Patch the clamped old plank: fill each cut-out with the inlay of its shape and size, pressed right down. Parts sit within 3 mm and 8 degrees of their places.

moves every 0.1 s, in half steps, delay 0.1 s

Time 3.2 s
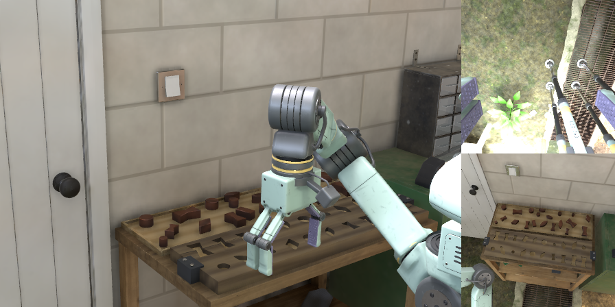C518 R526617491500600500572500570120e556595567

hold
B501498500
B505495500
B511489500
B517483500
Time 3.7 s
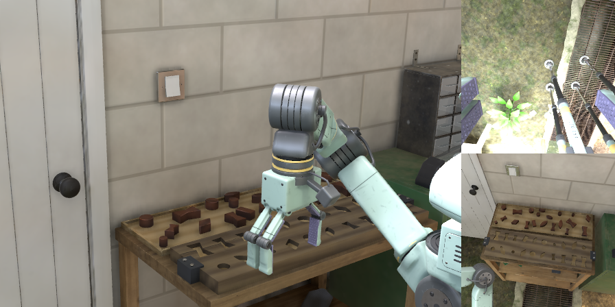C518 R526617493500600500572500570120e557595568

B522477501
B527472501
B530469501
B533465500
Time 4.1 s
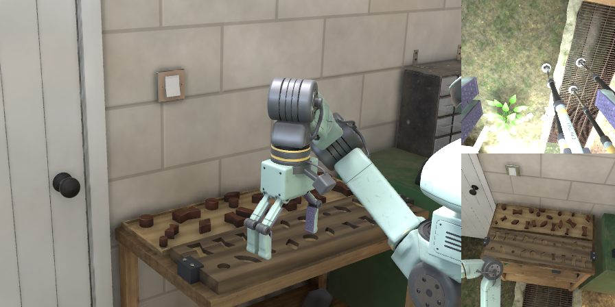C518 R527617507500600500572500570120e557595580

B537461500
B539459501
B542458501
B543457501
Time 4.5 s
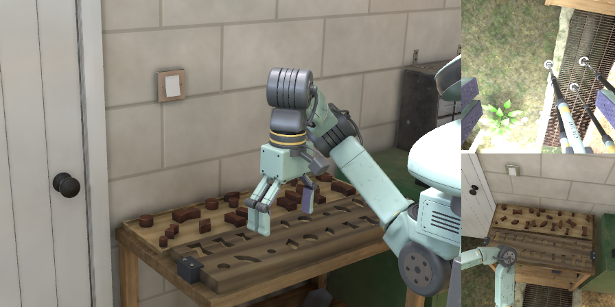C518 R527617529500600500571500570120e557595602

B542457501
B541457501
B540458501
B538461500
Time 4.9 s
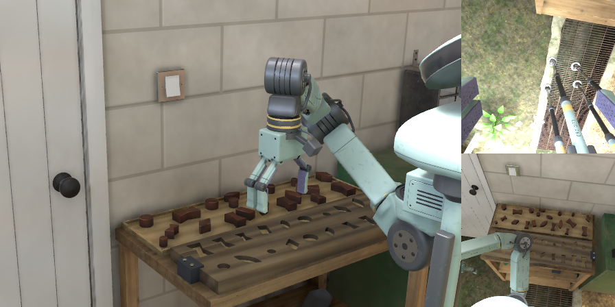C518 R528617555500600500571500570120e557595627

B535464501
B532467501
B528471501
B523476500
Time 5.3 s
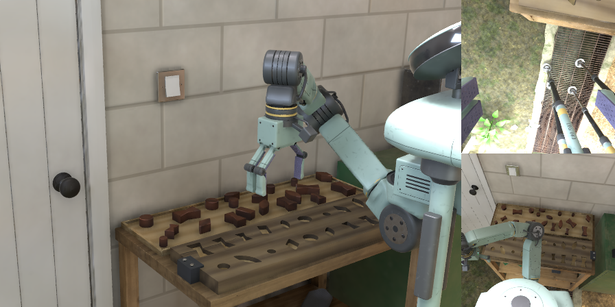C518 R528617575500600500571500570120e558595649

B518481500
B513487500
B508492500
hold
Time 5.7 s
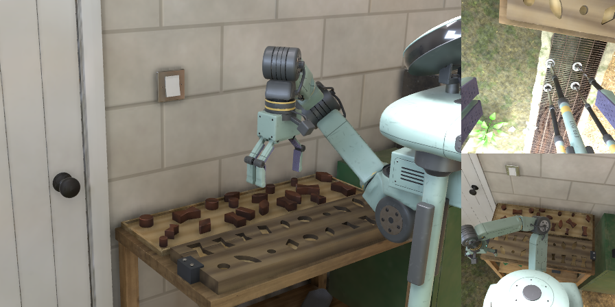C518 R528617585500600500571500570120e558595660

hold
hold
hold
hold
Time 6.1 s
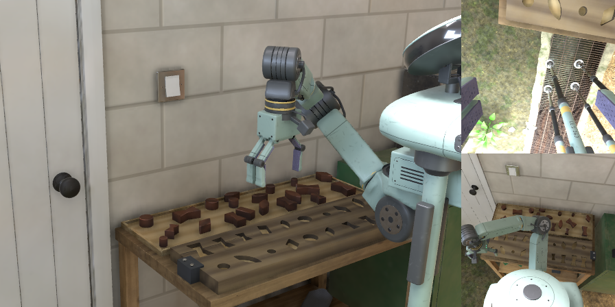C518 R528617585500600500571500570120e558595661

R489508514500508500460
R475516529500516500460
R460526547500522500460
R450534557500526500460
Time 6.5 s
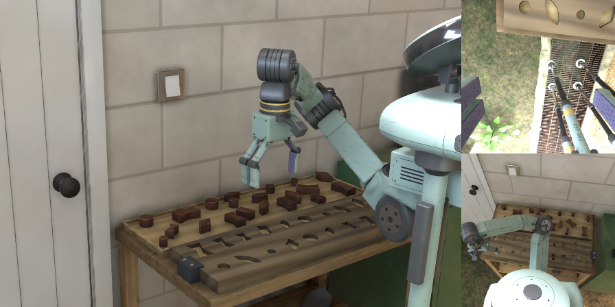C518 R525619589500600500576500565113e559597663

R442542569500526500460
R434546578500528500460
R431548580501528501460
R431548580501528501460
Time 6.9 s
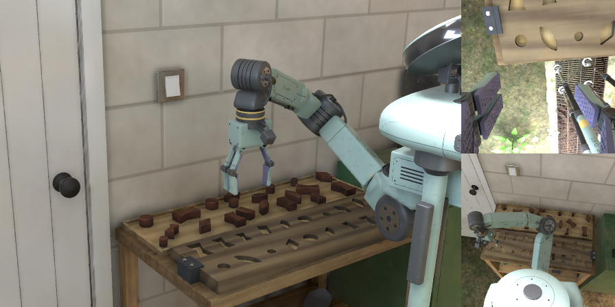C518 R512628604501600499587500549078e562603669

R431550580501526501460
R432550579501526501467
R432552579500528503500
R432552579500528503500
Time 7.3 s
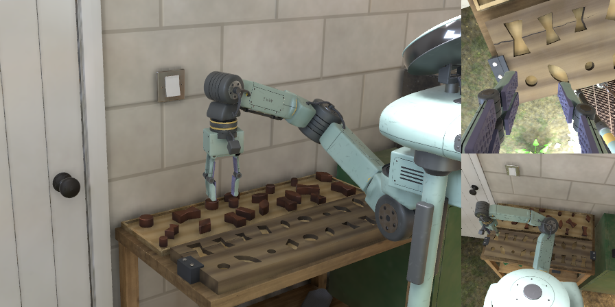C518 R498639621501600500595499531041e563610674

R431554580501528501500
R432556579501526501500
R434558578501526501500
R435558576501528501500
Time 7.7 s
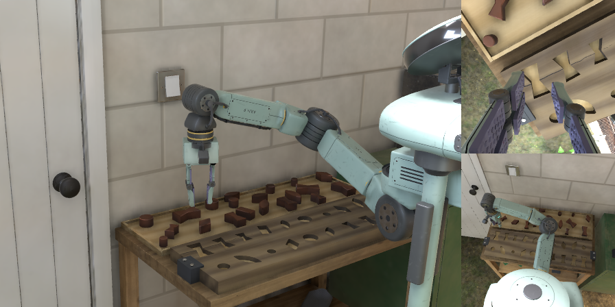C518 R484651638501600500599499511031e561616676

R436560572501528501500
R438564568500526503500
R446562562500526503500
R457556547501526501500
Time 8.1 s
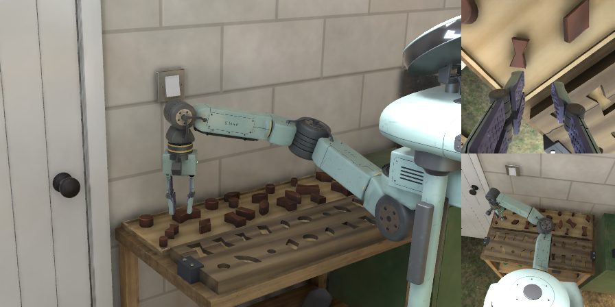C518 R471664653501600499600499491031e557622675

R472544529501520501500
R483534514501514501500
R493518504
hold
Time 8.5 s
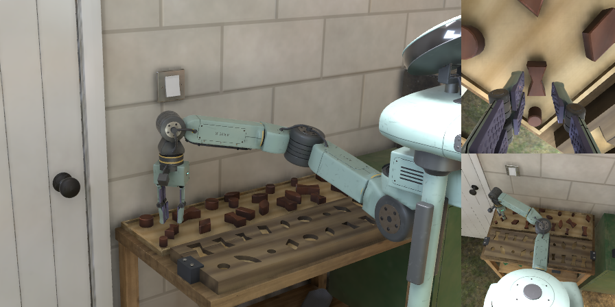C518 R466672658501600500598499478031e553627674

R500500500
hold
R500502500
R497514500
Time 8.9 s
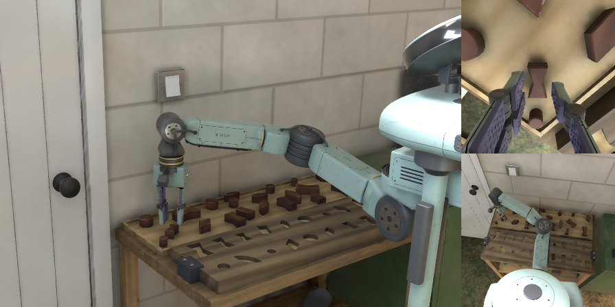C518 R466673659500600500598500478031e553627674

R496526501500500500494
R496528501
R499522501
R500512500
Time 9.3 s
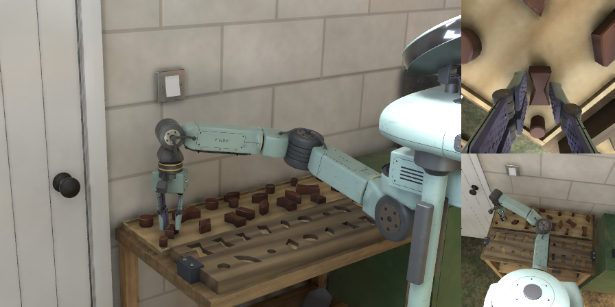C518 R465677659500600500598500478025e553629674

hold
hold
R500500500500500500475
hold
hold
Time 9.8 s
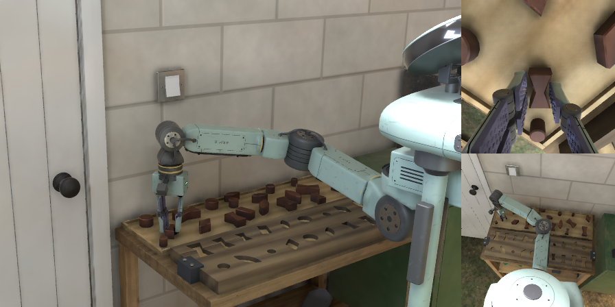C518 R465678659500600500598500478025e553630675

hold
hold
hold
hold
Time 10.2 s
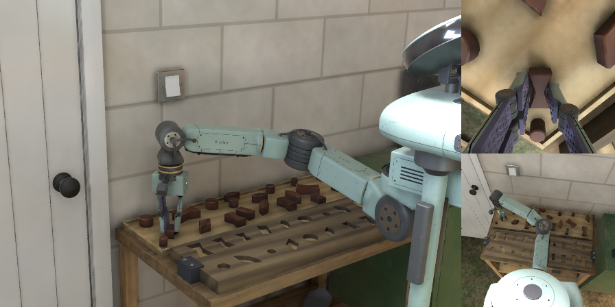C518 R465679659500600500598500478021e553630675

hold
R500478500
R504454499500498500500
R521442493500490500500
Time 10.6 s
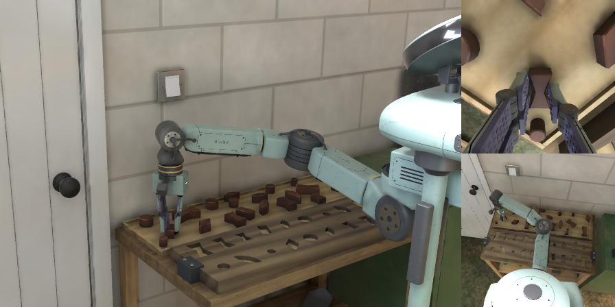C518 R465677659500600500598500478021e553629675

R544446486500480500500
R563462483500472500500
R575476480500466500500
R580490477499464499500e561490531
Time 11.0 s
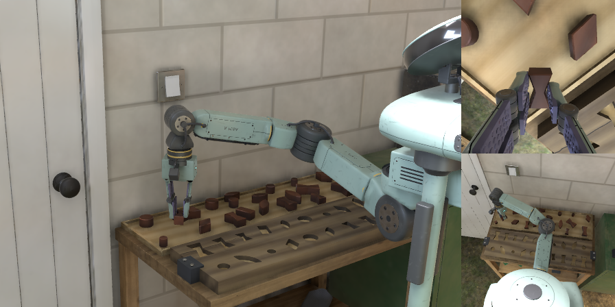C518 R473667656499600501600501491021e559624677

R580496477499464499500e567476526
R580498477499466499500e563478521
R580500477500464497500
R580502477500464497500
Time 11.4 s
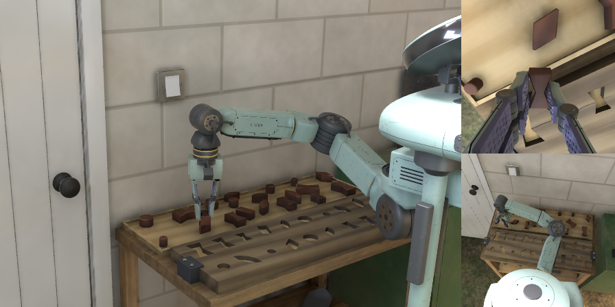C518 R490665652499600501599501516021e573620683

R580504477499464499500
R577508477499464499500
R573514479499466499500
R548524485499474496500
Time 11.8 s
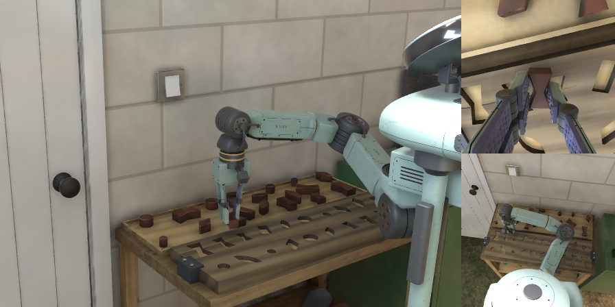C518 R506666647499600501591501541021e586622688

R521528493497482497500
R506520497499490499500
hold
R500500500
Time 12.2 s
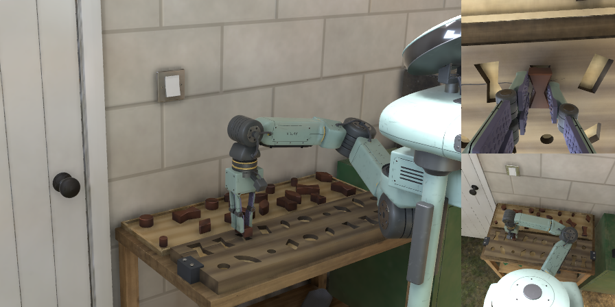C518 R513670645500600500584500554021e590626690

hold
hold
R501504501
R501506501503500500500
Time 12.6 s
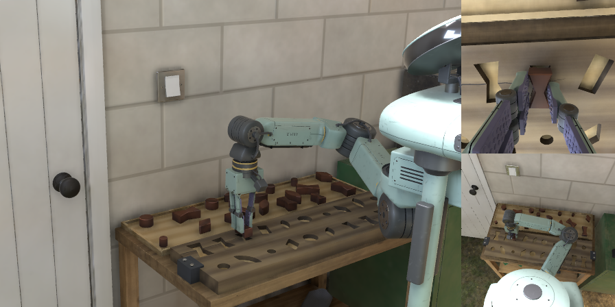C518 R513670645500600500584500554020e590626690

R500510500
R500514500
R500520500
R500524500
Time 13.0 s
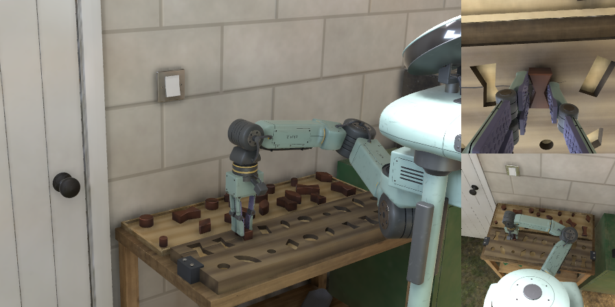C518 R513673645500600501584500554021e590626690

R500534500
R499540501499500499500
R499536501
hold
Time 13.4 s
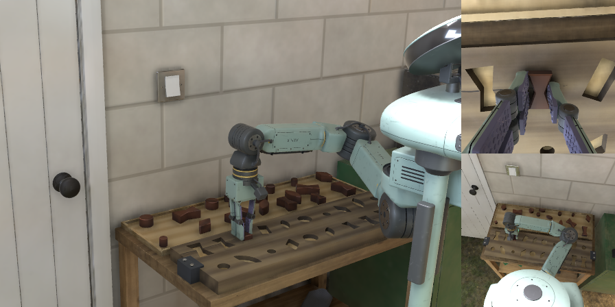C518 R513675645499600501584500554021e590628690

hold
hold
R500514500
R500504500497500497510
R500502500497500497509
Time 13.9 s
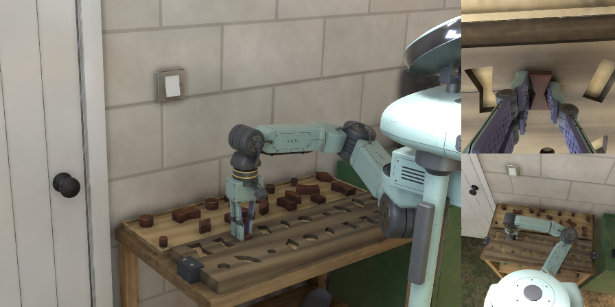C518 R513676645499600501584500554020e590628690

hold
R500500500
R500496500
R499480501
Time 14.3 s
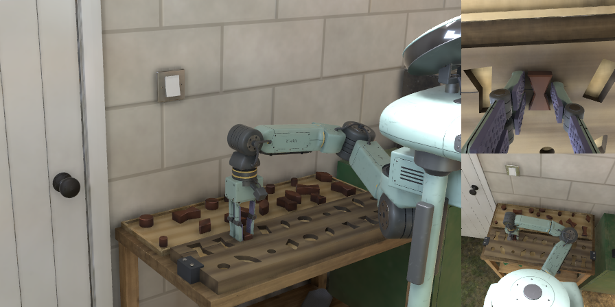C518 R513676645500600500584499554030e590628690

R499464507
R496464530500498500500e521460495
R493472560500496500503e530460495
R490482577500496500500e525482500
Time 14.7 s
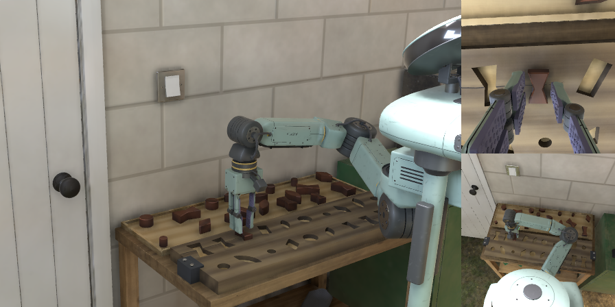C518 R513670648500600500584500555030e591624689

R487492579500494500500
R487500579500494500500
R489502581501494501500
R489508581501494501500
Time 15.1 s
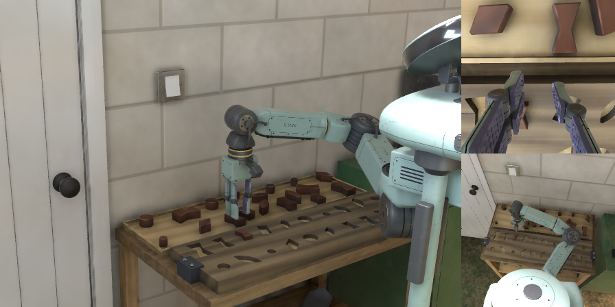C518 R510668664501600499582500558033e595623690

R490514574501494501500
R492522551
R496526524500498500500
R497518509
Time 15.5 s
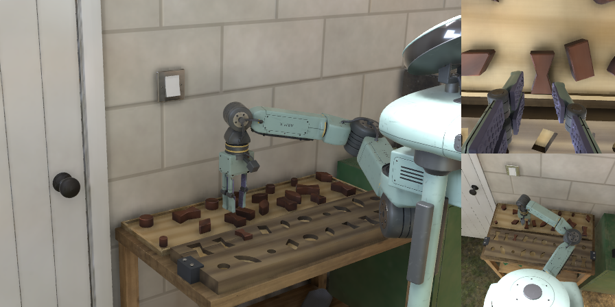C518 R508670678500600500579500561033e596626691

hold
R500500500
hold
R500502500
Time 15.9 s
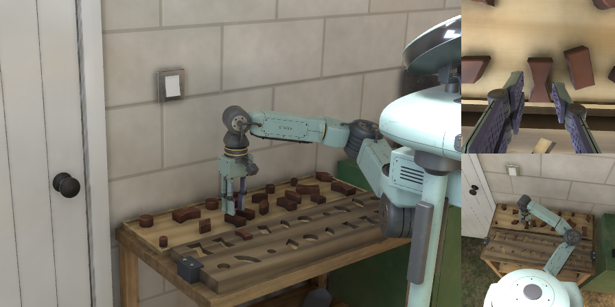C518 R508673680500600499579500561033e596627691

R500514500
R500526500501500501494
R501528501
R500522500
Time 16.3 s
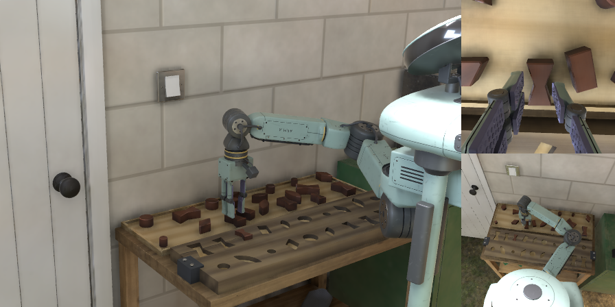C518 R508676680500600500579500561031e597628691

R500512500
hold
hold
R501500499500500500473
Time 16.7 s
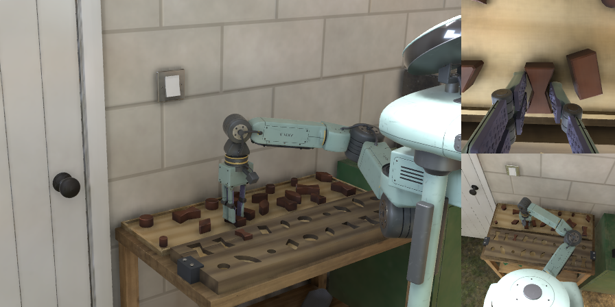C518 R508679680499600500579500561027e597630691

hold
R500500500
hold
hold
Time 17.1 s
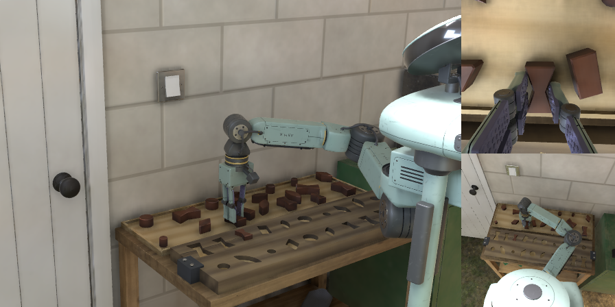C518 R508679680499600500579500561023e597630691

hold
hold
hold
R500476500
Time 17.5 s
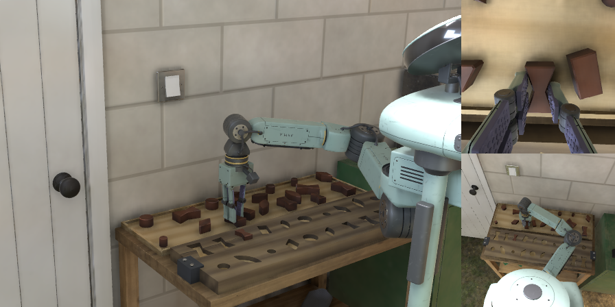C518 R508679680499600500579500561023e597630691

R499454496
R495442473500498500500
R489448448
R487462427
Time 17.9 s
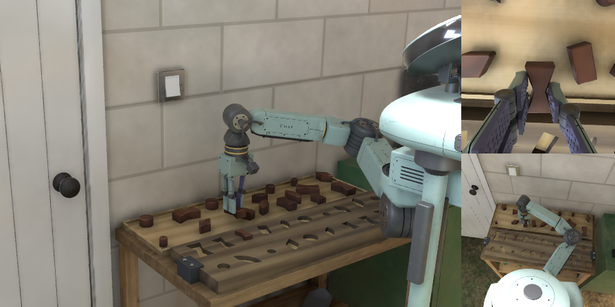C518 R507670676499600500579501562023e596626691

R484478415500498500500
R484490410
R483498408499498499500
R483500408499498499500
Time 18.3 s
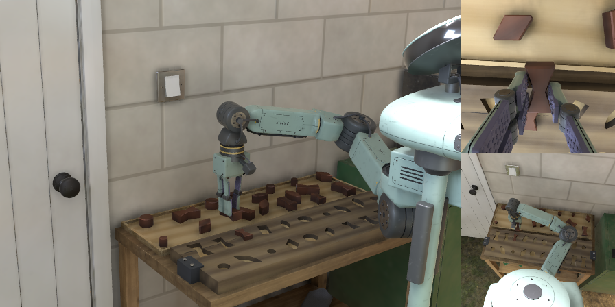C518 R504665658499600501578500563023e589621688

R484502413499496501500
R486508414
R487514424
R489522451
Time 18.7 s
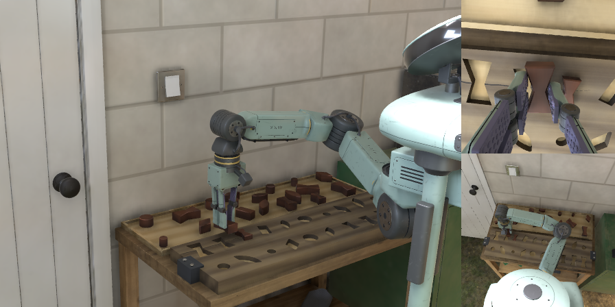C518 R501666640499600501577500564023e580619685

R494526477500498500500
R500520494
hold
hold
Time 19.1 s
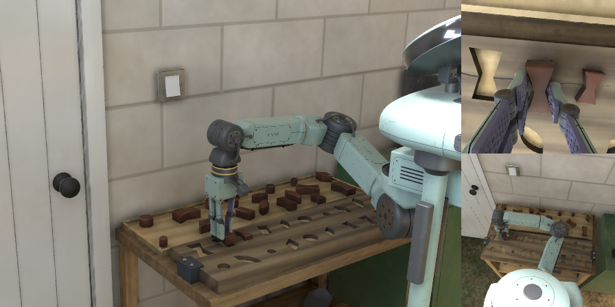C518 R500671635499600501576500565023e576621684

hold
R499502501
R499506499500500497500
R499510499
R500514500
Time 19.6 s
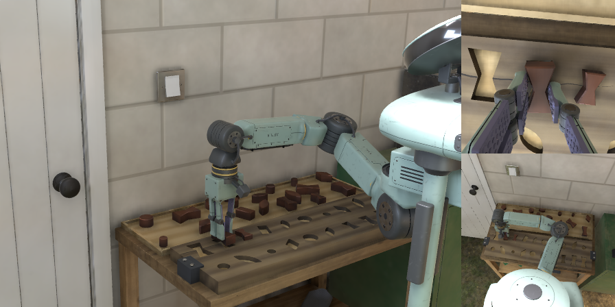C518 R500671635500600500576500565023e575621684

R501518501
R501524501
R500534500500500500500
R500542500499500501500
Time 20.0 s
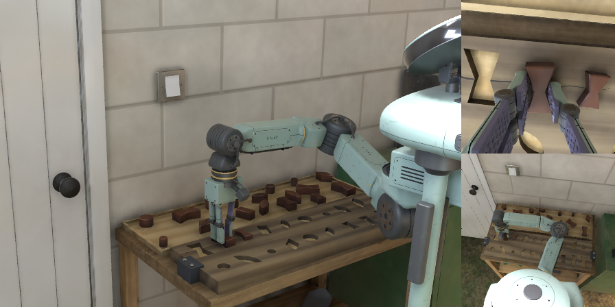C518 R500674635500600501576500565023e575622685

R501538501
hold
hold
R500516500
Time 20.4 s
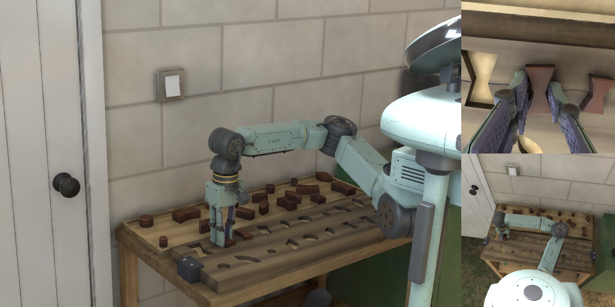C518 R500676635498600500576502565023e576623685

R500504500500500497510
R500502500500500497509
hold
R501498501
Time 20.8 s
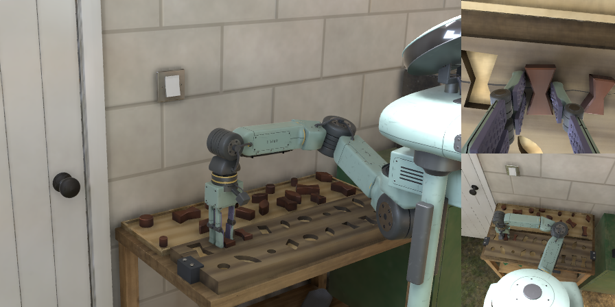C518 R500676635499600500576500565032e576623685

R499496501
R499480501
R497464506
R489462531500492500500
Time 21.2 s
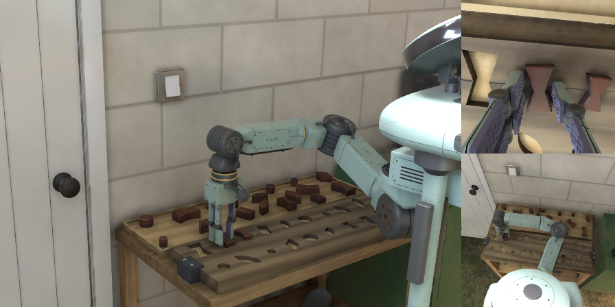C518 R500673636499600500576500565032e576623685

R480472558500482500533
R472486575500476500500
R472494578500472500500
R472498578500470500500
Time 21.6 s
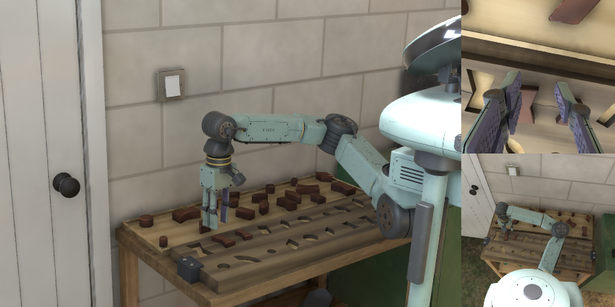C518 R495668648499600500567501574043e577622685

R472502578501468499500
R472510578503468500500
R474516570501470501500
R481522548501476501500
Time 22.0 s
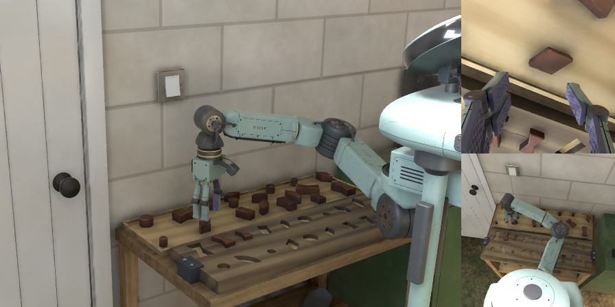C518 R490669664500600500549500587065e576625686

R491526524501484501500
R496520507
hold
hold
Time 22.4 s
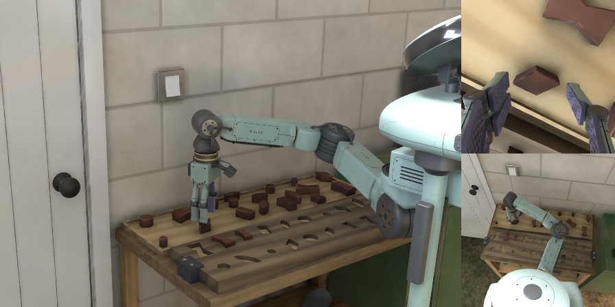C518 R488673669500600500540500592065e575628686

hold
R500512500
R500526500501500499494
R500530500
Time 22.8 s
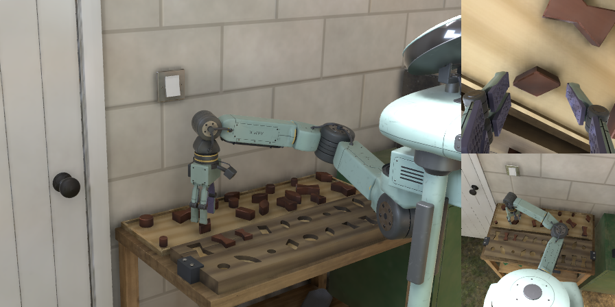C518 R488675669500600500540500592065e575629686

R500522500
R501514501
hold
hold
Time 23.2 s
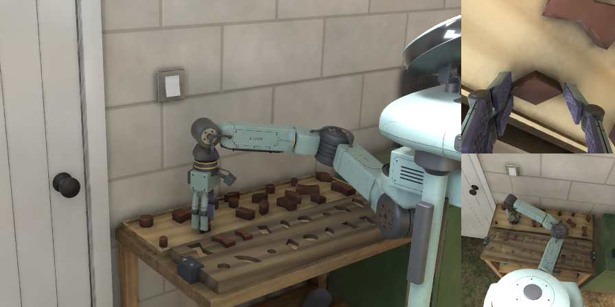C518 R488679669500600500540499592059e575631687

R499498499500500500460
R499498499500500500460
R500500500500500500460
R500500500500500500460
R500500500500500500490
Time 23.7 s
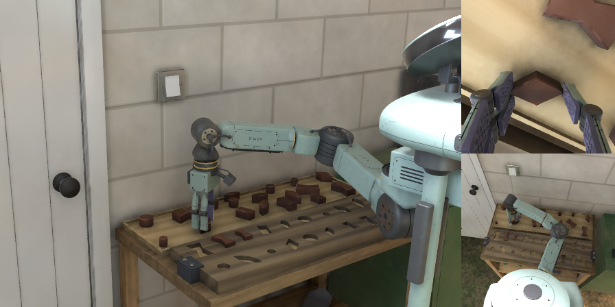C518 R488679669500600500540499592056e575631687

R500500500500500500490
R500500500500500500490
hold
hold
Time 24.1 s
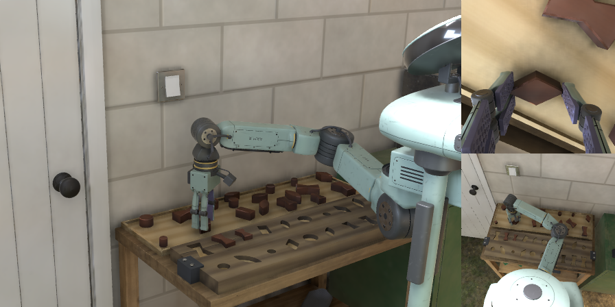C518 R488679669500600500540499592054e575631687

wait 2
R500478500
R504454499500498500500
R524442487500494500500
R545448474500488500500
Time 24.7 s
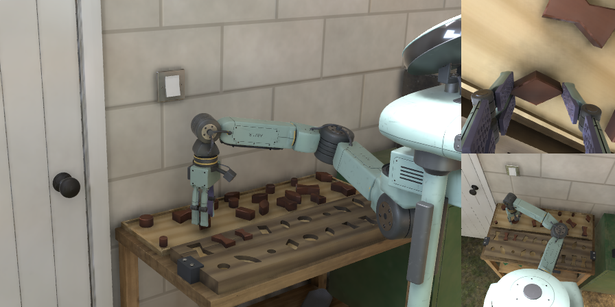C518 R488674669500600500539500592054e575628686

R563462463500482500500e554454505
R576478456499478499500e564458506
R583490452499478499500
R581496453499478499500
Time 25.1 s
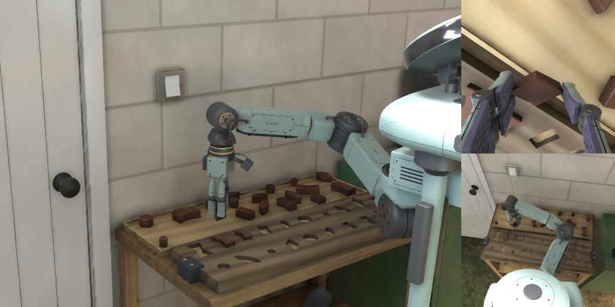C518 R500666662499600501528499596054e586620687

R581500453499478499500
R583502452497476497500
R583502452499478499500
R583502452499478499500
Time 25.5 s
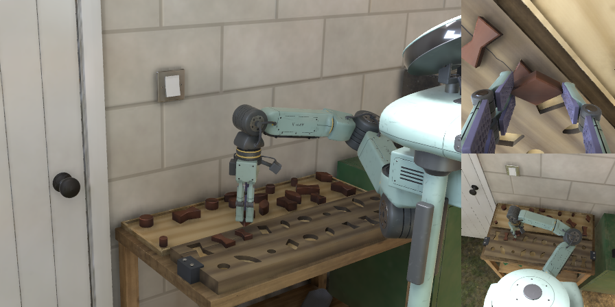C518 R517665652499600501512499599054e598621689

R583500452500478497500
R581502450500476497500
R576508453499476499500
R567514459499478499500e537516502
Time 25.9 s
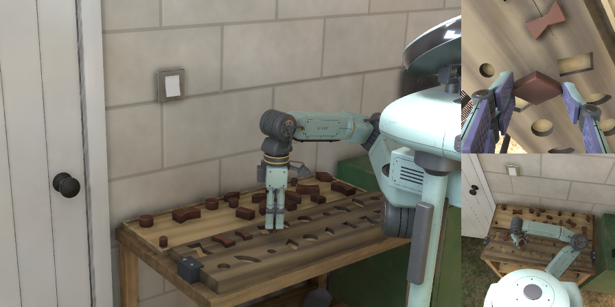C518 R534665642499600501496499600054e608623690

R543522475499484499500e524514501
R520528488499488499500
R506520497
hold
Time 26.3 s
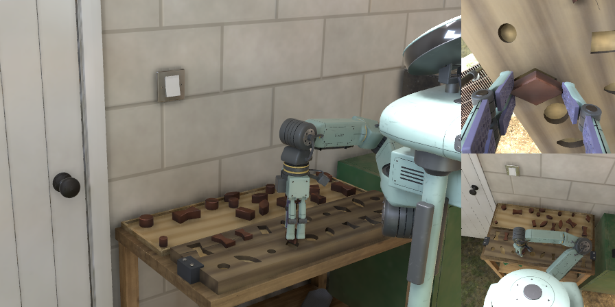C518 R544670636500600501483499599054e614626691

R500500500
hold
hold
R500502500
R501506499501500501500
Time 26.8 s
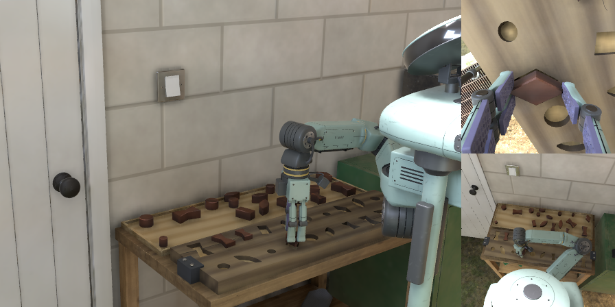C518 R544671636500600501483499598054e614627691

R501510499
R500514500
R501518501
R501524501
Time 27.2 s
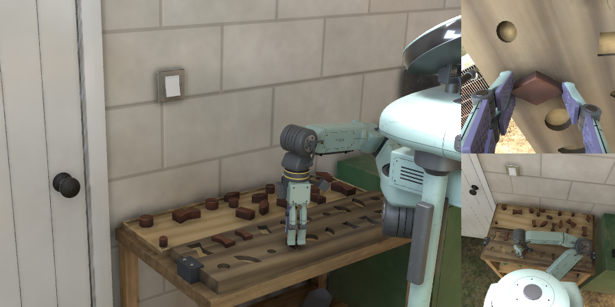C518 R544673636499600501483499598054e614628691

R500532500499500499500
R499538501
R500532500
R500532500
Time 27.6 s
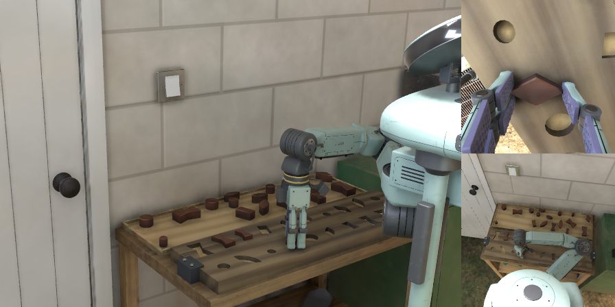C518 R544675636499600500483500598054e614630691

hold
hold
R500516500
R500504500501500499510
R500500500501500499509
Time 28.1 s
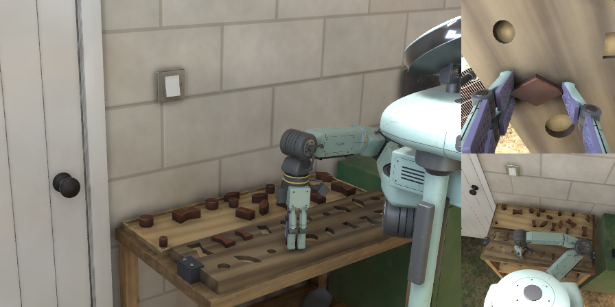C518 R544676636499600500483500598054e614630691

hold
hold
R500496500
R499482501
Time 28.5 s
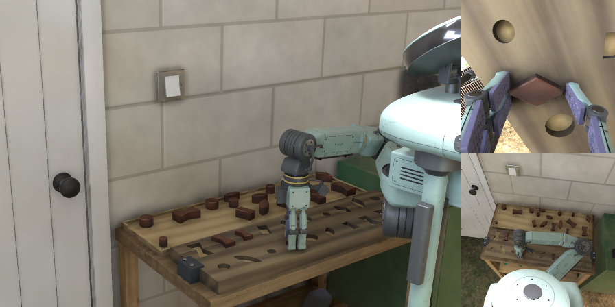C518 R544676636500600500483499598063e614630691

R496466507500502500500
R484464531500510500500
R469472561500520500472
R459484580500528500500e510494498
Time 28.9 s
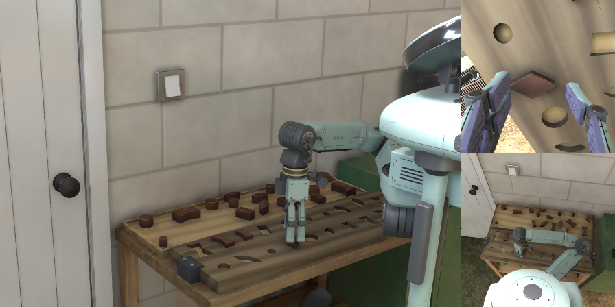C518 R543670639500600501486499599063e614628691

R455494590500532500500e506492497
R455498590500532500500
R454500591500534500500
R452500593501534501500
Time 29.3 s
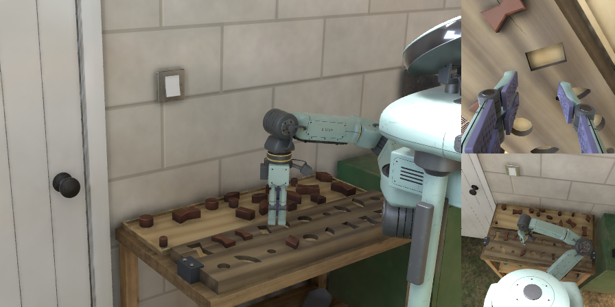C518 R534668656500600500507500600041e615627691

R451502591501534501500
R451502591503534500500
R454504589503534500500
R456508583501536501500
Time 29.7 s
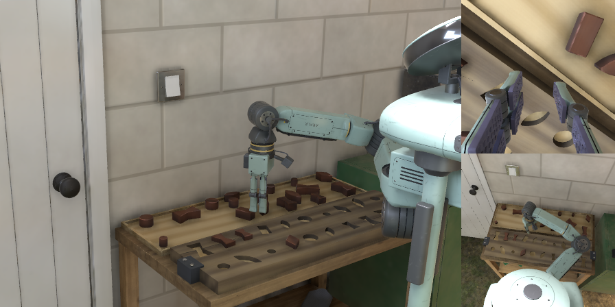C518 R524668675501600499531501595035e611626691

R463514570501532501500
R475522549501526501500
R486526523501518501500
R494518509
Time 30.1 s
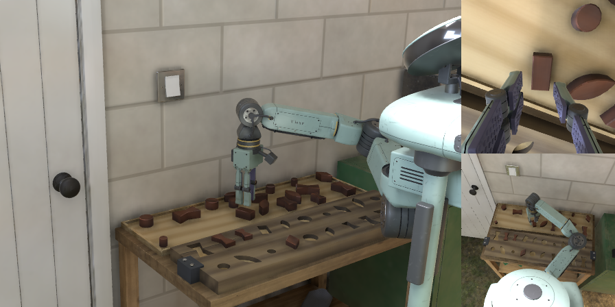C518 R516670690501600499552500585035e605627691

hold
hold
R500500500
R500504500
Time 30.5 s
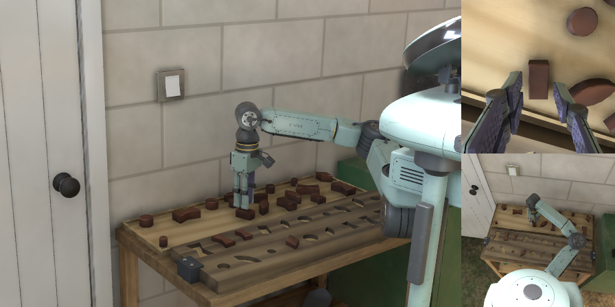C518 R516673691500600500555500583035e605628691

R500514500
R500526500500500500494
R501528501
R500524500
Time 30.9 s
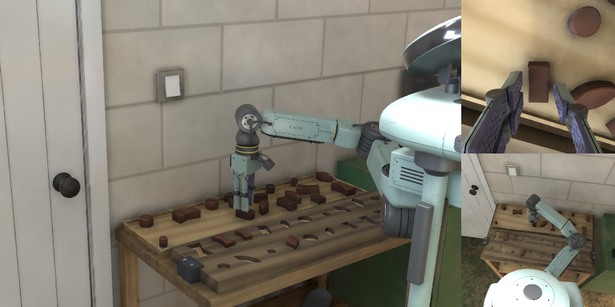C518 R516675691500600500555500583035e605629692

R500512500
R500504500
R500500500
R500500500500500500471
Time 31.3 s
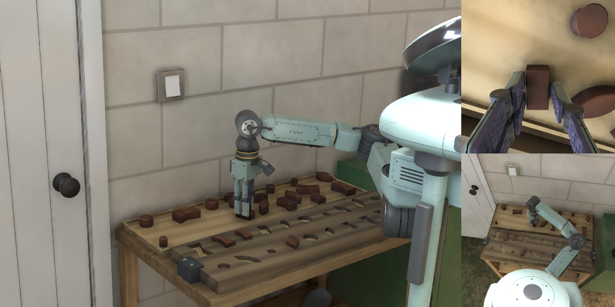C518 R516679691500600500555500583029e605630692

hold
R500500500
hold
hold
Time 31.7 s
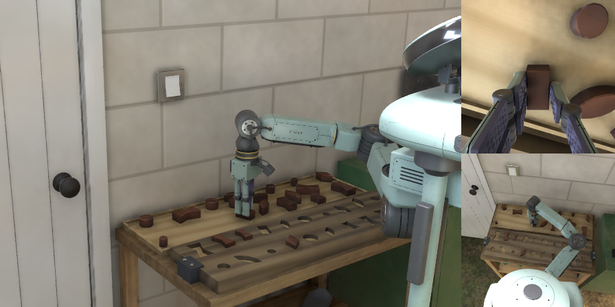C518 R516679691500600500555500583025e605631692

hold
hold
hold
R500476500
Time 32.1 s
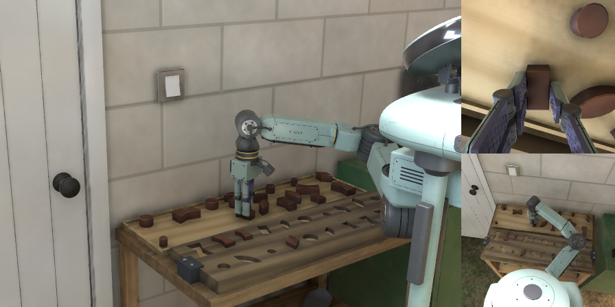C518 R516679691500600500555500583025e605631692

R500454497500502500500
R507444481500512500500
R512450464500522500500
R517462447500532500500
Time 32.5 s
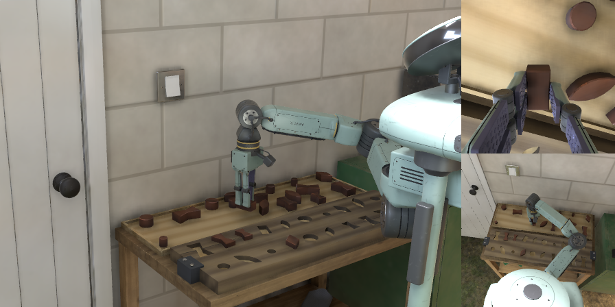C518 R517670689500600500560500580025e605627691

R521478437500536500500
R523490433499538499500
R524496432499540499500
R524500429499540499500
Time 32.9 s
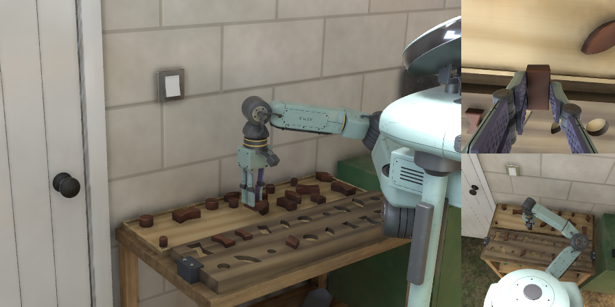C518 R521665676500600500579500561025e609621690

R523504430499540501500
R524508432497540500500
R521514437499538499500e510476493
R515522456499530499500
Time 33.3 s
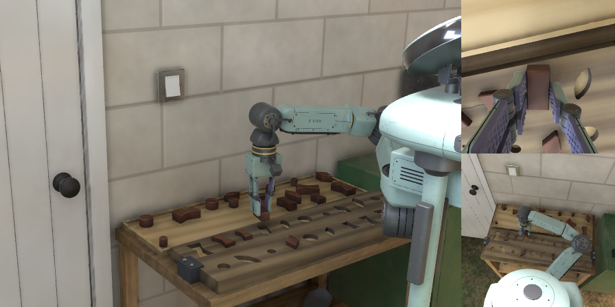C518 R526666661500600500593500536025e612617688

R507526481499520501500
R501518496
R500508500
hold
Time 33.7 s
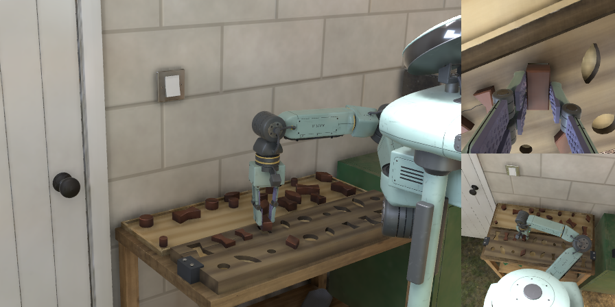C518 R528671657499600500597501524025e613615688

hold
R500502500
R501506499501500501500
R501510499
R500514500
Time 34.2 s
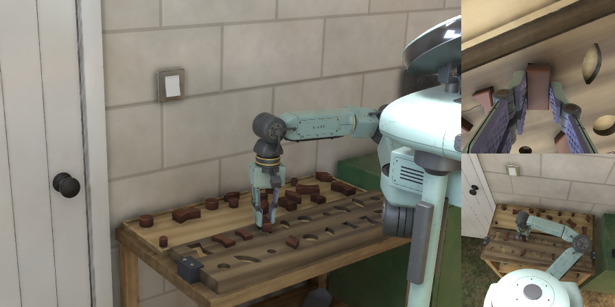C518 R528672657499600500597501525025e613616688

R500518500
R500524500
R500534500499500499500
R499540501
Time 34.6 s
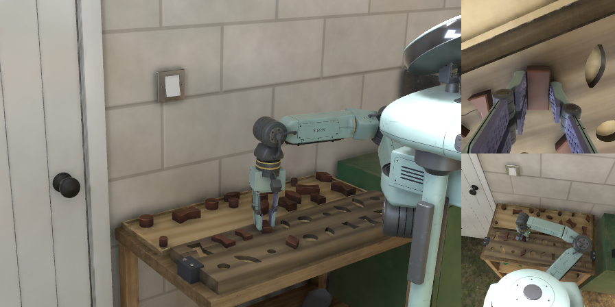C518 R528674657498600500597502524025e613617688

R500534500
hold
hold
hold
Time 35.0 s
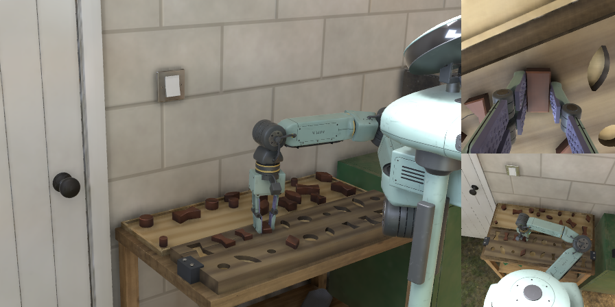C518 R528676657499600500597501525025e613618689

R500514500499500499500
R500504500499500499510
R500502500499500499509
hold
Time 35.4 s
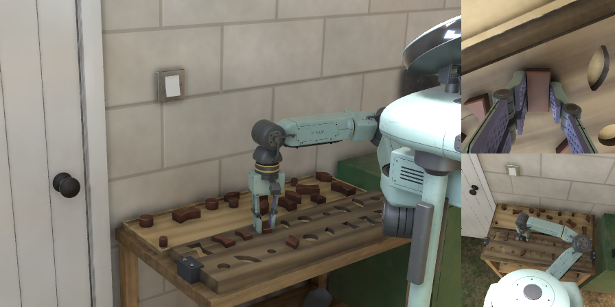C518 R528676657500600500597500525027e612618689

hold
R500498500
R501482501
R499466507
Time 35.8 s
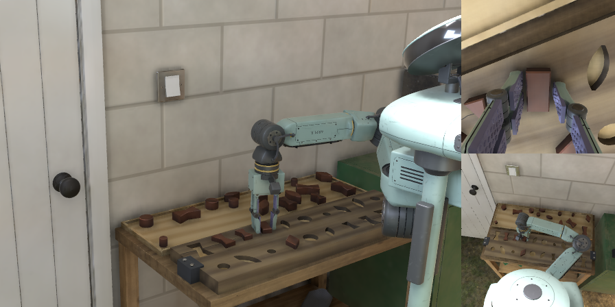C518 R528675657500600500597500525034e612618689

R486462534500498500500
R476470563500496500504
R469482581500494500500
R470492585500494500500
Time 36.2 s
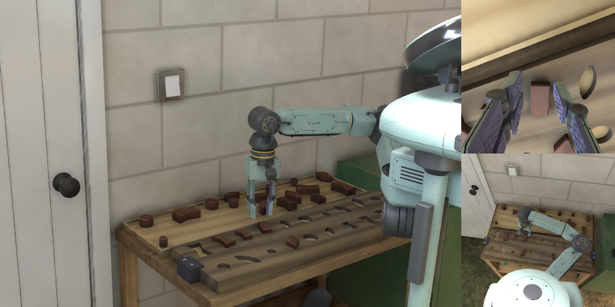C518 R524668666500600499596500526038e612616688

R469498587500494500500
R468500585503494500500
R466502587503492500500
R466500587501492501500
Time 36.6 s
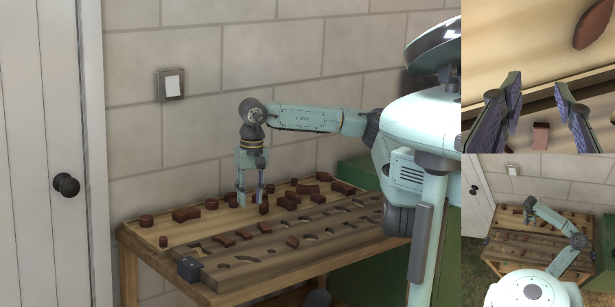C518 R518668684500600499595500531038e608619689

R469502587501492501500
R470504585503492500500
R469508581503494500500
R472514573501494501500
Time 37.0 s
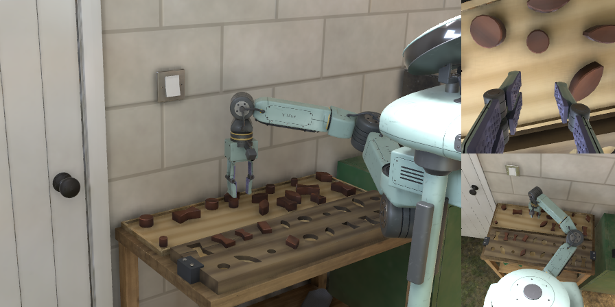C518 R511668702501600499593500536038e600621690

R481522548501494501500
R491526527
R494518509
hold
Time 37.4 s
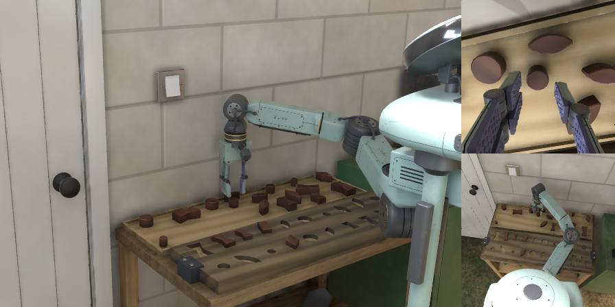C518 R508672711500600499592500539038e595624690

hold
hold
R500512500500496500500
R500526500500494500494
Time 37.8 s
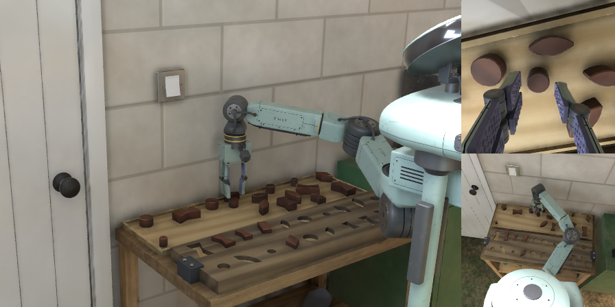C518 R508673711500600500592500539038e594625690

R501530501
R500522500500498500500
R500512500
hold
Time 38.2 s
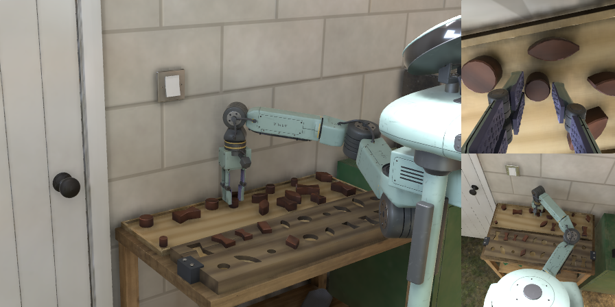C518 R508678711500600500591500542032e595627691

hold
R500500500500500500468
hold
hold
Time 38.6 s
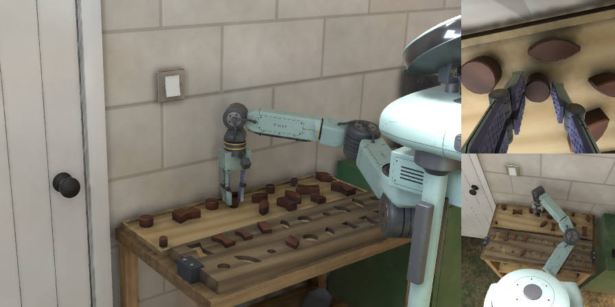C518 R508679711500600500591500542029e595628691

hold
hold
hold
hold
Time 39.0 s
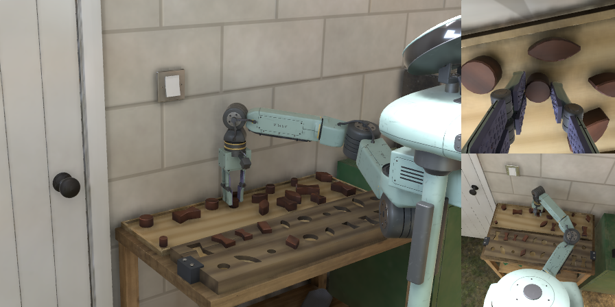C518 R508679711500600500591500542028e595628691

hold
R500476500
R499454496
R498442473
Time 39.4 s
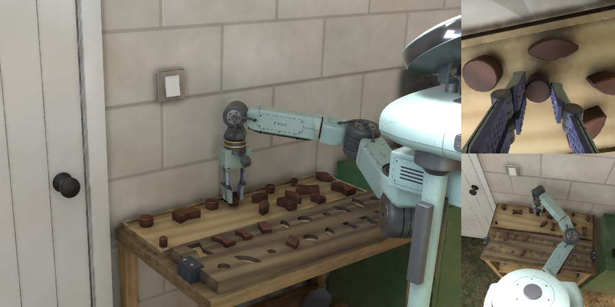C518 R508676711500600500591500542028e595627691

R498446445
R494462419
R494480403
R492492393
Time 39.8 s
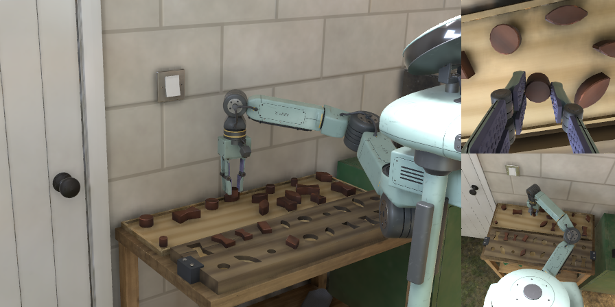C518 R507666699500600500591500542028e595621689

R494496391
R494500391
R492500390
R492500393
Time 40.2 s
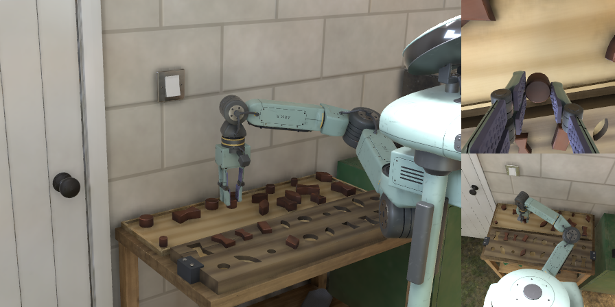C518 R506665676500600501591500542028e594618688

R492500390
R492500393e466480486
R492500390
R492500390
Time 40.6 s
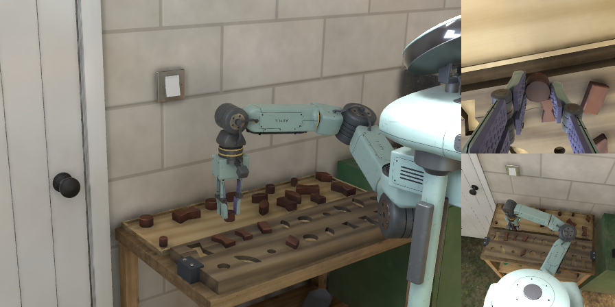C518 R504665653500600500591500542028e589615686

R492500393
R492500390
R494500391e433512480
R494502394e429518479
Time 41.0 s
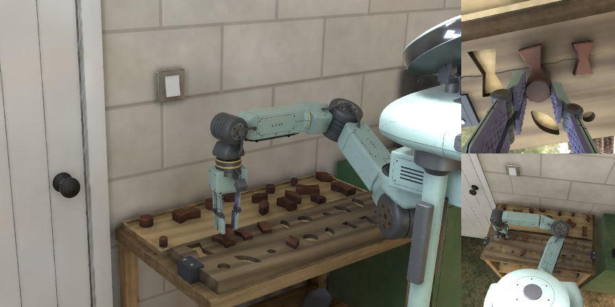C518 R503665630500600500591500542028e578611682

R492504395
R493508401
R494512419
R498522451
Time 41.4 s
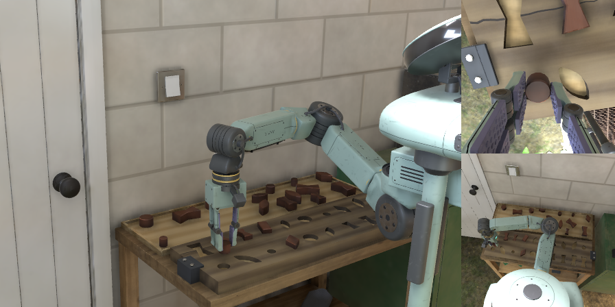C518 R501666608500600500591500542028e564612676

R500526480
R500520494
hold
hold
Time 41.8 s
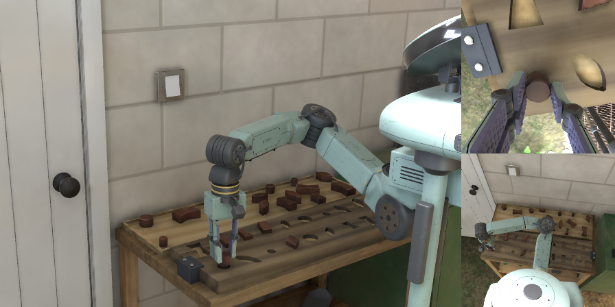C518 R501671604500600500591500542028e559613673

hold
R500502500500494500500
R500506500499488499500
R500510500499490499500
R500514500
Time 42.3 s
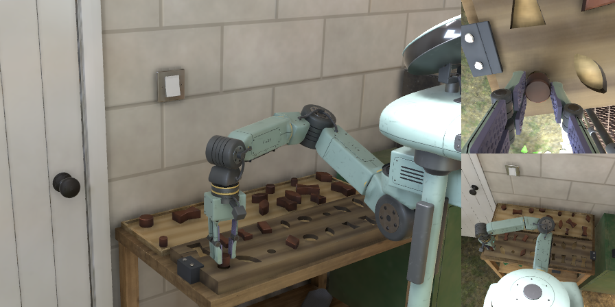C518 R501671604500600499589500546028e559614673

R500518500
R500524500
R500532500
R500538500501500501500
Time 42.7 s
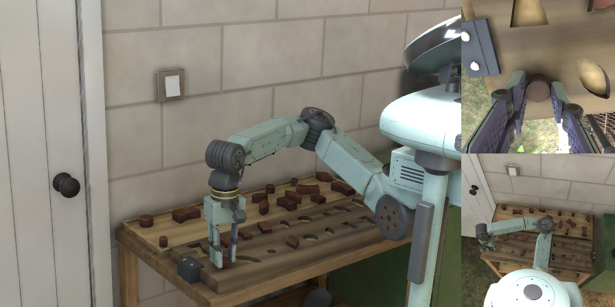C518 R501674604500600499588500547028e558615674

R500532500
hold
hold
hold
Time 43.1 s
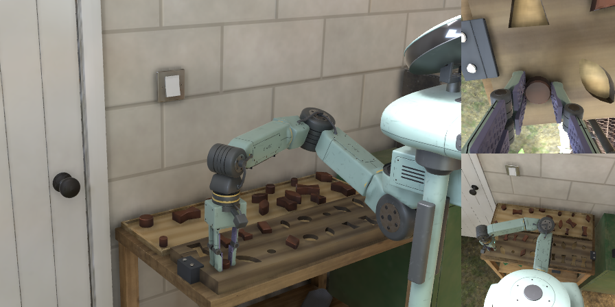C518 R501676604499600500588501547028e558616674

R500514500
R500504500499500499510
R500502500499500499509
hold
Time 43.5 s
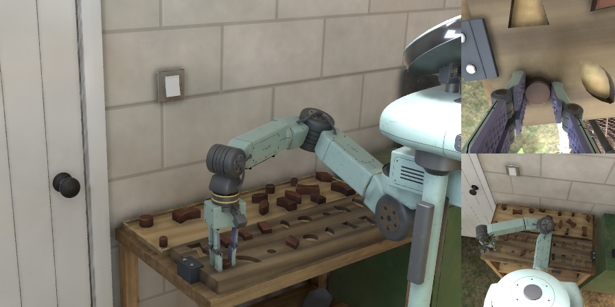C518 R501676604500600500588500547028e558616674

hold
R500498500
R500482500
R496464507
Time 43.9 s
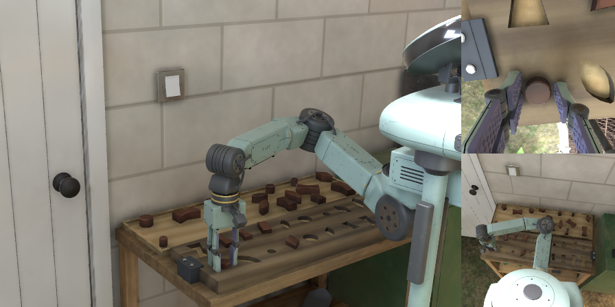C518 R501676604500600500588500547037e558616674

R478462529
R459472555500500500511
R443484576
R437492586
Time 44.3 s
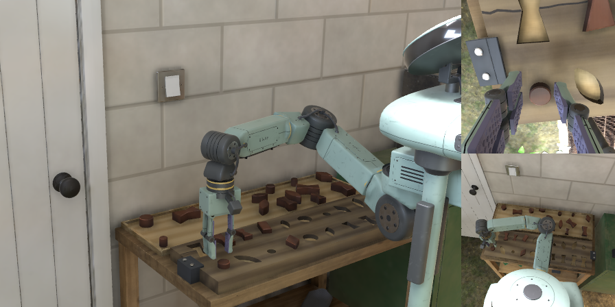C518 R497669609500600499588500547037e560614674

R432496588
R430500590
R432502590
R434500589
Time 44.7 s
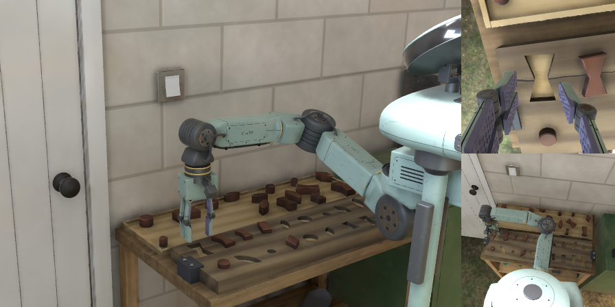C518 R483668628501600499588500547048e559617675

R432500590
R431502589
R432502588
R431500589
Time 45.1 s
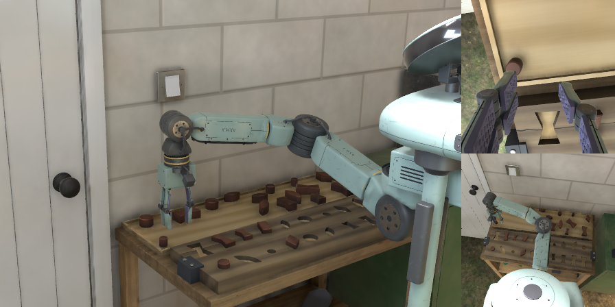C518 R469668646501600499588500547048e554620673

R431500589
R431502589
R438508579
R449516565
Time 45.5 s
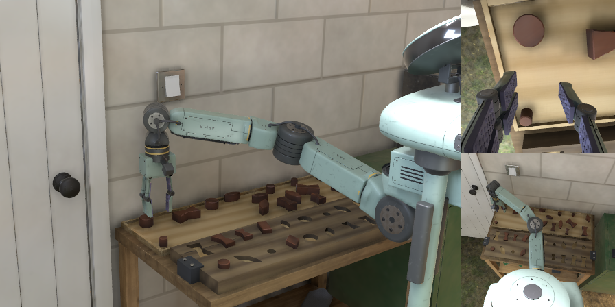C518 R455668665501600498588500547048e543623664

R465522542504498501500
R481524520
R490518507
hold
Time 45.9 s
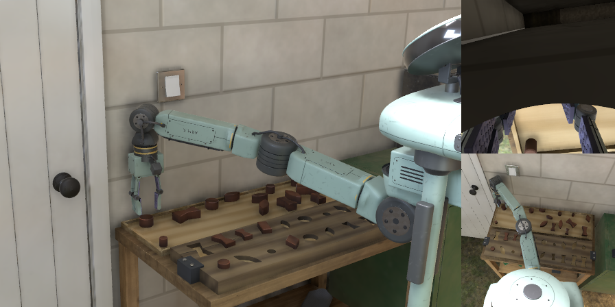C518 R447672675501600499588499548048e533626653

hold
hold
hold
R500512500
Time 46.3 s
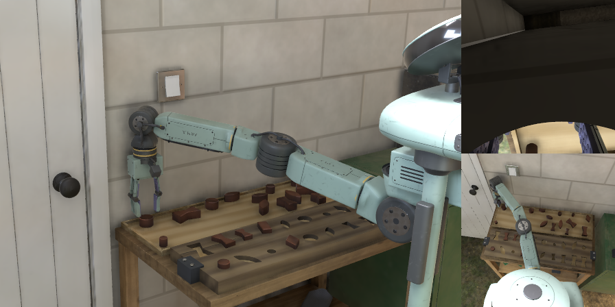C518 R447673675501600500588499548048e533627654

R500526500499500501494
R500530500
R499524499
R499512499
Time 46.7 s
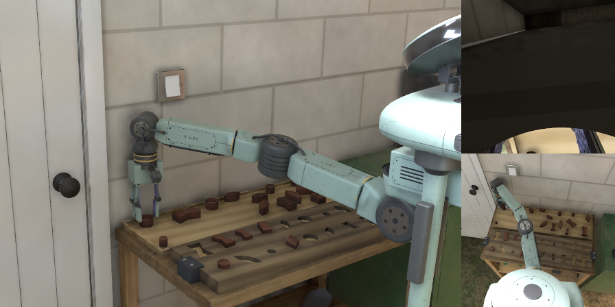C518 R447677675500600500588500548042e534629656

hold
hold
R500500500500500500460
R500500500500500500460
R500500500500500500460
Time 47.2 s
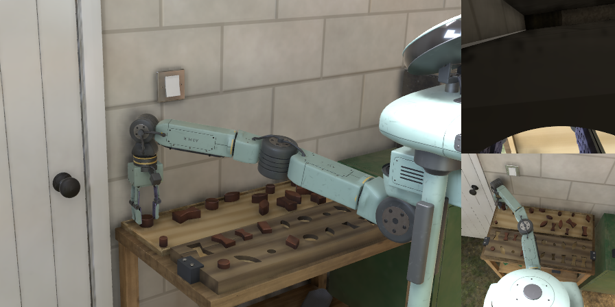C518 R447678675500600500588500548042e534629656

R500500500500500500461
hold
hold
hold
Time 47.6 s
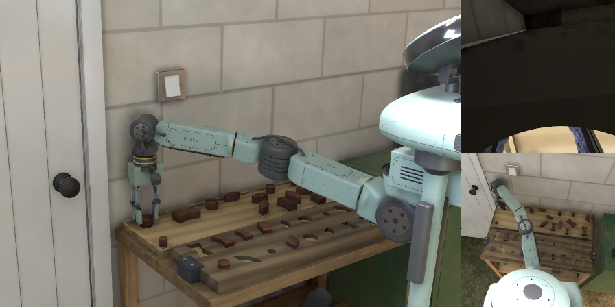C518 R447678675500600500588500548038e534629656

hold
hold
hold
R500478500
R504454499
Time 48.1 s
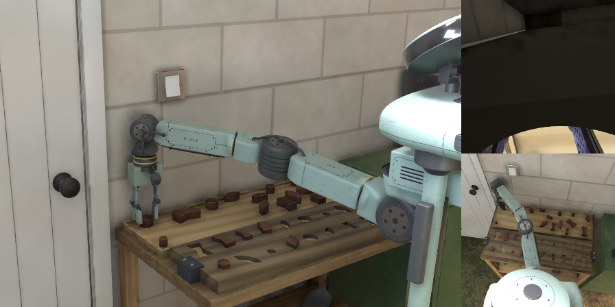C518 R447678675500600500588500548038e534629656

R524440492500502500500
R549446486
R577462483500502500500
R596478476
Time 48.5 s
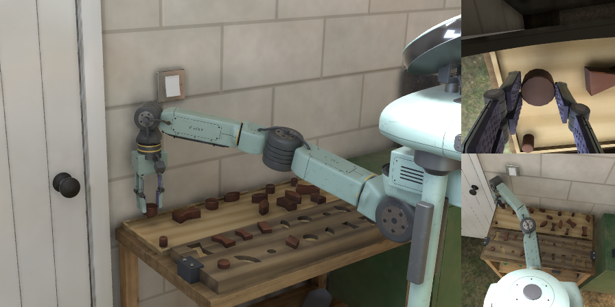C518 R452668674500600500588500547038e540624661

R608490471499504499500
R613496470
R613500470497504497500
R617502468
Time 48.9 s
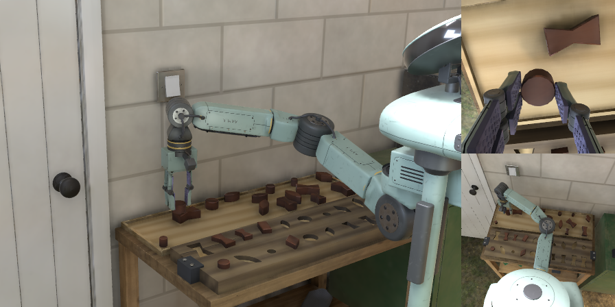C518 R473665668499600501589500546038e562619678

R617500468497504497500
R615500470
R615500470
R613500470499502499500
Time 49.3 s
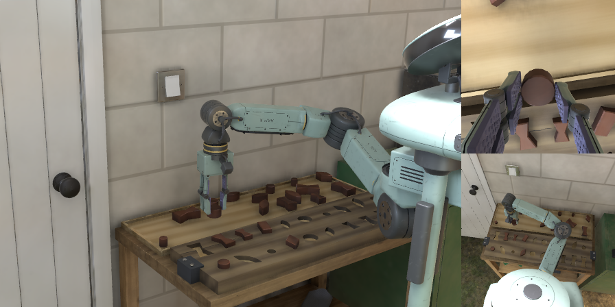C518 R497665662499600501590500543038e583618686

R617502468499504499500
R614500468497504497500e601496505
R611500468497504497500
R613500470
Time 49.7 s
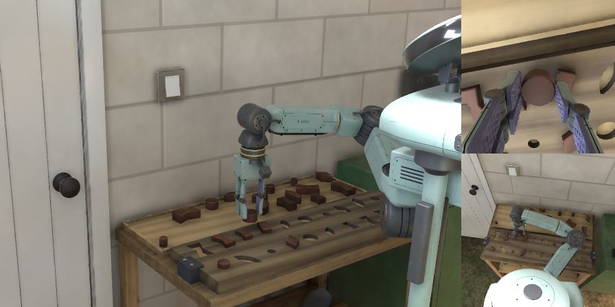C518 R521665656499600501591501542038e604617689

R615502470499502499500
R614502468499504499500
R603508471
R587512476497504497500
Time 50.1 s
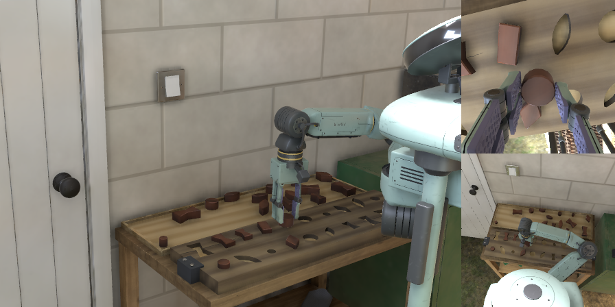C518 R544665649499600501592501540038e626619687

R556520485
R527526492
R508522497
hold
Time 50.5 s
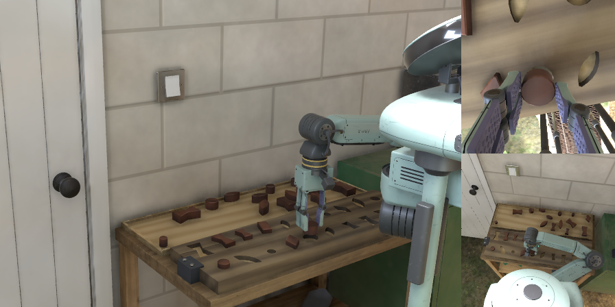C518 R557669646500600500592500538038e638623684

R500502500
hold
hold
R500502500501500501500
R501504499500500503500
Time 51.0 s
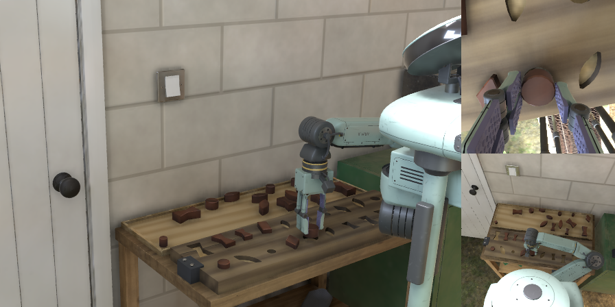C518 R557670646500600499592500538038e638624684

R501508499
R500512500
R500518500
R500524500
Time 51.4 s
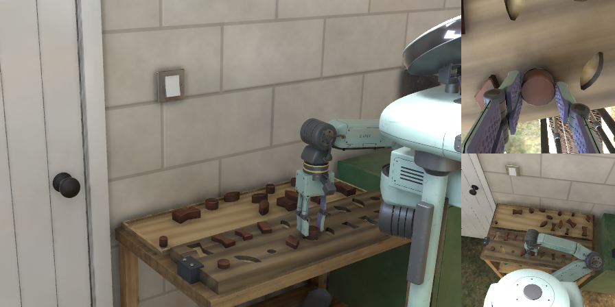C518 R557672646499600500592501538038e639625684

R500530500e503506500
R500538500500500497500
R500534500
R500530500
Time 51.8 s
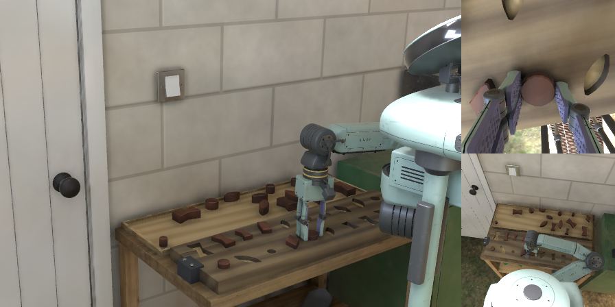C518 R557675646499600500592501538039e639625684

hold
hold
R500514500
R500504500500500500510
R500502500500500500509
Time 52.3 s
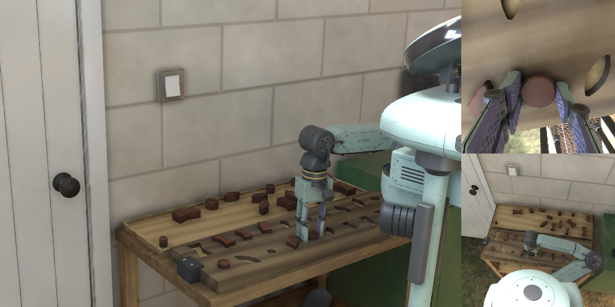C518 R557676646500600500592500538038e638625685

hold
hold
R500498500
R500482500
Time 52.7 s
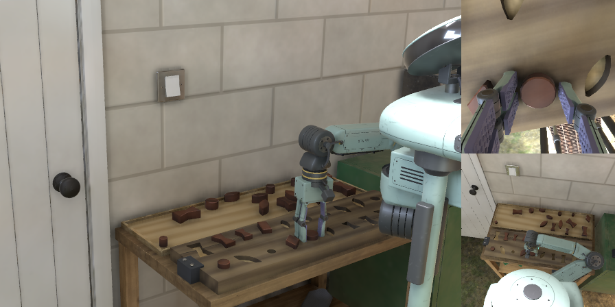C518 R557676646500600500592500538047e638625685

R494464506
R474462525500502500500
R451470548500504500500
R432484565500504500500
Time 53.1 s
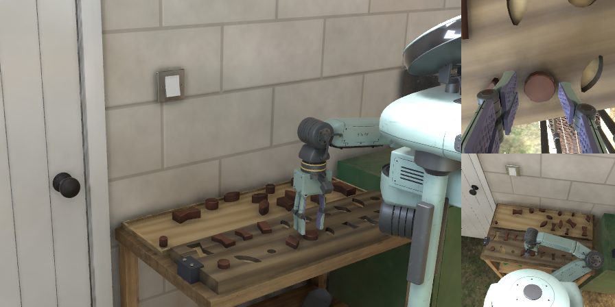C518 R555670648500600500593500538047e637623685

R422492575500504500500
R417498578501504501500
R417500578501506501500
R417500578
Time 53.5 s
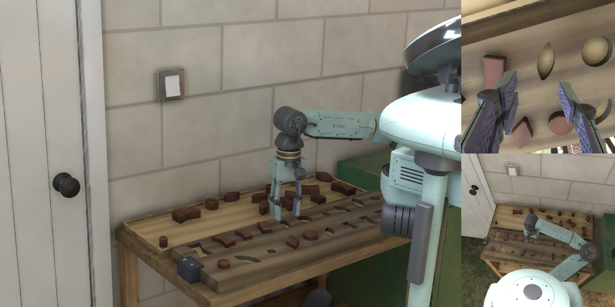C518 R540668662500600499594500535047e625622688

R418500579503504503500
R417500581503504503500
R418502579504506501500
R417502578504506501500
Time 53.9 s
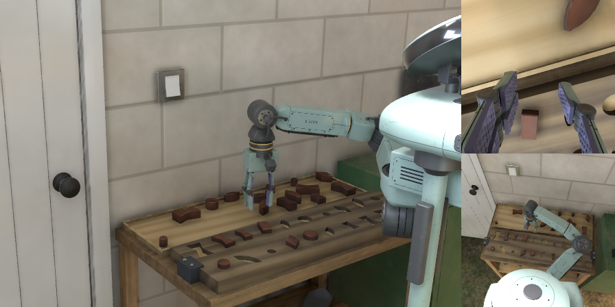C518 R522668679500600499595500531047e611622690

R415500579
R417500581503504503500
R419504578501506501500
R428508569503506503500
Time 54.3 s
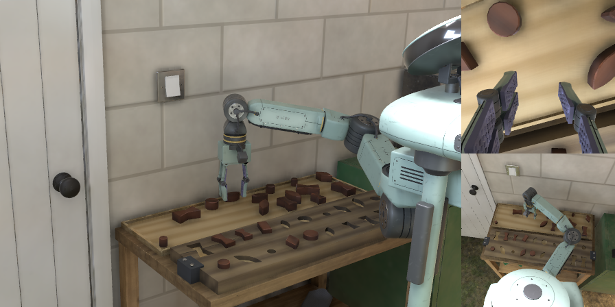C518 R505668695500600500596500528047e594623689

R440514556503504503500
R461522537
R479526519503502500500
R493518507
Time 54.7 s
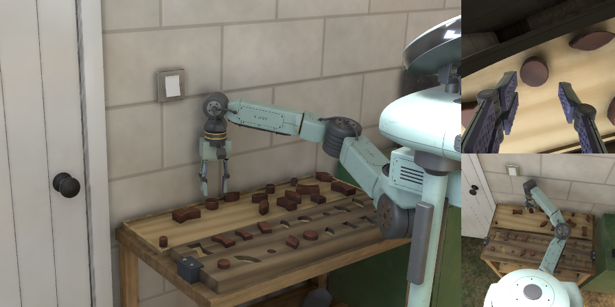C518 R493670707499600500597501525047e580625687

hold
hold
hold
hold
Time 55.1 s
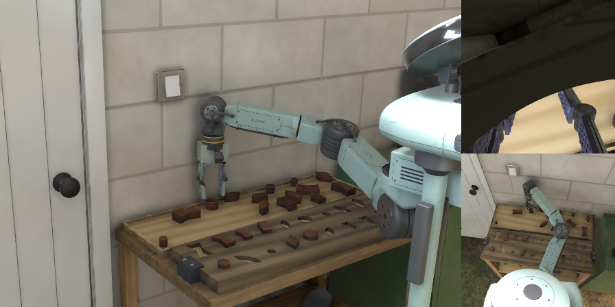C518 R492673708500600501597500524047e579626687

R499514501
R499526501500500503495
R499530501
R500522500500500500500
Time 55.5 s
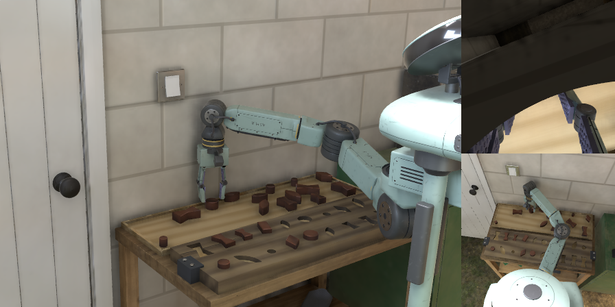C518 R491676708499600501597501524046e579627687

R501514499
hold
R500500500
R500500500500500500460
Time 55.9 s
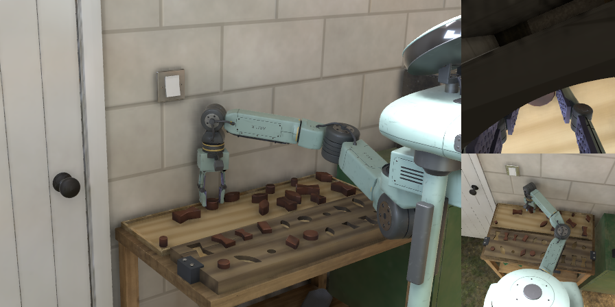C518 R492679708499600501597501524042e580629688

R500500500500500500460
R500500500500500500461
hold
hold
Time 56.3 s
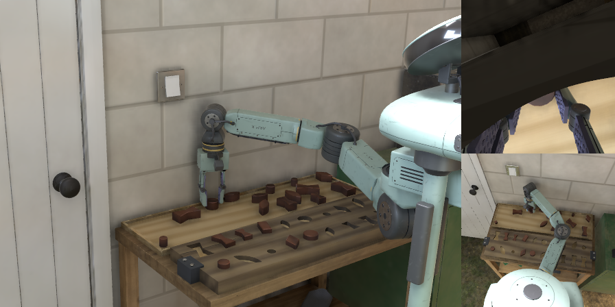C518 R491678708499600501597501524038e580629688

hold
hold
hold
R500476500
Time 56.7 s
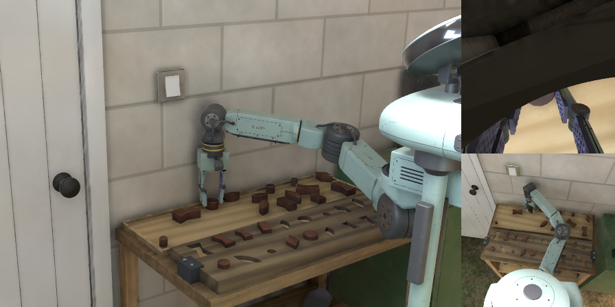C518 R491678708499600502597501524038e580629688

R504454499
R522442488
R548448476
R573462465500498500500
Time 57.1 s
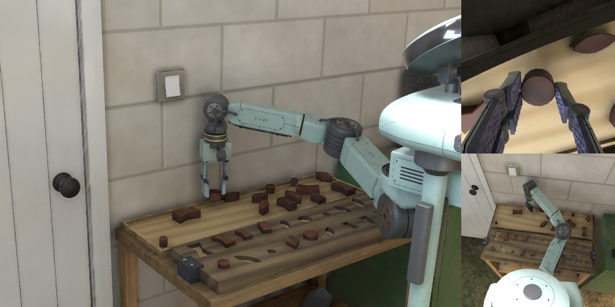C518 R494669707499600502597501524038e581625687

R590478456499496499500
R597490452499496499500
R600496452
R597500452497498497500
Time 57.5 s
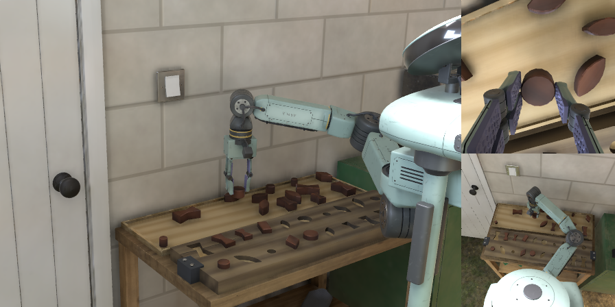C518 R513665697498600503596501527038e600621690

R597502452497496497500
R598502450
R597500452497498500500
R598502450497496500500
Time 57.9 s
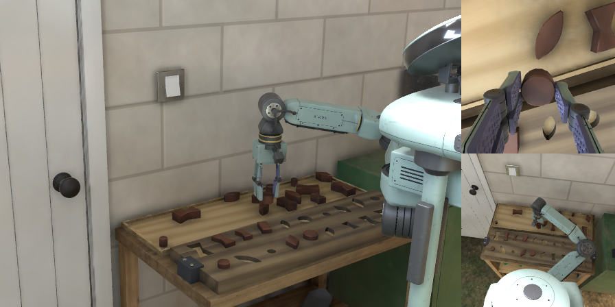C518 R533665687498600502596501529038e620622689

R597504452499496499500
R586508457
R573514465499498499500e574492466
R545522477e552478469
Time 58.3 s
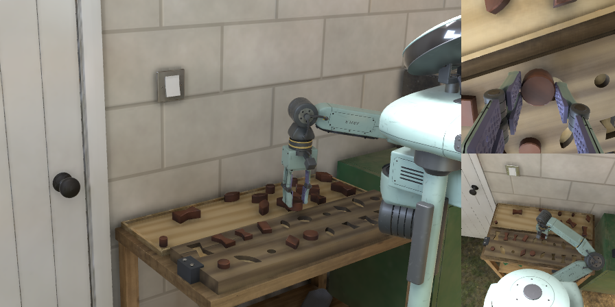C518 R552666678498600502595501531038e640624684

R521526490499498499500e525484483
R506520497e508498494
hold
hold
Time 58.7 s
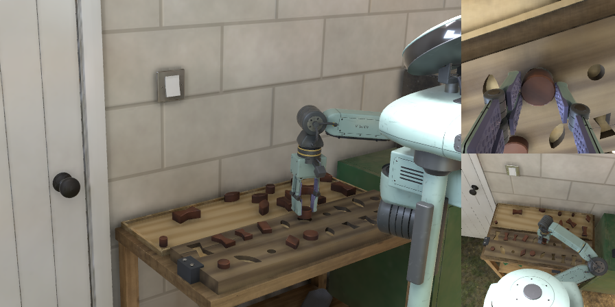C518 R556671676499600502595501532038e647621679

hold
R500504500
R501506499
R501510499
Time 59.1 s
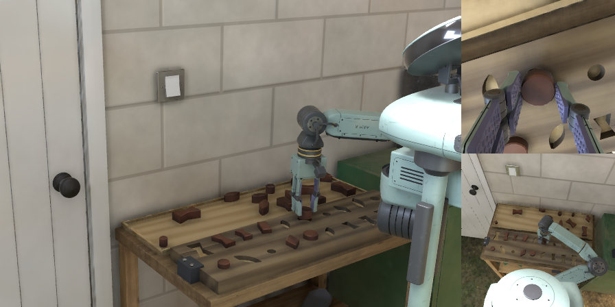C518 R557671676499600502595501532038e647621679

R500514500
R500518500
R500524500
R500534500
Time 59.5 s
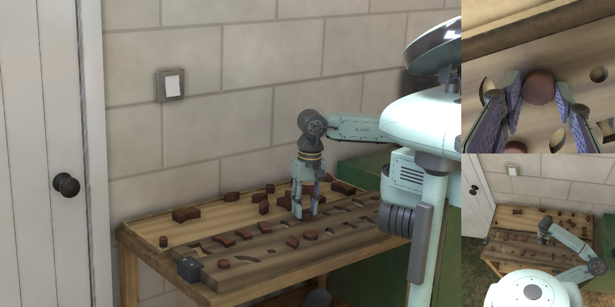C518 R557673676498600502595501532038e647623680

R500540500
R500534500
hold
R500528500
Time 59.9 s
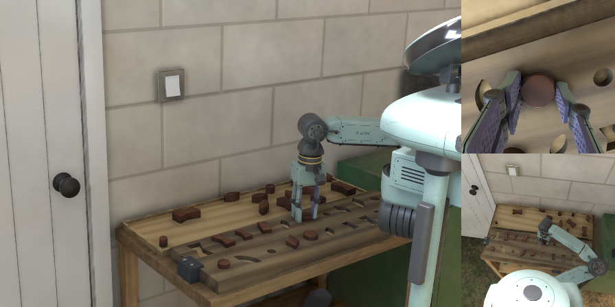C518 R557676676498600503595501532039e647624680

hold
R500524500
R500514500
R500504500497500497510
R500502500499500499509
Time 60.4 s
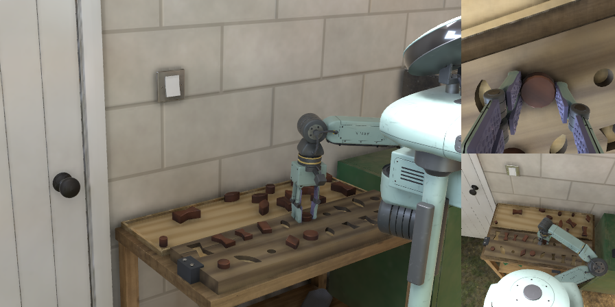C518 R557676676498600502595501532038e647624680

hold
hold
R500498500
R500482500
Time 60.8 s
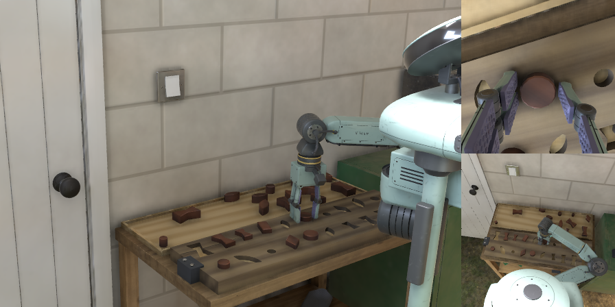C518 R557676676499600502595500532047e647624680

R502464507
R511462535500498500500
R521472565499496499484
R527484582499492499500
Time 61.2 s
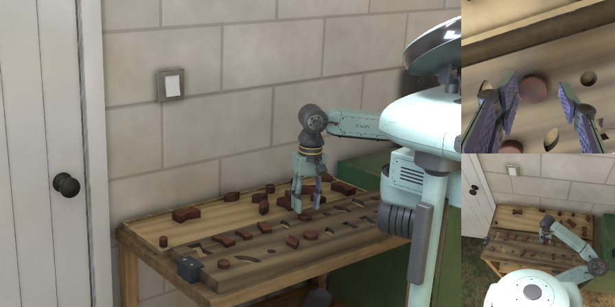C518 R558670680499600502594500533047e648622679

R528492586499492499500
R528498586500492500500e514506494
R528500589500490500500e511480488
R528500589501490499500e506480491
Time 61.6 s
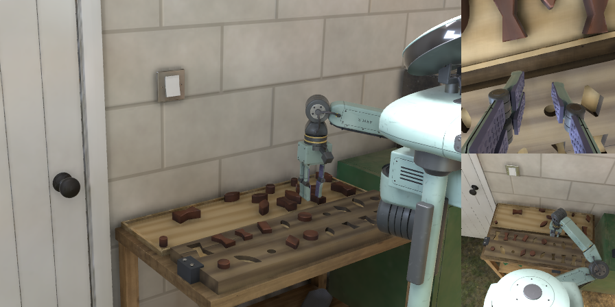C518 R564668698499600500592501538031e651624678

R528502586501490499500e499494499
R527510584500492500500
R524516573500492500500
R516522549501492499500
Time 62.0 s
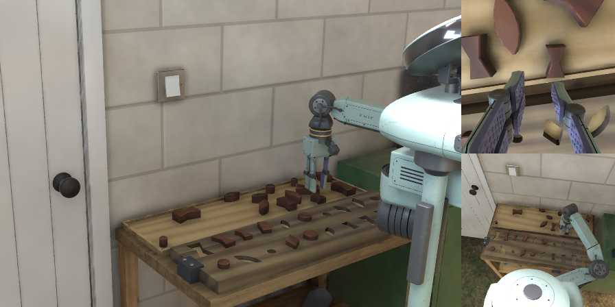C518 R570669716499600499590501544031e651623678

R508524524
R502516510
hold
R500502500
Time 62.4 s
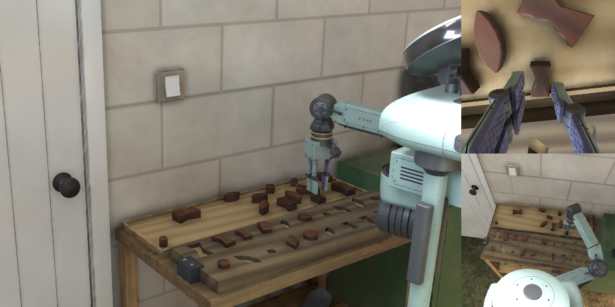C518 R572673721500600500588500547031e650626679

hold
hold
hold
R500512500500498500500
R500526503500498500494
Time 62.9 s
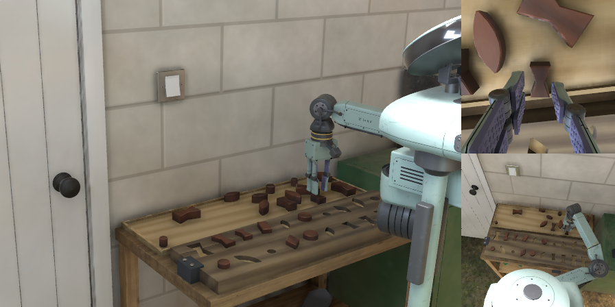C518 R572673721500600500588500547031e650626679

R500530503
R500524500
hold
R500504500
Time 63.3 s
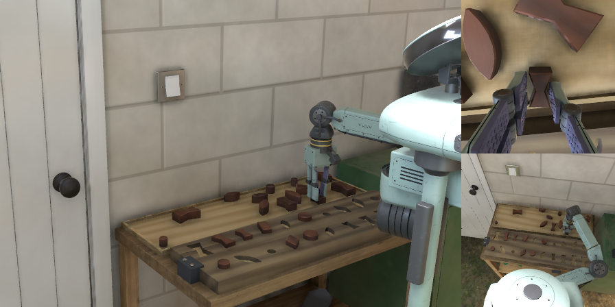C518 R572678721500600500588500548025e651628679

hold
R500500500500500500475
hold
hold
hold
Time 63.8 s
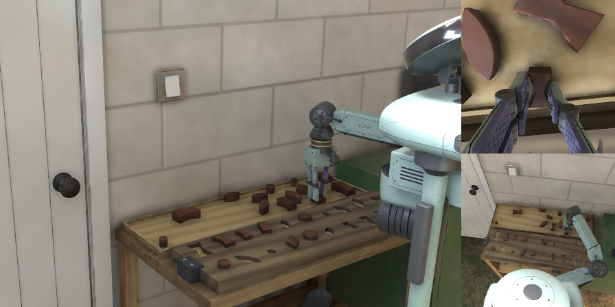C518 R572679722500600500588500548022e651629679

hold
hold
hold
hold
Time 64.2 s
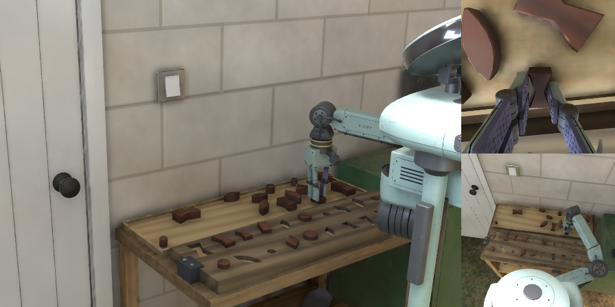C518 R572679722500600500588500548021e651629679

hold
hold
R500478500
R501454496
R507442476500496500500
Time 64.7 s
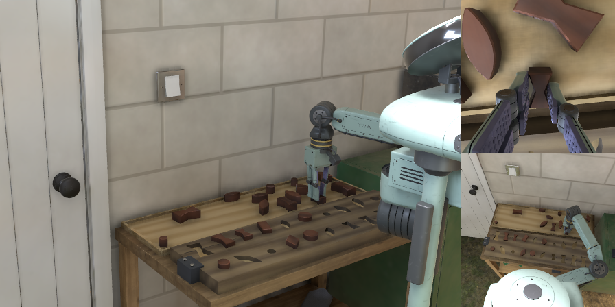C518 R572677722500600500588500548021e651628679

R513446449500494500500
R520462425500492500500
R524478412499490499500
R525492408497490500500
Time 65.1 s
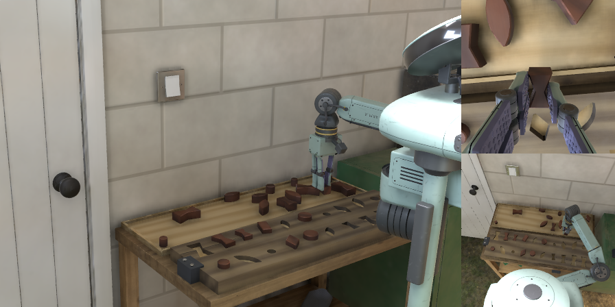C518 R574666712500600501586500551021e655623675

R525498405497490500500
R525500402497490500500
R525500402497490500500
R525502405497490500500e539500463
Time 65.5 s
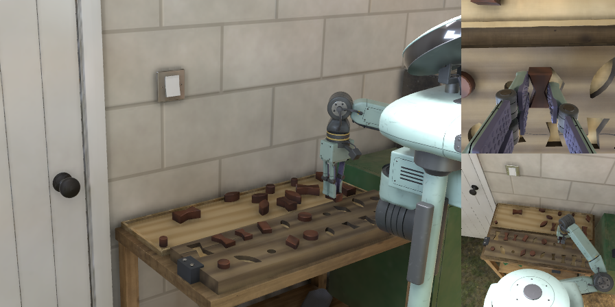C518 R579665692500600501582500557021e664623667

R524504406499490499500
R524508409499490499500
R520516422497490500500
R513524452497492500500
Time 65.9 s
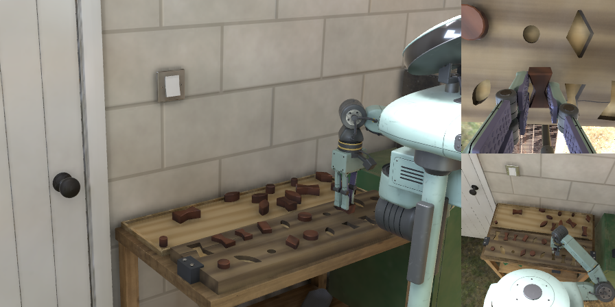C518 R585666673500600501578499563020e672623660

R505528477497494500500
R501520493
hold
hold
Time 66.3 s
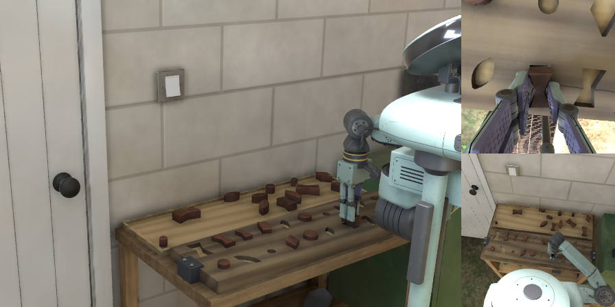C518 R586671666500600500575500566020e675627658

hold
R500502500501500501500
R500506500
R501510499
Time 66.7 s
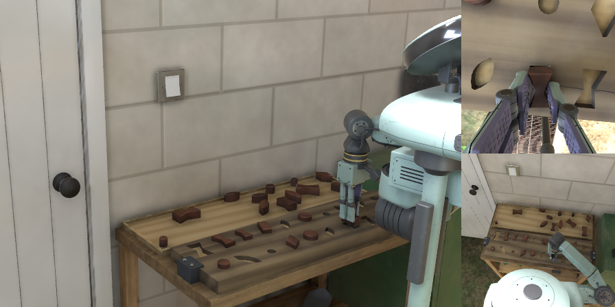C518 R586671666500600500575500566020e675627658

R500514500
R500520500
R500524500
R500532500e503508497
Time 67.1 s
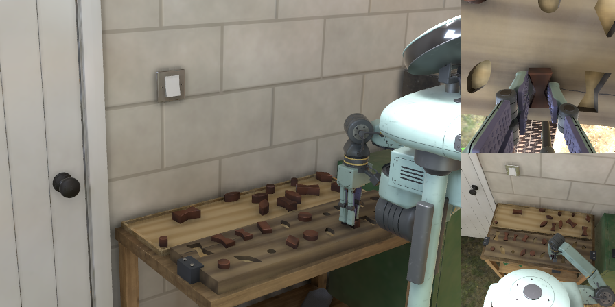C518 R587674666500600501575500566020e675628658

R500538500
R500532500
hold
R500526500499500499500
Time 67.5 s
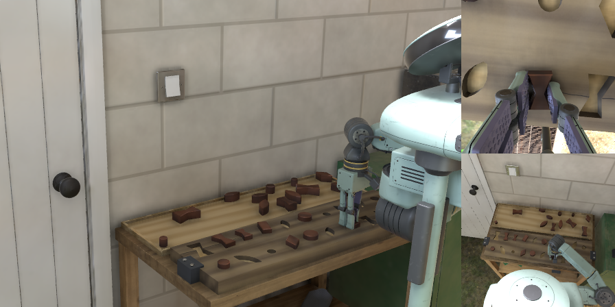C518 R587676666499600501575500566021e676629658

hold
R500524500
R500514500
R500504500500500500510
R500502500500500500509
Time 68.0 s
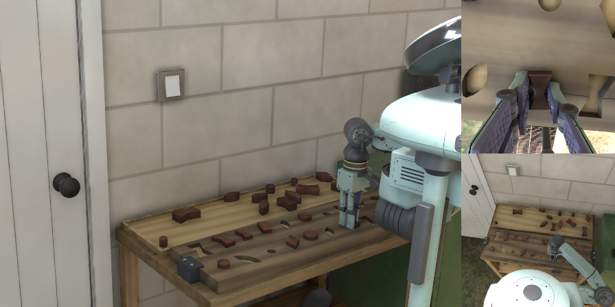C518 R587676666500600500575500566020e676629658

hold
hold
R500498500
R500482500
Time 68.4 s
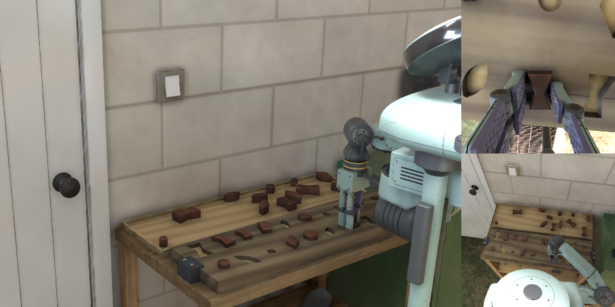C518 R587676666500600500575500566029e676629658

R496466504
R476464527500502500500
R454470550500504500503
R440482568500506500500
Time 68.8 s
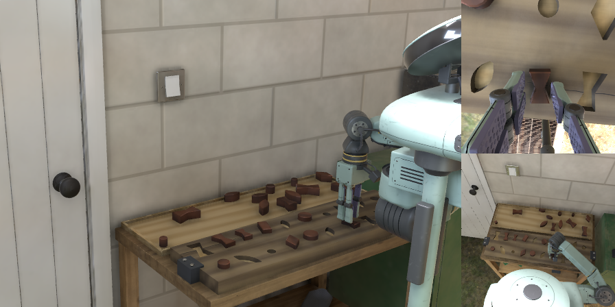C518 R585670668500600500575500566030e673626659

R438492570500506500500e437474551
R436498572500506500500
R435500573501506501500
R435500573501506501500
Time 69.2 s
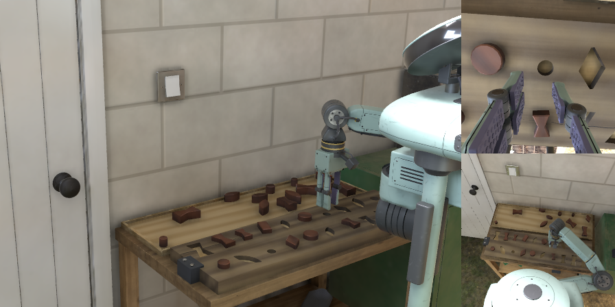C518 R572668682500600499578500563033e660621671

R435500573503506500500
R435502573503506500500
R435504573501506501500
R440508568501508501500
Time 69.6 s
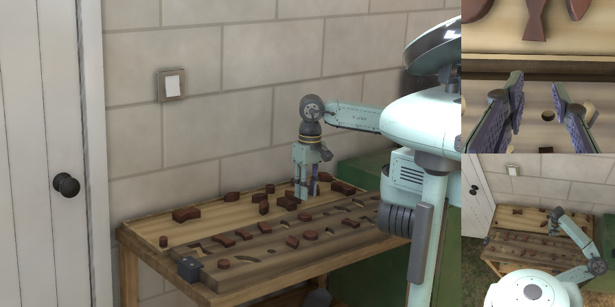C518 R558668698500600500581500559033e645620680

R449516559
R465522539501504501500
R482526522501504501500
R494518509
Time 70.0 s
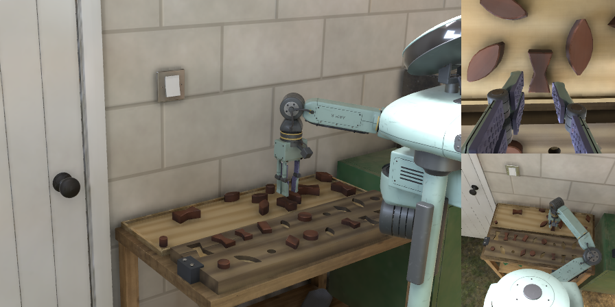C518 R547671710500600499583500556033e633622685

hold
hold
hold
R500514500
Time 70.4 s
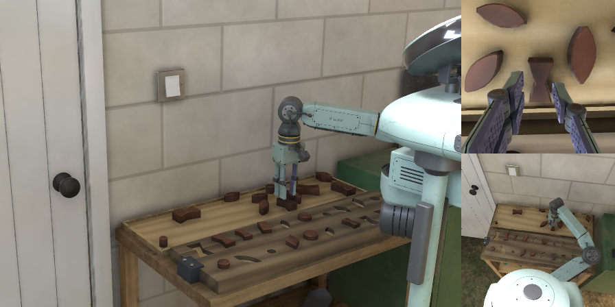C518 R547673711500600500584500555033e633623686

R501526501500500500494
R503530500
R501524499
R500514500
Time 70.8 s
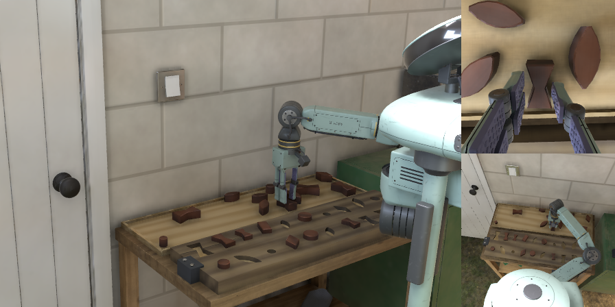C518 R547677711500600500584500555028e633625686

hold
hold
R500500500500500500473
hold
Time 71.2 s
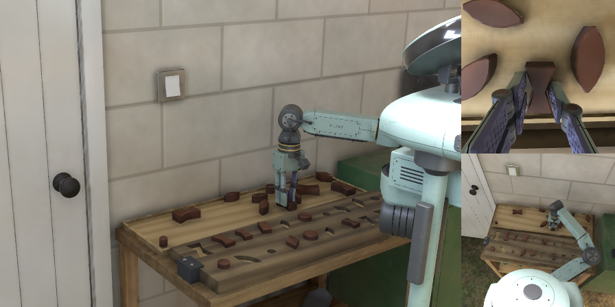C518 R547679711500600500584500555027e634626686

hold
hold
hold
hold
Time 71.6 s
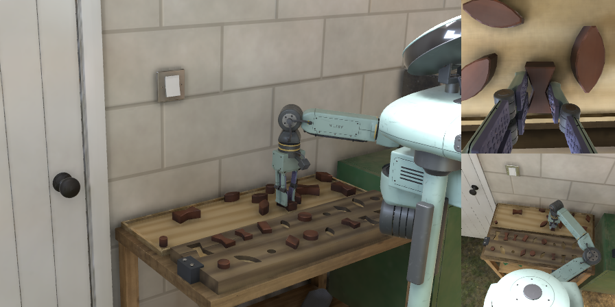C518 R547679711500600500584500555023e634626686

hold
hold
R500476500
R503454497
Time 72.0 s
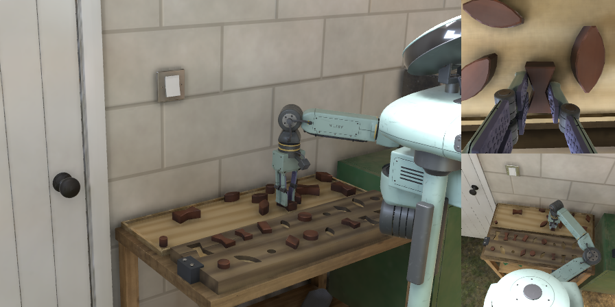C518 R547679711500600500584500555023e634626686

R521442484
R546448469
R571462455500498500500
R588478443e585488455
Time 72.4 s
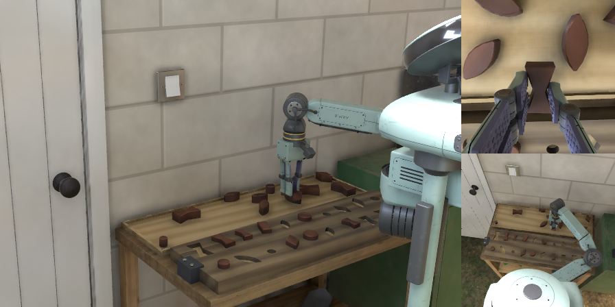C518 R551668708499600500584500555023e638621683

R594492437e594496446
R598498436499498499500e594504440
R599500435
R598500436
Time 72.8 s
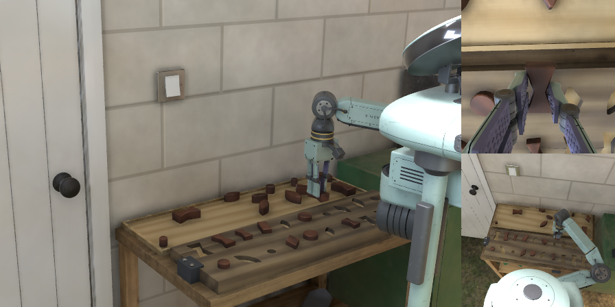C518 R570665695499600501583500556023e657620672

R599502435497498500500e586516416
R596504437e582494398
R587508442e569494400
R571514452499498499500e554510418
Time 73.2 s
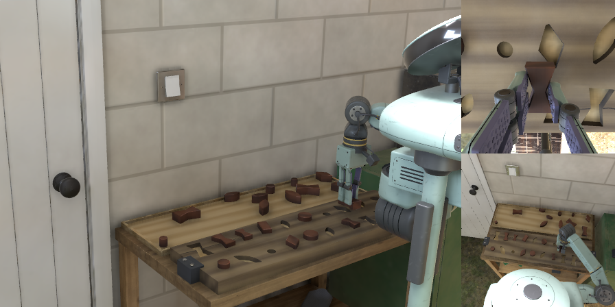C518 R591666682499600501582500557023e676622655

R542524471
R518528487
R506520497499498499500
hold
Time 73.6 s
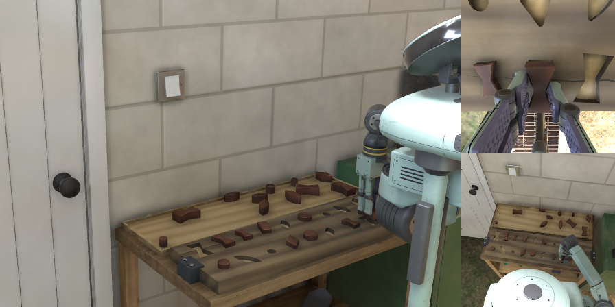C518 R601670675499600500582500558023e684625643

hold
hold
R500502500
R500506500499500499500
R500510500
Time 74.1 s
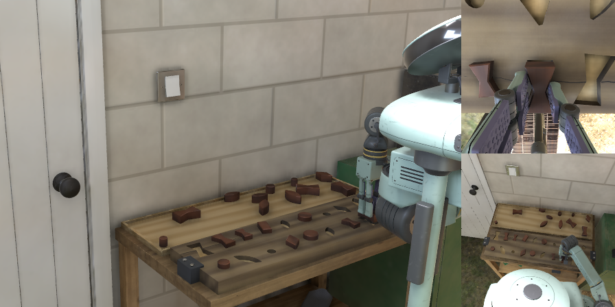C518 R601671675500600500581500558023e684626643

R500514500
R500520500
R500524500
R500534500
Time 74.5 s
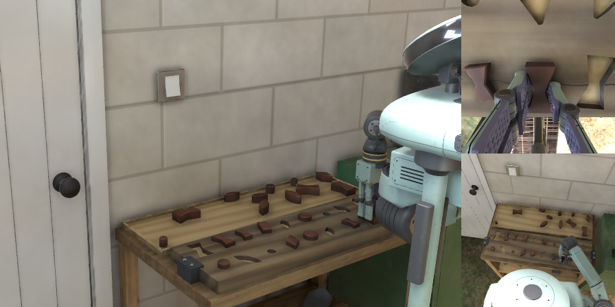C518 R601673675500600500581500558023e684627643

R500540500500500503500
R500536500
hold
hold
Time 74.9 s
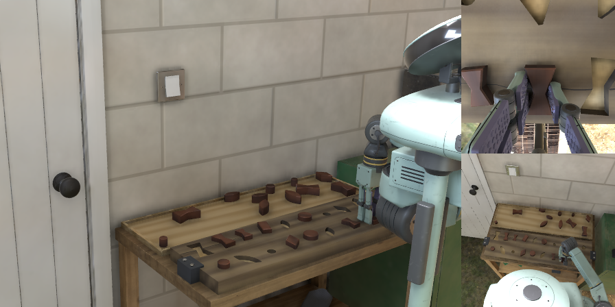C518 R601676675499600501581500558023e685629643

R500514500
R500504500499500499510
R500502500499500499509
hold
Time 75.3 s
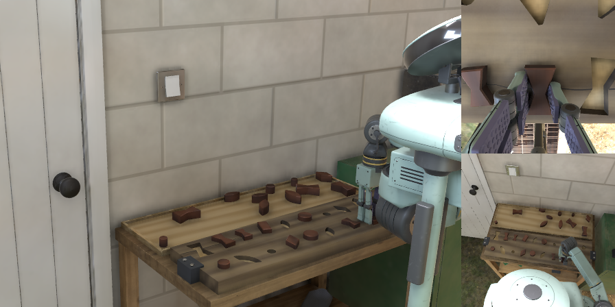C518 R601676675500600500581500558025e685629643

hold
R499498499
R499482499
R496466504
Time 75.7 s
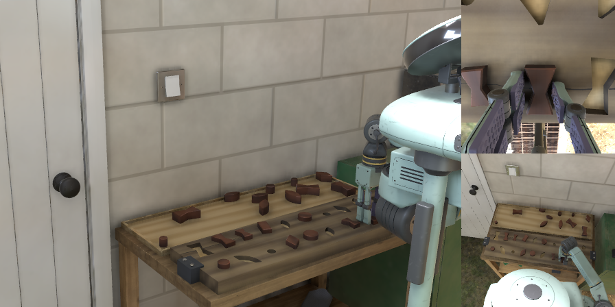C518 R601675675500600500581500558032e685628643

R475464526501504501500e478468526
R453470549500506500506
R433482569500508500500
R424492579500510500500
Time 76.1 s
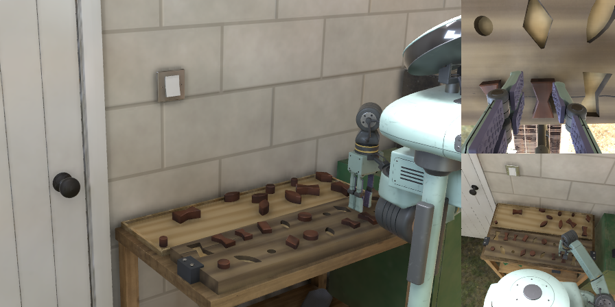C518 R595668682500600500583500556036e680623649

R418498585501510501500
R417500586501510501500e421480574
R418500585501510501500
R418500585503510500500
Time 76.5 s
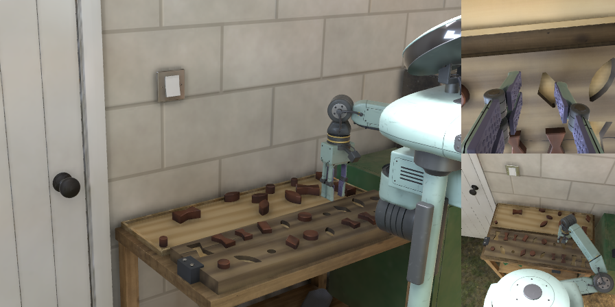C518 R578668699500600499587501550038e664618666

R418500585504510501500
R419500584504510501500
R418500585503512503500
R417502586501512501500
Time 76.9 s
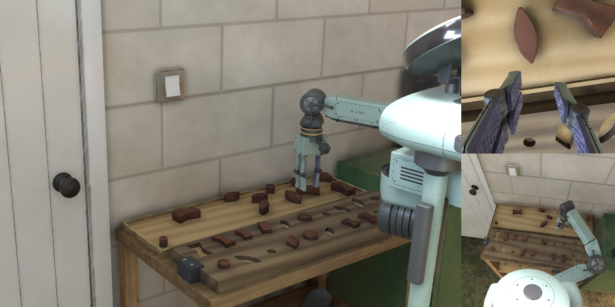C518 R561668717499600500590500543038e645617679

R418504585503510500500
R422504581503510500500
R429508573504510501500
R443514559504510501500
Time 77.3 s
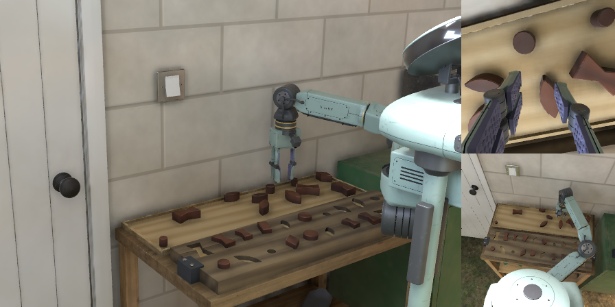C518 R544668734500600500593500536038e623619687

R464522540
R482526522501504501500
R494520509
R497508503501502501500
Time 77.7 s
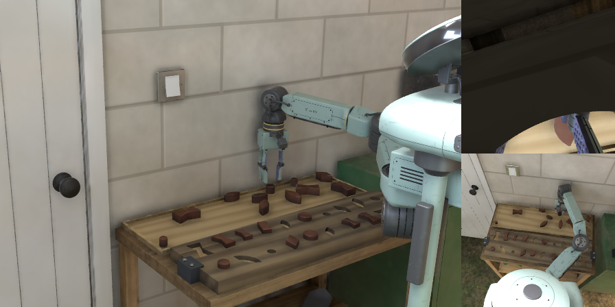C518 R537672741499600501595501532038e611622690

hold
hold
R501514501500502500500
R501526501500504500494
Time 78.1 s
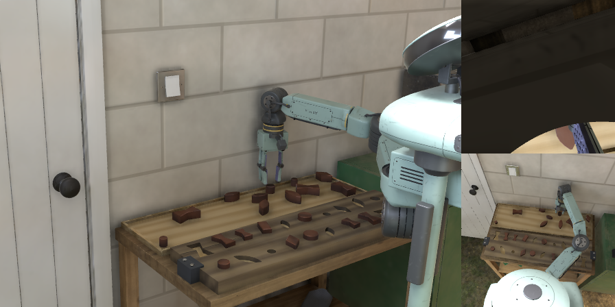C518 R537673741499600501595501531038e611622690

R501530501500504500500
R500524500
hold
hold
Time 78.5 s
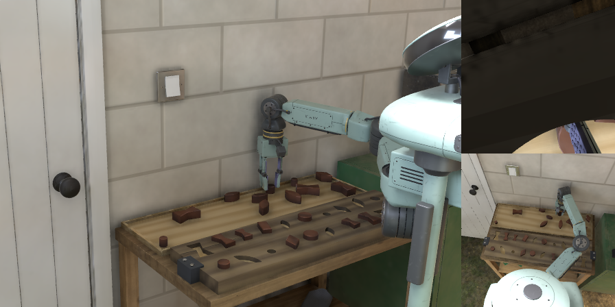C518 R537678742499600501596501529032e612625690

R501500501
R501500501500500500468
hold
hold
hold
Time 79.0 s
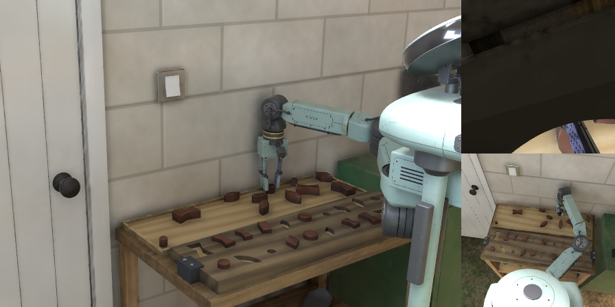C518 R537678742499600501596501529029e612625690

hold
hold
hold
hold
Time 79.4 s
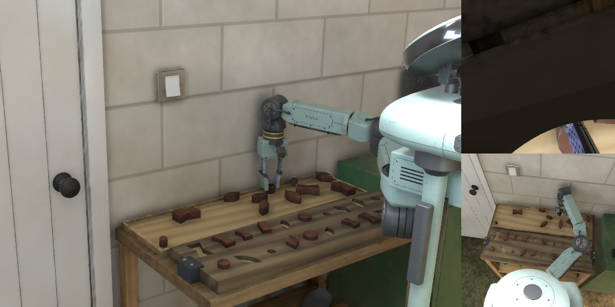C518 R537678742499600501596501529028e612625690

R500478500
R504454499
R524442490500502500500
R549446484500504500500
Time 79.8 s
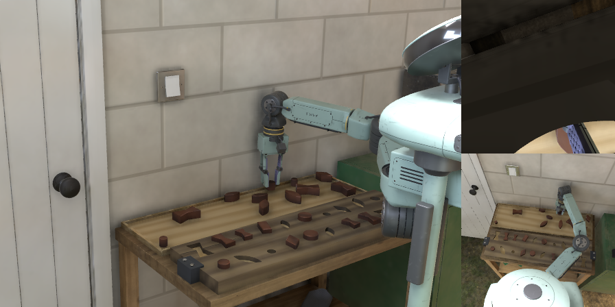C518 R537674742499600502596501529028e612623690

R575462477500506500500
R590480470499506499500
R597492469499506499500
R598496467497506500500
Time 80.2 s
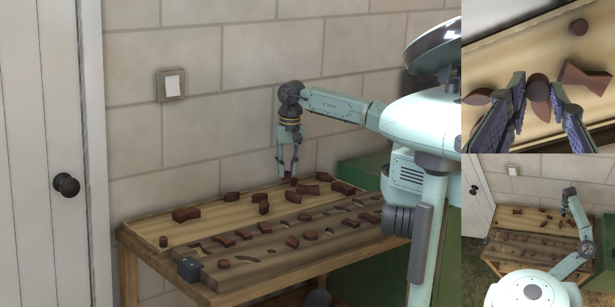C518 R551666737499600502597500525028e626618686

R600500466497506500500e595492459
R598502467499506499500e591494454
R600500468499506499500e585496452
R600502468497506500500e581498448
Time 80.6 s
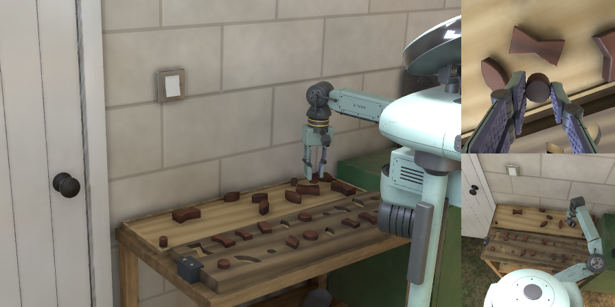C518 R572665730499600502598501521028e646616678

R598500467499506501500e575500445
R598500467500508500500
R600502468499508499500
R597504469499506499500
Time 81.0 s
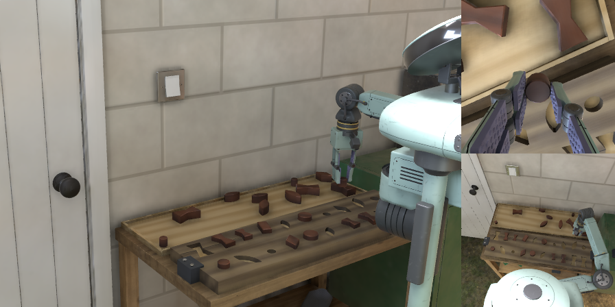C518 R593665723499600503599501516028e664616666

R589508472499506499500
R577514475499506499500
R546522484
R521528493500504500500
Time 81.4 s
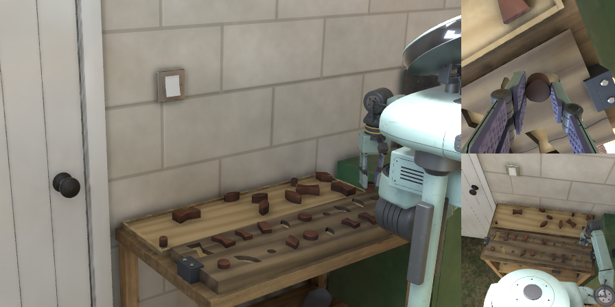C518 R611667717499600502599501512028e676619653

R504518499
hold
R499500501
hold
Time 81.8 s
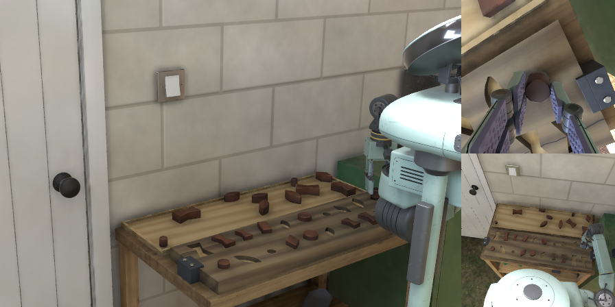C518 R614671716499600502599501510028e678621651

hold
R503502500
R503506500500500503500
R501512499
R500514500
R500518500
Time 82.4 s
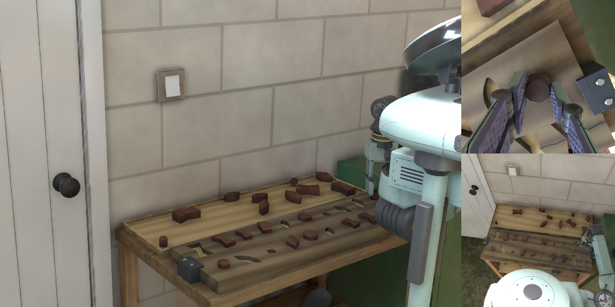C518 R614672716498600502599502510028e678622651

R500524500
R500534500499500499500
R500542500
R500536500500500497500
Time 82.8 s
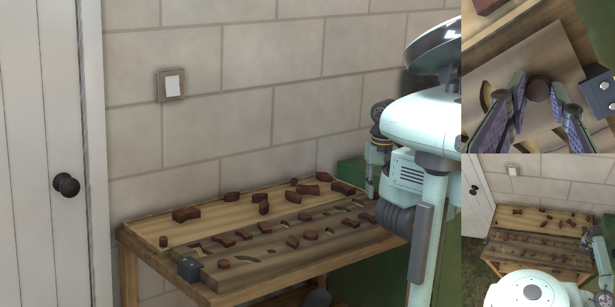C518 R614675716498600502599502510028e679623651

R500532500499500499500
hold
hold
R500514500
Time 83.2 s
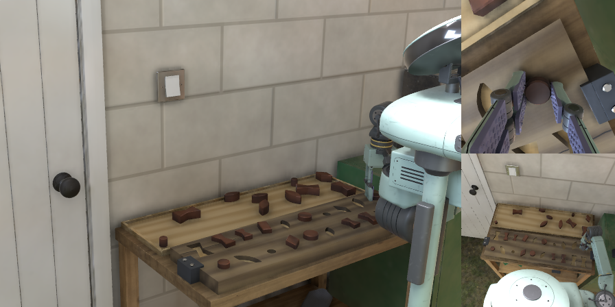C518 R614676716499600503599501510028e679624651

R500504500499500499510
R500502500499500499509
hold
hold
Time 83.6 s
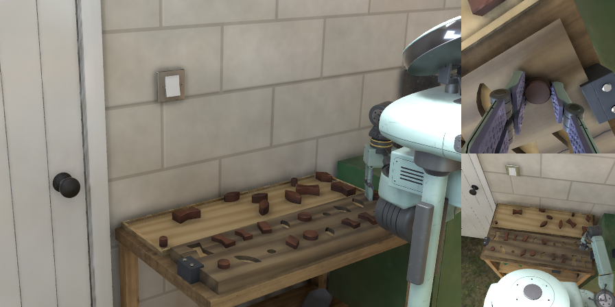C518 R614676716499600502599501510032e678623652

R500498500
R499482501
R496464507500502500500
R482462530500510500500
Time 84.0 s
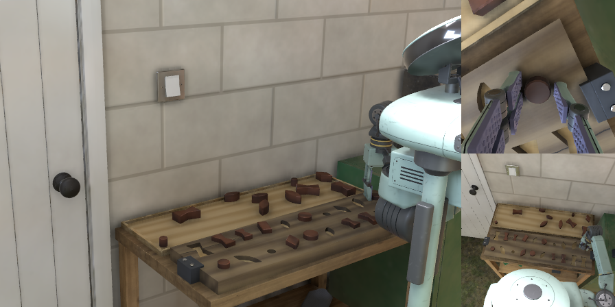C518 R614674716499600502599501510037e678623652

R466472559500518500528
R455484579500526500500
R452492587500530500500
R449496593500532500500
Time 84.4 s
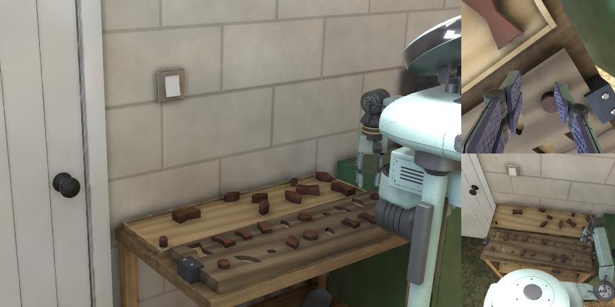C518 R608668727499600501600501498040e670619661

R449502593500532500500
R448502591500534500500
R449502590501534499500
R447502593501534499500
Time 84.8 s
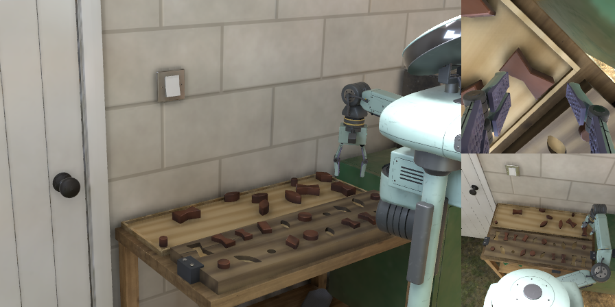C518 R598668746500600500597500475065e653619675

R448504591501532499500
R455510581503532500500
R463516570503532500500
R475524549503526500500
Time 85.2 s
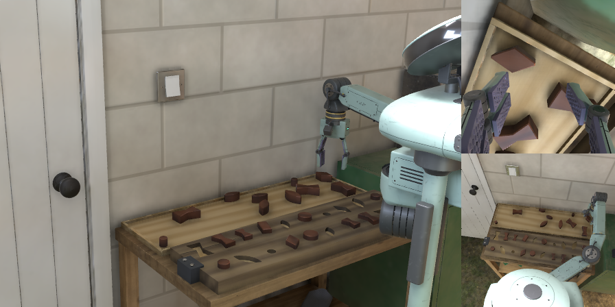C518 R587668764500600499588500453065e630621686

R486528526501516499500
R496520510
R500508503501504501500
hold
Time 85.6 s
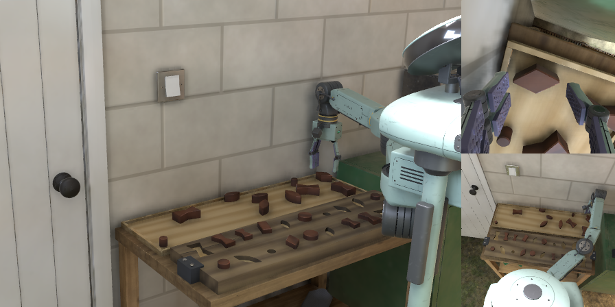C518 R583673771500600499581499442065e619625690

hold
R501514501
R501528504501498499494
R501532501
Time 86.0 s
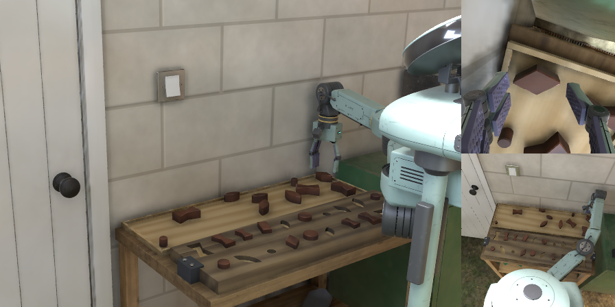C518 R583674771500600500581500441065e621625690

R500524500
R500514500
R500506500
hold
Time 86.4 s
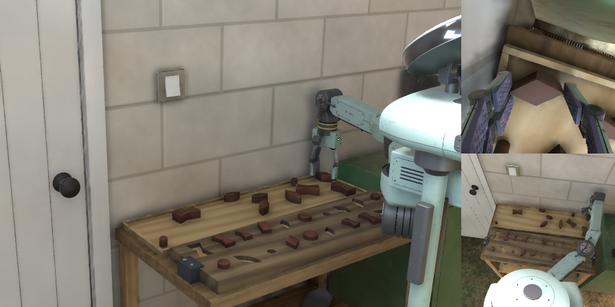C518 R584679771500600500581500441059e622627690

R500498500500500500460
R500498500500500500460
R500500500500500500460
R500500500500500500490
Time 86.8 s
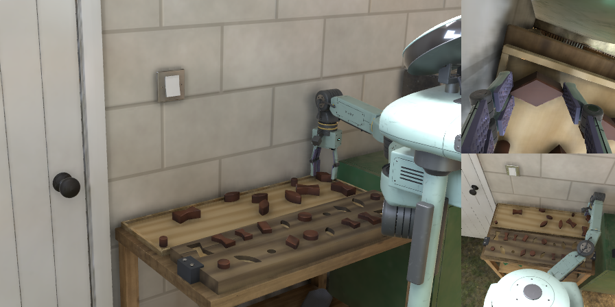C518 R584679771500600500581500441056e622627690

R500500500500500500490
R500500500500500500490
hold
hold
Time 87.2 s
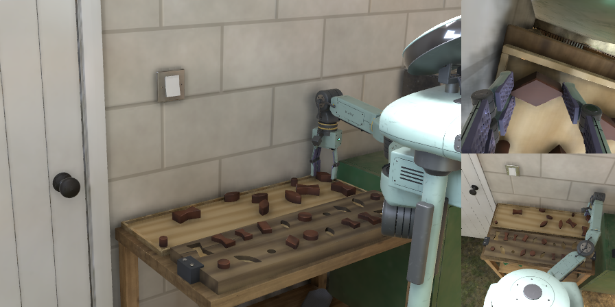C518 R584679771500600500581500441055e622627690

R500478500
R499454496
R500440475500502500500
R503446448
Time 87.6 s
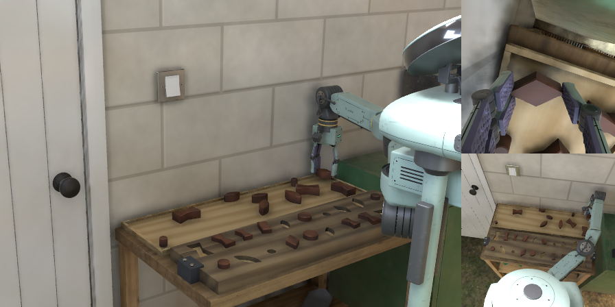C518 R583675771500600501581500442054e621625689

R506460416499504501500
R505478394499506501500
R504490384e594468452
R503496381497504500500
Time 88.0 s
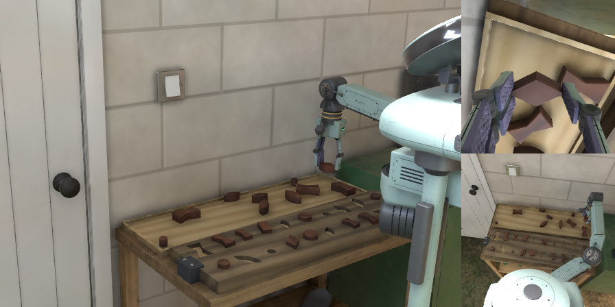C518 R584666756500600502579501439054e638618683

R505500383496506501500
R504502384496506501500
R503502381
R502500380497504500500e556500457
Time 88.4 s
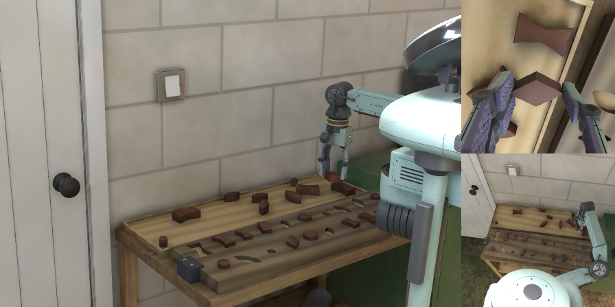C518 R585666731500600501577501436054e654613672

R504500384497506500500e552516464
R505504385497506500500e547512462
R504508398497504500500
R501514415497504500500
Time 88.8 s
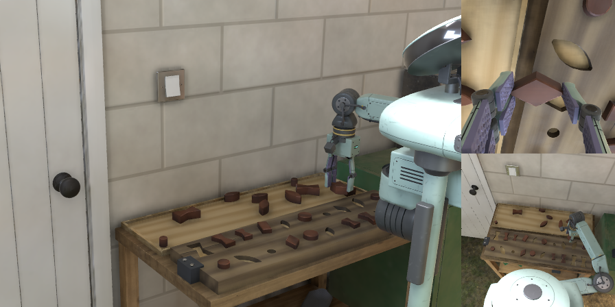C518 R586666707500600501575501434054e665613663

R500522448497504500500
R500526477
R500520494
hold
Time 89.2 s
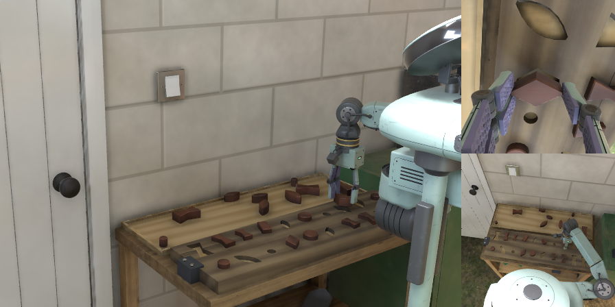C518 R586670695501600500573500432054e669614659

hold
R500500500
hold
R501502499
R501506499500500503500
R500510500
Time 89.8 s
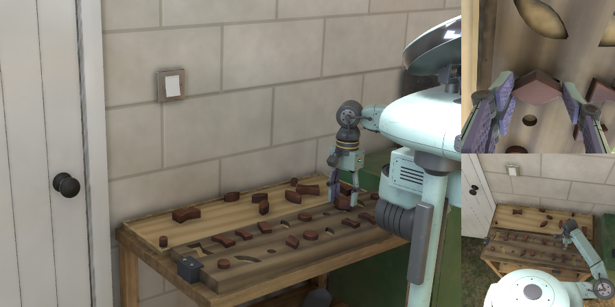C518 R586671694500600500573500432054e669614659

R500514500
R500520500
R500524500
R500532500
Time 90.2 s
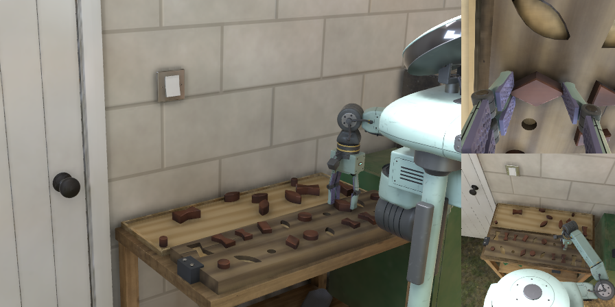C518 R586674694499600500573501432054e670616659

R500540500499500499500
R500536500
hold
R500530500497500497500
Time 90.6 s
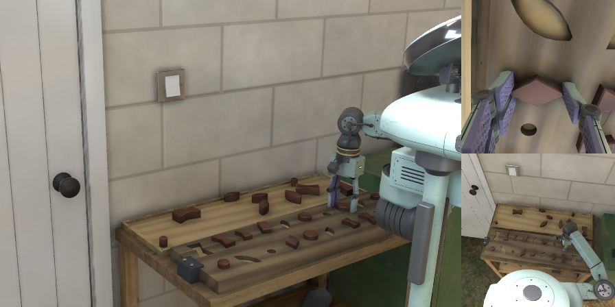C518 R586676694499600501573502432054e670617659

hold
R500528500
R500516500
R500504500497500497510
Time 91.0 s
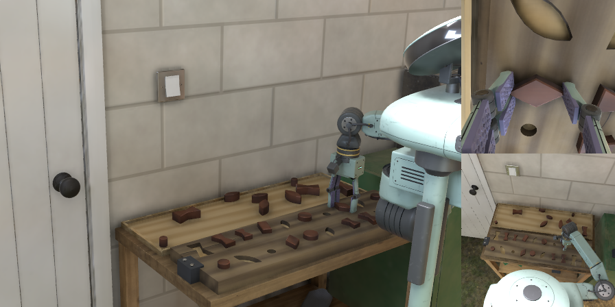C518 R586676694499600501573501432054e670617659

R500502500497500497509
R500500500
hold
R500496500
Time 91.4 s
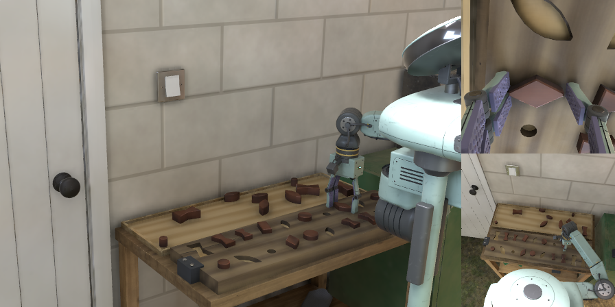C518 R586676694500600500573500432063e670617660

R499480501
R497464506
R486462531500504500500
R471472561501506501466
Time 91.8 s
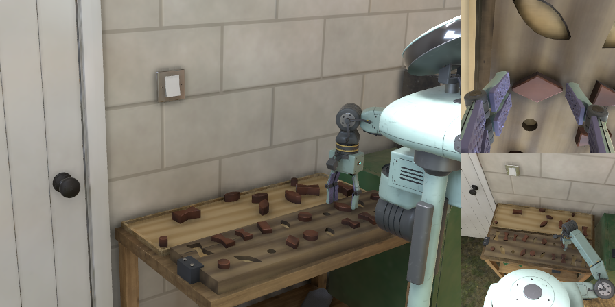C518 R586672695500600500573500432063e669615660

R463484581501506501500
R461492587501508501500
R459496588501508501500
R459500588503508503500
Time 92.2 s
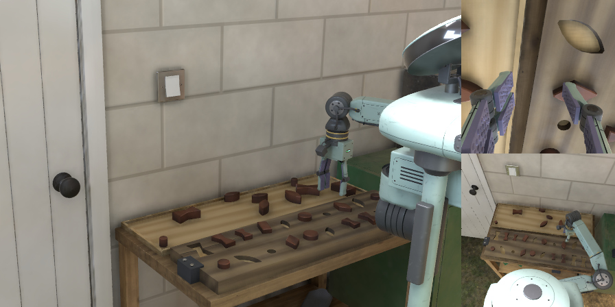C518 R579668710500600500570500429052e660614668

R459502588504508501500
R461502587504510501500
R461500587504510501500
R461500587504508501500
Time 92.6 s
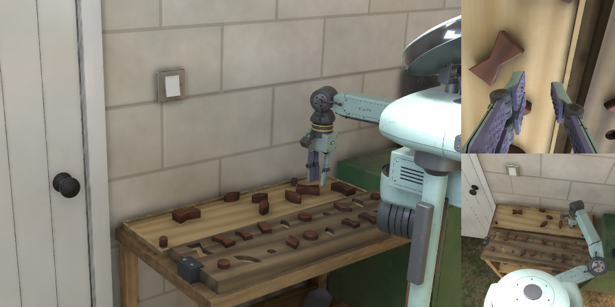C518 R571668728499600501565502424029e646615678

R459502588504508501500
R461506587503508503500
R463510581503508503500
R466516573504508501500
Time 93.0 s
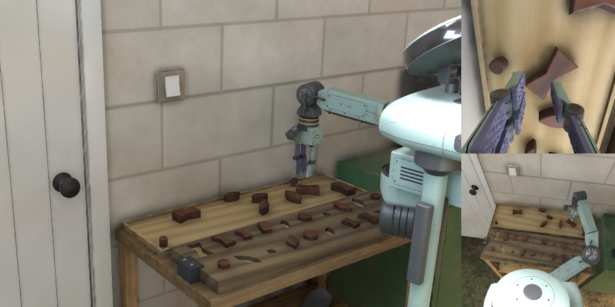C518 R562668746498600502561503420029e631618685

R477522550504506501500
R488526527504504501500
R499518510
R500508503
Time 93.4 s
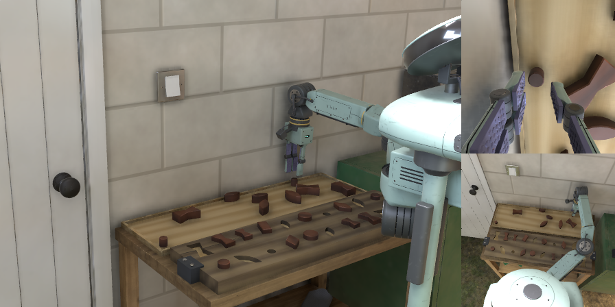C518 R557672757497600503557505418029e620622689

hold
hold
R500512500500502500500
R499526501500502500494
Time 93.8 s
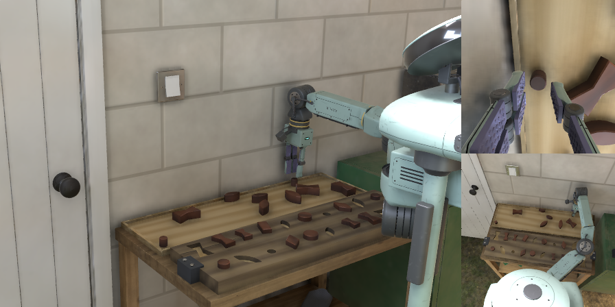C518 R557673758497600504557505418029e620622689

R499530501
R500524500
hold
R500504500
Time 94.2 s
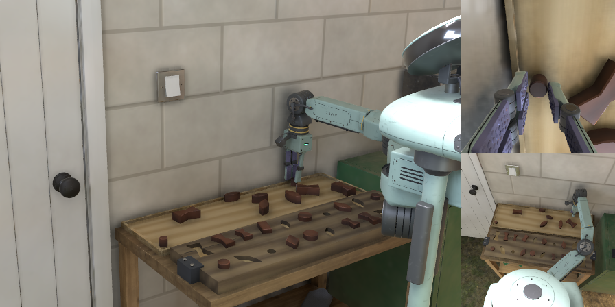C518 R557678758497600504556505417023e621625689

hold
R500500500500500500477
hold
hold
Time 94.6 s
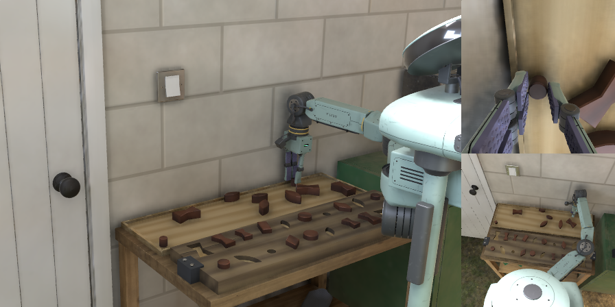C518 R557679758497600504556505417021e621625689

hold
hold
hold
hold
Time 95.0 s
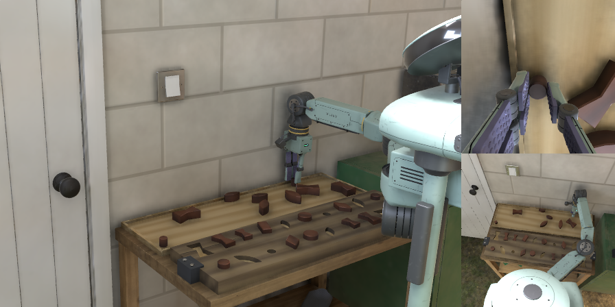C518 R557679758497600504556505417020e621625689

hold
R500478500
R501454496
R505442474
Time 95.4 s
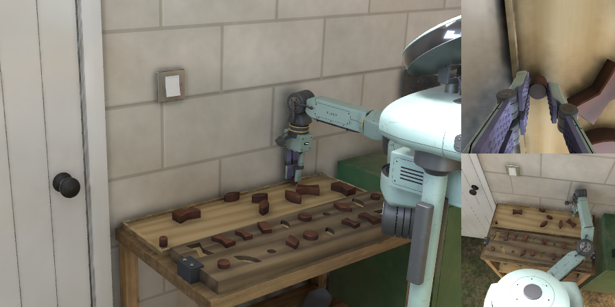C518 R557676758497600504556505417020e621624689

R512448447500502500500
R518460420500504500500
R522478402
R522492391497504500500
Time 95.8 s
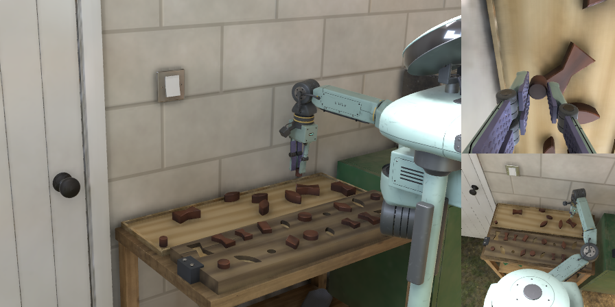C518 R560666745497600506555506416020e629617686

R523498389497504500500e571474461
R523500389497504500500e566492466
R523500386497504500500e563512472
R523502389497504500500e555510472
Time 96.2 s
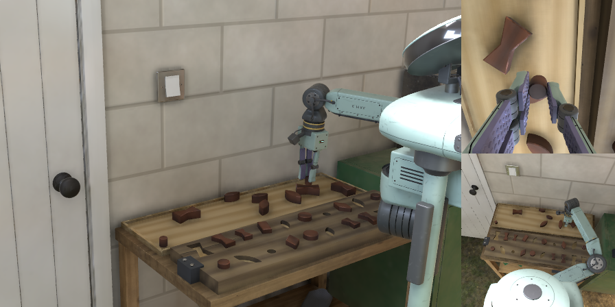C518 R565665722497600506552507415020e645613678

R525502391497504500500e550496465
R523502389497504500500e547490462
R522502391497504500500e543492464
R521508401499504499500
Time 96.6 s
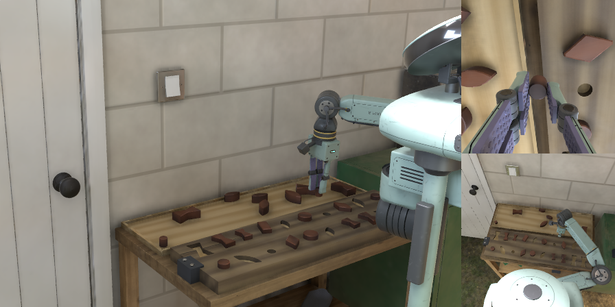C518 R570665699497600506550506414020e656613670

R517514419497504500500
R510524449497504500500
R504528476
R500520494
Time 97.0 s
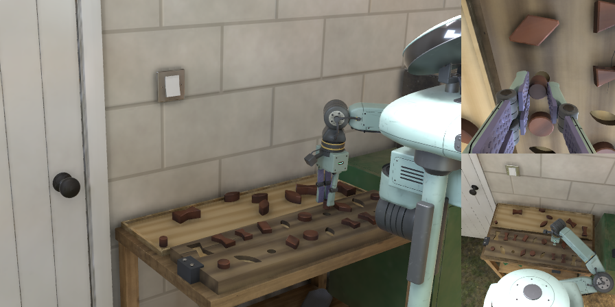C518 R573669685498600505548506412020e663612665

hold
R500500500
hold
R500500500
R500502500
R500506500499500499500
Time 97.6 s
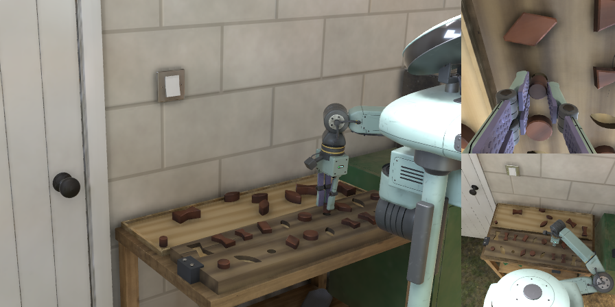C518 R573671685498600505547505412020e663613665

R500510500
R500514500
R500520500
R500524500
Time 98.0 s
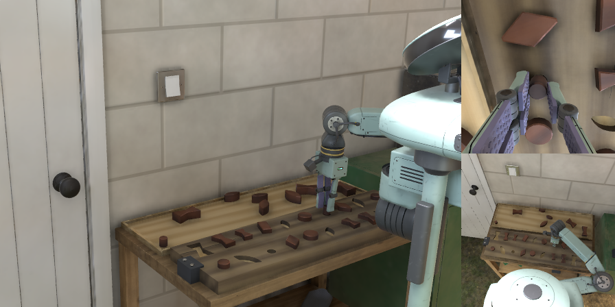C518 R573673685498600504548505412020e663614665

R500532500496500499500
R500536500490500496500
R499530501
hold
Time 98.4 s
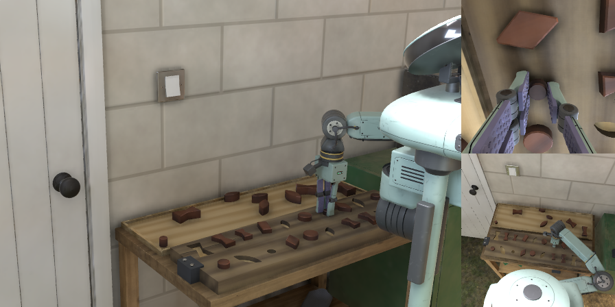C518 R573676685499600502547502412020e662615667

R499526499
hold
R499524499
R499514499
R499504499500500500510
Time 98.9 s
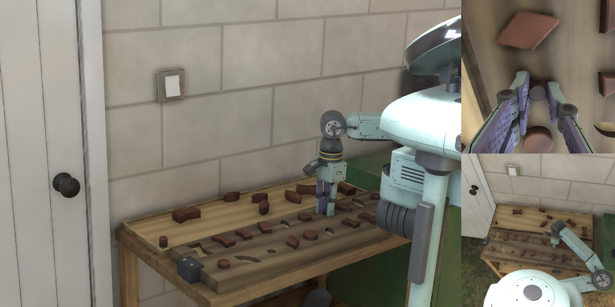C518 R573676685500600500548500412020e662616667

R499502499
R499502499
hold
R500498500
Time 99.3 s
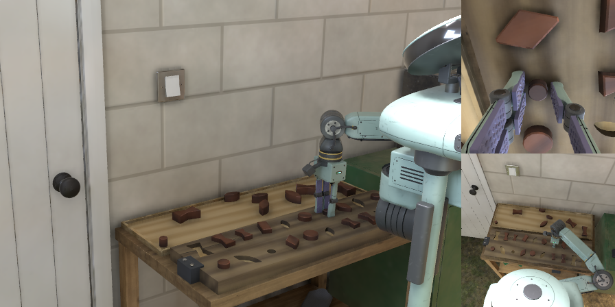C518 R573676685500600501548500412030e662615667

R500482500
R497466506
R485462530500498500500
R471472556500496500540
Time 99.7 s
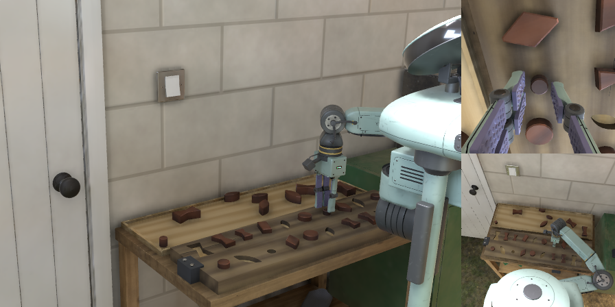C518 R573671686500600501548500412030e661614667

R463482573500494500540
R465492574500492500540
R465498574500492500540
R463500576500492500534
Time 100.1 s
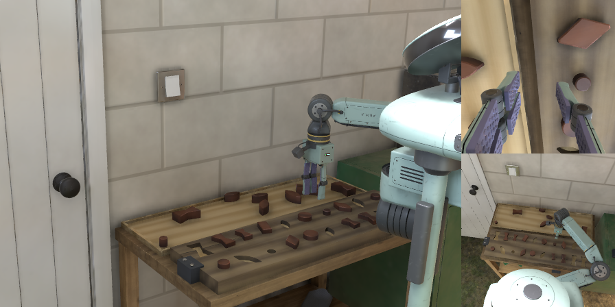C518 R565668700500600500552500415046e653614673

R462502577503492500500
R462504577503492500500
R465510574501492501500
R467518568501492501500
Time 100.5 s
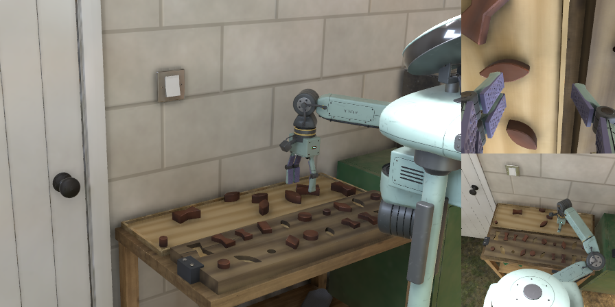C518 R557668716500600500557499418076e641616680

R478526548503494500500
R488528524503496500500
R496518507
hold
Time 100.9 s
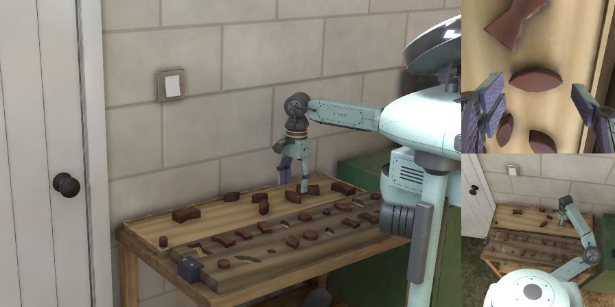C518 R553673725500600500560500420076e634619685

hold
R500500500500498500500
hold
hold
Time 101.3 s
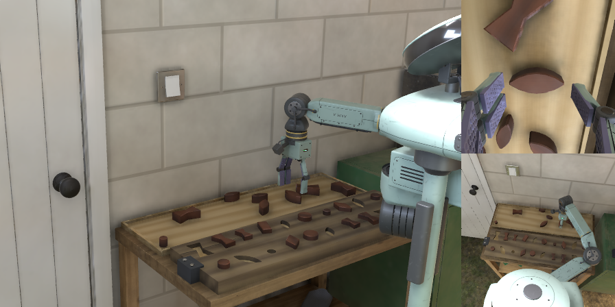C518 R553673725500600500560500420076e634620685

R500514500
R501526501500502500494
R501528501
R500522500
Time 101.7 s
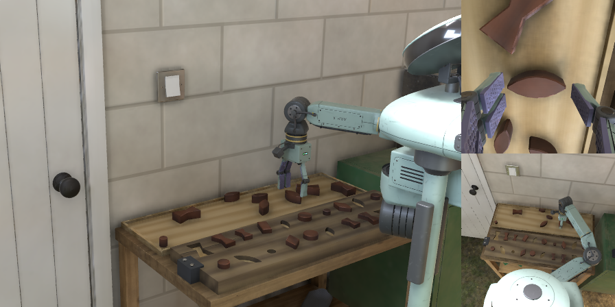C518 R553677725500600500560500420075e634621685

R499514499
hold
hold
R500500500500500500460
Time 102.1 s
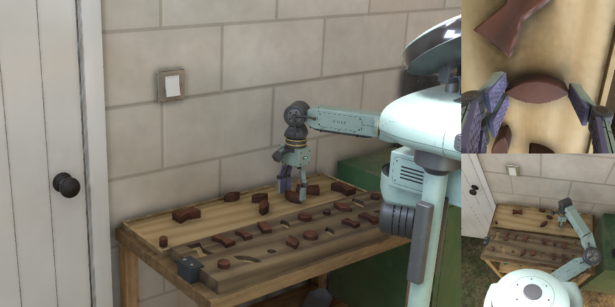C518 R553679725500600500560500420070e634622685

R500500500500500500460
R500500500500500500460
R500500500500500500490
R500500500500500500490
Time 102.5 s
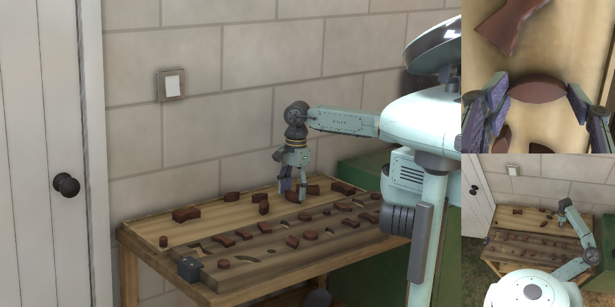C518 R553679725500600500560500420066e634622685

R500500500500500500490
hold
hold
R500476500
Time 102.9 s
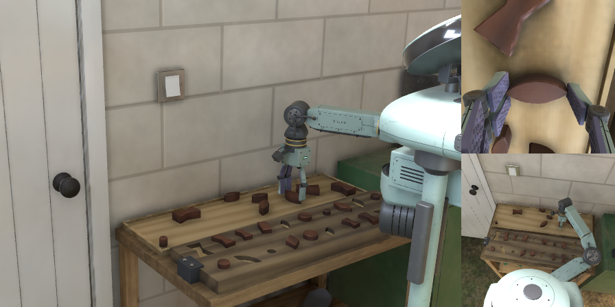C518 R553679725500600500560500420065e634622685

R504454499
R525442491500506500500
R551448482500512500500
R574464472500518500500
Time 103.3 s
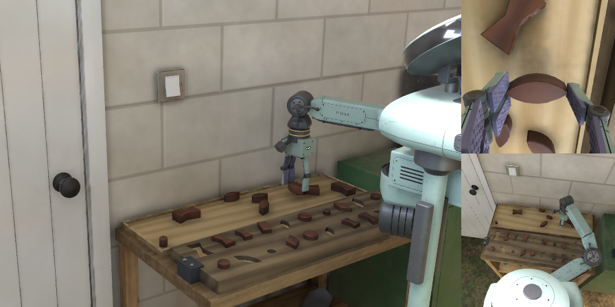C518 R557670724500600500558500418065e636619684

R591478466500522500500
R600490463497522500500
R601496461497522500500
R601502461499522499500
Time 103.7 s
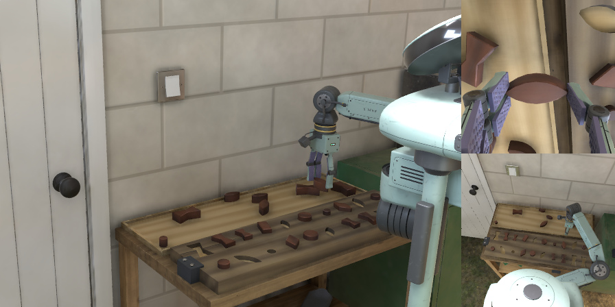C518 R576666717500600501545501411065e652615674

R600504463499522499500
R588508466499522499500
R576514470499522499500e554502441
R549524481499518499500e533500460
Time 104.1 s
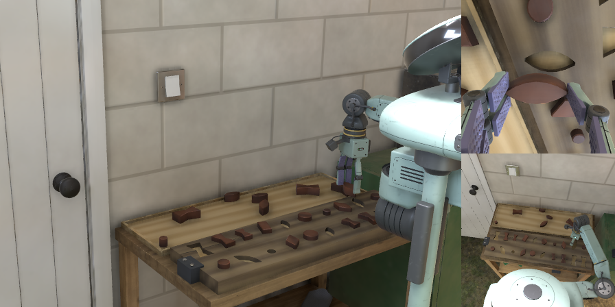C518 R595667709500600501530501405065e669616660

R521528493500512500500e517506483
R504518499
R500508500500502500500
hold
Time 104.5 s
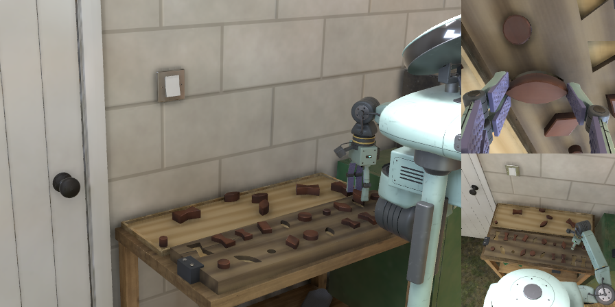C518 R600671707500600501523501403065e674616655

hold
R501502501499500501500
R501504501499500504500
R501510501
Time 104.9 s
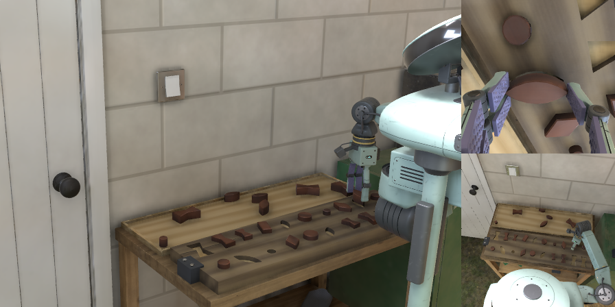C518 R600672707500600500522500403065e674617655

R500514500
R500520500
R500524500
R500534500500500497500
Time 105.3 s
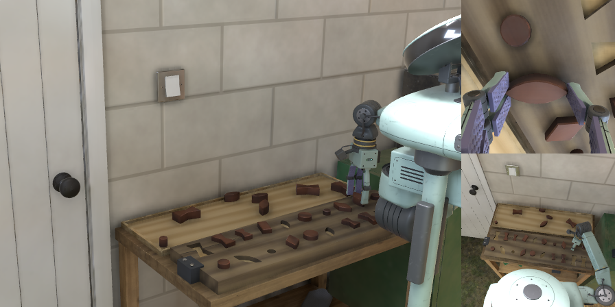C518 R600674707498600500522501403065e674618655

R500542500
R500538500
hold
R500530500496500499500
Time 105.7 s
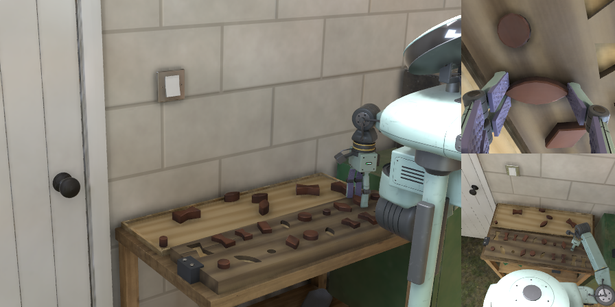C518 R600676707499600502522502403065e674619655

hold
R500528500
R500516500
R500504500496500499510
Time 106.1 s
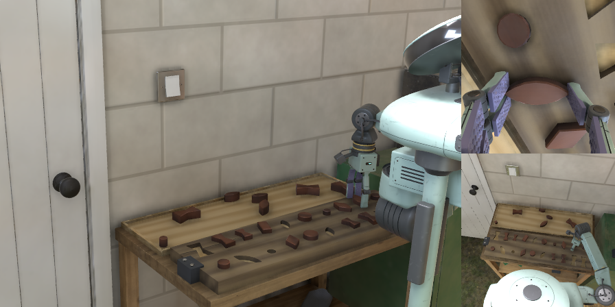C518 R600676707499600501522501403065e674619655

R500500500496500499509
R500498500499500499500
hold
R500496500
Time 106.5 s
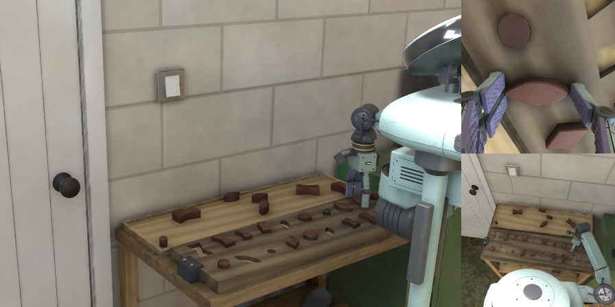C518 R600676707500600500522500403074e674619656

R500482500
R496464504
R475462526500504500500
R451470548500508500462
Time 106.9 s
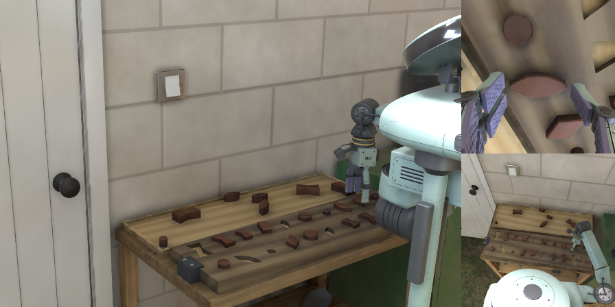C518 R599671708500600500522500402074e673617656

R439484561500512500500
R438492565500514500500
R436498566500514500500
R436500566500514500500
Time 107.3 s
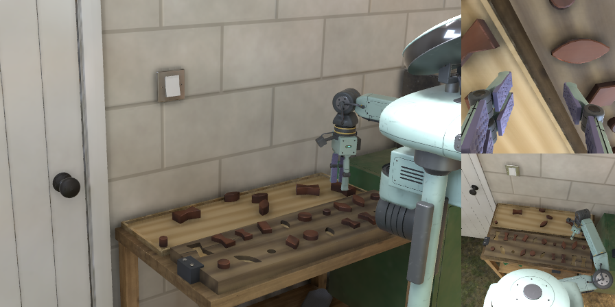C518 R586668721500600499513499401054e661614667

R436502566503514500500
R436504566503514500500
R437508562503516500500
R444514555503514500500
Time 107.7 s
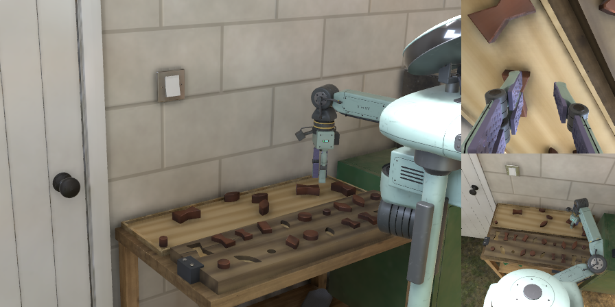C518 R573668735500600499503499400036e645615678

R464522537503512500500
R483526520501508501500
R494520509
hold
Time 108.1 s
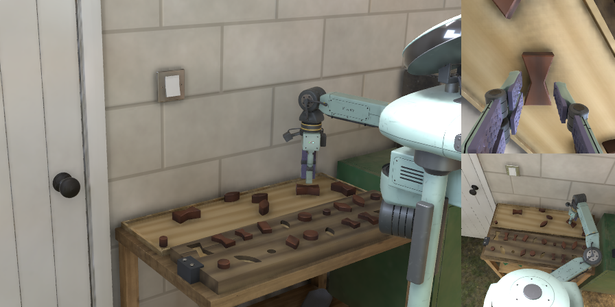C518 R566672741500600499496499400036e635617683

hold
hold
R501512501
R500526503501500499494
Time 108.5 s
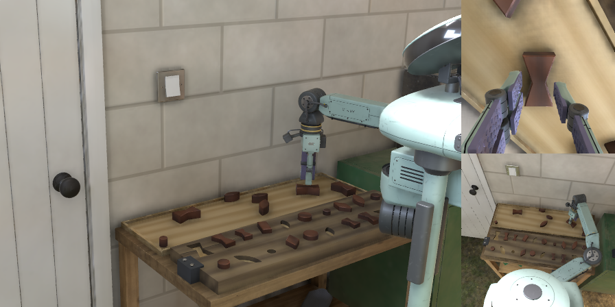C518 R566673741500600500496500400036e635618684

R500530500
R499524499500500500500
R500512500
hold
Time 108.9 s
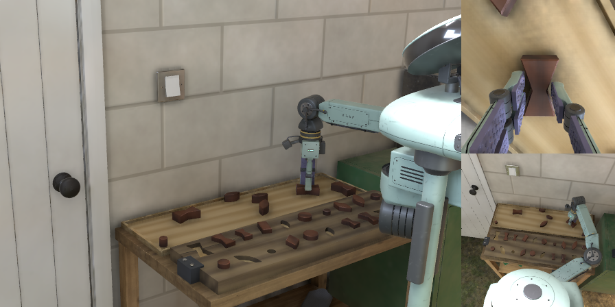C518 R566678741500600500496500400030e636620684

hold
R500500500500500500470
hold
hold
hold
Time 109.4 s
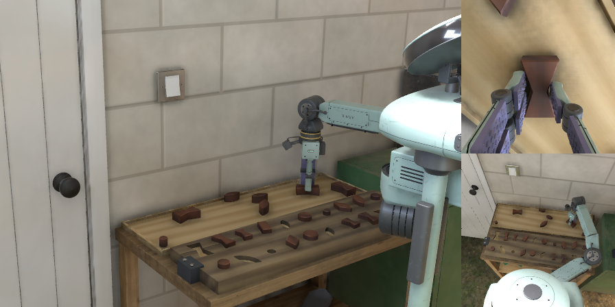C518 R566679742500600500496500400027e636621684

hold
hold
hold
hold
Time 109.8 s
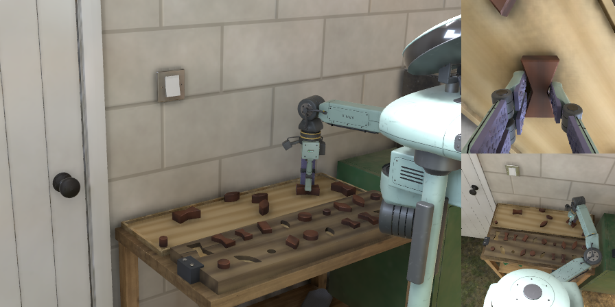C518 R566679742500600500496500400026e636621684

Re501510501
Re506532506
Re504548510
Re504554510
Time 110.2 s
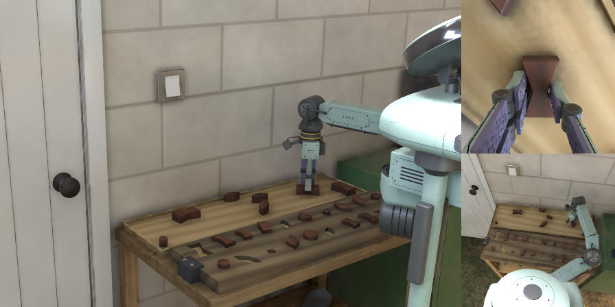C518 R566678742500600500496500400026e636623685

R500498500e499552510
R500480500e493524507
R501458499e496506501
R518444487500508500500e513488493
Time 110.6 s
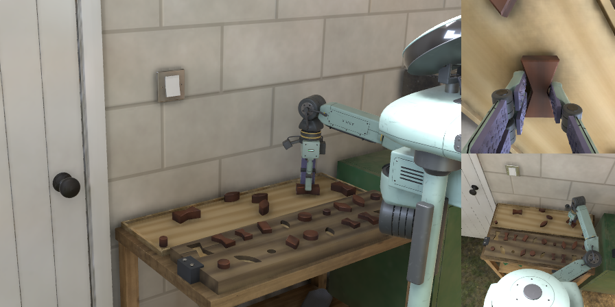C518 R566677742500600500496500400026e636632687

R540446470500518500500e536480482
R563460455500526500500e565488471
R574476446500530500500e574492463
R580490443497532500500e584500453
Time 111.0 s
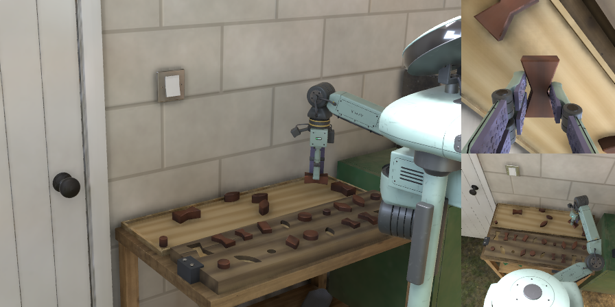C518 R574667736500600501485501401026e643630683

R581496442497532500500
R580500441497532500500
R581502442499532499500
R581502442499532499500
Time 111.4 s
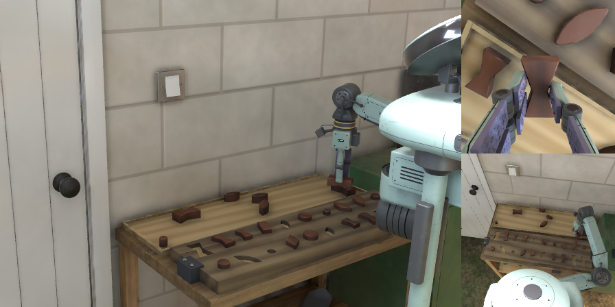C518 R591665724500600501462501407026e661630673

R582500441497532500500
R582500441497532500500
R582502441497532500500
R582502441499532499500
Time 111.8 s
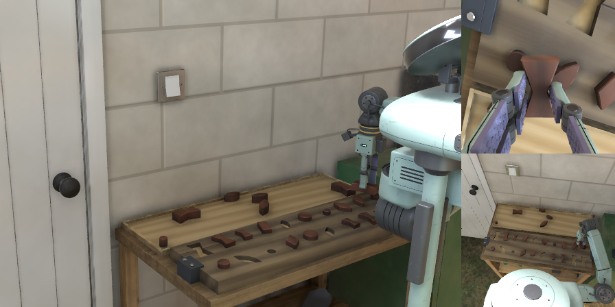C518 R607665712500600501442501419026e675631658

R580502441499532499500
R574506446497532500500
R567514451499532501500
R545522468499526501500
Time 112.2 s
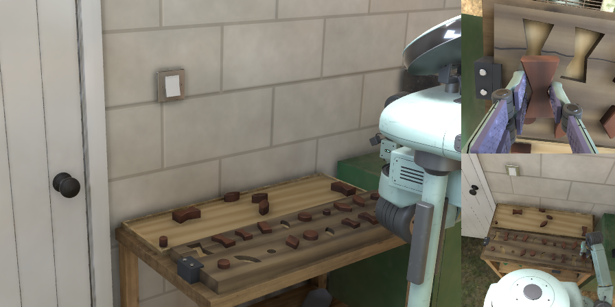C518 R624666700500600500425501434026e687633641

R520528485499518499500e511534483
R503520497e502532507
R500508500
hold
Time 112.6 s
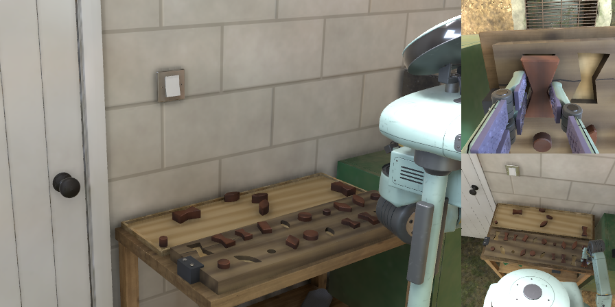C518 R630671695500600500416500445026e690639635

R500500500
hold
R501502501
R501506501500500503500
R501510501
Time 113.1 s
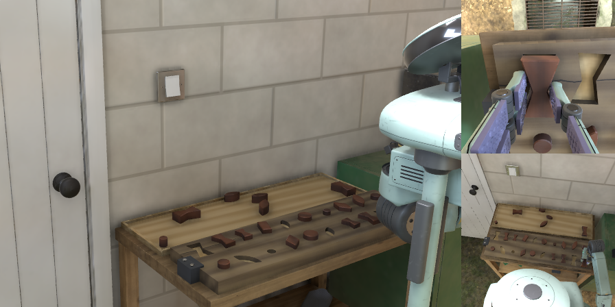C518 R630671695501600500416500445026e690639635

R500514500
R500518500e501518499
R500524500e500532503
R500534500e501534501
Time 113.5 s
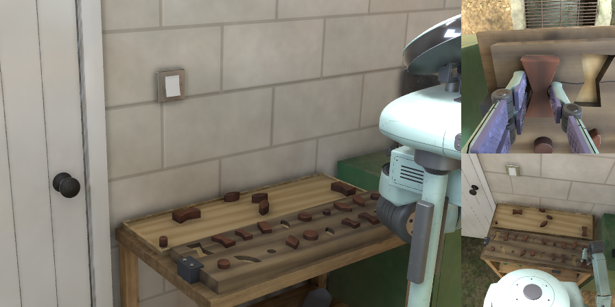C518 R630673696499600500416499445026e690641634

R499542499500500497500
R499540499
hold
hold
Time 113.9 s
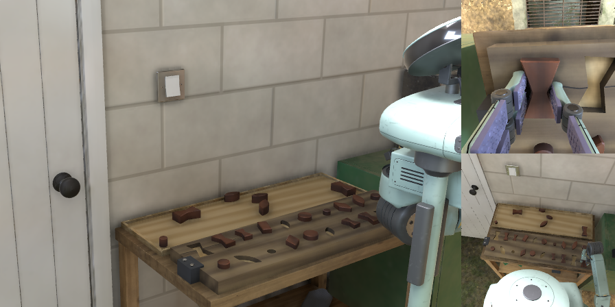C518 R630676695500600501416501445027e690645634

hold
R500514500
R500504500497500500510e500484497
R500502500497500500509e500480497
R500500500
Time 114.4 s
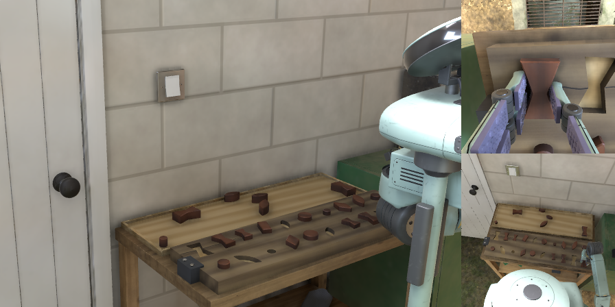C518 R630676695500600501416501445028e690644634

hold
R499496501
R499480501
R494464506e497460503
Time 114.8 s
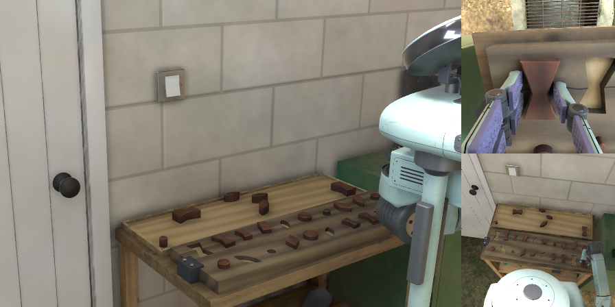C518 R630676696500600500416500445035e690642634

R479462527e483424520
R461474554e468408542
R449484573500498500500e456406555
R445492580e449436567
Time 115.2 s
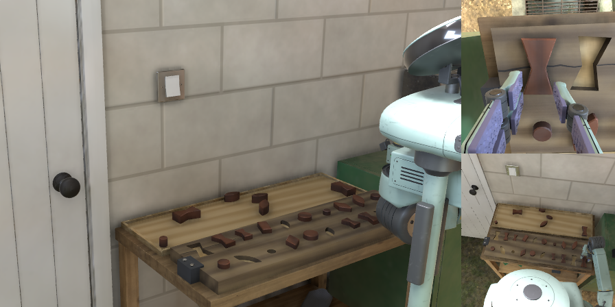C518 R626669701500600500416500445035e687629638

R445496580
R442500583501498501500
R441502582
R442502580
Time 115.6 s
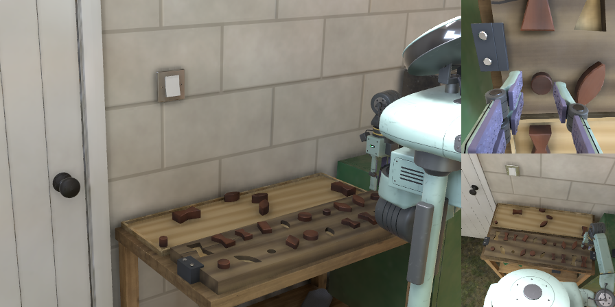C518 R614668718500600499417500444035e676620654

R442502580503498500500
R443504582503496500500
R448508575
R456514563
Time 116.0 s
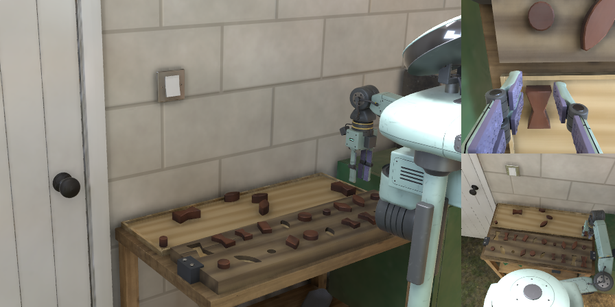C518 R602668735500600500418500443035e662620669

R470522543
R483528523500498500500
R496520507
R500508503
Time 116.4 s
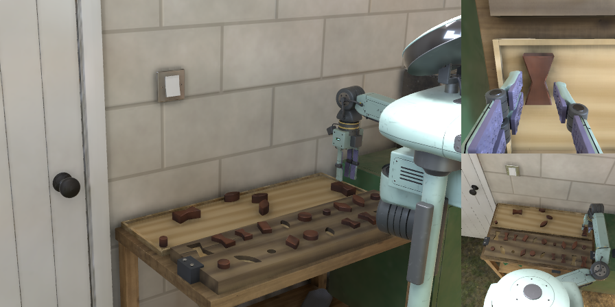C518 R595672745500600499418500442035e653622676

hold
hold
R504478493
R510456487
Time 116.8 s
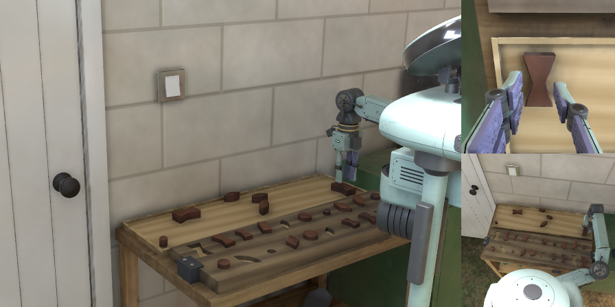C518 R595673745500600499419500442035e653623676

R512442481
R511446483
R511446486
R511448486500500500500
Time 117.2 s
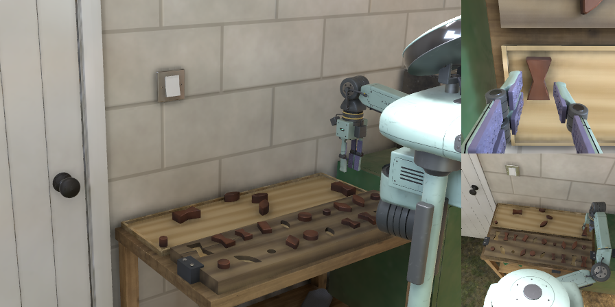C518 R598661741500600500419500442035e654618674

R507468490
hold
R500500500
hold
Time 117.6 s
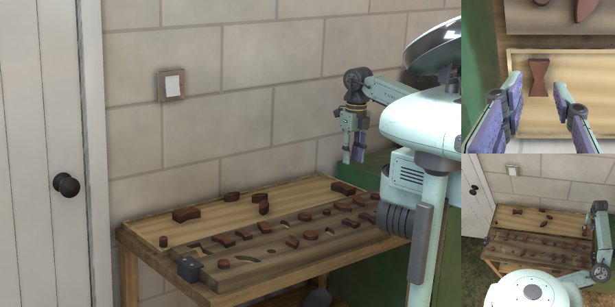C518 R599655740500600500419500442035e655614672

R497500500500500500522
R482502496500502500500
R462506491500506500500
R437510484500508500500
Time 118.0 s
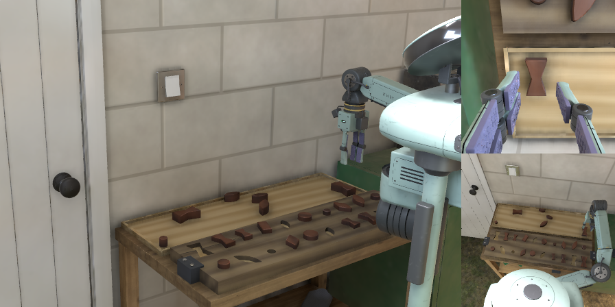C518 R596656739500600500418500443046e655614672

R422512480500508500500
R410514478500508500500
R406516476500508500500
R406516476500508500500
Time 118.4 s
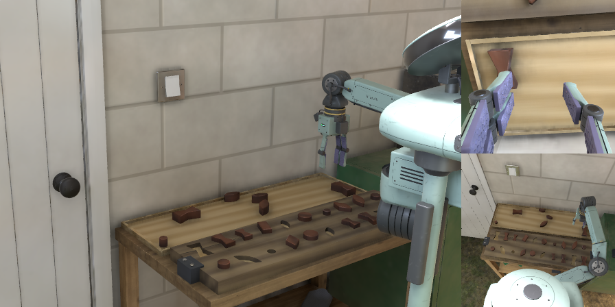C518 R580658735500600500415500448057e648614676

R406516476500508500500
R409516476500508500500
R409518476501508501500
R409518476501508501500
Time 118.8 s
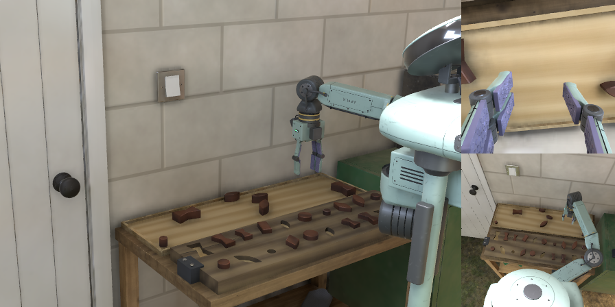C518 R560662730501600500412501453057e637613681

R410518478499508501500
R410522478499508501500
R410524478500508500500
R418526479501508501500
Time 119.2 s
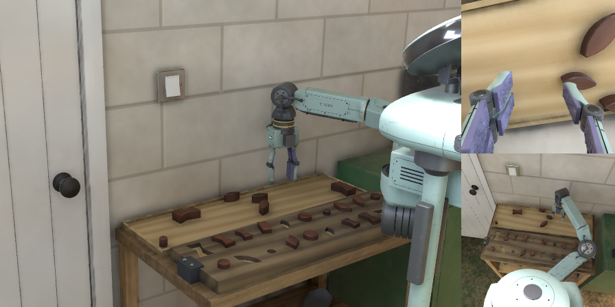C518 R541666725500600500409500458057e624614686

R429526481501508501500
R450528488501506501500
R472524495500504500500
R489514497
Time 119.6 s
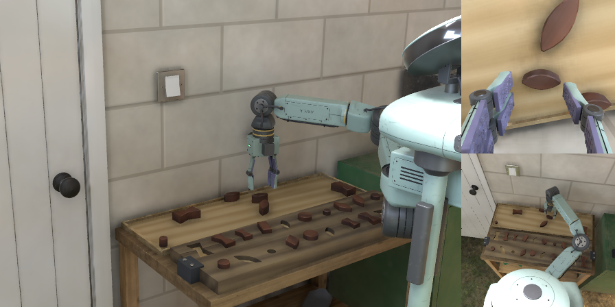C518 R528672722501600500407501463057e612616688

hold
hold
hold
R500514500
R499526501500500500494
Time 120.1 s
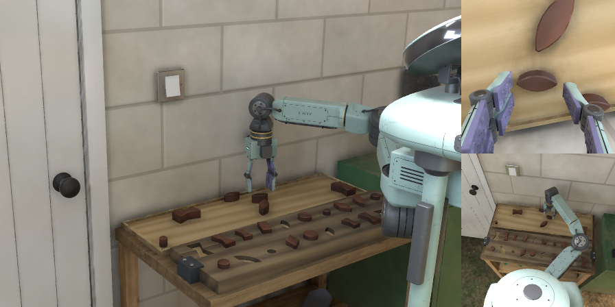C518 R527673721500600500407500464057e611617688

R500528503
R500522500
R500512500
hold
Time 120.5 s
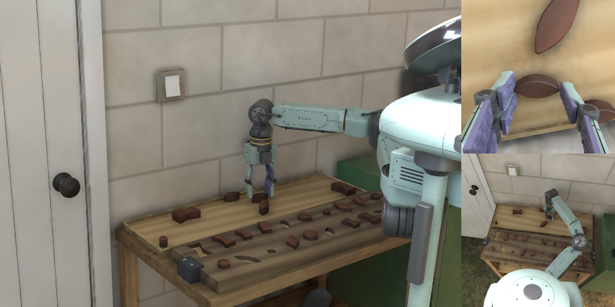C518 R527678722500600500407500463051e611619689

hold
R500500500501500501460
R500500500501500501460
R500500500500500500460
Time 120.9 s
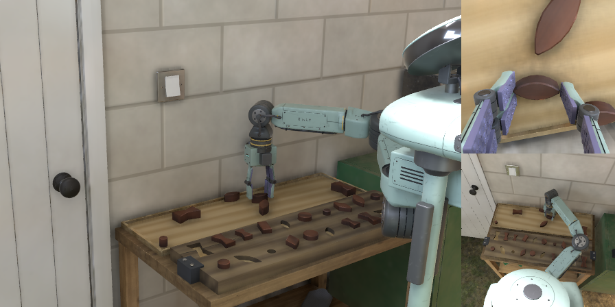C518 R527679722500600500407500463051e611620689

R500500500499500499490
R501500499500500500490
R500500500500500500490
R500500500
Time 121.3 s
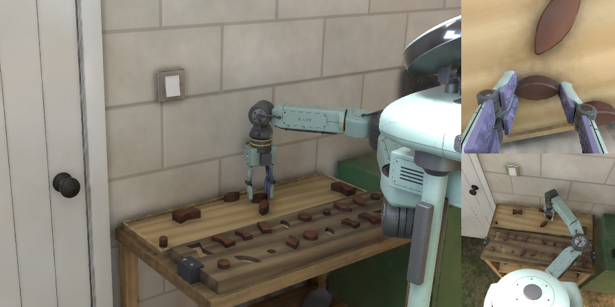C518 R527679722500600500407500463047e611620689

hold
hold
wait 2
R500476500
R501454499
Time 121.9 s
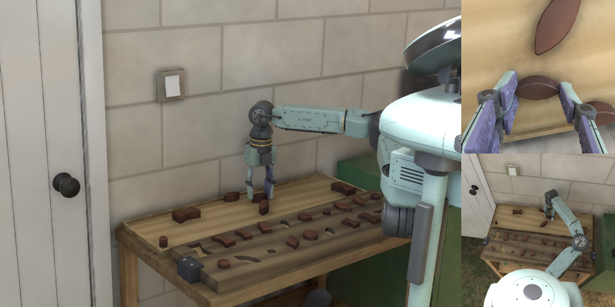C518 R527679722500600500407500463047e611620689

R504446487500490500500
R507456473500478500500
R511468460500468500500
R515478453500464500500
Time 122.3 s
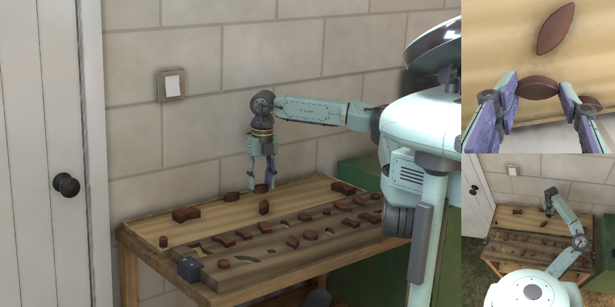C518 R528669719500600500410500457047e612615688

R515486447499462499500
R515492445499462499500
R515496445499462499500
R516498446500462500500
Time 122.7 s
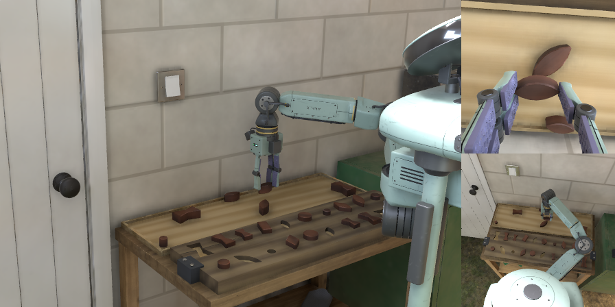C518 R531666708500600501425501434047e618613686

R515498445499462501500
R515500447497464500500
R515500447499462499500e518512501
R515500447499462499500
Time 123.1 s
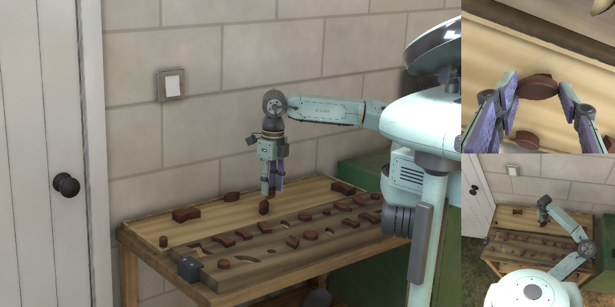C518 R534665697500600501446500416047e623614685

R515500445499462499500
R515500445499462499500
R516500446500462500500
R516500446500464500500
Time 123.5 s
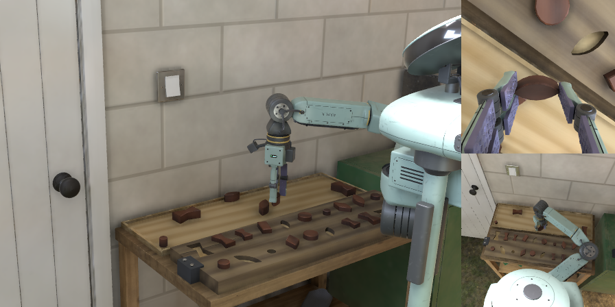C518 R537665685500600501471501404047e627616685

R516502446499464499500
R515504445499462499500
R512508447497462500500
R512512450497464500500
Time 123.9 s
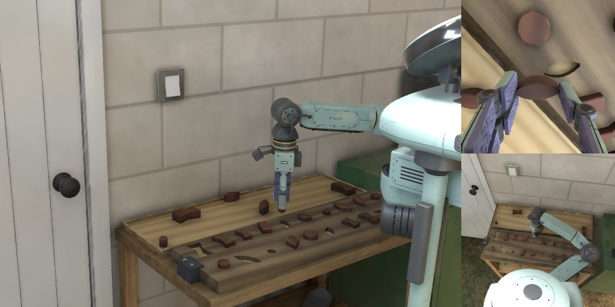C518 R540666674500600501498501400047e629617685

R509522467500472500500
R505526483500480500500
R501518496
R500506497
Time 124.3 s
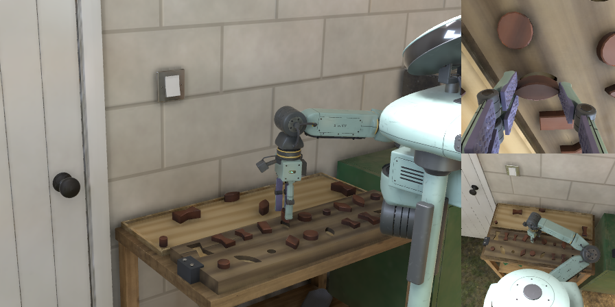C518 R542670666500600501519501402047e630621686

R500500500500500500500
R500500500
hold
R500504500
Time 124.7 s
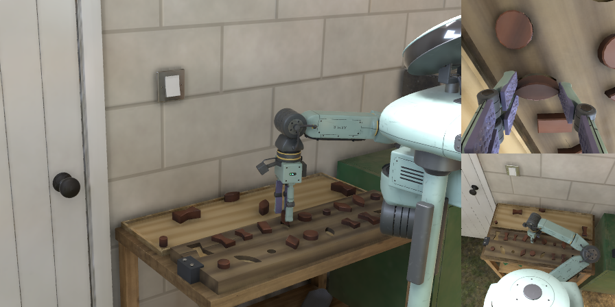C518 R542671666500600500520500402047e630621686

R499506501499500499500
R499510501
R500514500
R501518499
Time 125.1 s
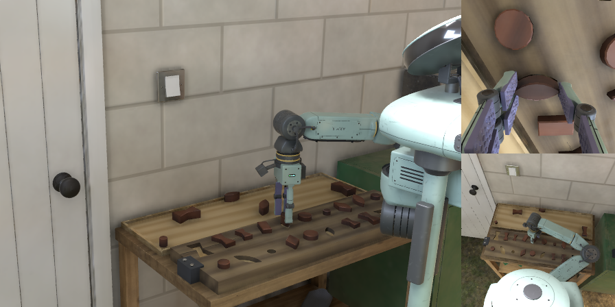C518 R542672666501600499520499402047e629622687

R500524500
R500534500
R500538500501500501500
R500532500
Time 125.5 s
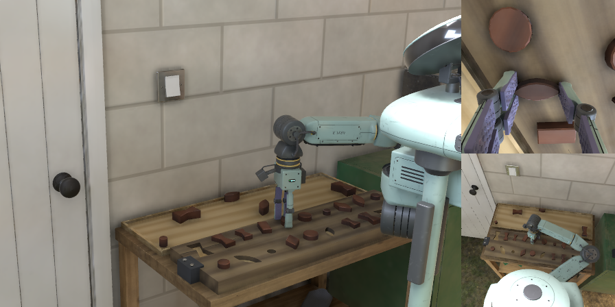C518 R542675666500600500520500402047e629623687

hold
hold
hold
R500514500
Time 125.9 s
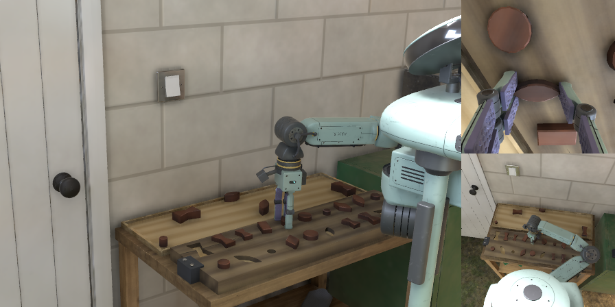C518 R542676666499600501520501402047e630624687

R500504500499500499510
R500502500499500499509
hold
hold
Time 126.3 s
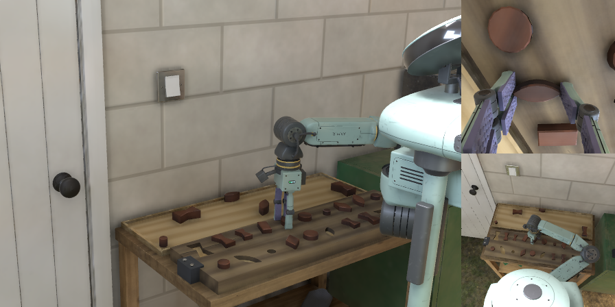C518 R542676666500600500520500402055e630624687

R500496500
R499480501
R497464506
R488462533500506500500
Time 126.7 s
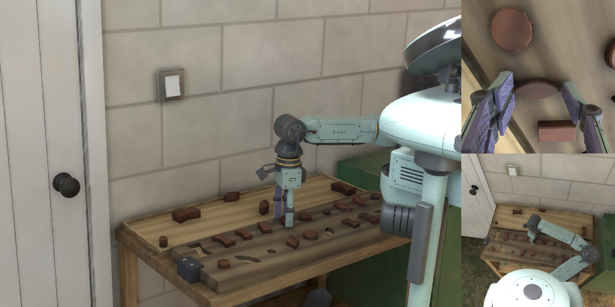C518 R542673666500600500520500402056e630623687

R480470564500514500520
R472482584500522500500
R470494588500524500500
R468500591501524499500
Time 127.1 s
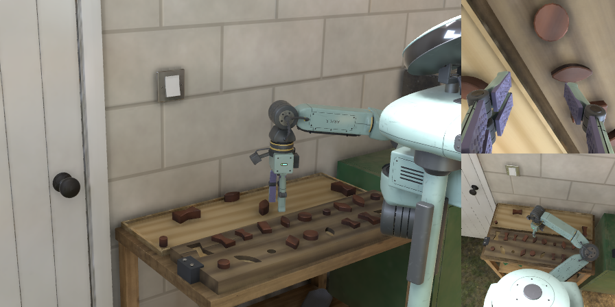C518 R538668680500600500509500400064e628620687

R469504590503524500500
R472510584501526501500
R476518574501524501500
R484524551501520501500
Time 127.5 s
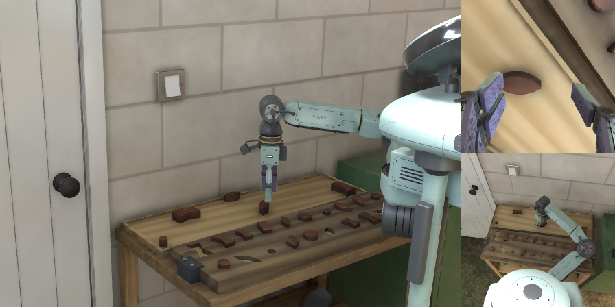C518 R531669698500600499491499400076e621620688

R492528526503514500500
R497520509
R499508501
R500500500500500500500
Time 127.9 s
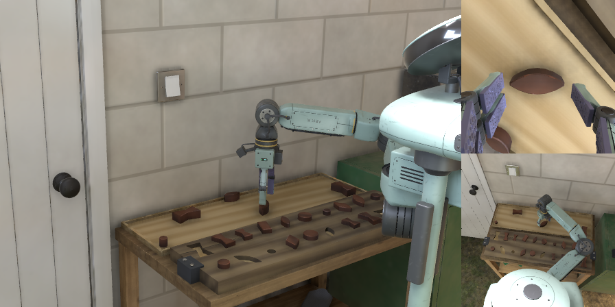C518 R530673703500600500483500401076e618622689

hold
hold
R499514499
R500526500500500500494
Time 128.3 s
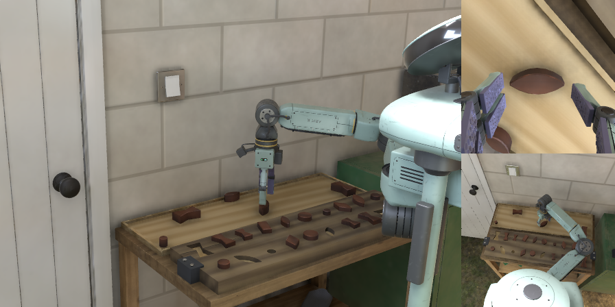C518 R530673703500600500483500401076e618622689

R500530500
R500524500
R500514500
hold
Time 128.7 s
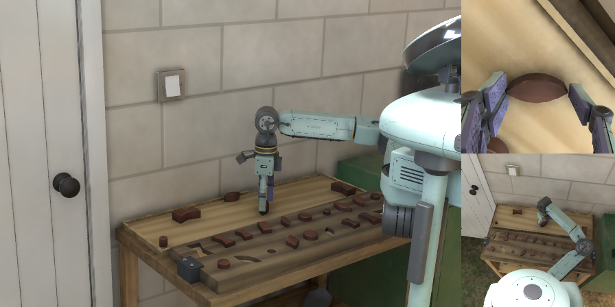C518 R530679703500600500483500401070e619625690

hold
R500500500500500500460
R500500500500500500460
R500500500500500500460
R500500500500500500490
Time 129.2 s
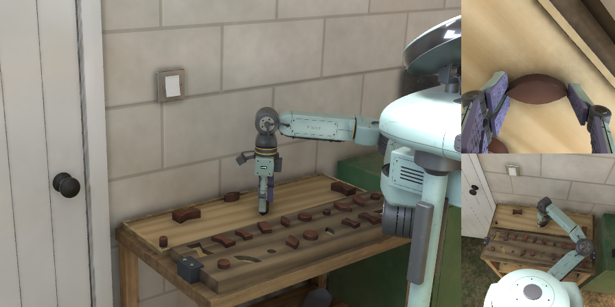C518 R530679703500600500483500401066e619625690

R500500500500500500490
R500500500500500500490
hold
hold
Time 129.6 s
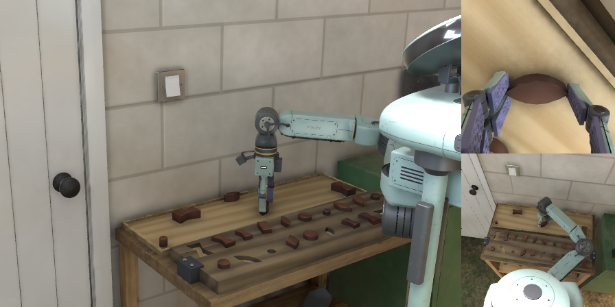C518 R530679703500600500483500401065e619625690

hold
hold
R500476500
R499454496500498500500
R494442475500490500500
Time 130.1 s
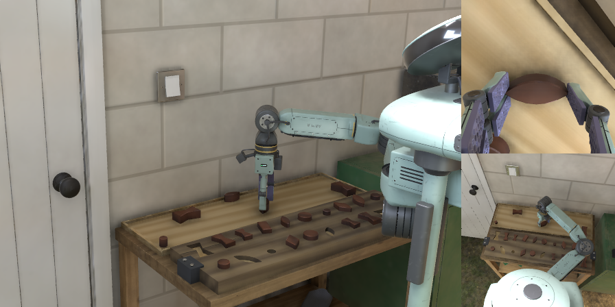C518 R530676703500600500483500401065e619624690

R491448449500478500500
R490464429500470500500
R487480418500466500500e489496500
R487490413500464500500
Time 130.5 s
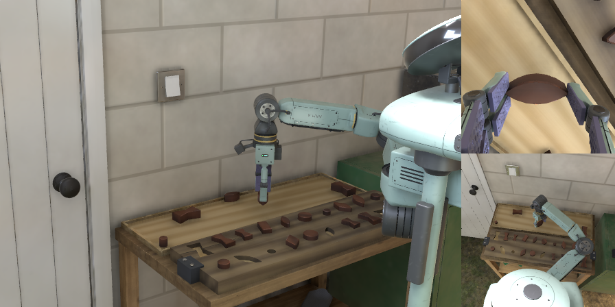C518 R528667692500600501499501400065e618619688

R486496411499462499500
R486498411499462499500
R486500411497464500500
R486500414499464501500
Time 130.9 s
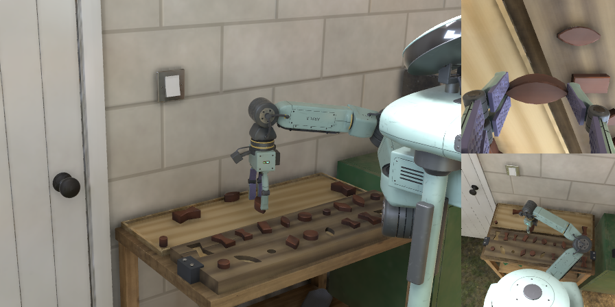C518 R525666673500600501526501404065e613619689

R486500414500464500500
R487502413499464499500
R487500413499464499500
R486500411497462500500
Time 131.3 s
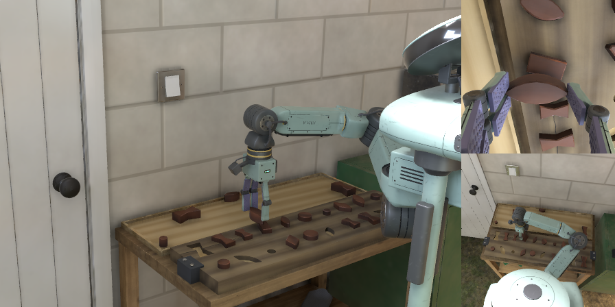C518 R522666655500600501551500414065e606618689

R486500414499464501500
R486500411500462500500
R486500414500464500500
R487500413499464499500
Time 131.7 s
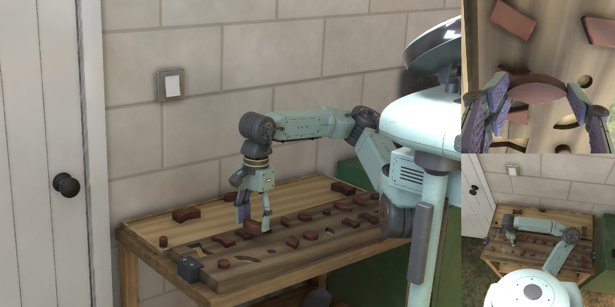C518 R519666636500600501572501431065e594617688

R486502414497464500500
R486508417499464501500
R487514424500464500500
R492522451500472500500
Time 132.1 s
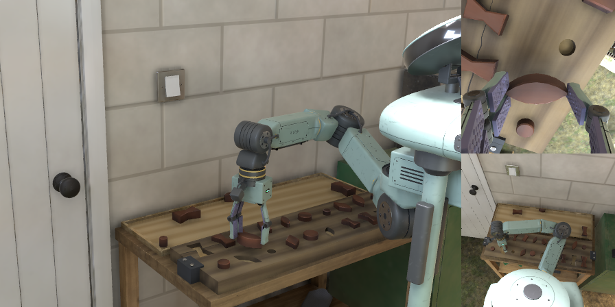C518 R516667618500600500588500452065e580616684

R497526477499482501500
R500520494497490500500
hold
R500500500500500500500
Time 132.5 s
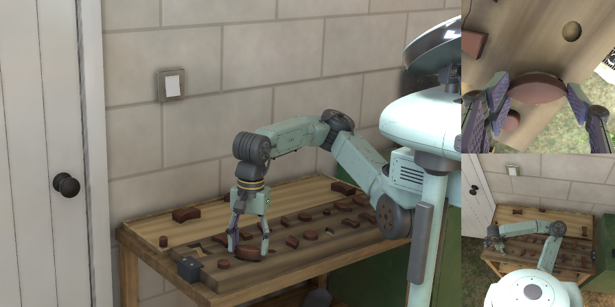C518 R516671614500600500593500463065e573619683

hold
hold
R497496492
R494494486
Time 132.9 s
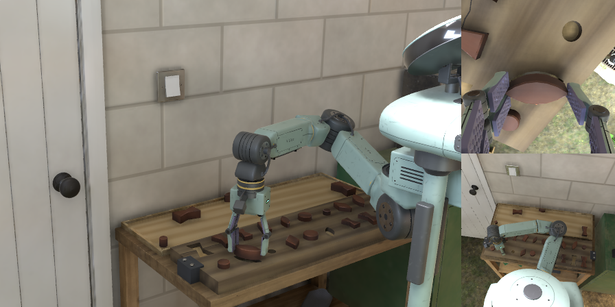C518 R516671613500600500593500463065e573619683

R496496487
hold
hold
hold
R502500507
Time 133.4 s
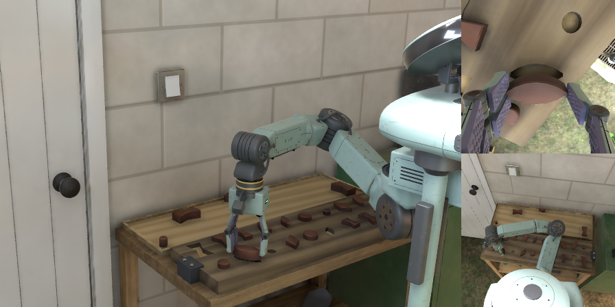C518 R515670611500600500593500463065e571618682

R503500514503500500500
R504500513
hold
hold
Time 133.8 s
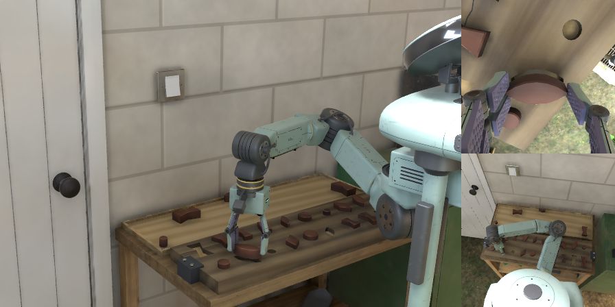C518 R516671613500600501593500463065e573618682

hold
R500504500499500499500
R500506500497500500500
R500510500
R500514500
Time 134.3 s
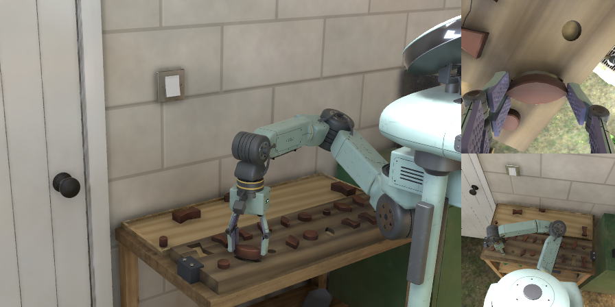C518 R516671613500600500593500463065e573618683

R500520500
R500524500
R500530500
R500538500501500499500
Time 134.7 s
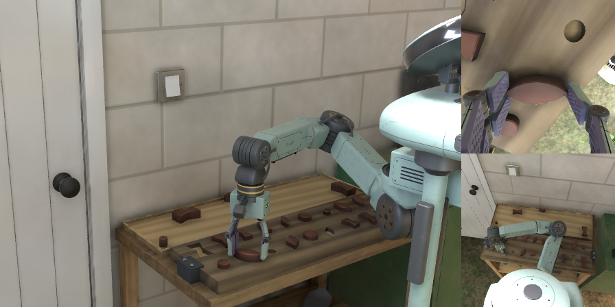C518 R516674613500600500593500463065e573620683

R499534499
hold
R500526500
hold
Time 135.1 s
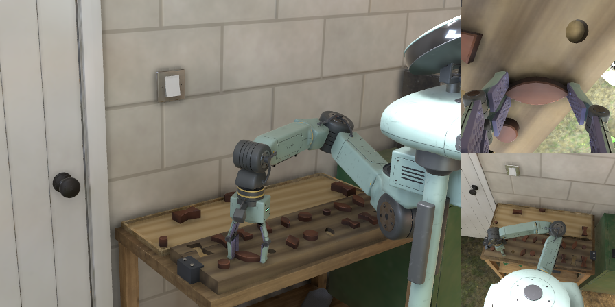C518 R516676613499600501593501463065e572620683

R500524500
R500514500
R500504500500500497510
R500500500500500497509
hold
R501498499
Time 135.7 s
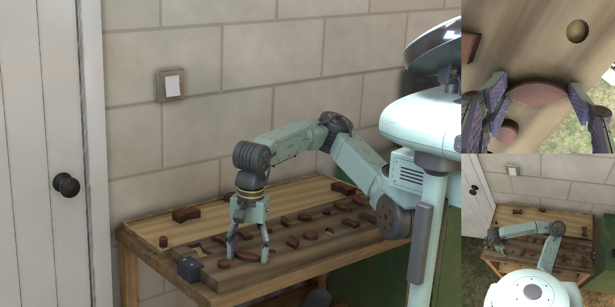C518 R516676613500600501593501463072e572620683

R499496499
R499482499
R497464506
R484462531500504500500
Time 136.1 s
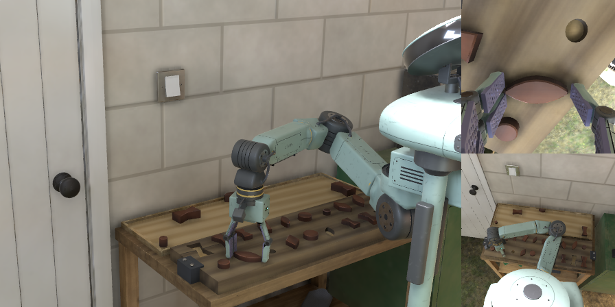C518 R516675613500600501593500463074e572619683

R467470560500508500462
R455484579500514500500
R451492589500516500500e514518511
R449496593500516500500e511514508
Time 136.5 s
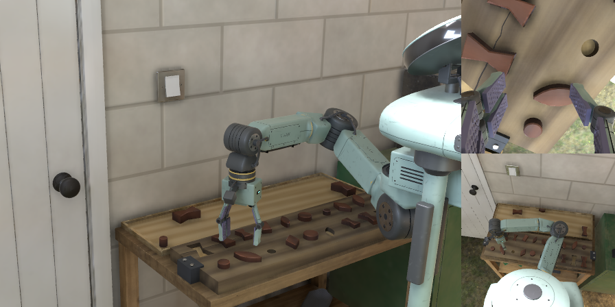C518 R510668624500600501591500458070e576618684

R448500591500516500500e506512506
R447500593501516501500
R449502590501516501500
R449500590501516501500
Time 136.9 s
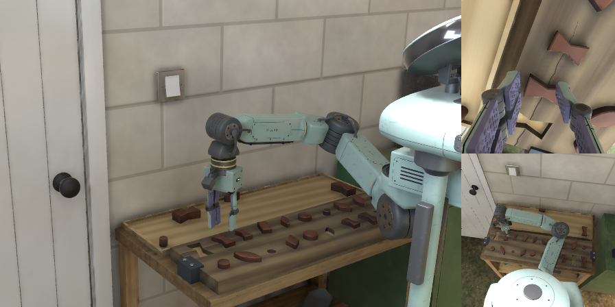C518 R499668643501600500585499447036e577621685

R447502593501518501500
R447500593501518501500
R447502593501516501500
R447500593501516501500
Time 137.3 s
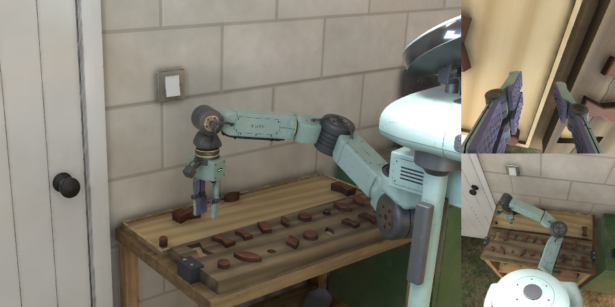C518 R488668662501600500578499437036e574622684

R448504589501516501500
R453508580501516501500
R460514570501516501500
R474520544503512503500
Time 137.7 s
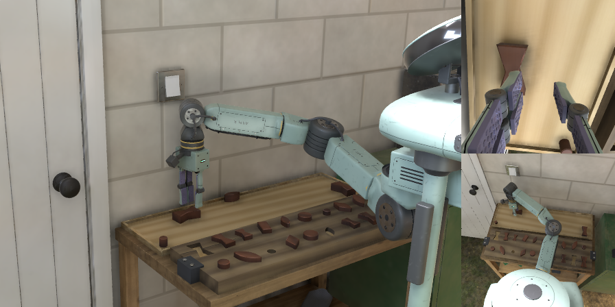C518 R478669681501600499570498428036e566624681

R483526523503508503500
R492518506501504501500
R496506501
R500500500
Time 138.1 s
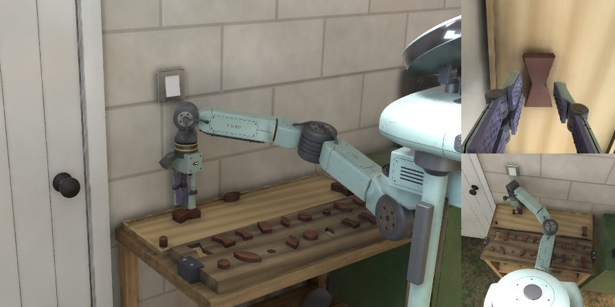C518 R474673688500600500565499424036e562626680

hold
R500502500
R497512500
R497524500500500500494
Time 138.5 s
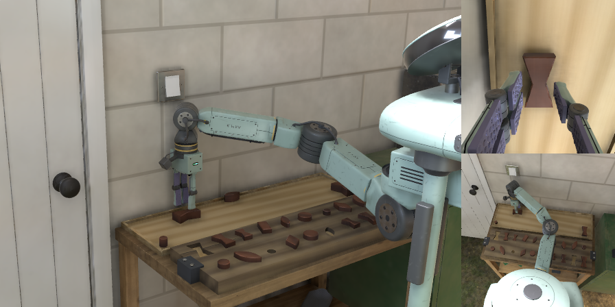C518 R474673688500600500565500424036e563626680

R499528499
R500524500
R500514500
hold
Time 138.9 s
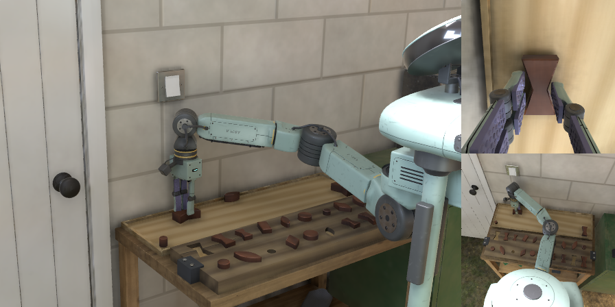C518 R473678688500600500565500424030e563628680

hold
R500500500501500501470
hold
R500500500500500500500
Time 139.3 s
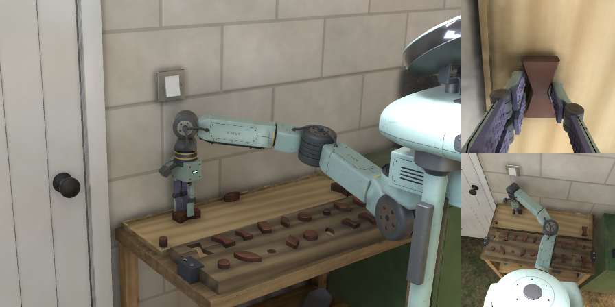C518 R473679688500600500565500424027e563629681

hold
hold
hold
hold
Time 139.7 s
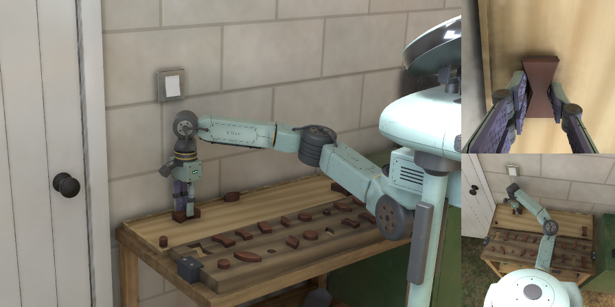C518 R473679688500600500565500424026e563629681

hold
R500476500
R501454499500498500500
R504444484500490500500
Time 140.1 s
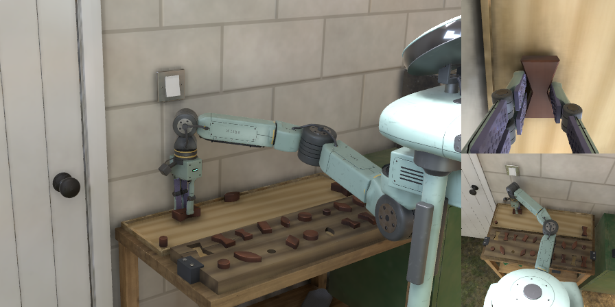C518 R473676688500600500565500424026e563628680

R506454467500478500500
R509466453500468500500
R512478445500464500500
R512488442500462500500
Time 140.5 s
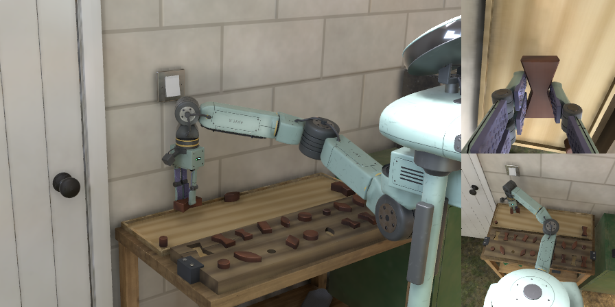C518 R475667680500600501577501436026e564623680

R510492440499462499500
R512496439499462499500
R512498436499460499500
R513500438500460500500
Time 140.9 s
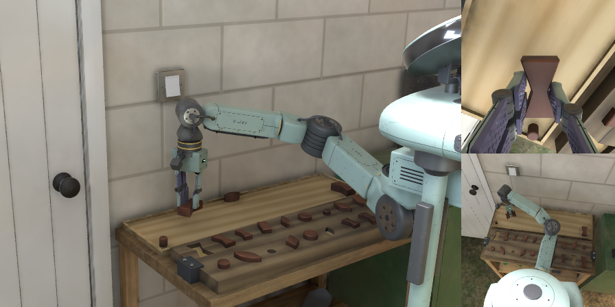C518 R477665667500600500592501460026e565622680

R513500440500462500500
R512500439499462499500
R510500438499462499500
R510500438499462499500
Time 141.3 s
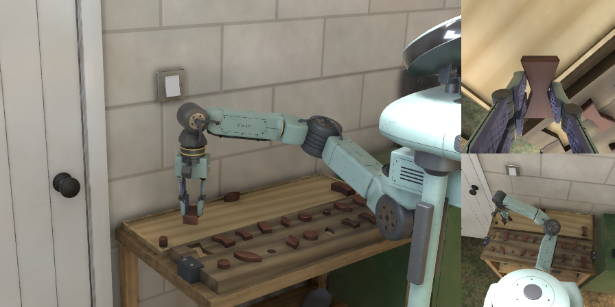C518 R480665654500600500599500488026e565622680

R512500442500462500500
R512500439500460500500
R512500439500462500500
R512502439499462499500
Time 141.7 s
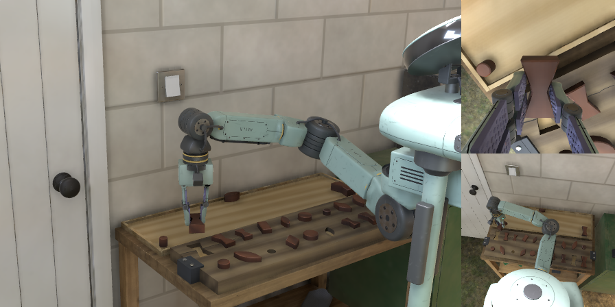C518 R482666642500600501599500516026e563623679

R513504440499462499500
R512508442500462500500
R512512442500462500500e490486490
R508520460499470499500e496486493
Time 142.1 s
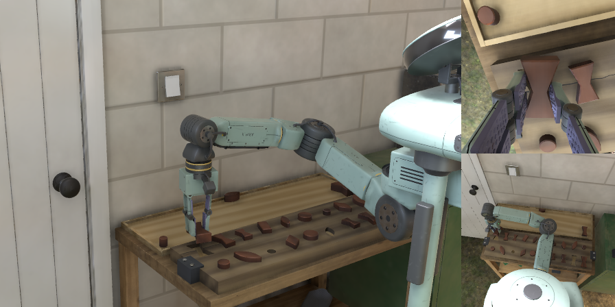C518 R485667629500600501590500543026e560623677

R502524480497482500500
R500520494499492501500
hold
R501500501500500500500
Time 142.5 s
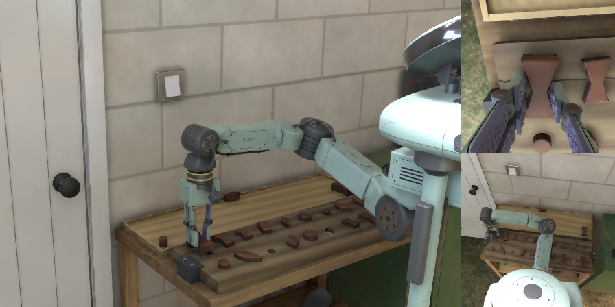C518 R486671625499600500584500554026e559623677

hold
R499500501
R500502500
R500504500499500501500
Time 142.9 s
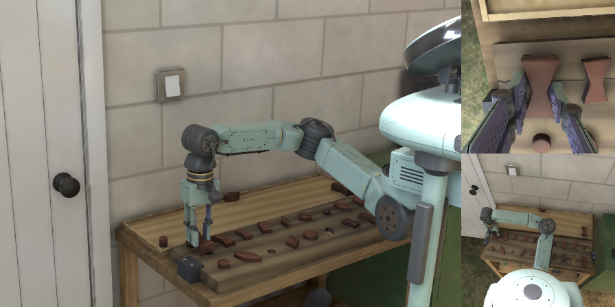C518 R486671625500600500585501553026e559623677

R500510500
R500514500
R500520500
R500524500
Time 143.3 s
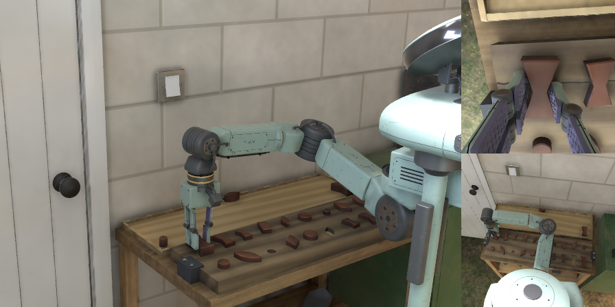C518 R486673625499600499585501553026e559624677

R500534500
R500544500500500497500
R500540500501500496500
hold
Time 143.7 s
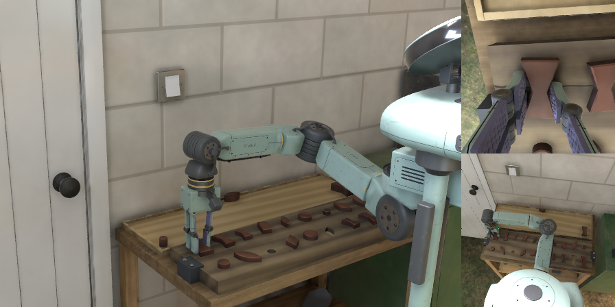C518 R486675625498600499585502553027e559625678

R500530500
hold
R500528500
R500516500
R500504500501500499510
R500502500501500499509
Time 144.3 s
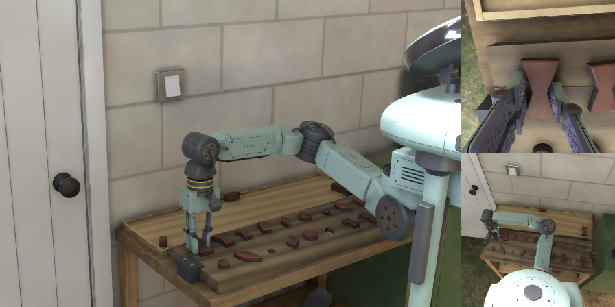C518 R486676625499600500585501553026e559625677

hold
hold
R500496500
R500480500
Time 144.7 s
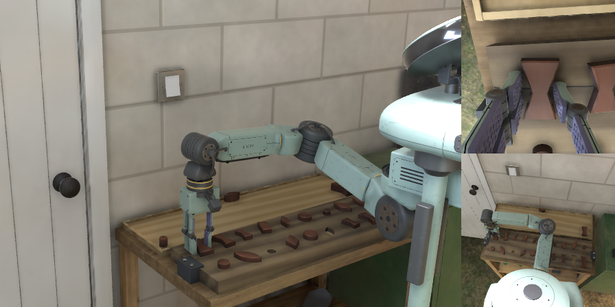C518 R486676625500600500585500553035e559625677

R494464503
R472462520500496500500
R447472541500490500494
R428486558500488500500
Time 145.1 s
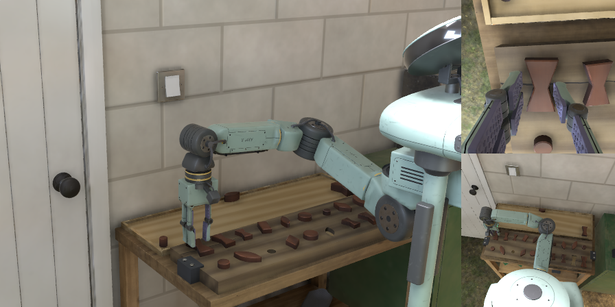C518 R483670626500600500584500554035e558622676

R419496561500486500500
R426506557500484500500
R436516549500484500500
R458524532501488501500
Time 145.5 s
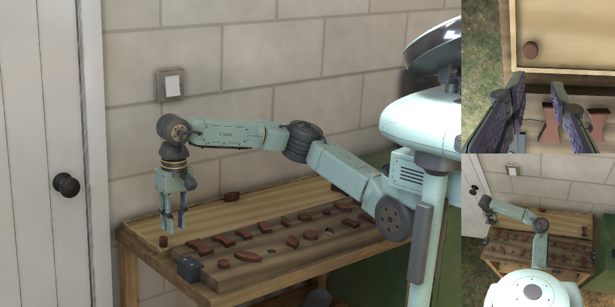C518 R468668638501600500578500563029e550624671

R479528516
R493518504501496501500
hold
R500500500
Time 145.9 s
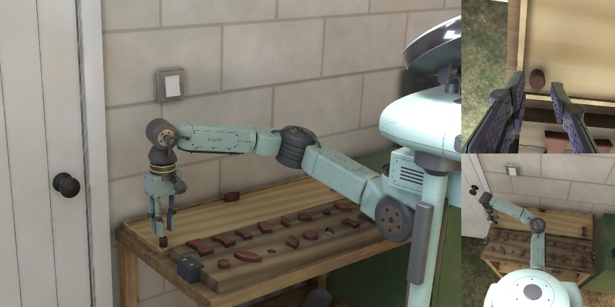C518 R462673643501600500574500567029e547626669

hold
R500504500500502500500
R500514500500506500500
R500526500499510501494
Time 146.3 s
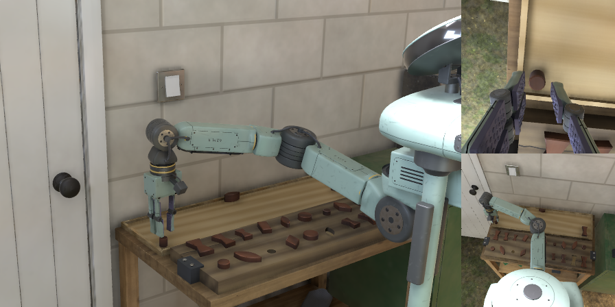C518 R462673643500600500574500567029e547626669

R500528500
R499524499500504500500
R500512500
R500504500
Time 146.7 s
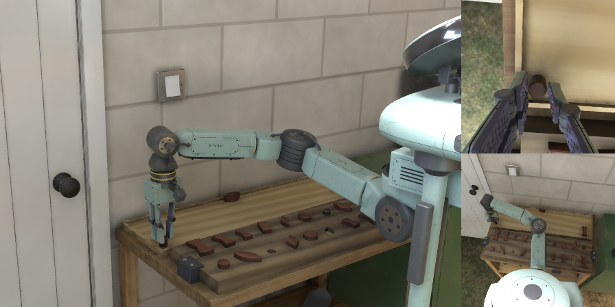C518 R462678643500600500577500563023e547629670

hold
R500500500500500500477
hold
hold
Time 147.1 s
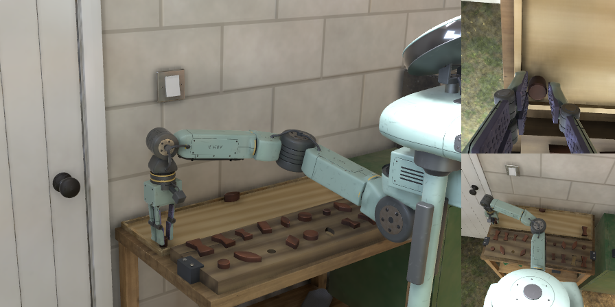C518 R462679643500600500578500563021e547629670

hold
hold
hold
hold
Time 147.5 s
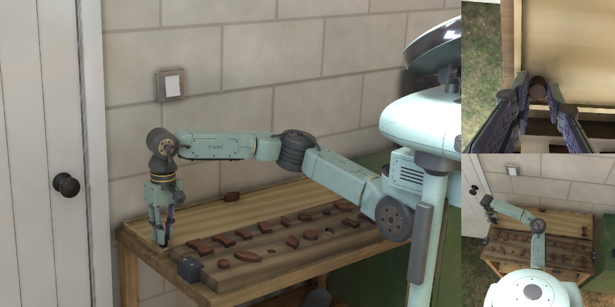C518 R462679643500600500578500563020e547629670

hold
R500476500
R504454499
R527444492
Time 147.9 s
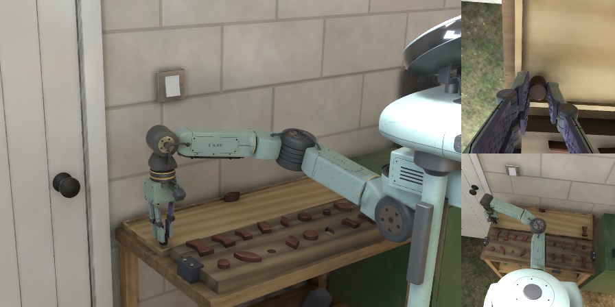C518 R462675643500600500578500563020e547628670

R552448486
R577462480
R593478476
R600492474
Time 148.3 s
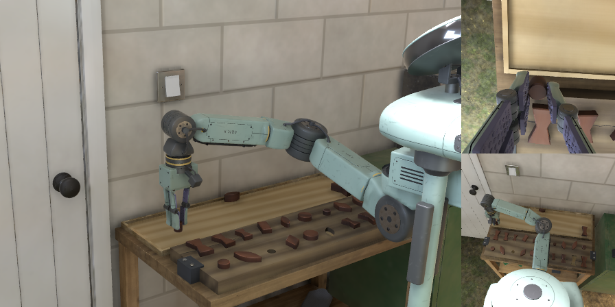C518 R474666640499600500577500563020e554622673

R600498474
R601500473
R601500473499502499500
R604500473
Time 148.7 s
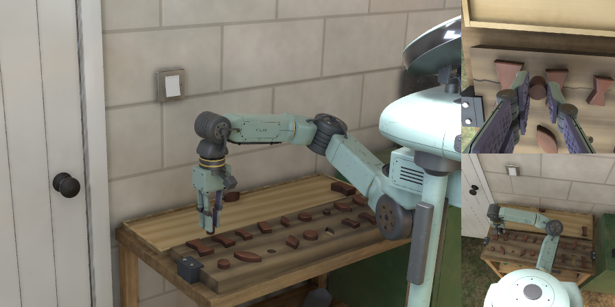C518 R495665634499600500578501563020e568621681

R603502474
R604502473
R601504473
R593508476
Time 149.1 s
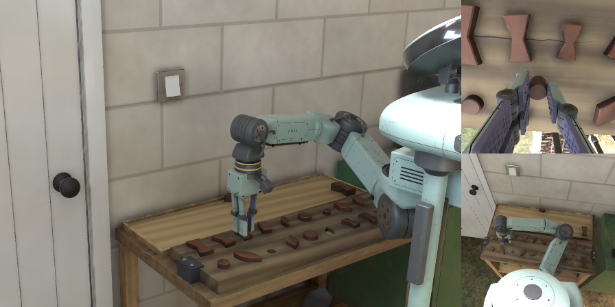C518 R516665629499600500578501563020e582621687

R577514480
R548522485499502496500
R522528491
R506520497
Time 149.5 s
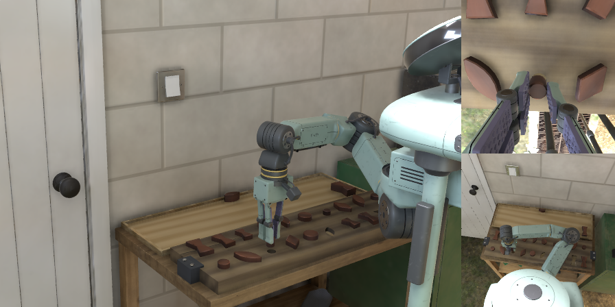C518 R530669625500600500579500562020e592622689

R501508501
hold
R500500500
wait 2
R506498491
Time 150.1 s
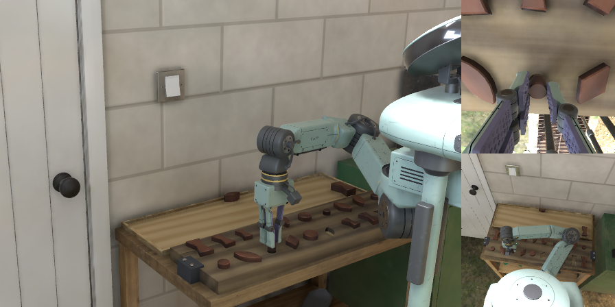C518 R531671625500600500579500562020e592623689

R511496486
hold
R504498496
hold
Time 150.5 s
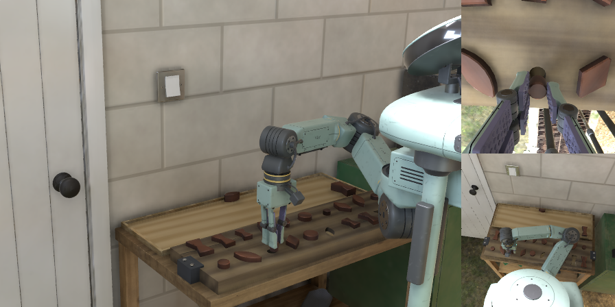C518 R532670623500600500579500562020e592622689

R500500500
R499500501
R493500507
R490500513500500503500
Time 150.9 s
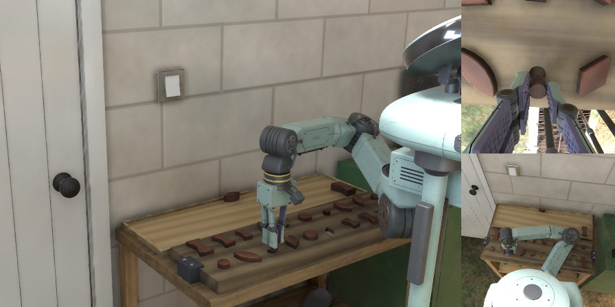C518 R532670623500600500579500562020e592622689

R492500511
hold
hold
hold
hold
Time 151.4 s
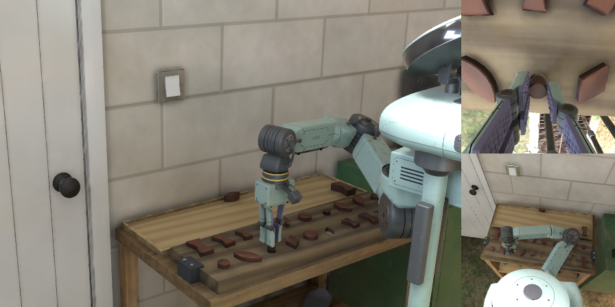C518 R530670625499600500579501562020e593623689

R500504500
R500506500497500500500
R500510500
R500514500
R500520500
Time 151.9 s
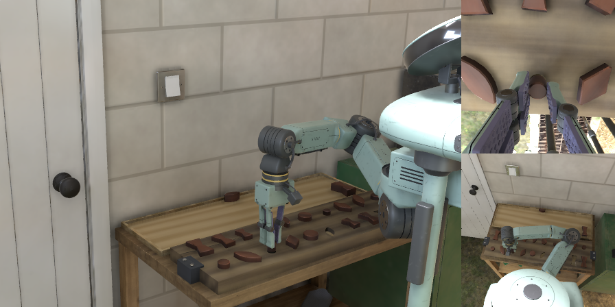C518 R530671625499600499579501562020e593624690

R500524500
R500532500
R500536500503500500500
R500532500
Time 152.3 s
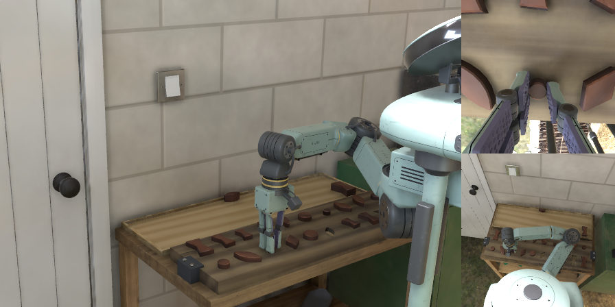C518 R530675625499600499579502562020e593626690

hold
hold
hold
R500512500
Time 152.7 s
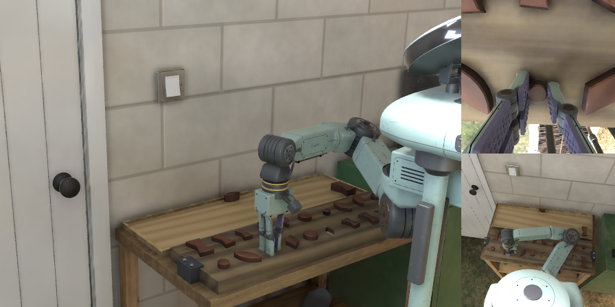C518 R530676625499600500579501562020e592626690

R500504500499500499510
R500502500499500499509
hold
hold
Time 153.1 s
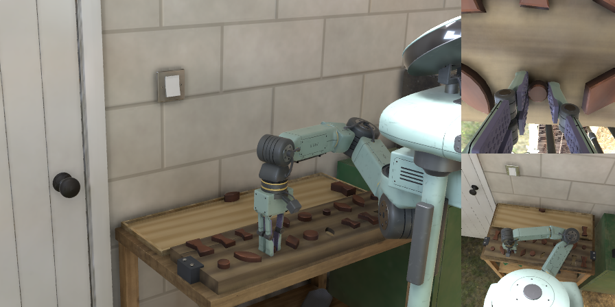C518 R530676625500600500579500562025e592626690

R501498501
R501482501
R499466507
R492462534501502501500
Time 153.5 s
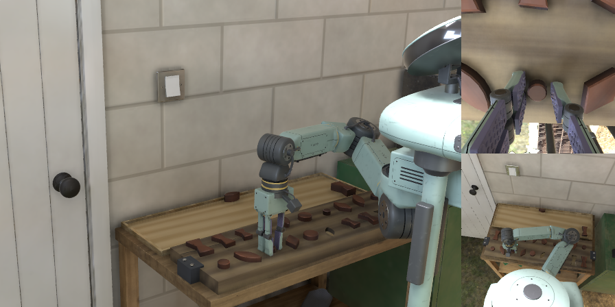C518 R530675625500600500579500562029e593625690

R484472565501502501531
R479484591501504501500e554478499
R475492604503504503500e555476498
R475496612504504501500
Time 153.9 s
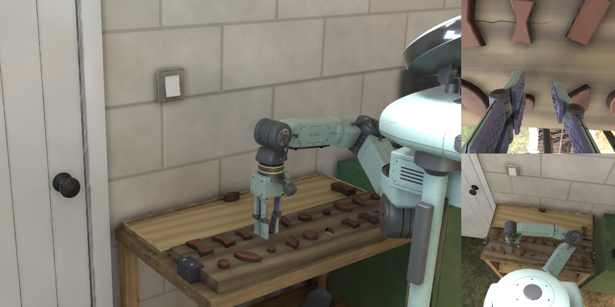C518 R528668636499600500580501561033e599623690

R475498612504504501500
R474502608503506503500
R475500609503506503500
R475500609504504501500
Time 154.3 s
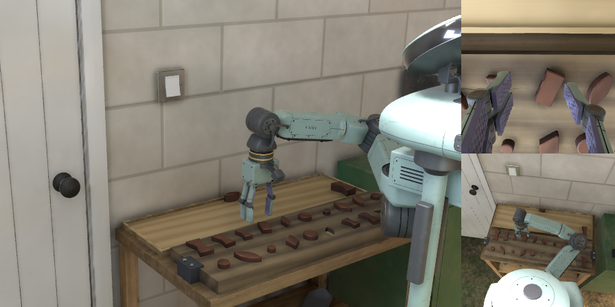C518 R522668660498600502582501558060e606624691

R474500611506504503500
R472502609504504504500
R474502611504504504500
R474502608504504501500
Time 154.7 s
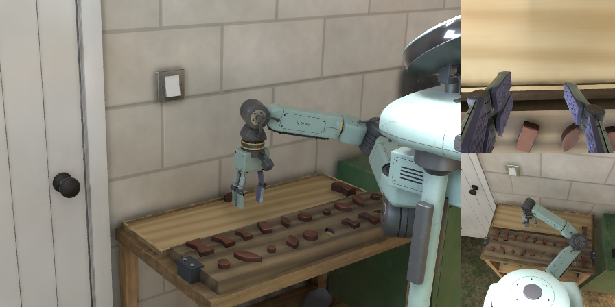C518 R517668683496600504583501555060e607626691

R472500607504504501500
R472502609506506503500
R475504607
R476508597504504504500
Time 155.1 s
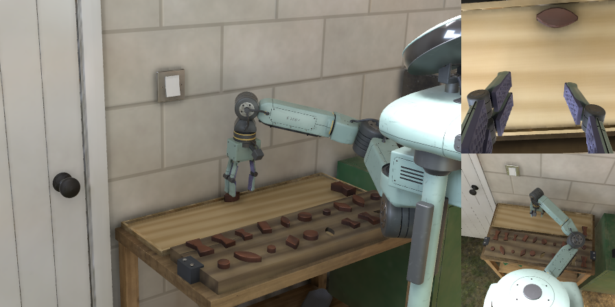C518 R512668706496600505585501552060e602627691

R477514581504504504500
R485522550504504501500
R491526524504502501500
R494518509
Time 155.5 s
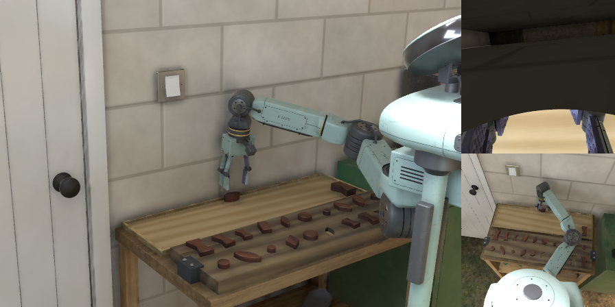C518 R508671723495600507587501550060e596628691

R499508501
hold
hold
hold
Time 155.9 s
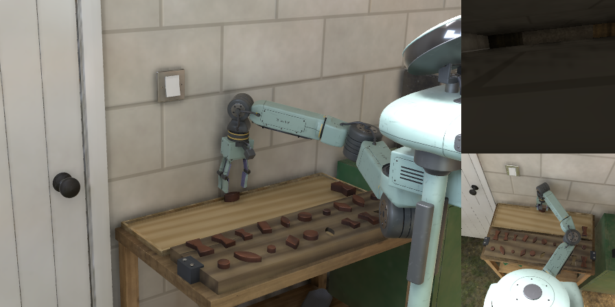C518 R508673724494599508587501550060e596629691

hold
R500514500
R500526500
R500528500
R500520500
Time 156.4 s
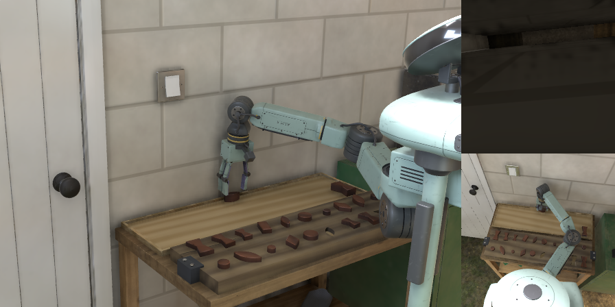C518 R508676723494599509587501550060e596631691

R500512500
hold
hold
R500500500500500500460
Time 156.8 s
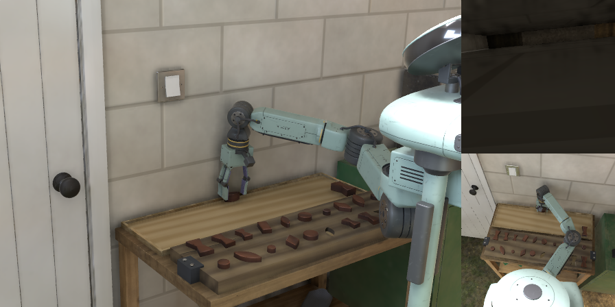C518 R508679724494599509587501550060e597632692

R500500500500500500460
R500500500500500500460
R500500500500500500460
R500500500500500500490
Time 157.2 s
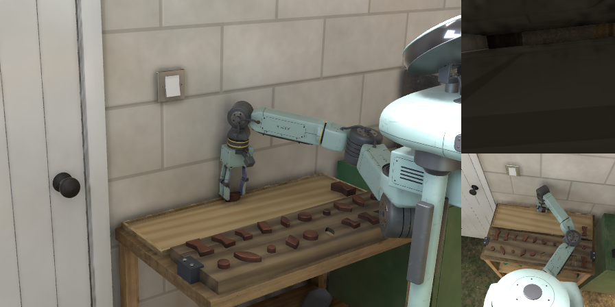C518 R508679724494599509587501550049e597632692

R500500500500500500490
R500500500500500500490
hold
hold
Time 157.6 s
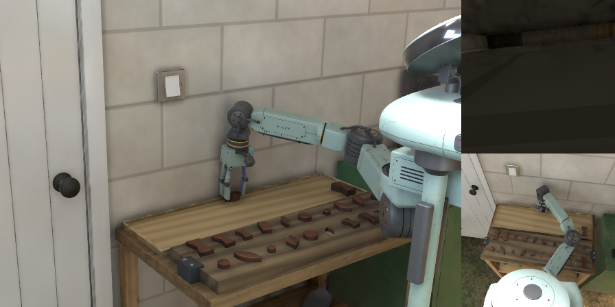C518 R508679724494599509587501550047e597632692

hold
R500476500
R501454499500502500500
R510444487500512500500
R522454474500522500500
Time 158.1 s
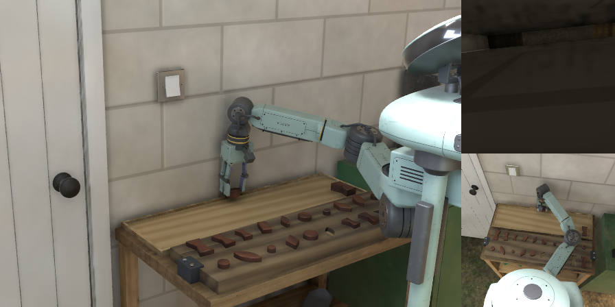C518 R508674723494599509587501549047e596630691

R533466465500532500500
R540478458499536499500
R543488455499538499500
R543494453499538499500
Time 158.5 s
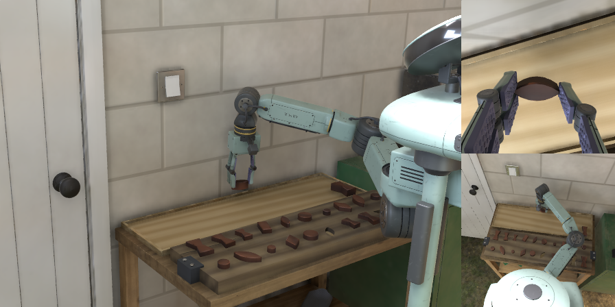C518 R514666717496599510595501530047e603625691

R546498452500538500500
R546498452499538501500
R544500451497540500500
R542500454499540499500
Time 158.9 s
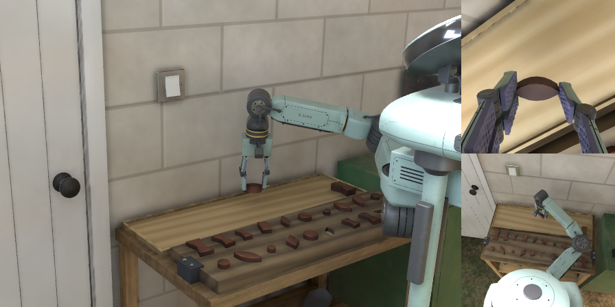C518 R523665707498599511600502503047e613623690

R543500453499538499500
R544500454499538499500
R544500454497538500500
R543500453497540500500
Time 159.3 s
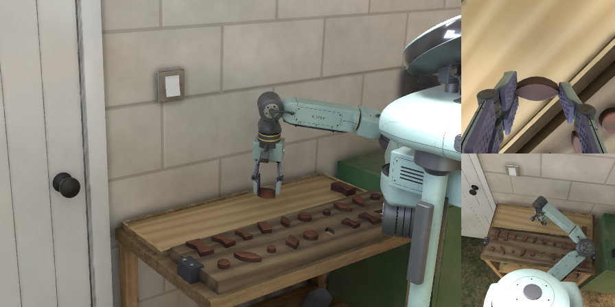C518 R533665697501599511597501475047e621620688

R543500453499538499500e534494491
R543500453500538500500
R543500453500538500500
R543500453499540499500
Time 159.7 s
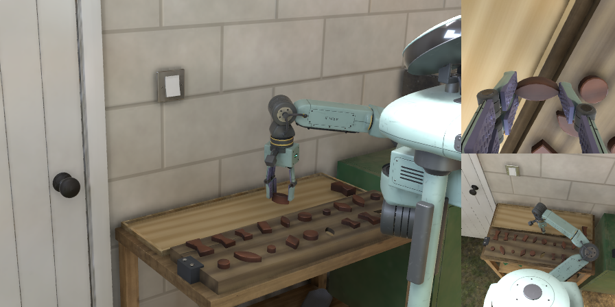C518 R542666687504599510586502449047e629618686

R543500453499540499500
R544500451497540500500
R546500452497538500500
R544500454499538499500
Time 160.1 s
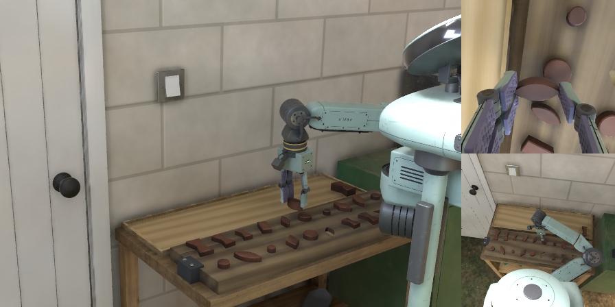C518 R551666677507599508568502426047e636615682

R542500454499538499500
R543500453500540500500
R544500451500540500500
R543502453499538499500
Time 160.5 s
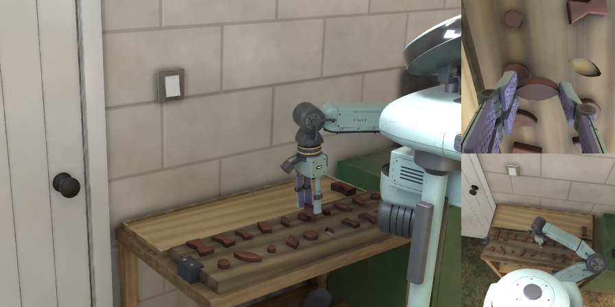C518 R560666667509599506544502410047e644611677

R542508454499538499500
R542514457499538499500
R528520471499528501500e524516490
R512526487499518501500e509538511
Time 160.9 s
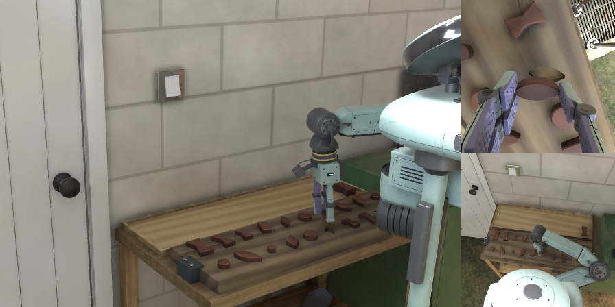C518 R569667657510599504518502402047e652608671

R503520497e497530514
Re497508506
R501500499500500500500
hold
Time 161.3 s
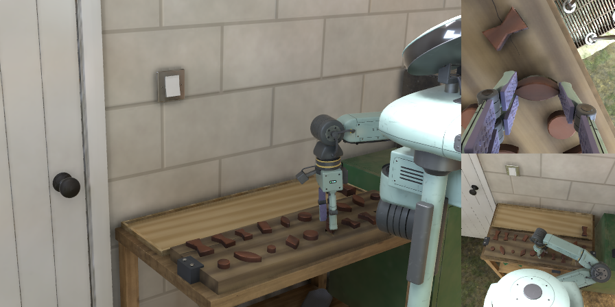C518 R571671655510599502510501400047e653613672

R497500500
R489498500
R483498497
R487498499
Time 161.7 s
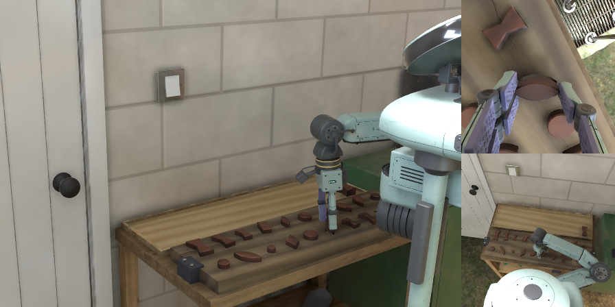C518 R570671655510599502509501400047e652612673

hold
hold
hold
R508500500
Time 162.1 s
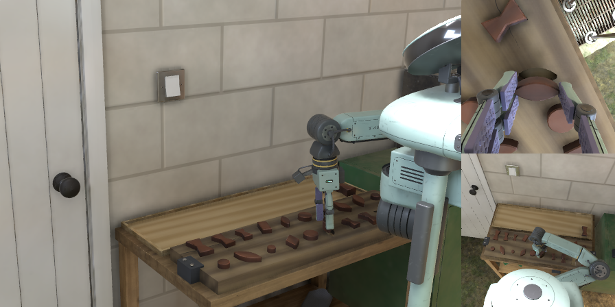C518 R569670655510599502509501400047e651612674

R516500501500502503500
R514500503
R507500501
hold
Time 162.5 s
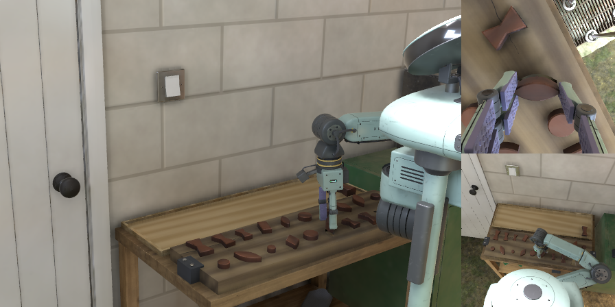C518 R571670655508600502508501400047e654613672

hold
R500502500
R499506499
R499510499
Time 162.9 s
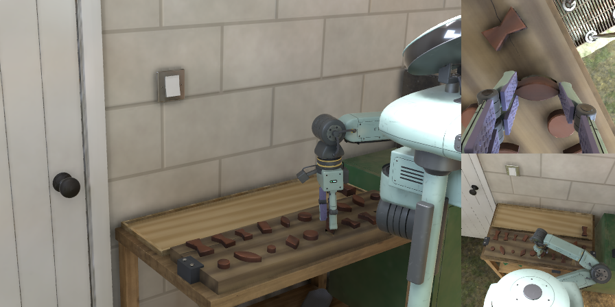C518 R571671655509600502509501400047e654613672

R500514500
R500518500
R500524500500500503500
R500532500499500510500
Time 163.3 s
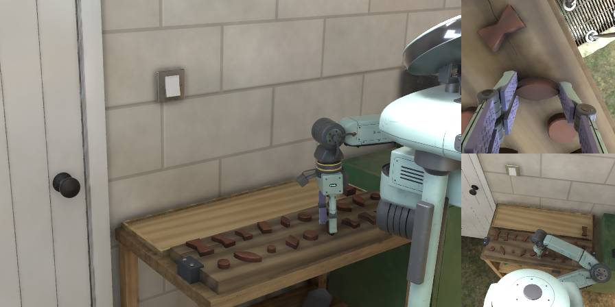C518 R571673655509600502509501400047e654614673

R501538501496500516500
R501532501496500513500
hold
hold
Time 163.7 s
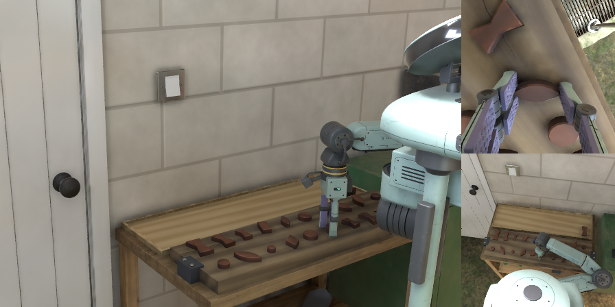C518 R571676655500600501508501400047e660620671

hold
R500514500
R500504500500500500510
R500502500500500500509
hold
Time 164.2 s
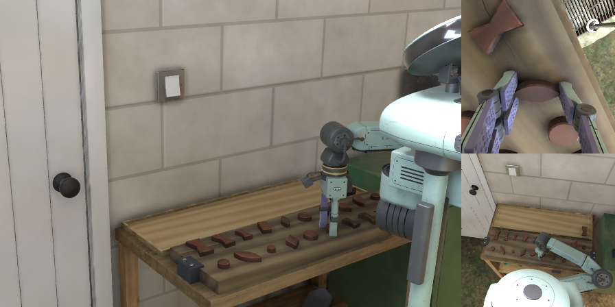C518 R571676655500600500508500400047e660620670

hold
R500496500
R500480500
R502464507
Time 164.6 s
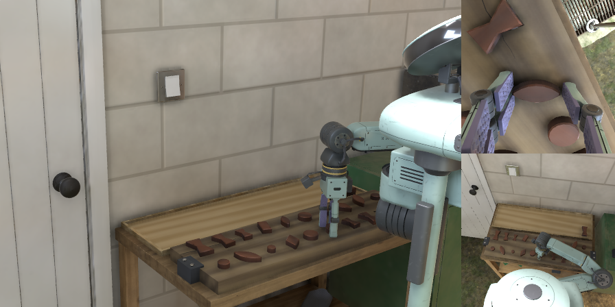C518 R571676655500600500508500400056e660620670

R509462534500510500500
R517472566500520500481
R526482594500528500500
R529492608500532500500
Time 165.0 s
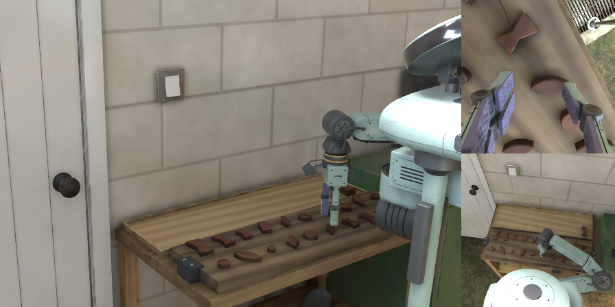C518 R573669662500600500502500400056e662619668

R532498614500536500500
R530500613501536499500
R530500613503534500500
R532500617503534500500
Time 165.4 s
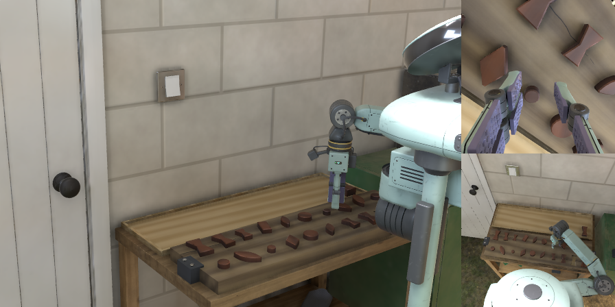C518 R579668685500600499477499403037e666620665

R530500615501536499500
R530500613501536499500
R529500611503534500500
R530500615503534500500
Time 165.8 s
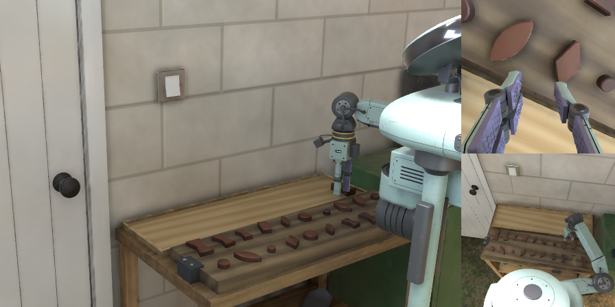C518 R586668709500600499453499412037e664621667

R529502617503536500500
R529504611503536500500
R526508600504536499500
R520514580503532497500
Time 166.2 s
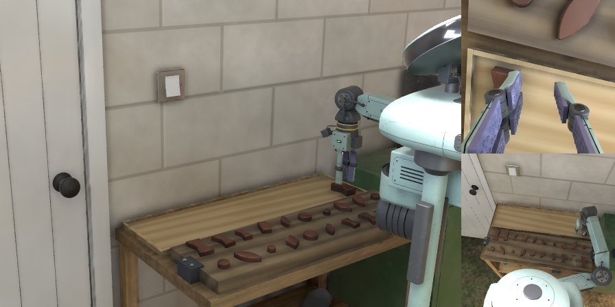C518 R592668733500600499432499426037e658621672

R511522552503526500500
R505526527503518500500
R502518510
hold
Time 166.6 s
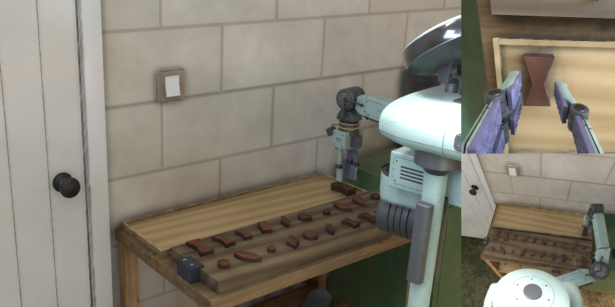C518 R596672744500600499420499441037e653623676

R497500500
hold
hold
hold
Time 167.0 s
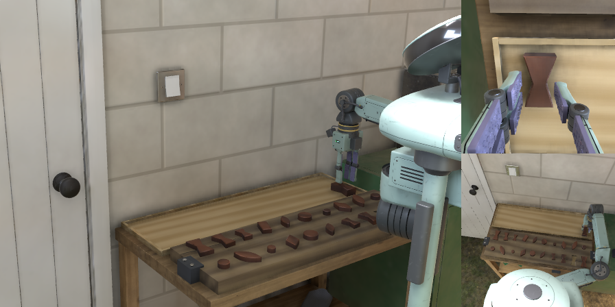C518 R595673745500600500419500441037e653623676

R504478493
R510454487
R512442484500502500500
R512444484
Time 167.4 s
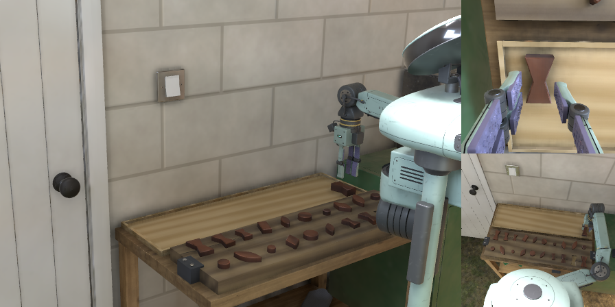C518 R597667743500600500419501441037e654621675

R510446484
R510448484
R507468490
hold
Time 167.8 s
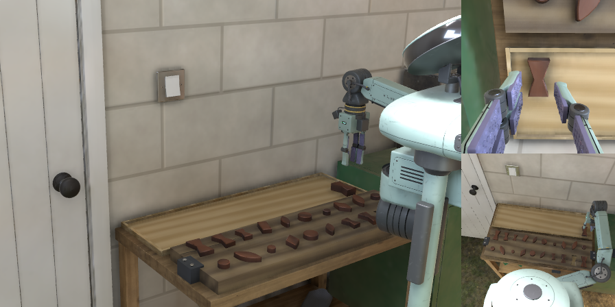C518 R599656740500600500419500442037e655615672

hold
hold
R500480500
R500460500
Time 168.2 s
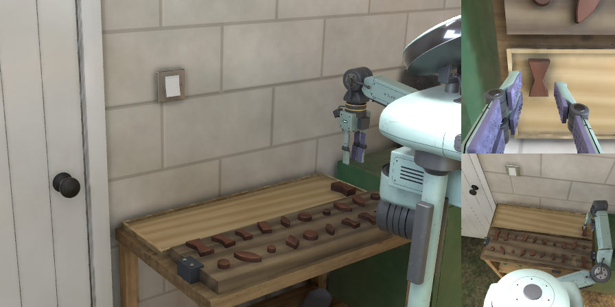C518 R599655740500600500419500442037e655614672

R497444503
R496440507500500500533
R490436513
R488440516
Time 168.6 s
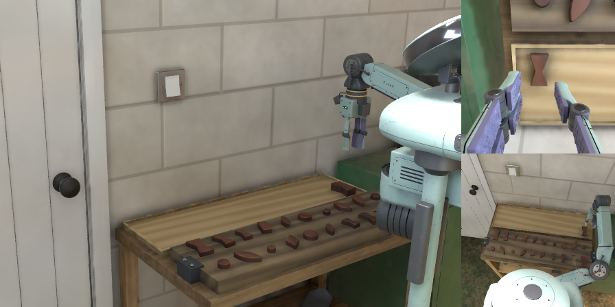C518 R598643741500600500419500442040e652610672

R485448519
R486460520
R490478513
hold
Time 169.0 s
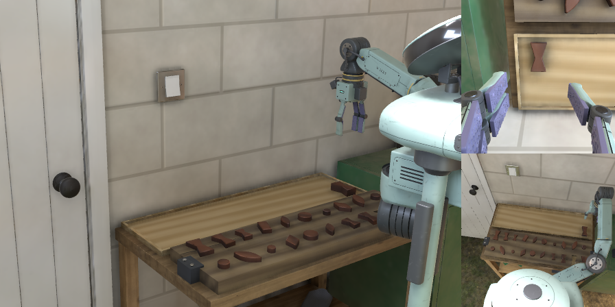C518 R595633745500600500419500442070e643605674

hold
hold
R500520500500500500467
R500540500
R501560501
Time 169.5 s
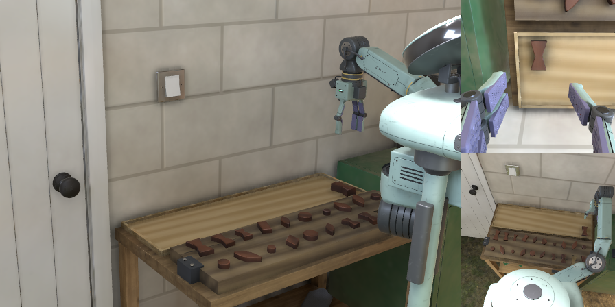C518 R595634745500600500419500442070e643605675

R501570501
R500574500
R500576500
R500574500
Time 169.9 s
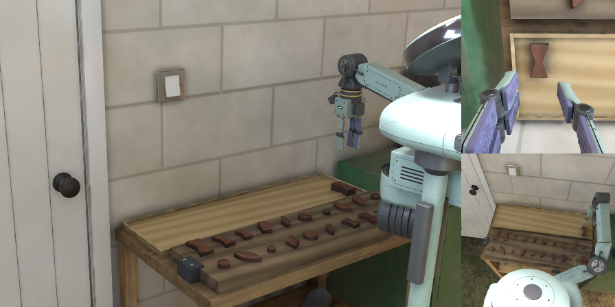C518 R595648745500600500419500442040e647611675

R500572500
R500574500
R500572500
R500558500
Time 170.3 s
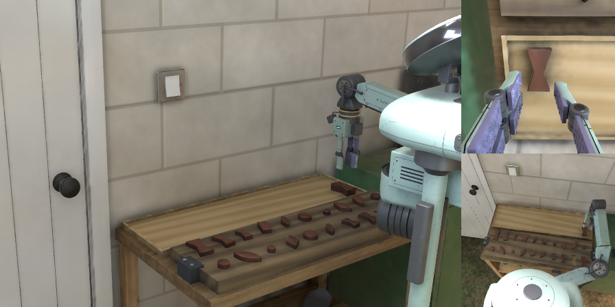C518 R595664745500600500419500442037e651618676

R500542500
R500520500
R500506500
hold
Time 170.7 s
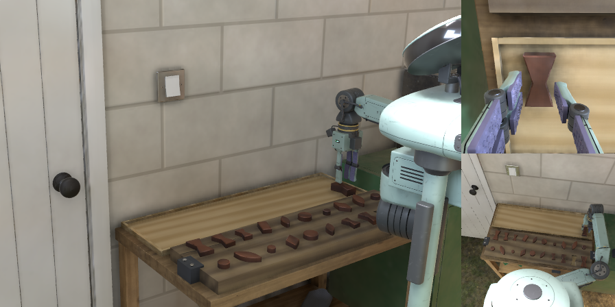C518 R595673745500600500419500442037e653623676

hold
R500512500
R500524503500500500494
R501528501
R500524500
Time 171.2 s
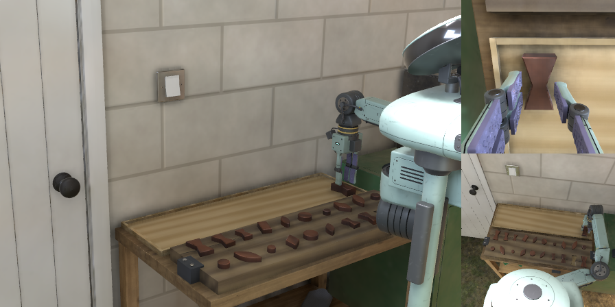C518 R595675745500600500419500442035e653624676

R500514500
hold
R500500500
R500500500500500500469
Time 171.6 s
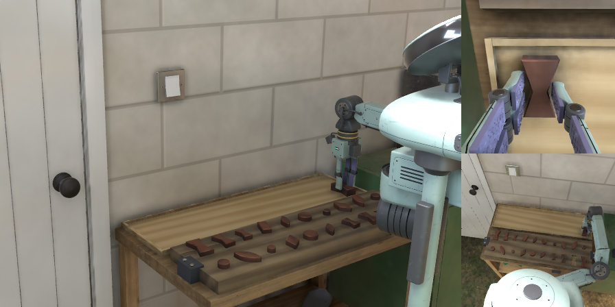C518 R595679745500600500419500442031e654625677

hold
hold
hold
hold
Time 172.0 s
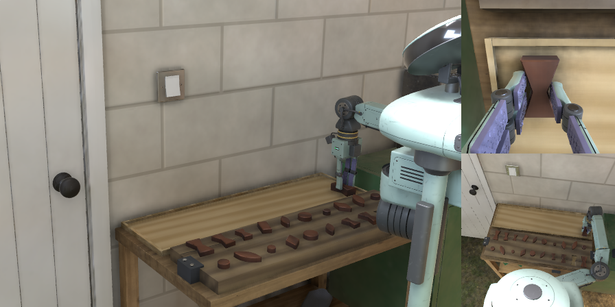C518 R595679745500600500419500442027e654625677

hold
hold
hold
R500476500
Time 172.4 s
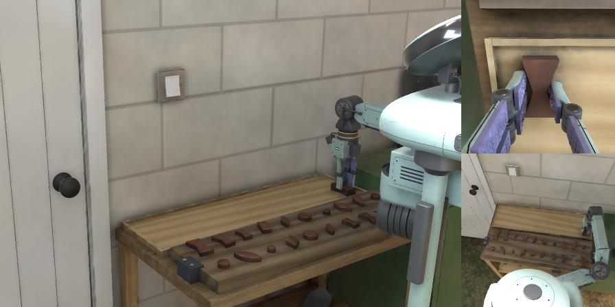C518 R595679745500600500419500442026e654625677

R501454496
R508440474500502500500
R519446449
R528462425500504500500
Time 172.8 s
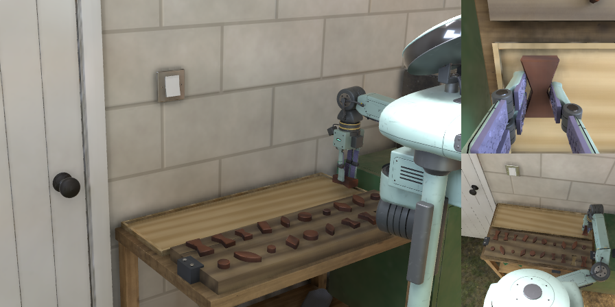C518 R596669742500600501418501442026e654621675

R534478405e565490441
R538492395497504500500e570498434
R538498395497504500500e567500431
R539500393497504500500
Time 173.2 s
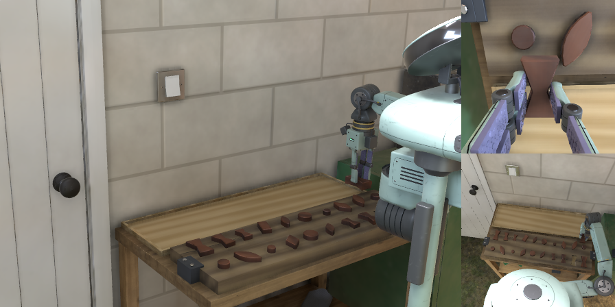C518 R604665722500600501417501445026e667618663

R538500395497504500500
R538502392497504500500
R536504396497504500500
R532510406497504500500
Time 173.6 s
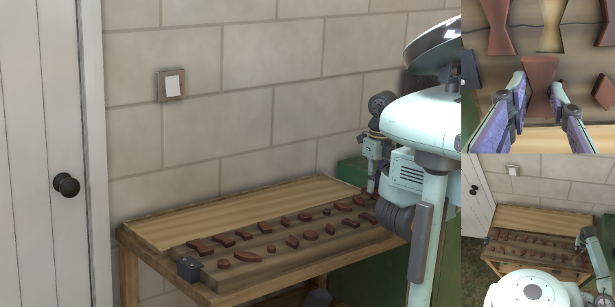C518 R611665700500600501415501447026e680618646

R527514423497504500500
R516522452e523534467
R508526477e514538491
R503520494e506520500
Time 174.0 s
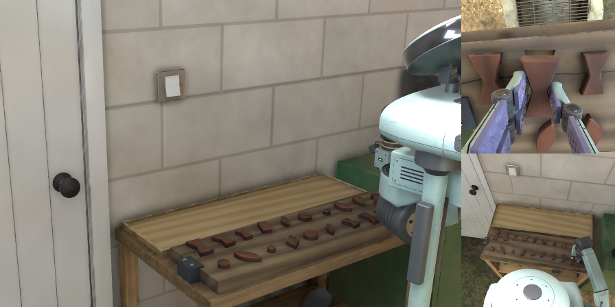C518 R616669686500600501414501449026e687622633

R500508500
R500500500500502500500
hold
R500500500
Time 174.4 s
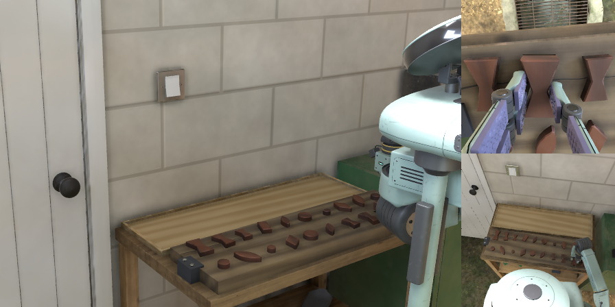C518 R616671686500600500414500449026e688624633

hold
R500504500e503514503
R501506501500500503500e504526504
R501510501e504528504
R501512501e501512501
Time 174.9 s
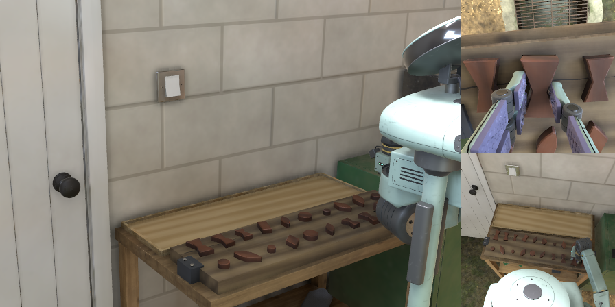C518 R616671686500600500414500450026e689627634

R500518500e501510501
R500524500
R500534500
R500540500500500497500
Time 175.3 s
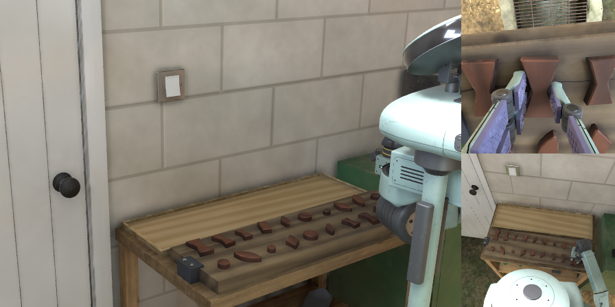C518 R617674686499600500414499450026e689629634

R500536500
R500530500
hold
hold
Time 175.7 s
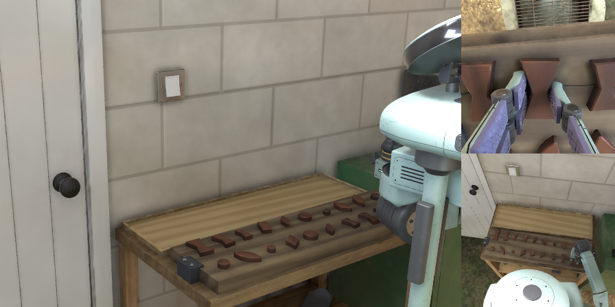C518 R616676686500600501414501449027e689630634

R500514500
R500504500499500499510
R500502500499500499509
hold
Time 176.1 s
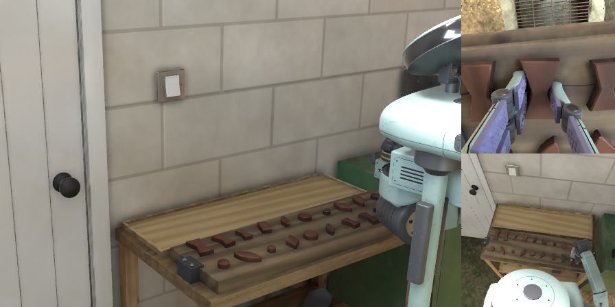C518 R617676686500600501414500450028e689630634

hold
R497498500
R500482500
R500462500e494464494
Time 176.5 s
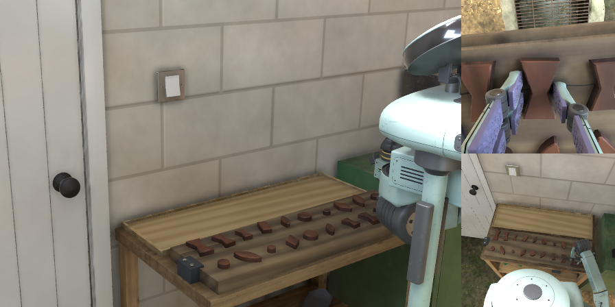C518 R616675686500600500414500449035e689630634

R497446503e490442490
R494438506500500500535e486440495
R492438511e483454506
R489440517e482464516
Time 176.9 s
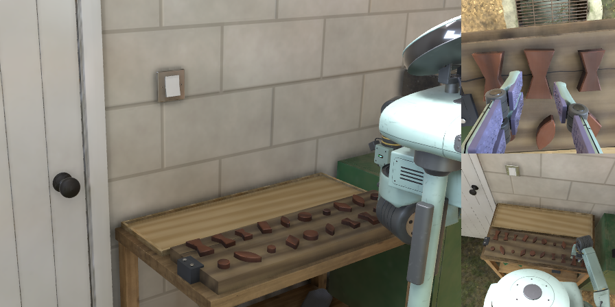C518 R616664687501600501414501450037e687620633

R485448521e481470523
R485460521e482476522
R490478513
hold
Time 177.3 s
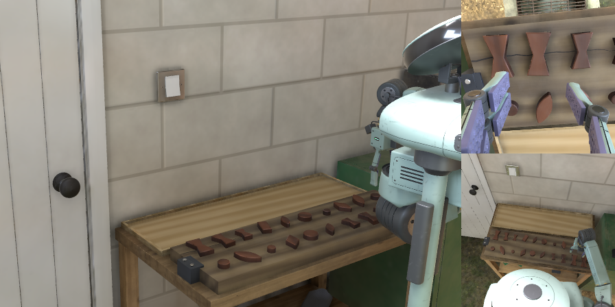C518 R613654691500600500414501450069e683613637

hold
hold
hold
hold
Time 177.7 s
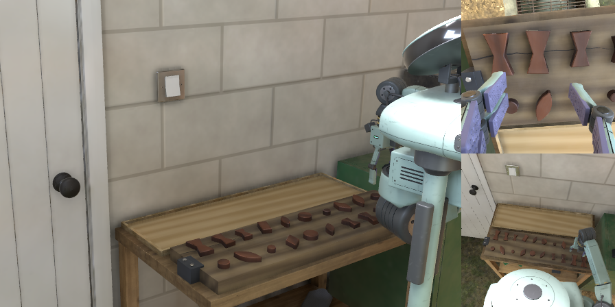C518 R613653691500600500414501450070e682613638

hold
hold
hold
hold
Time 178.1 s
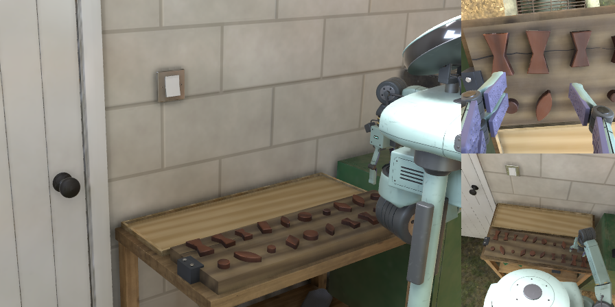C518 R613653691500600501414501450070e683613638

done
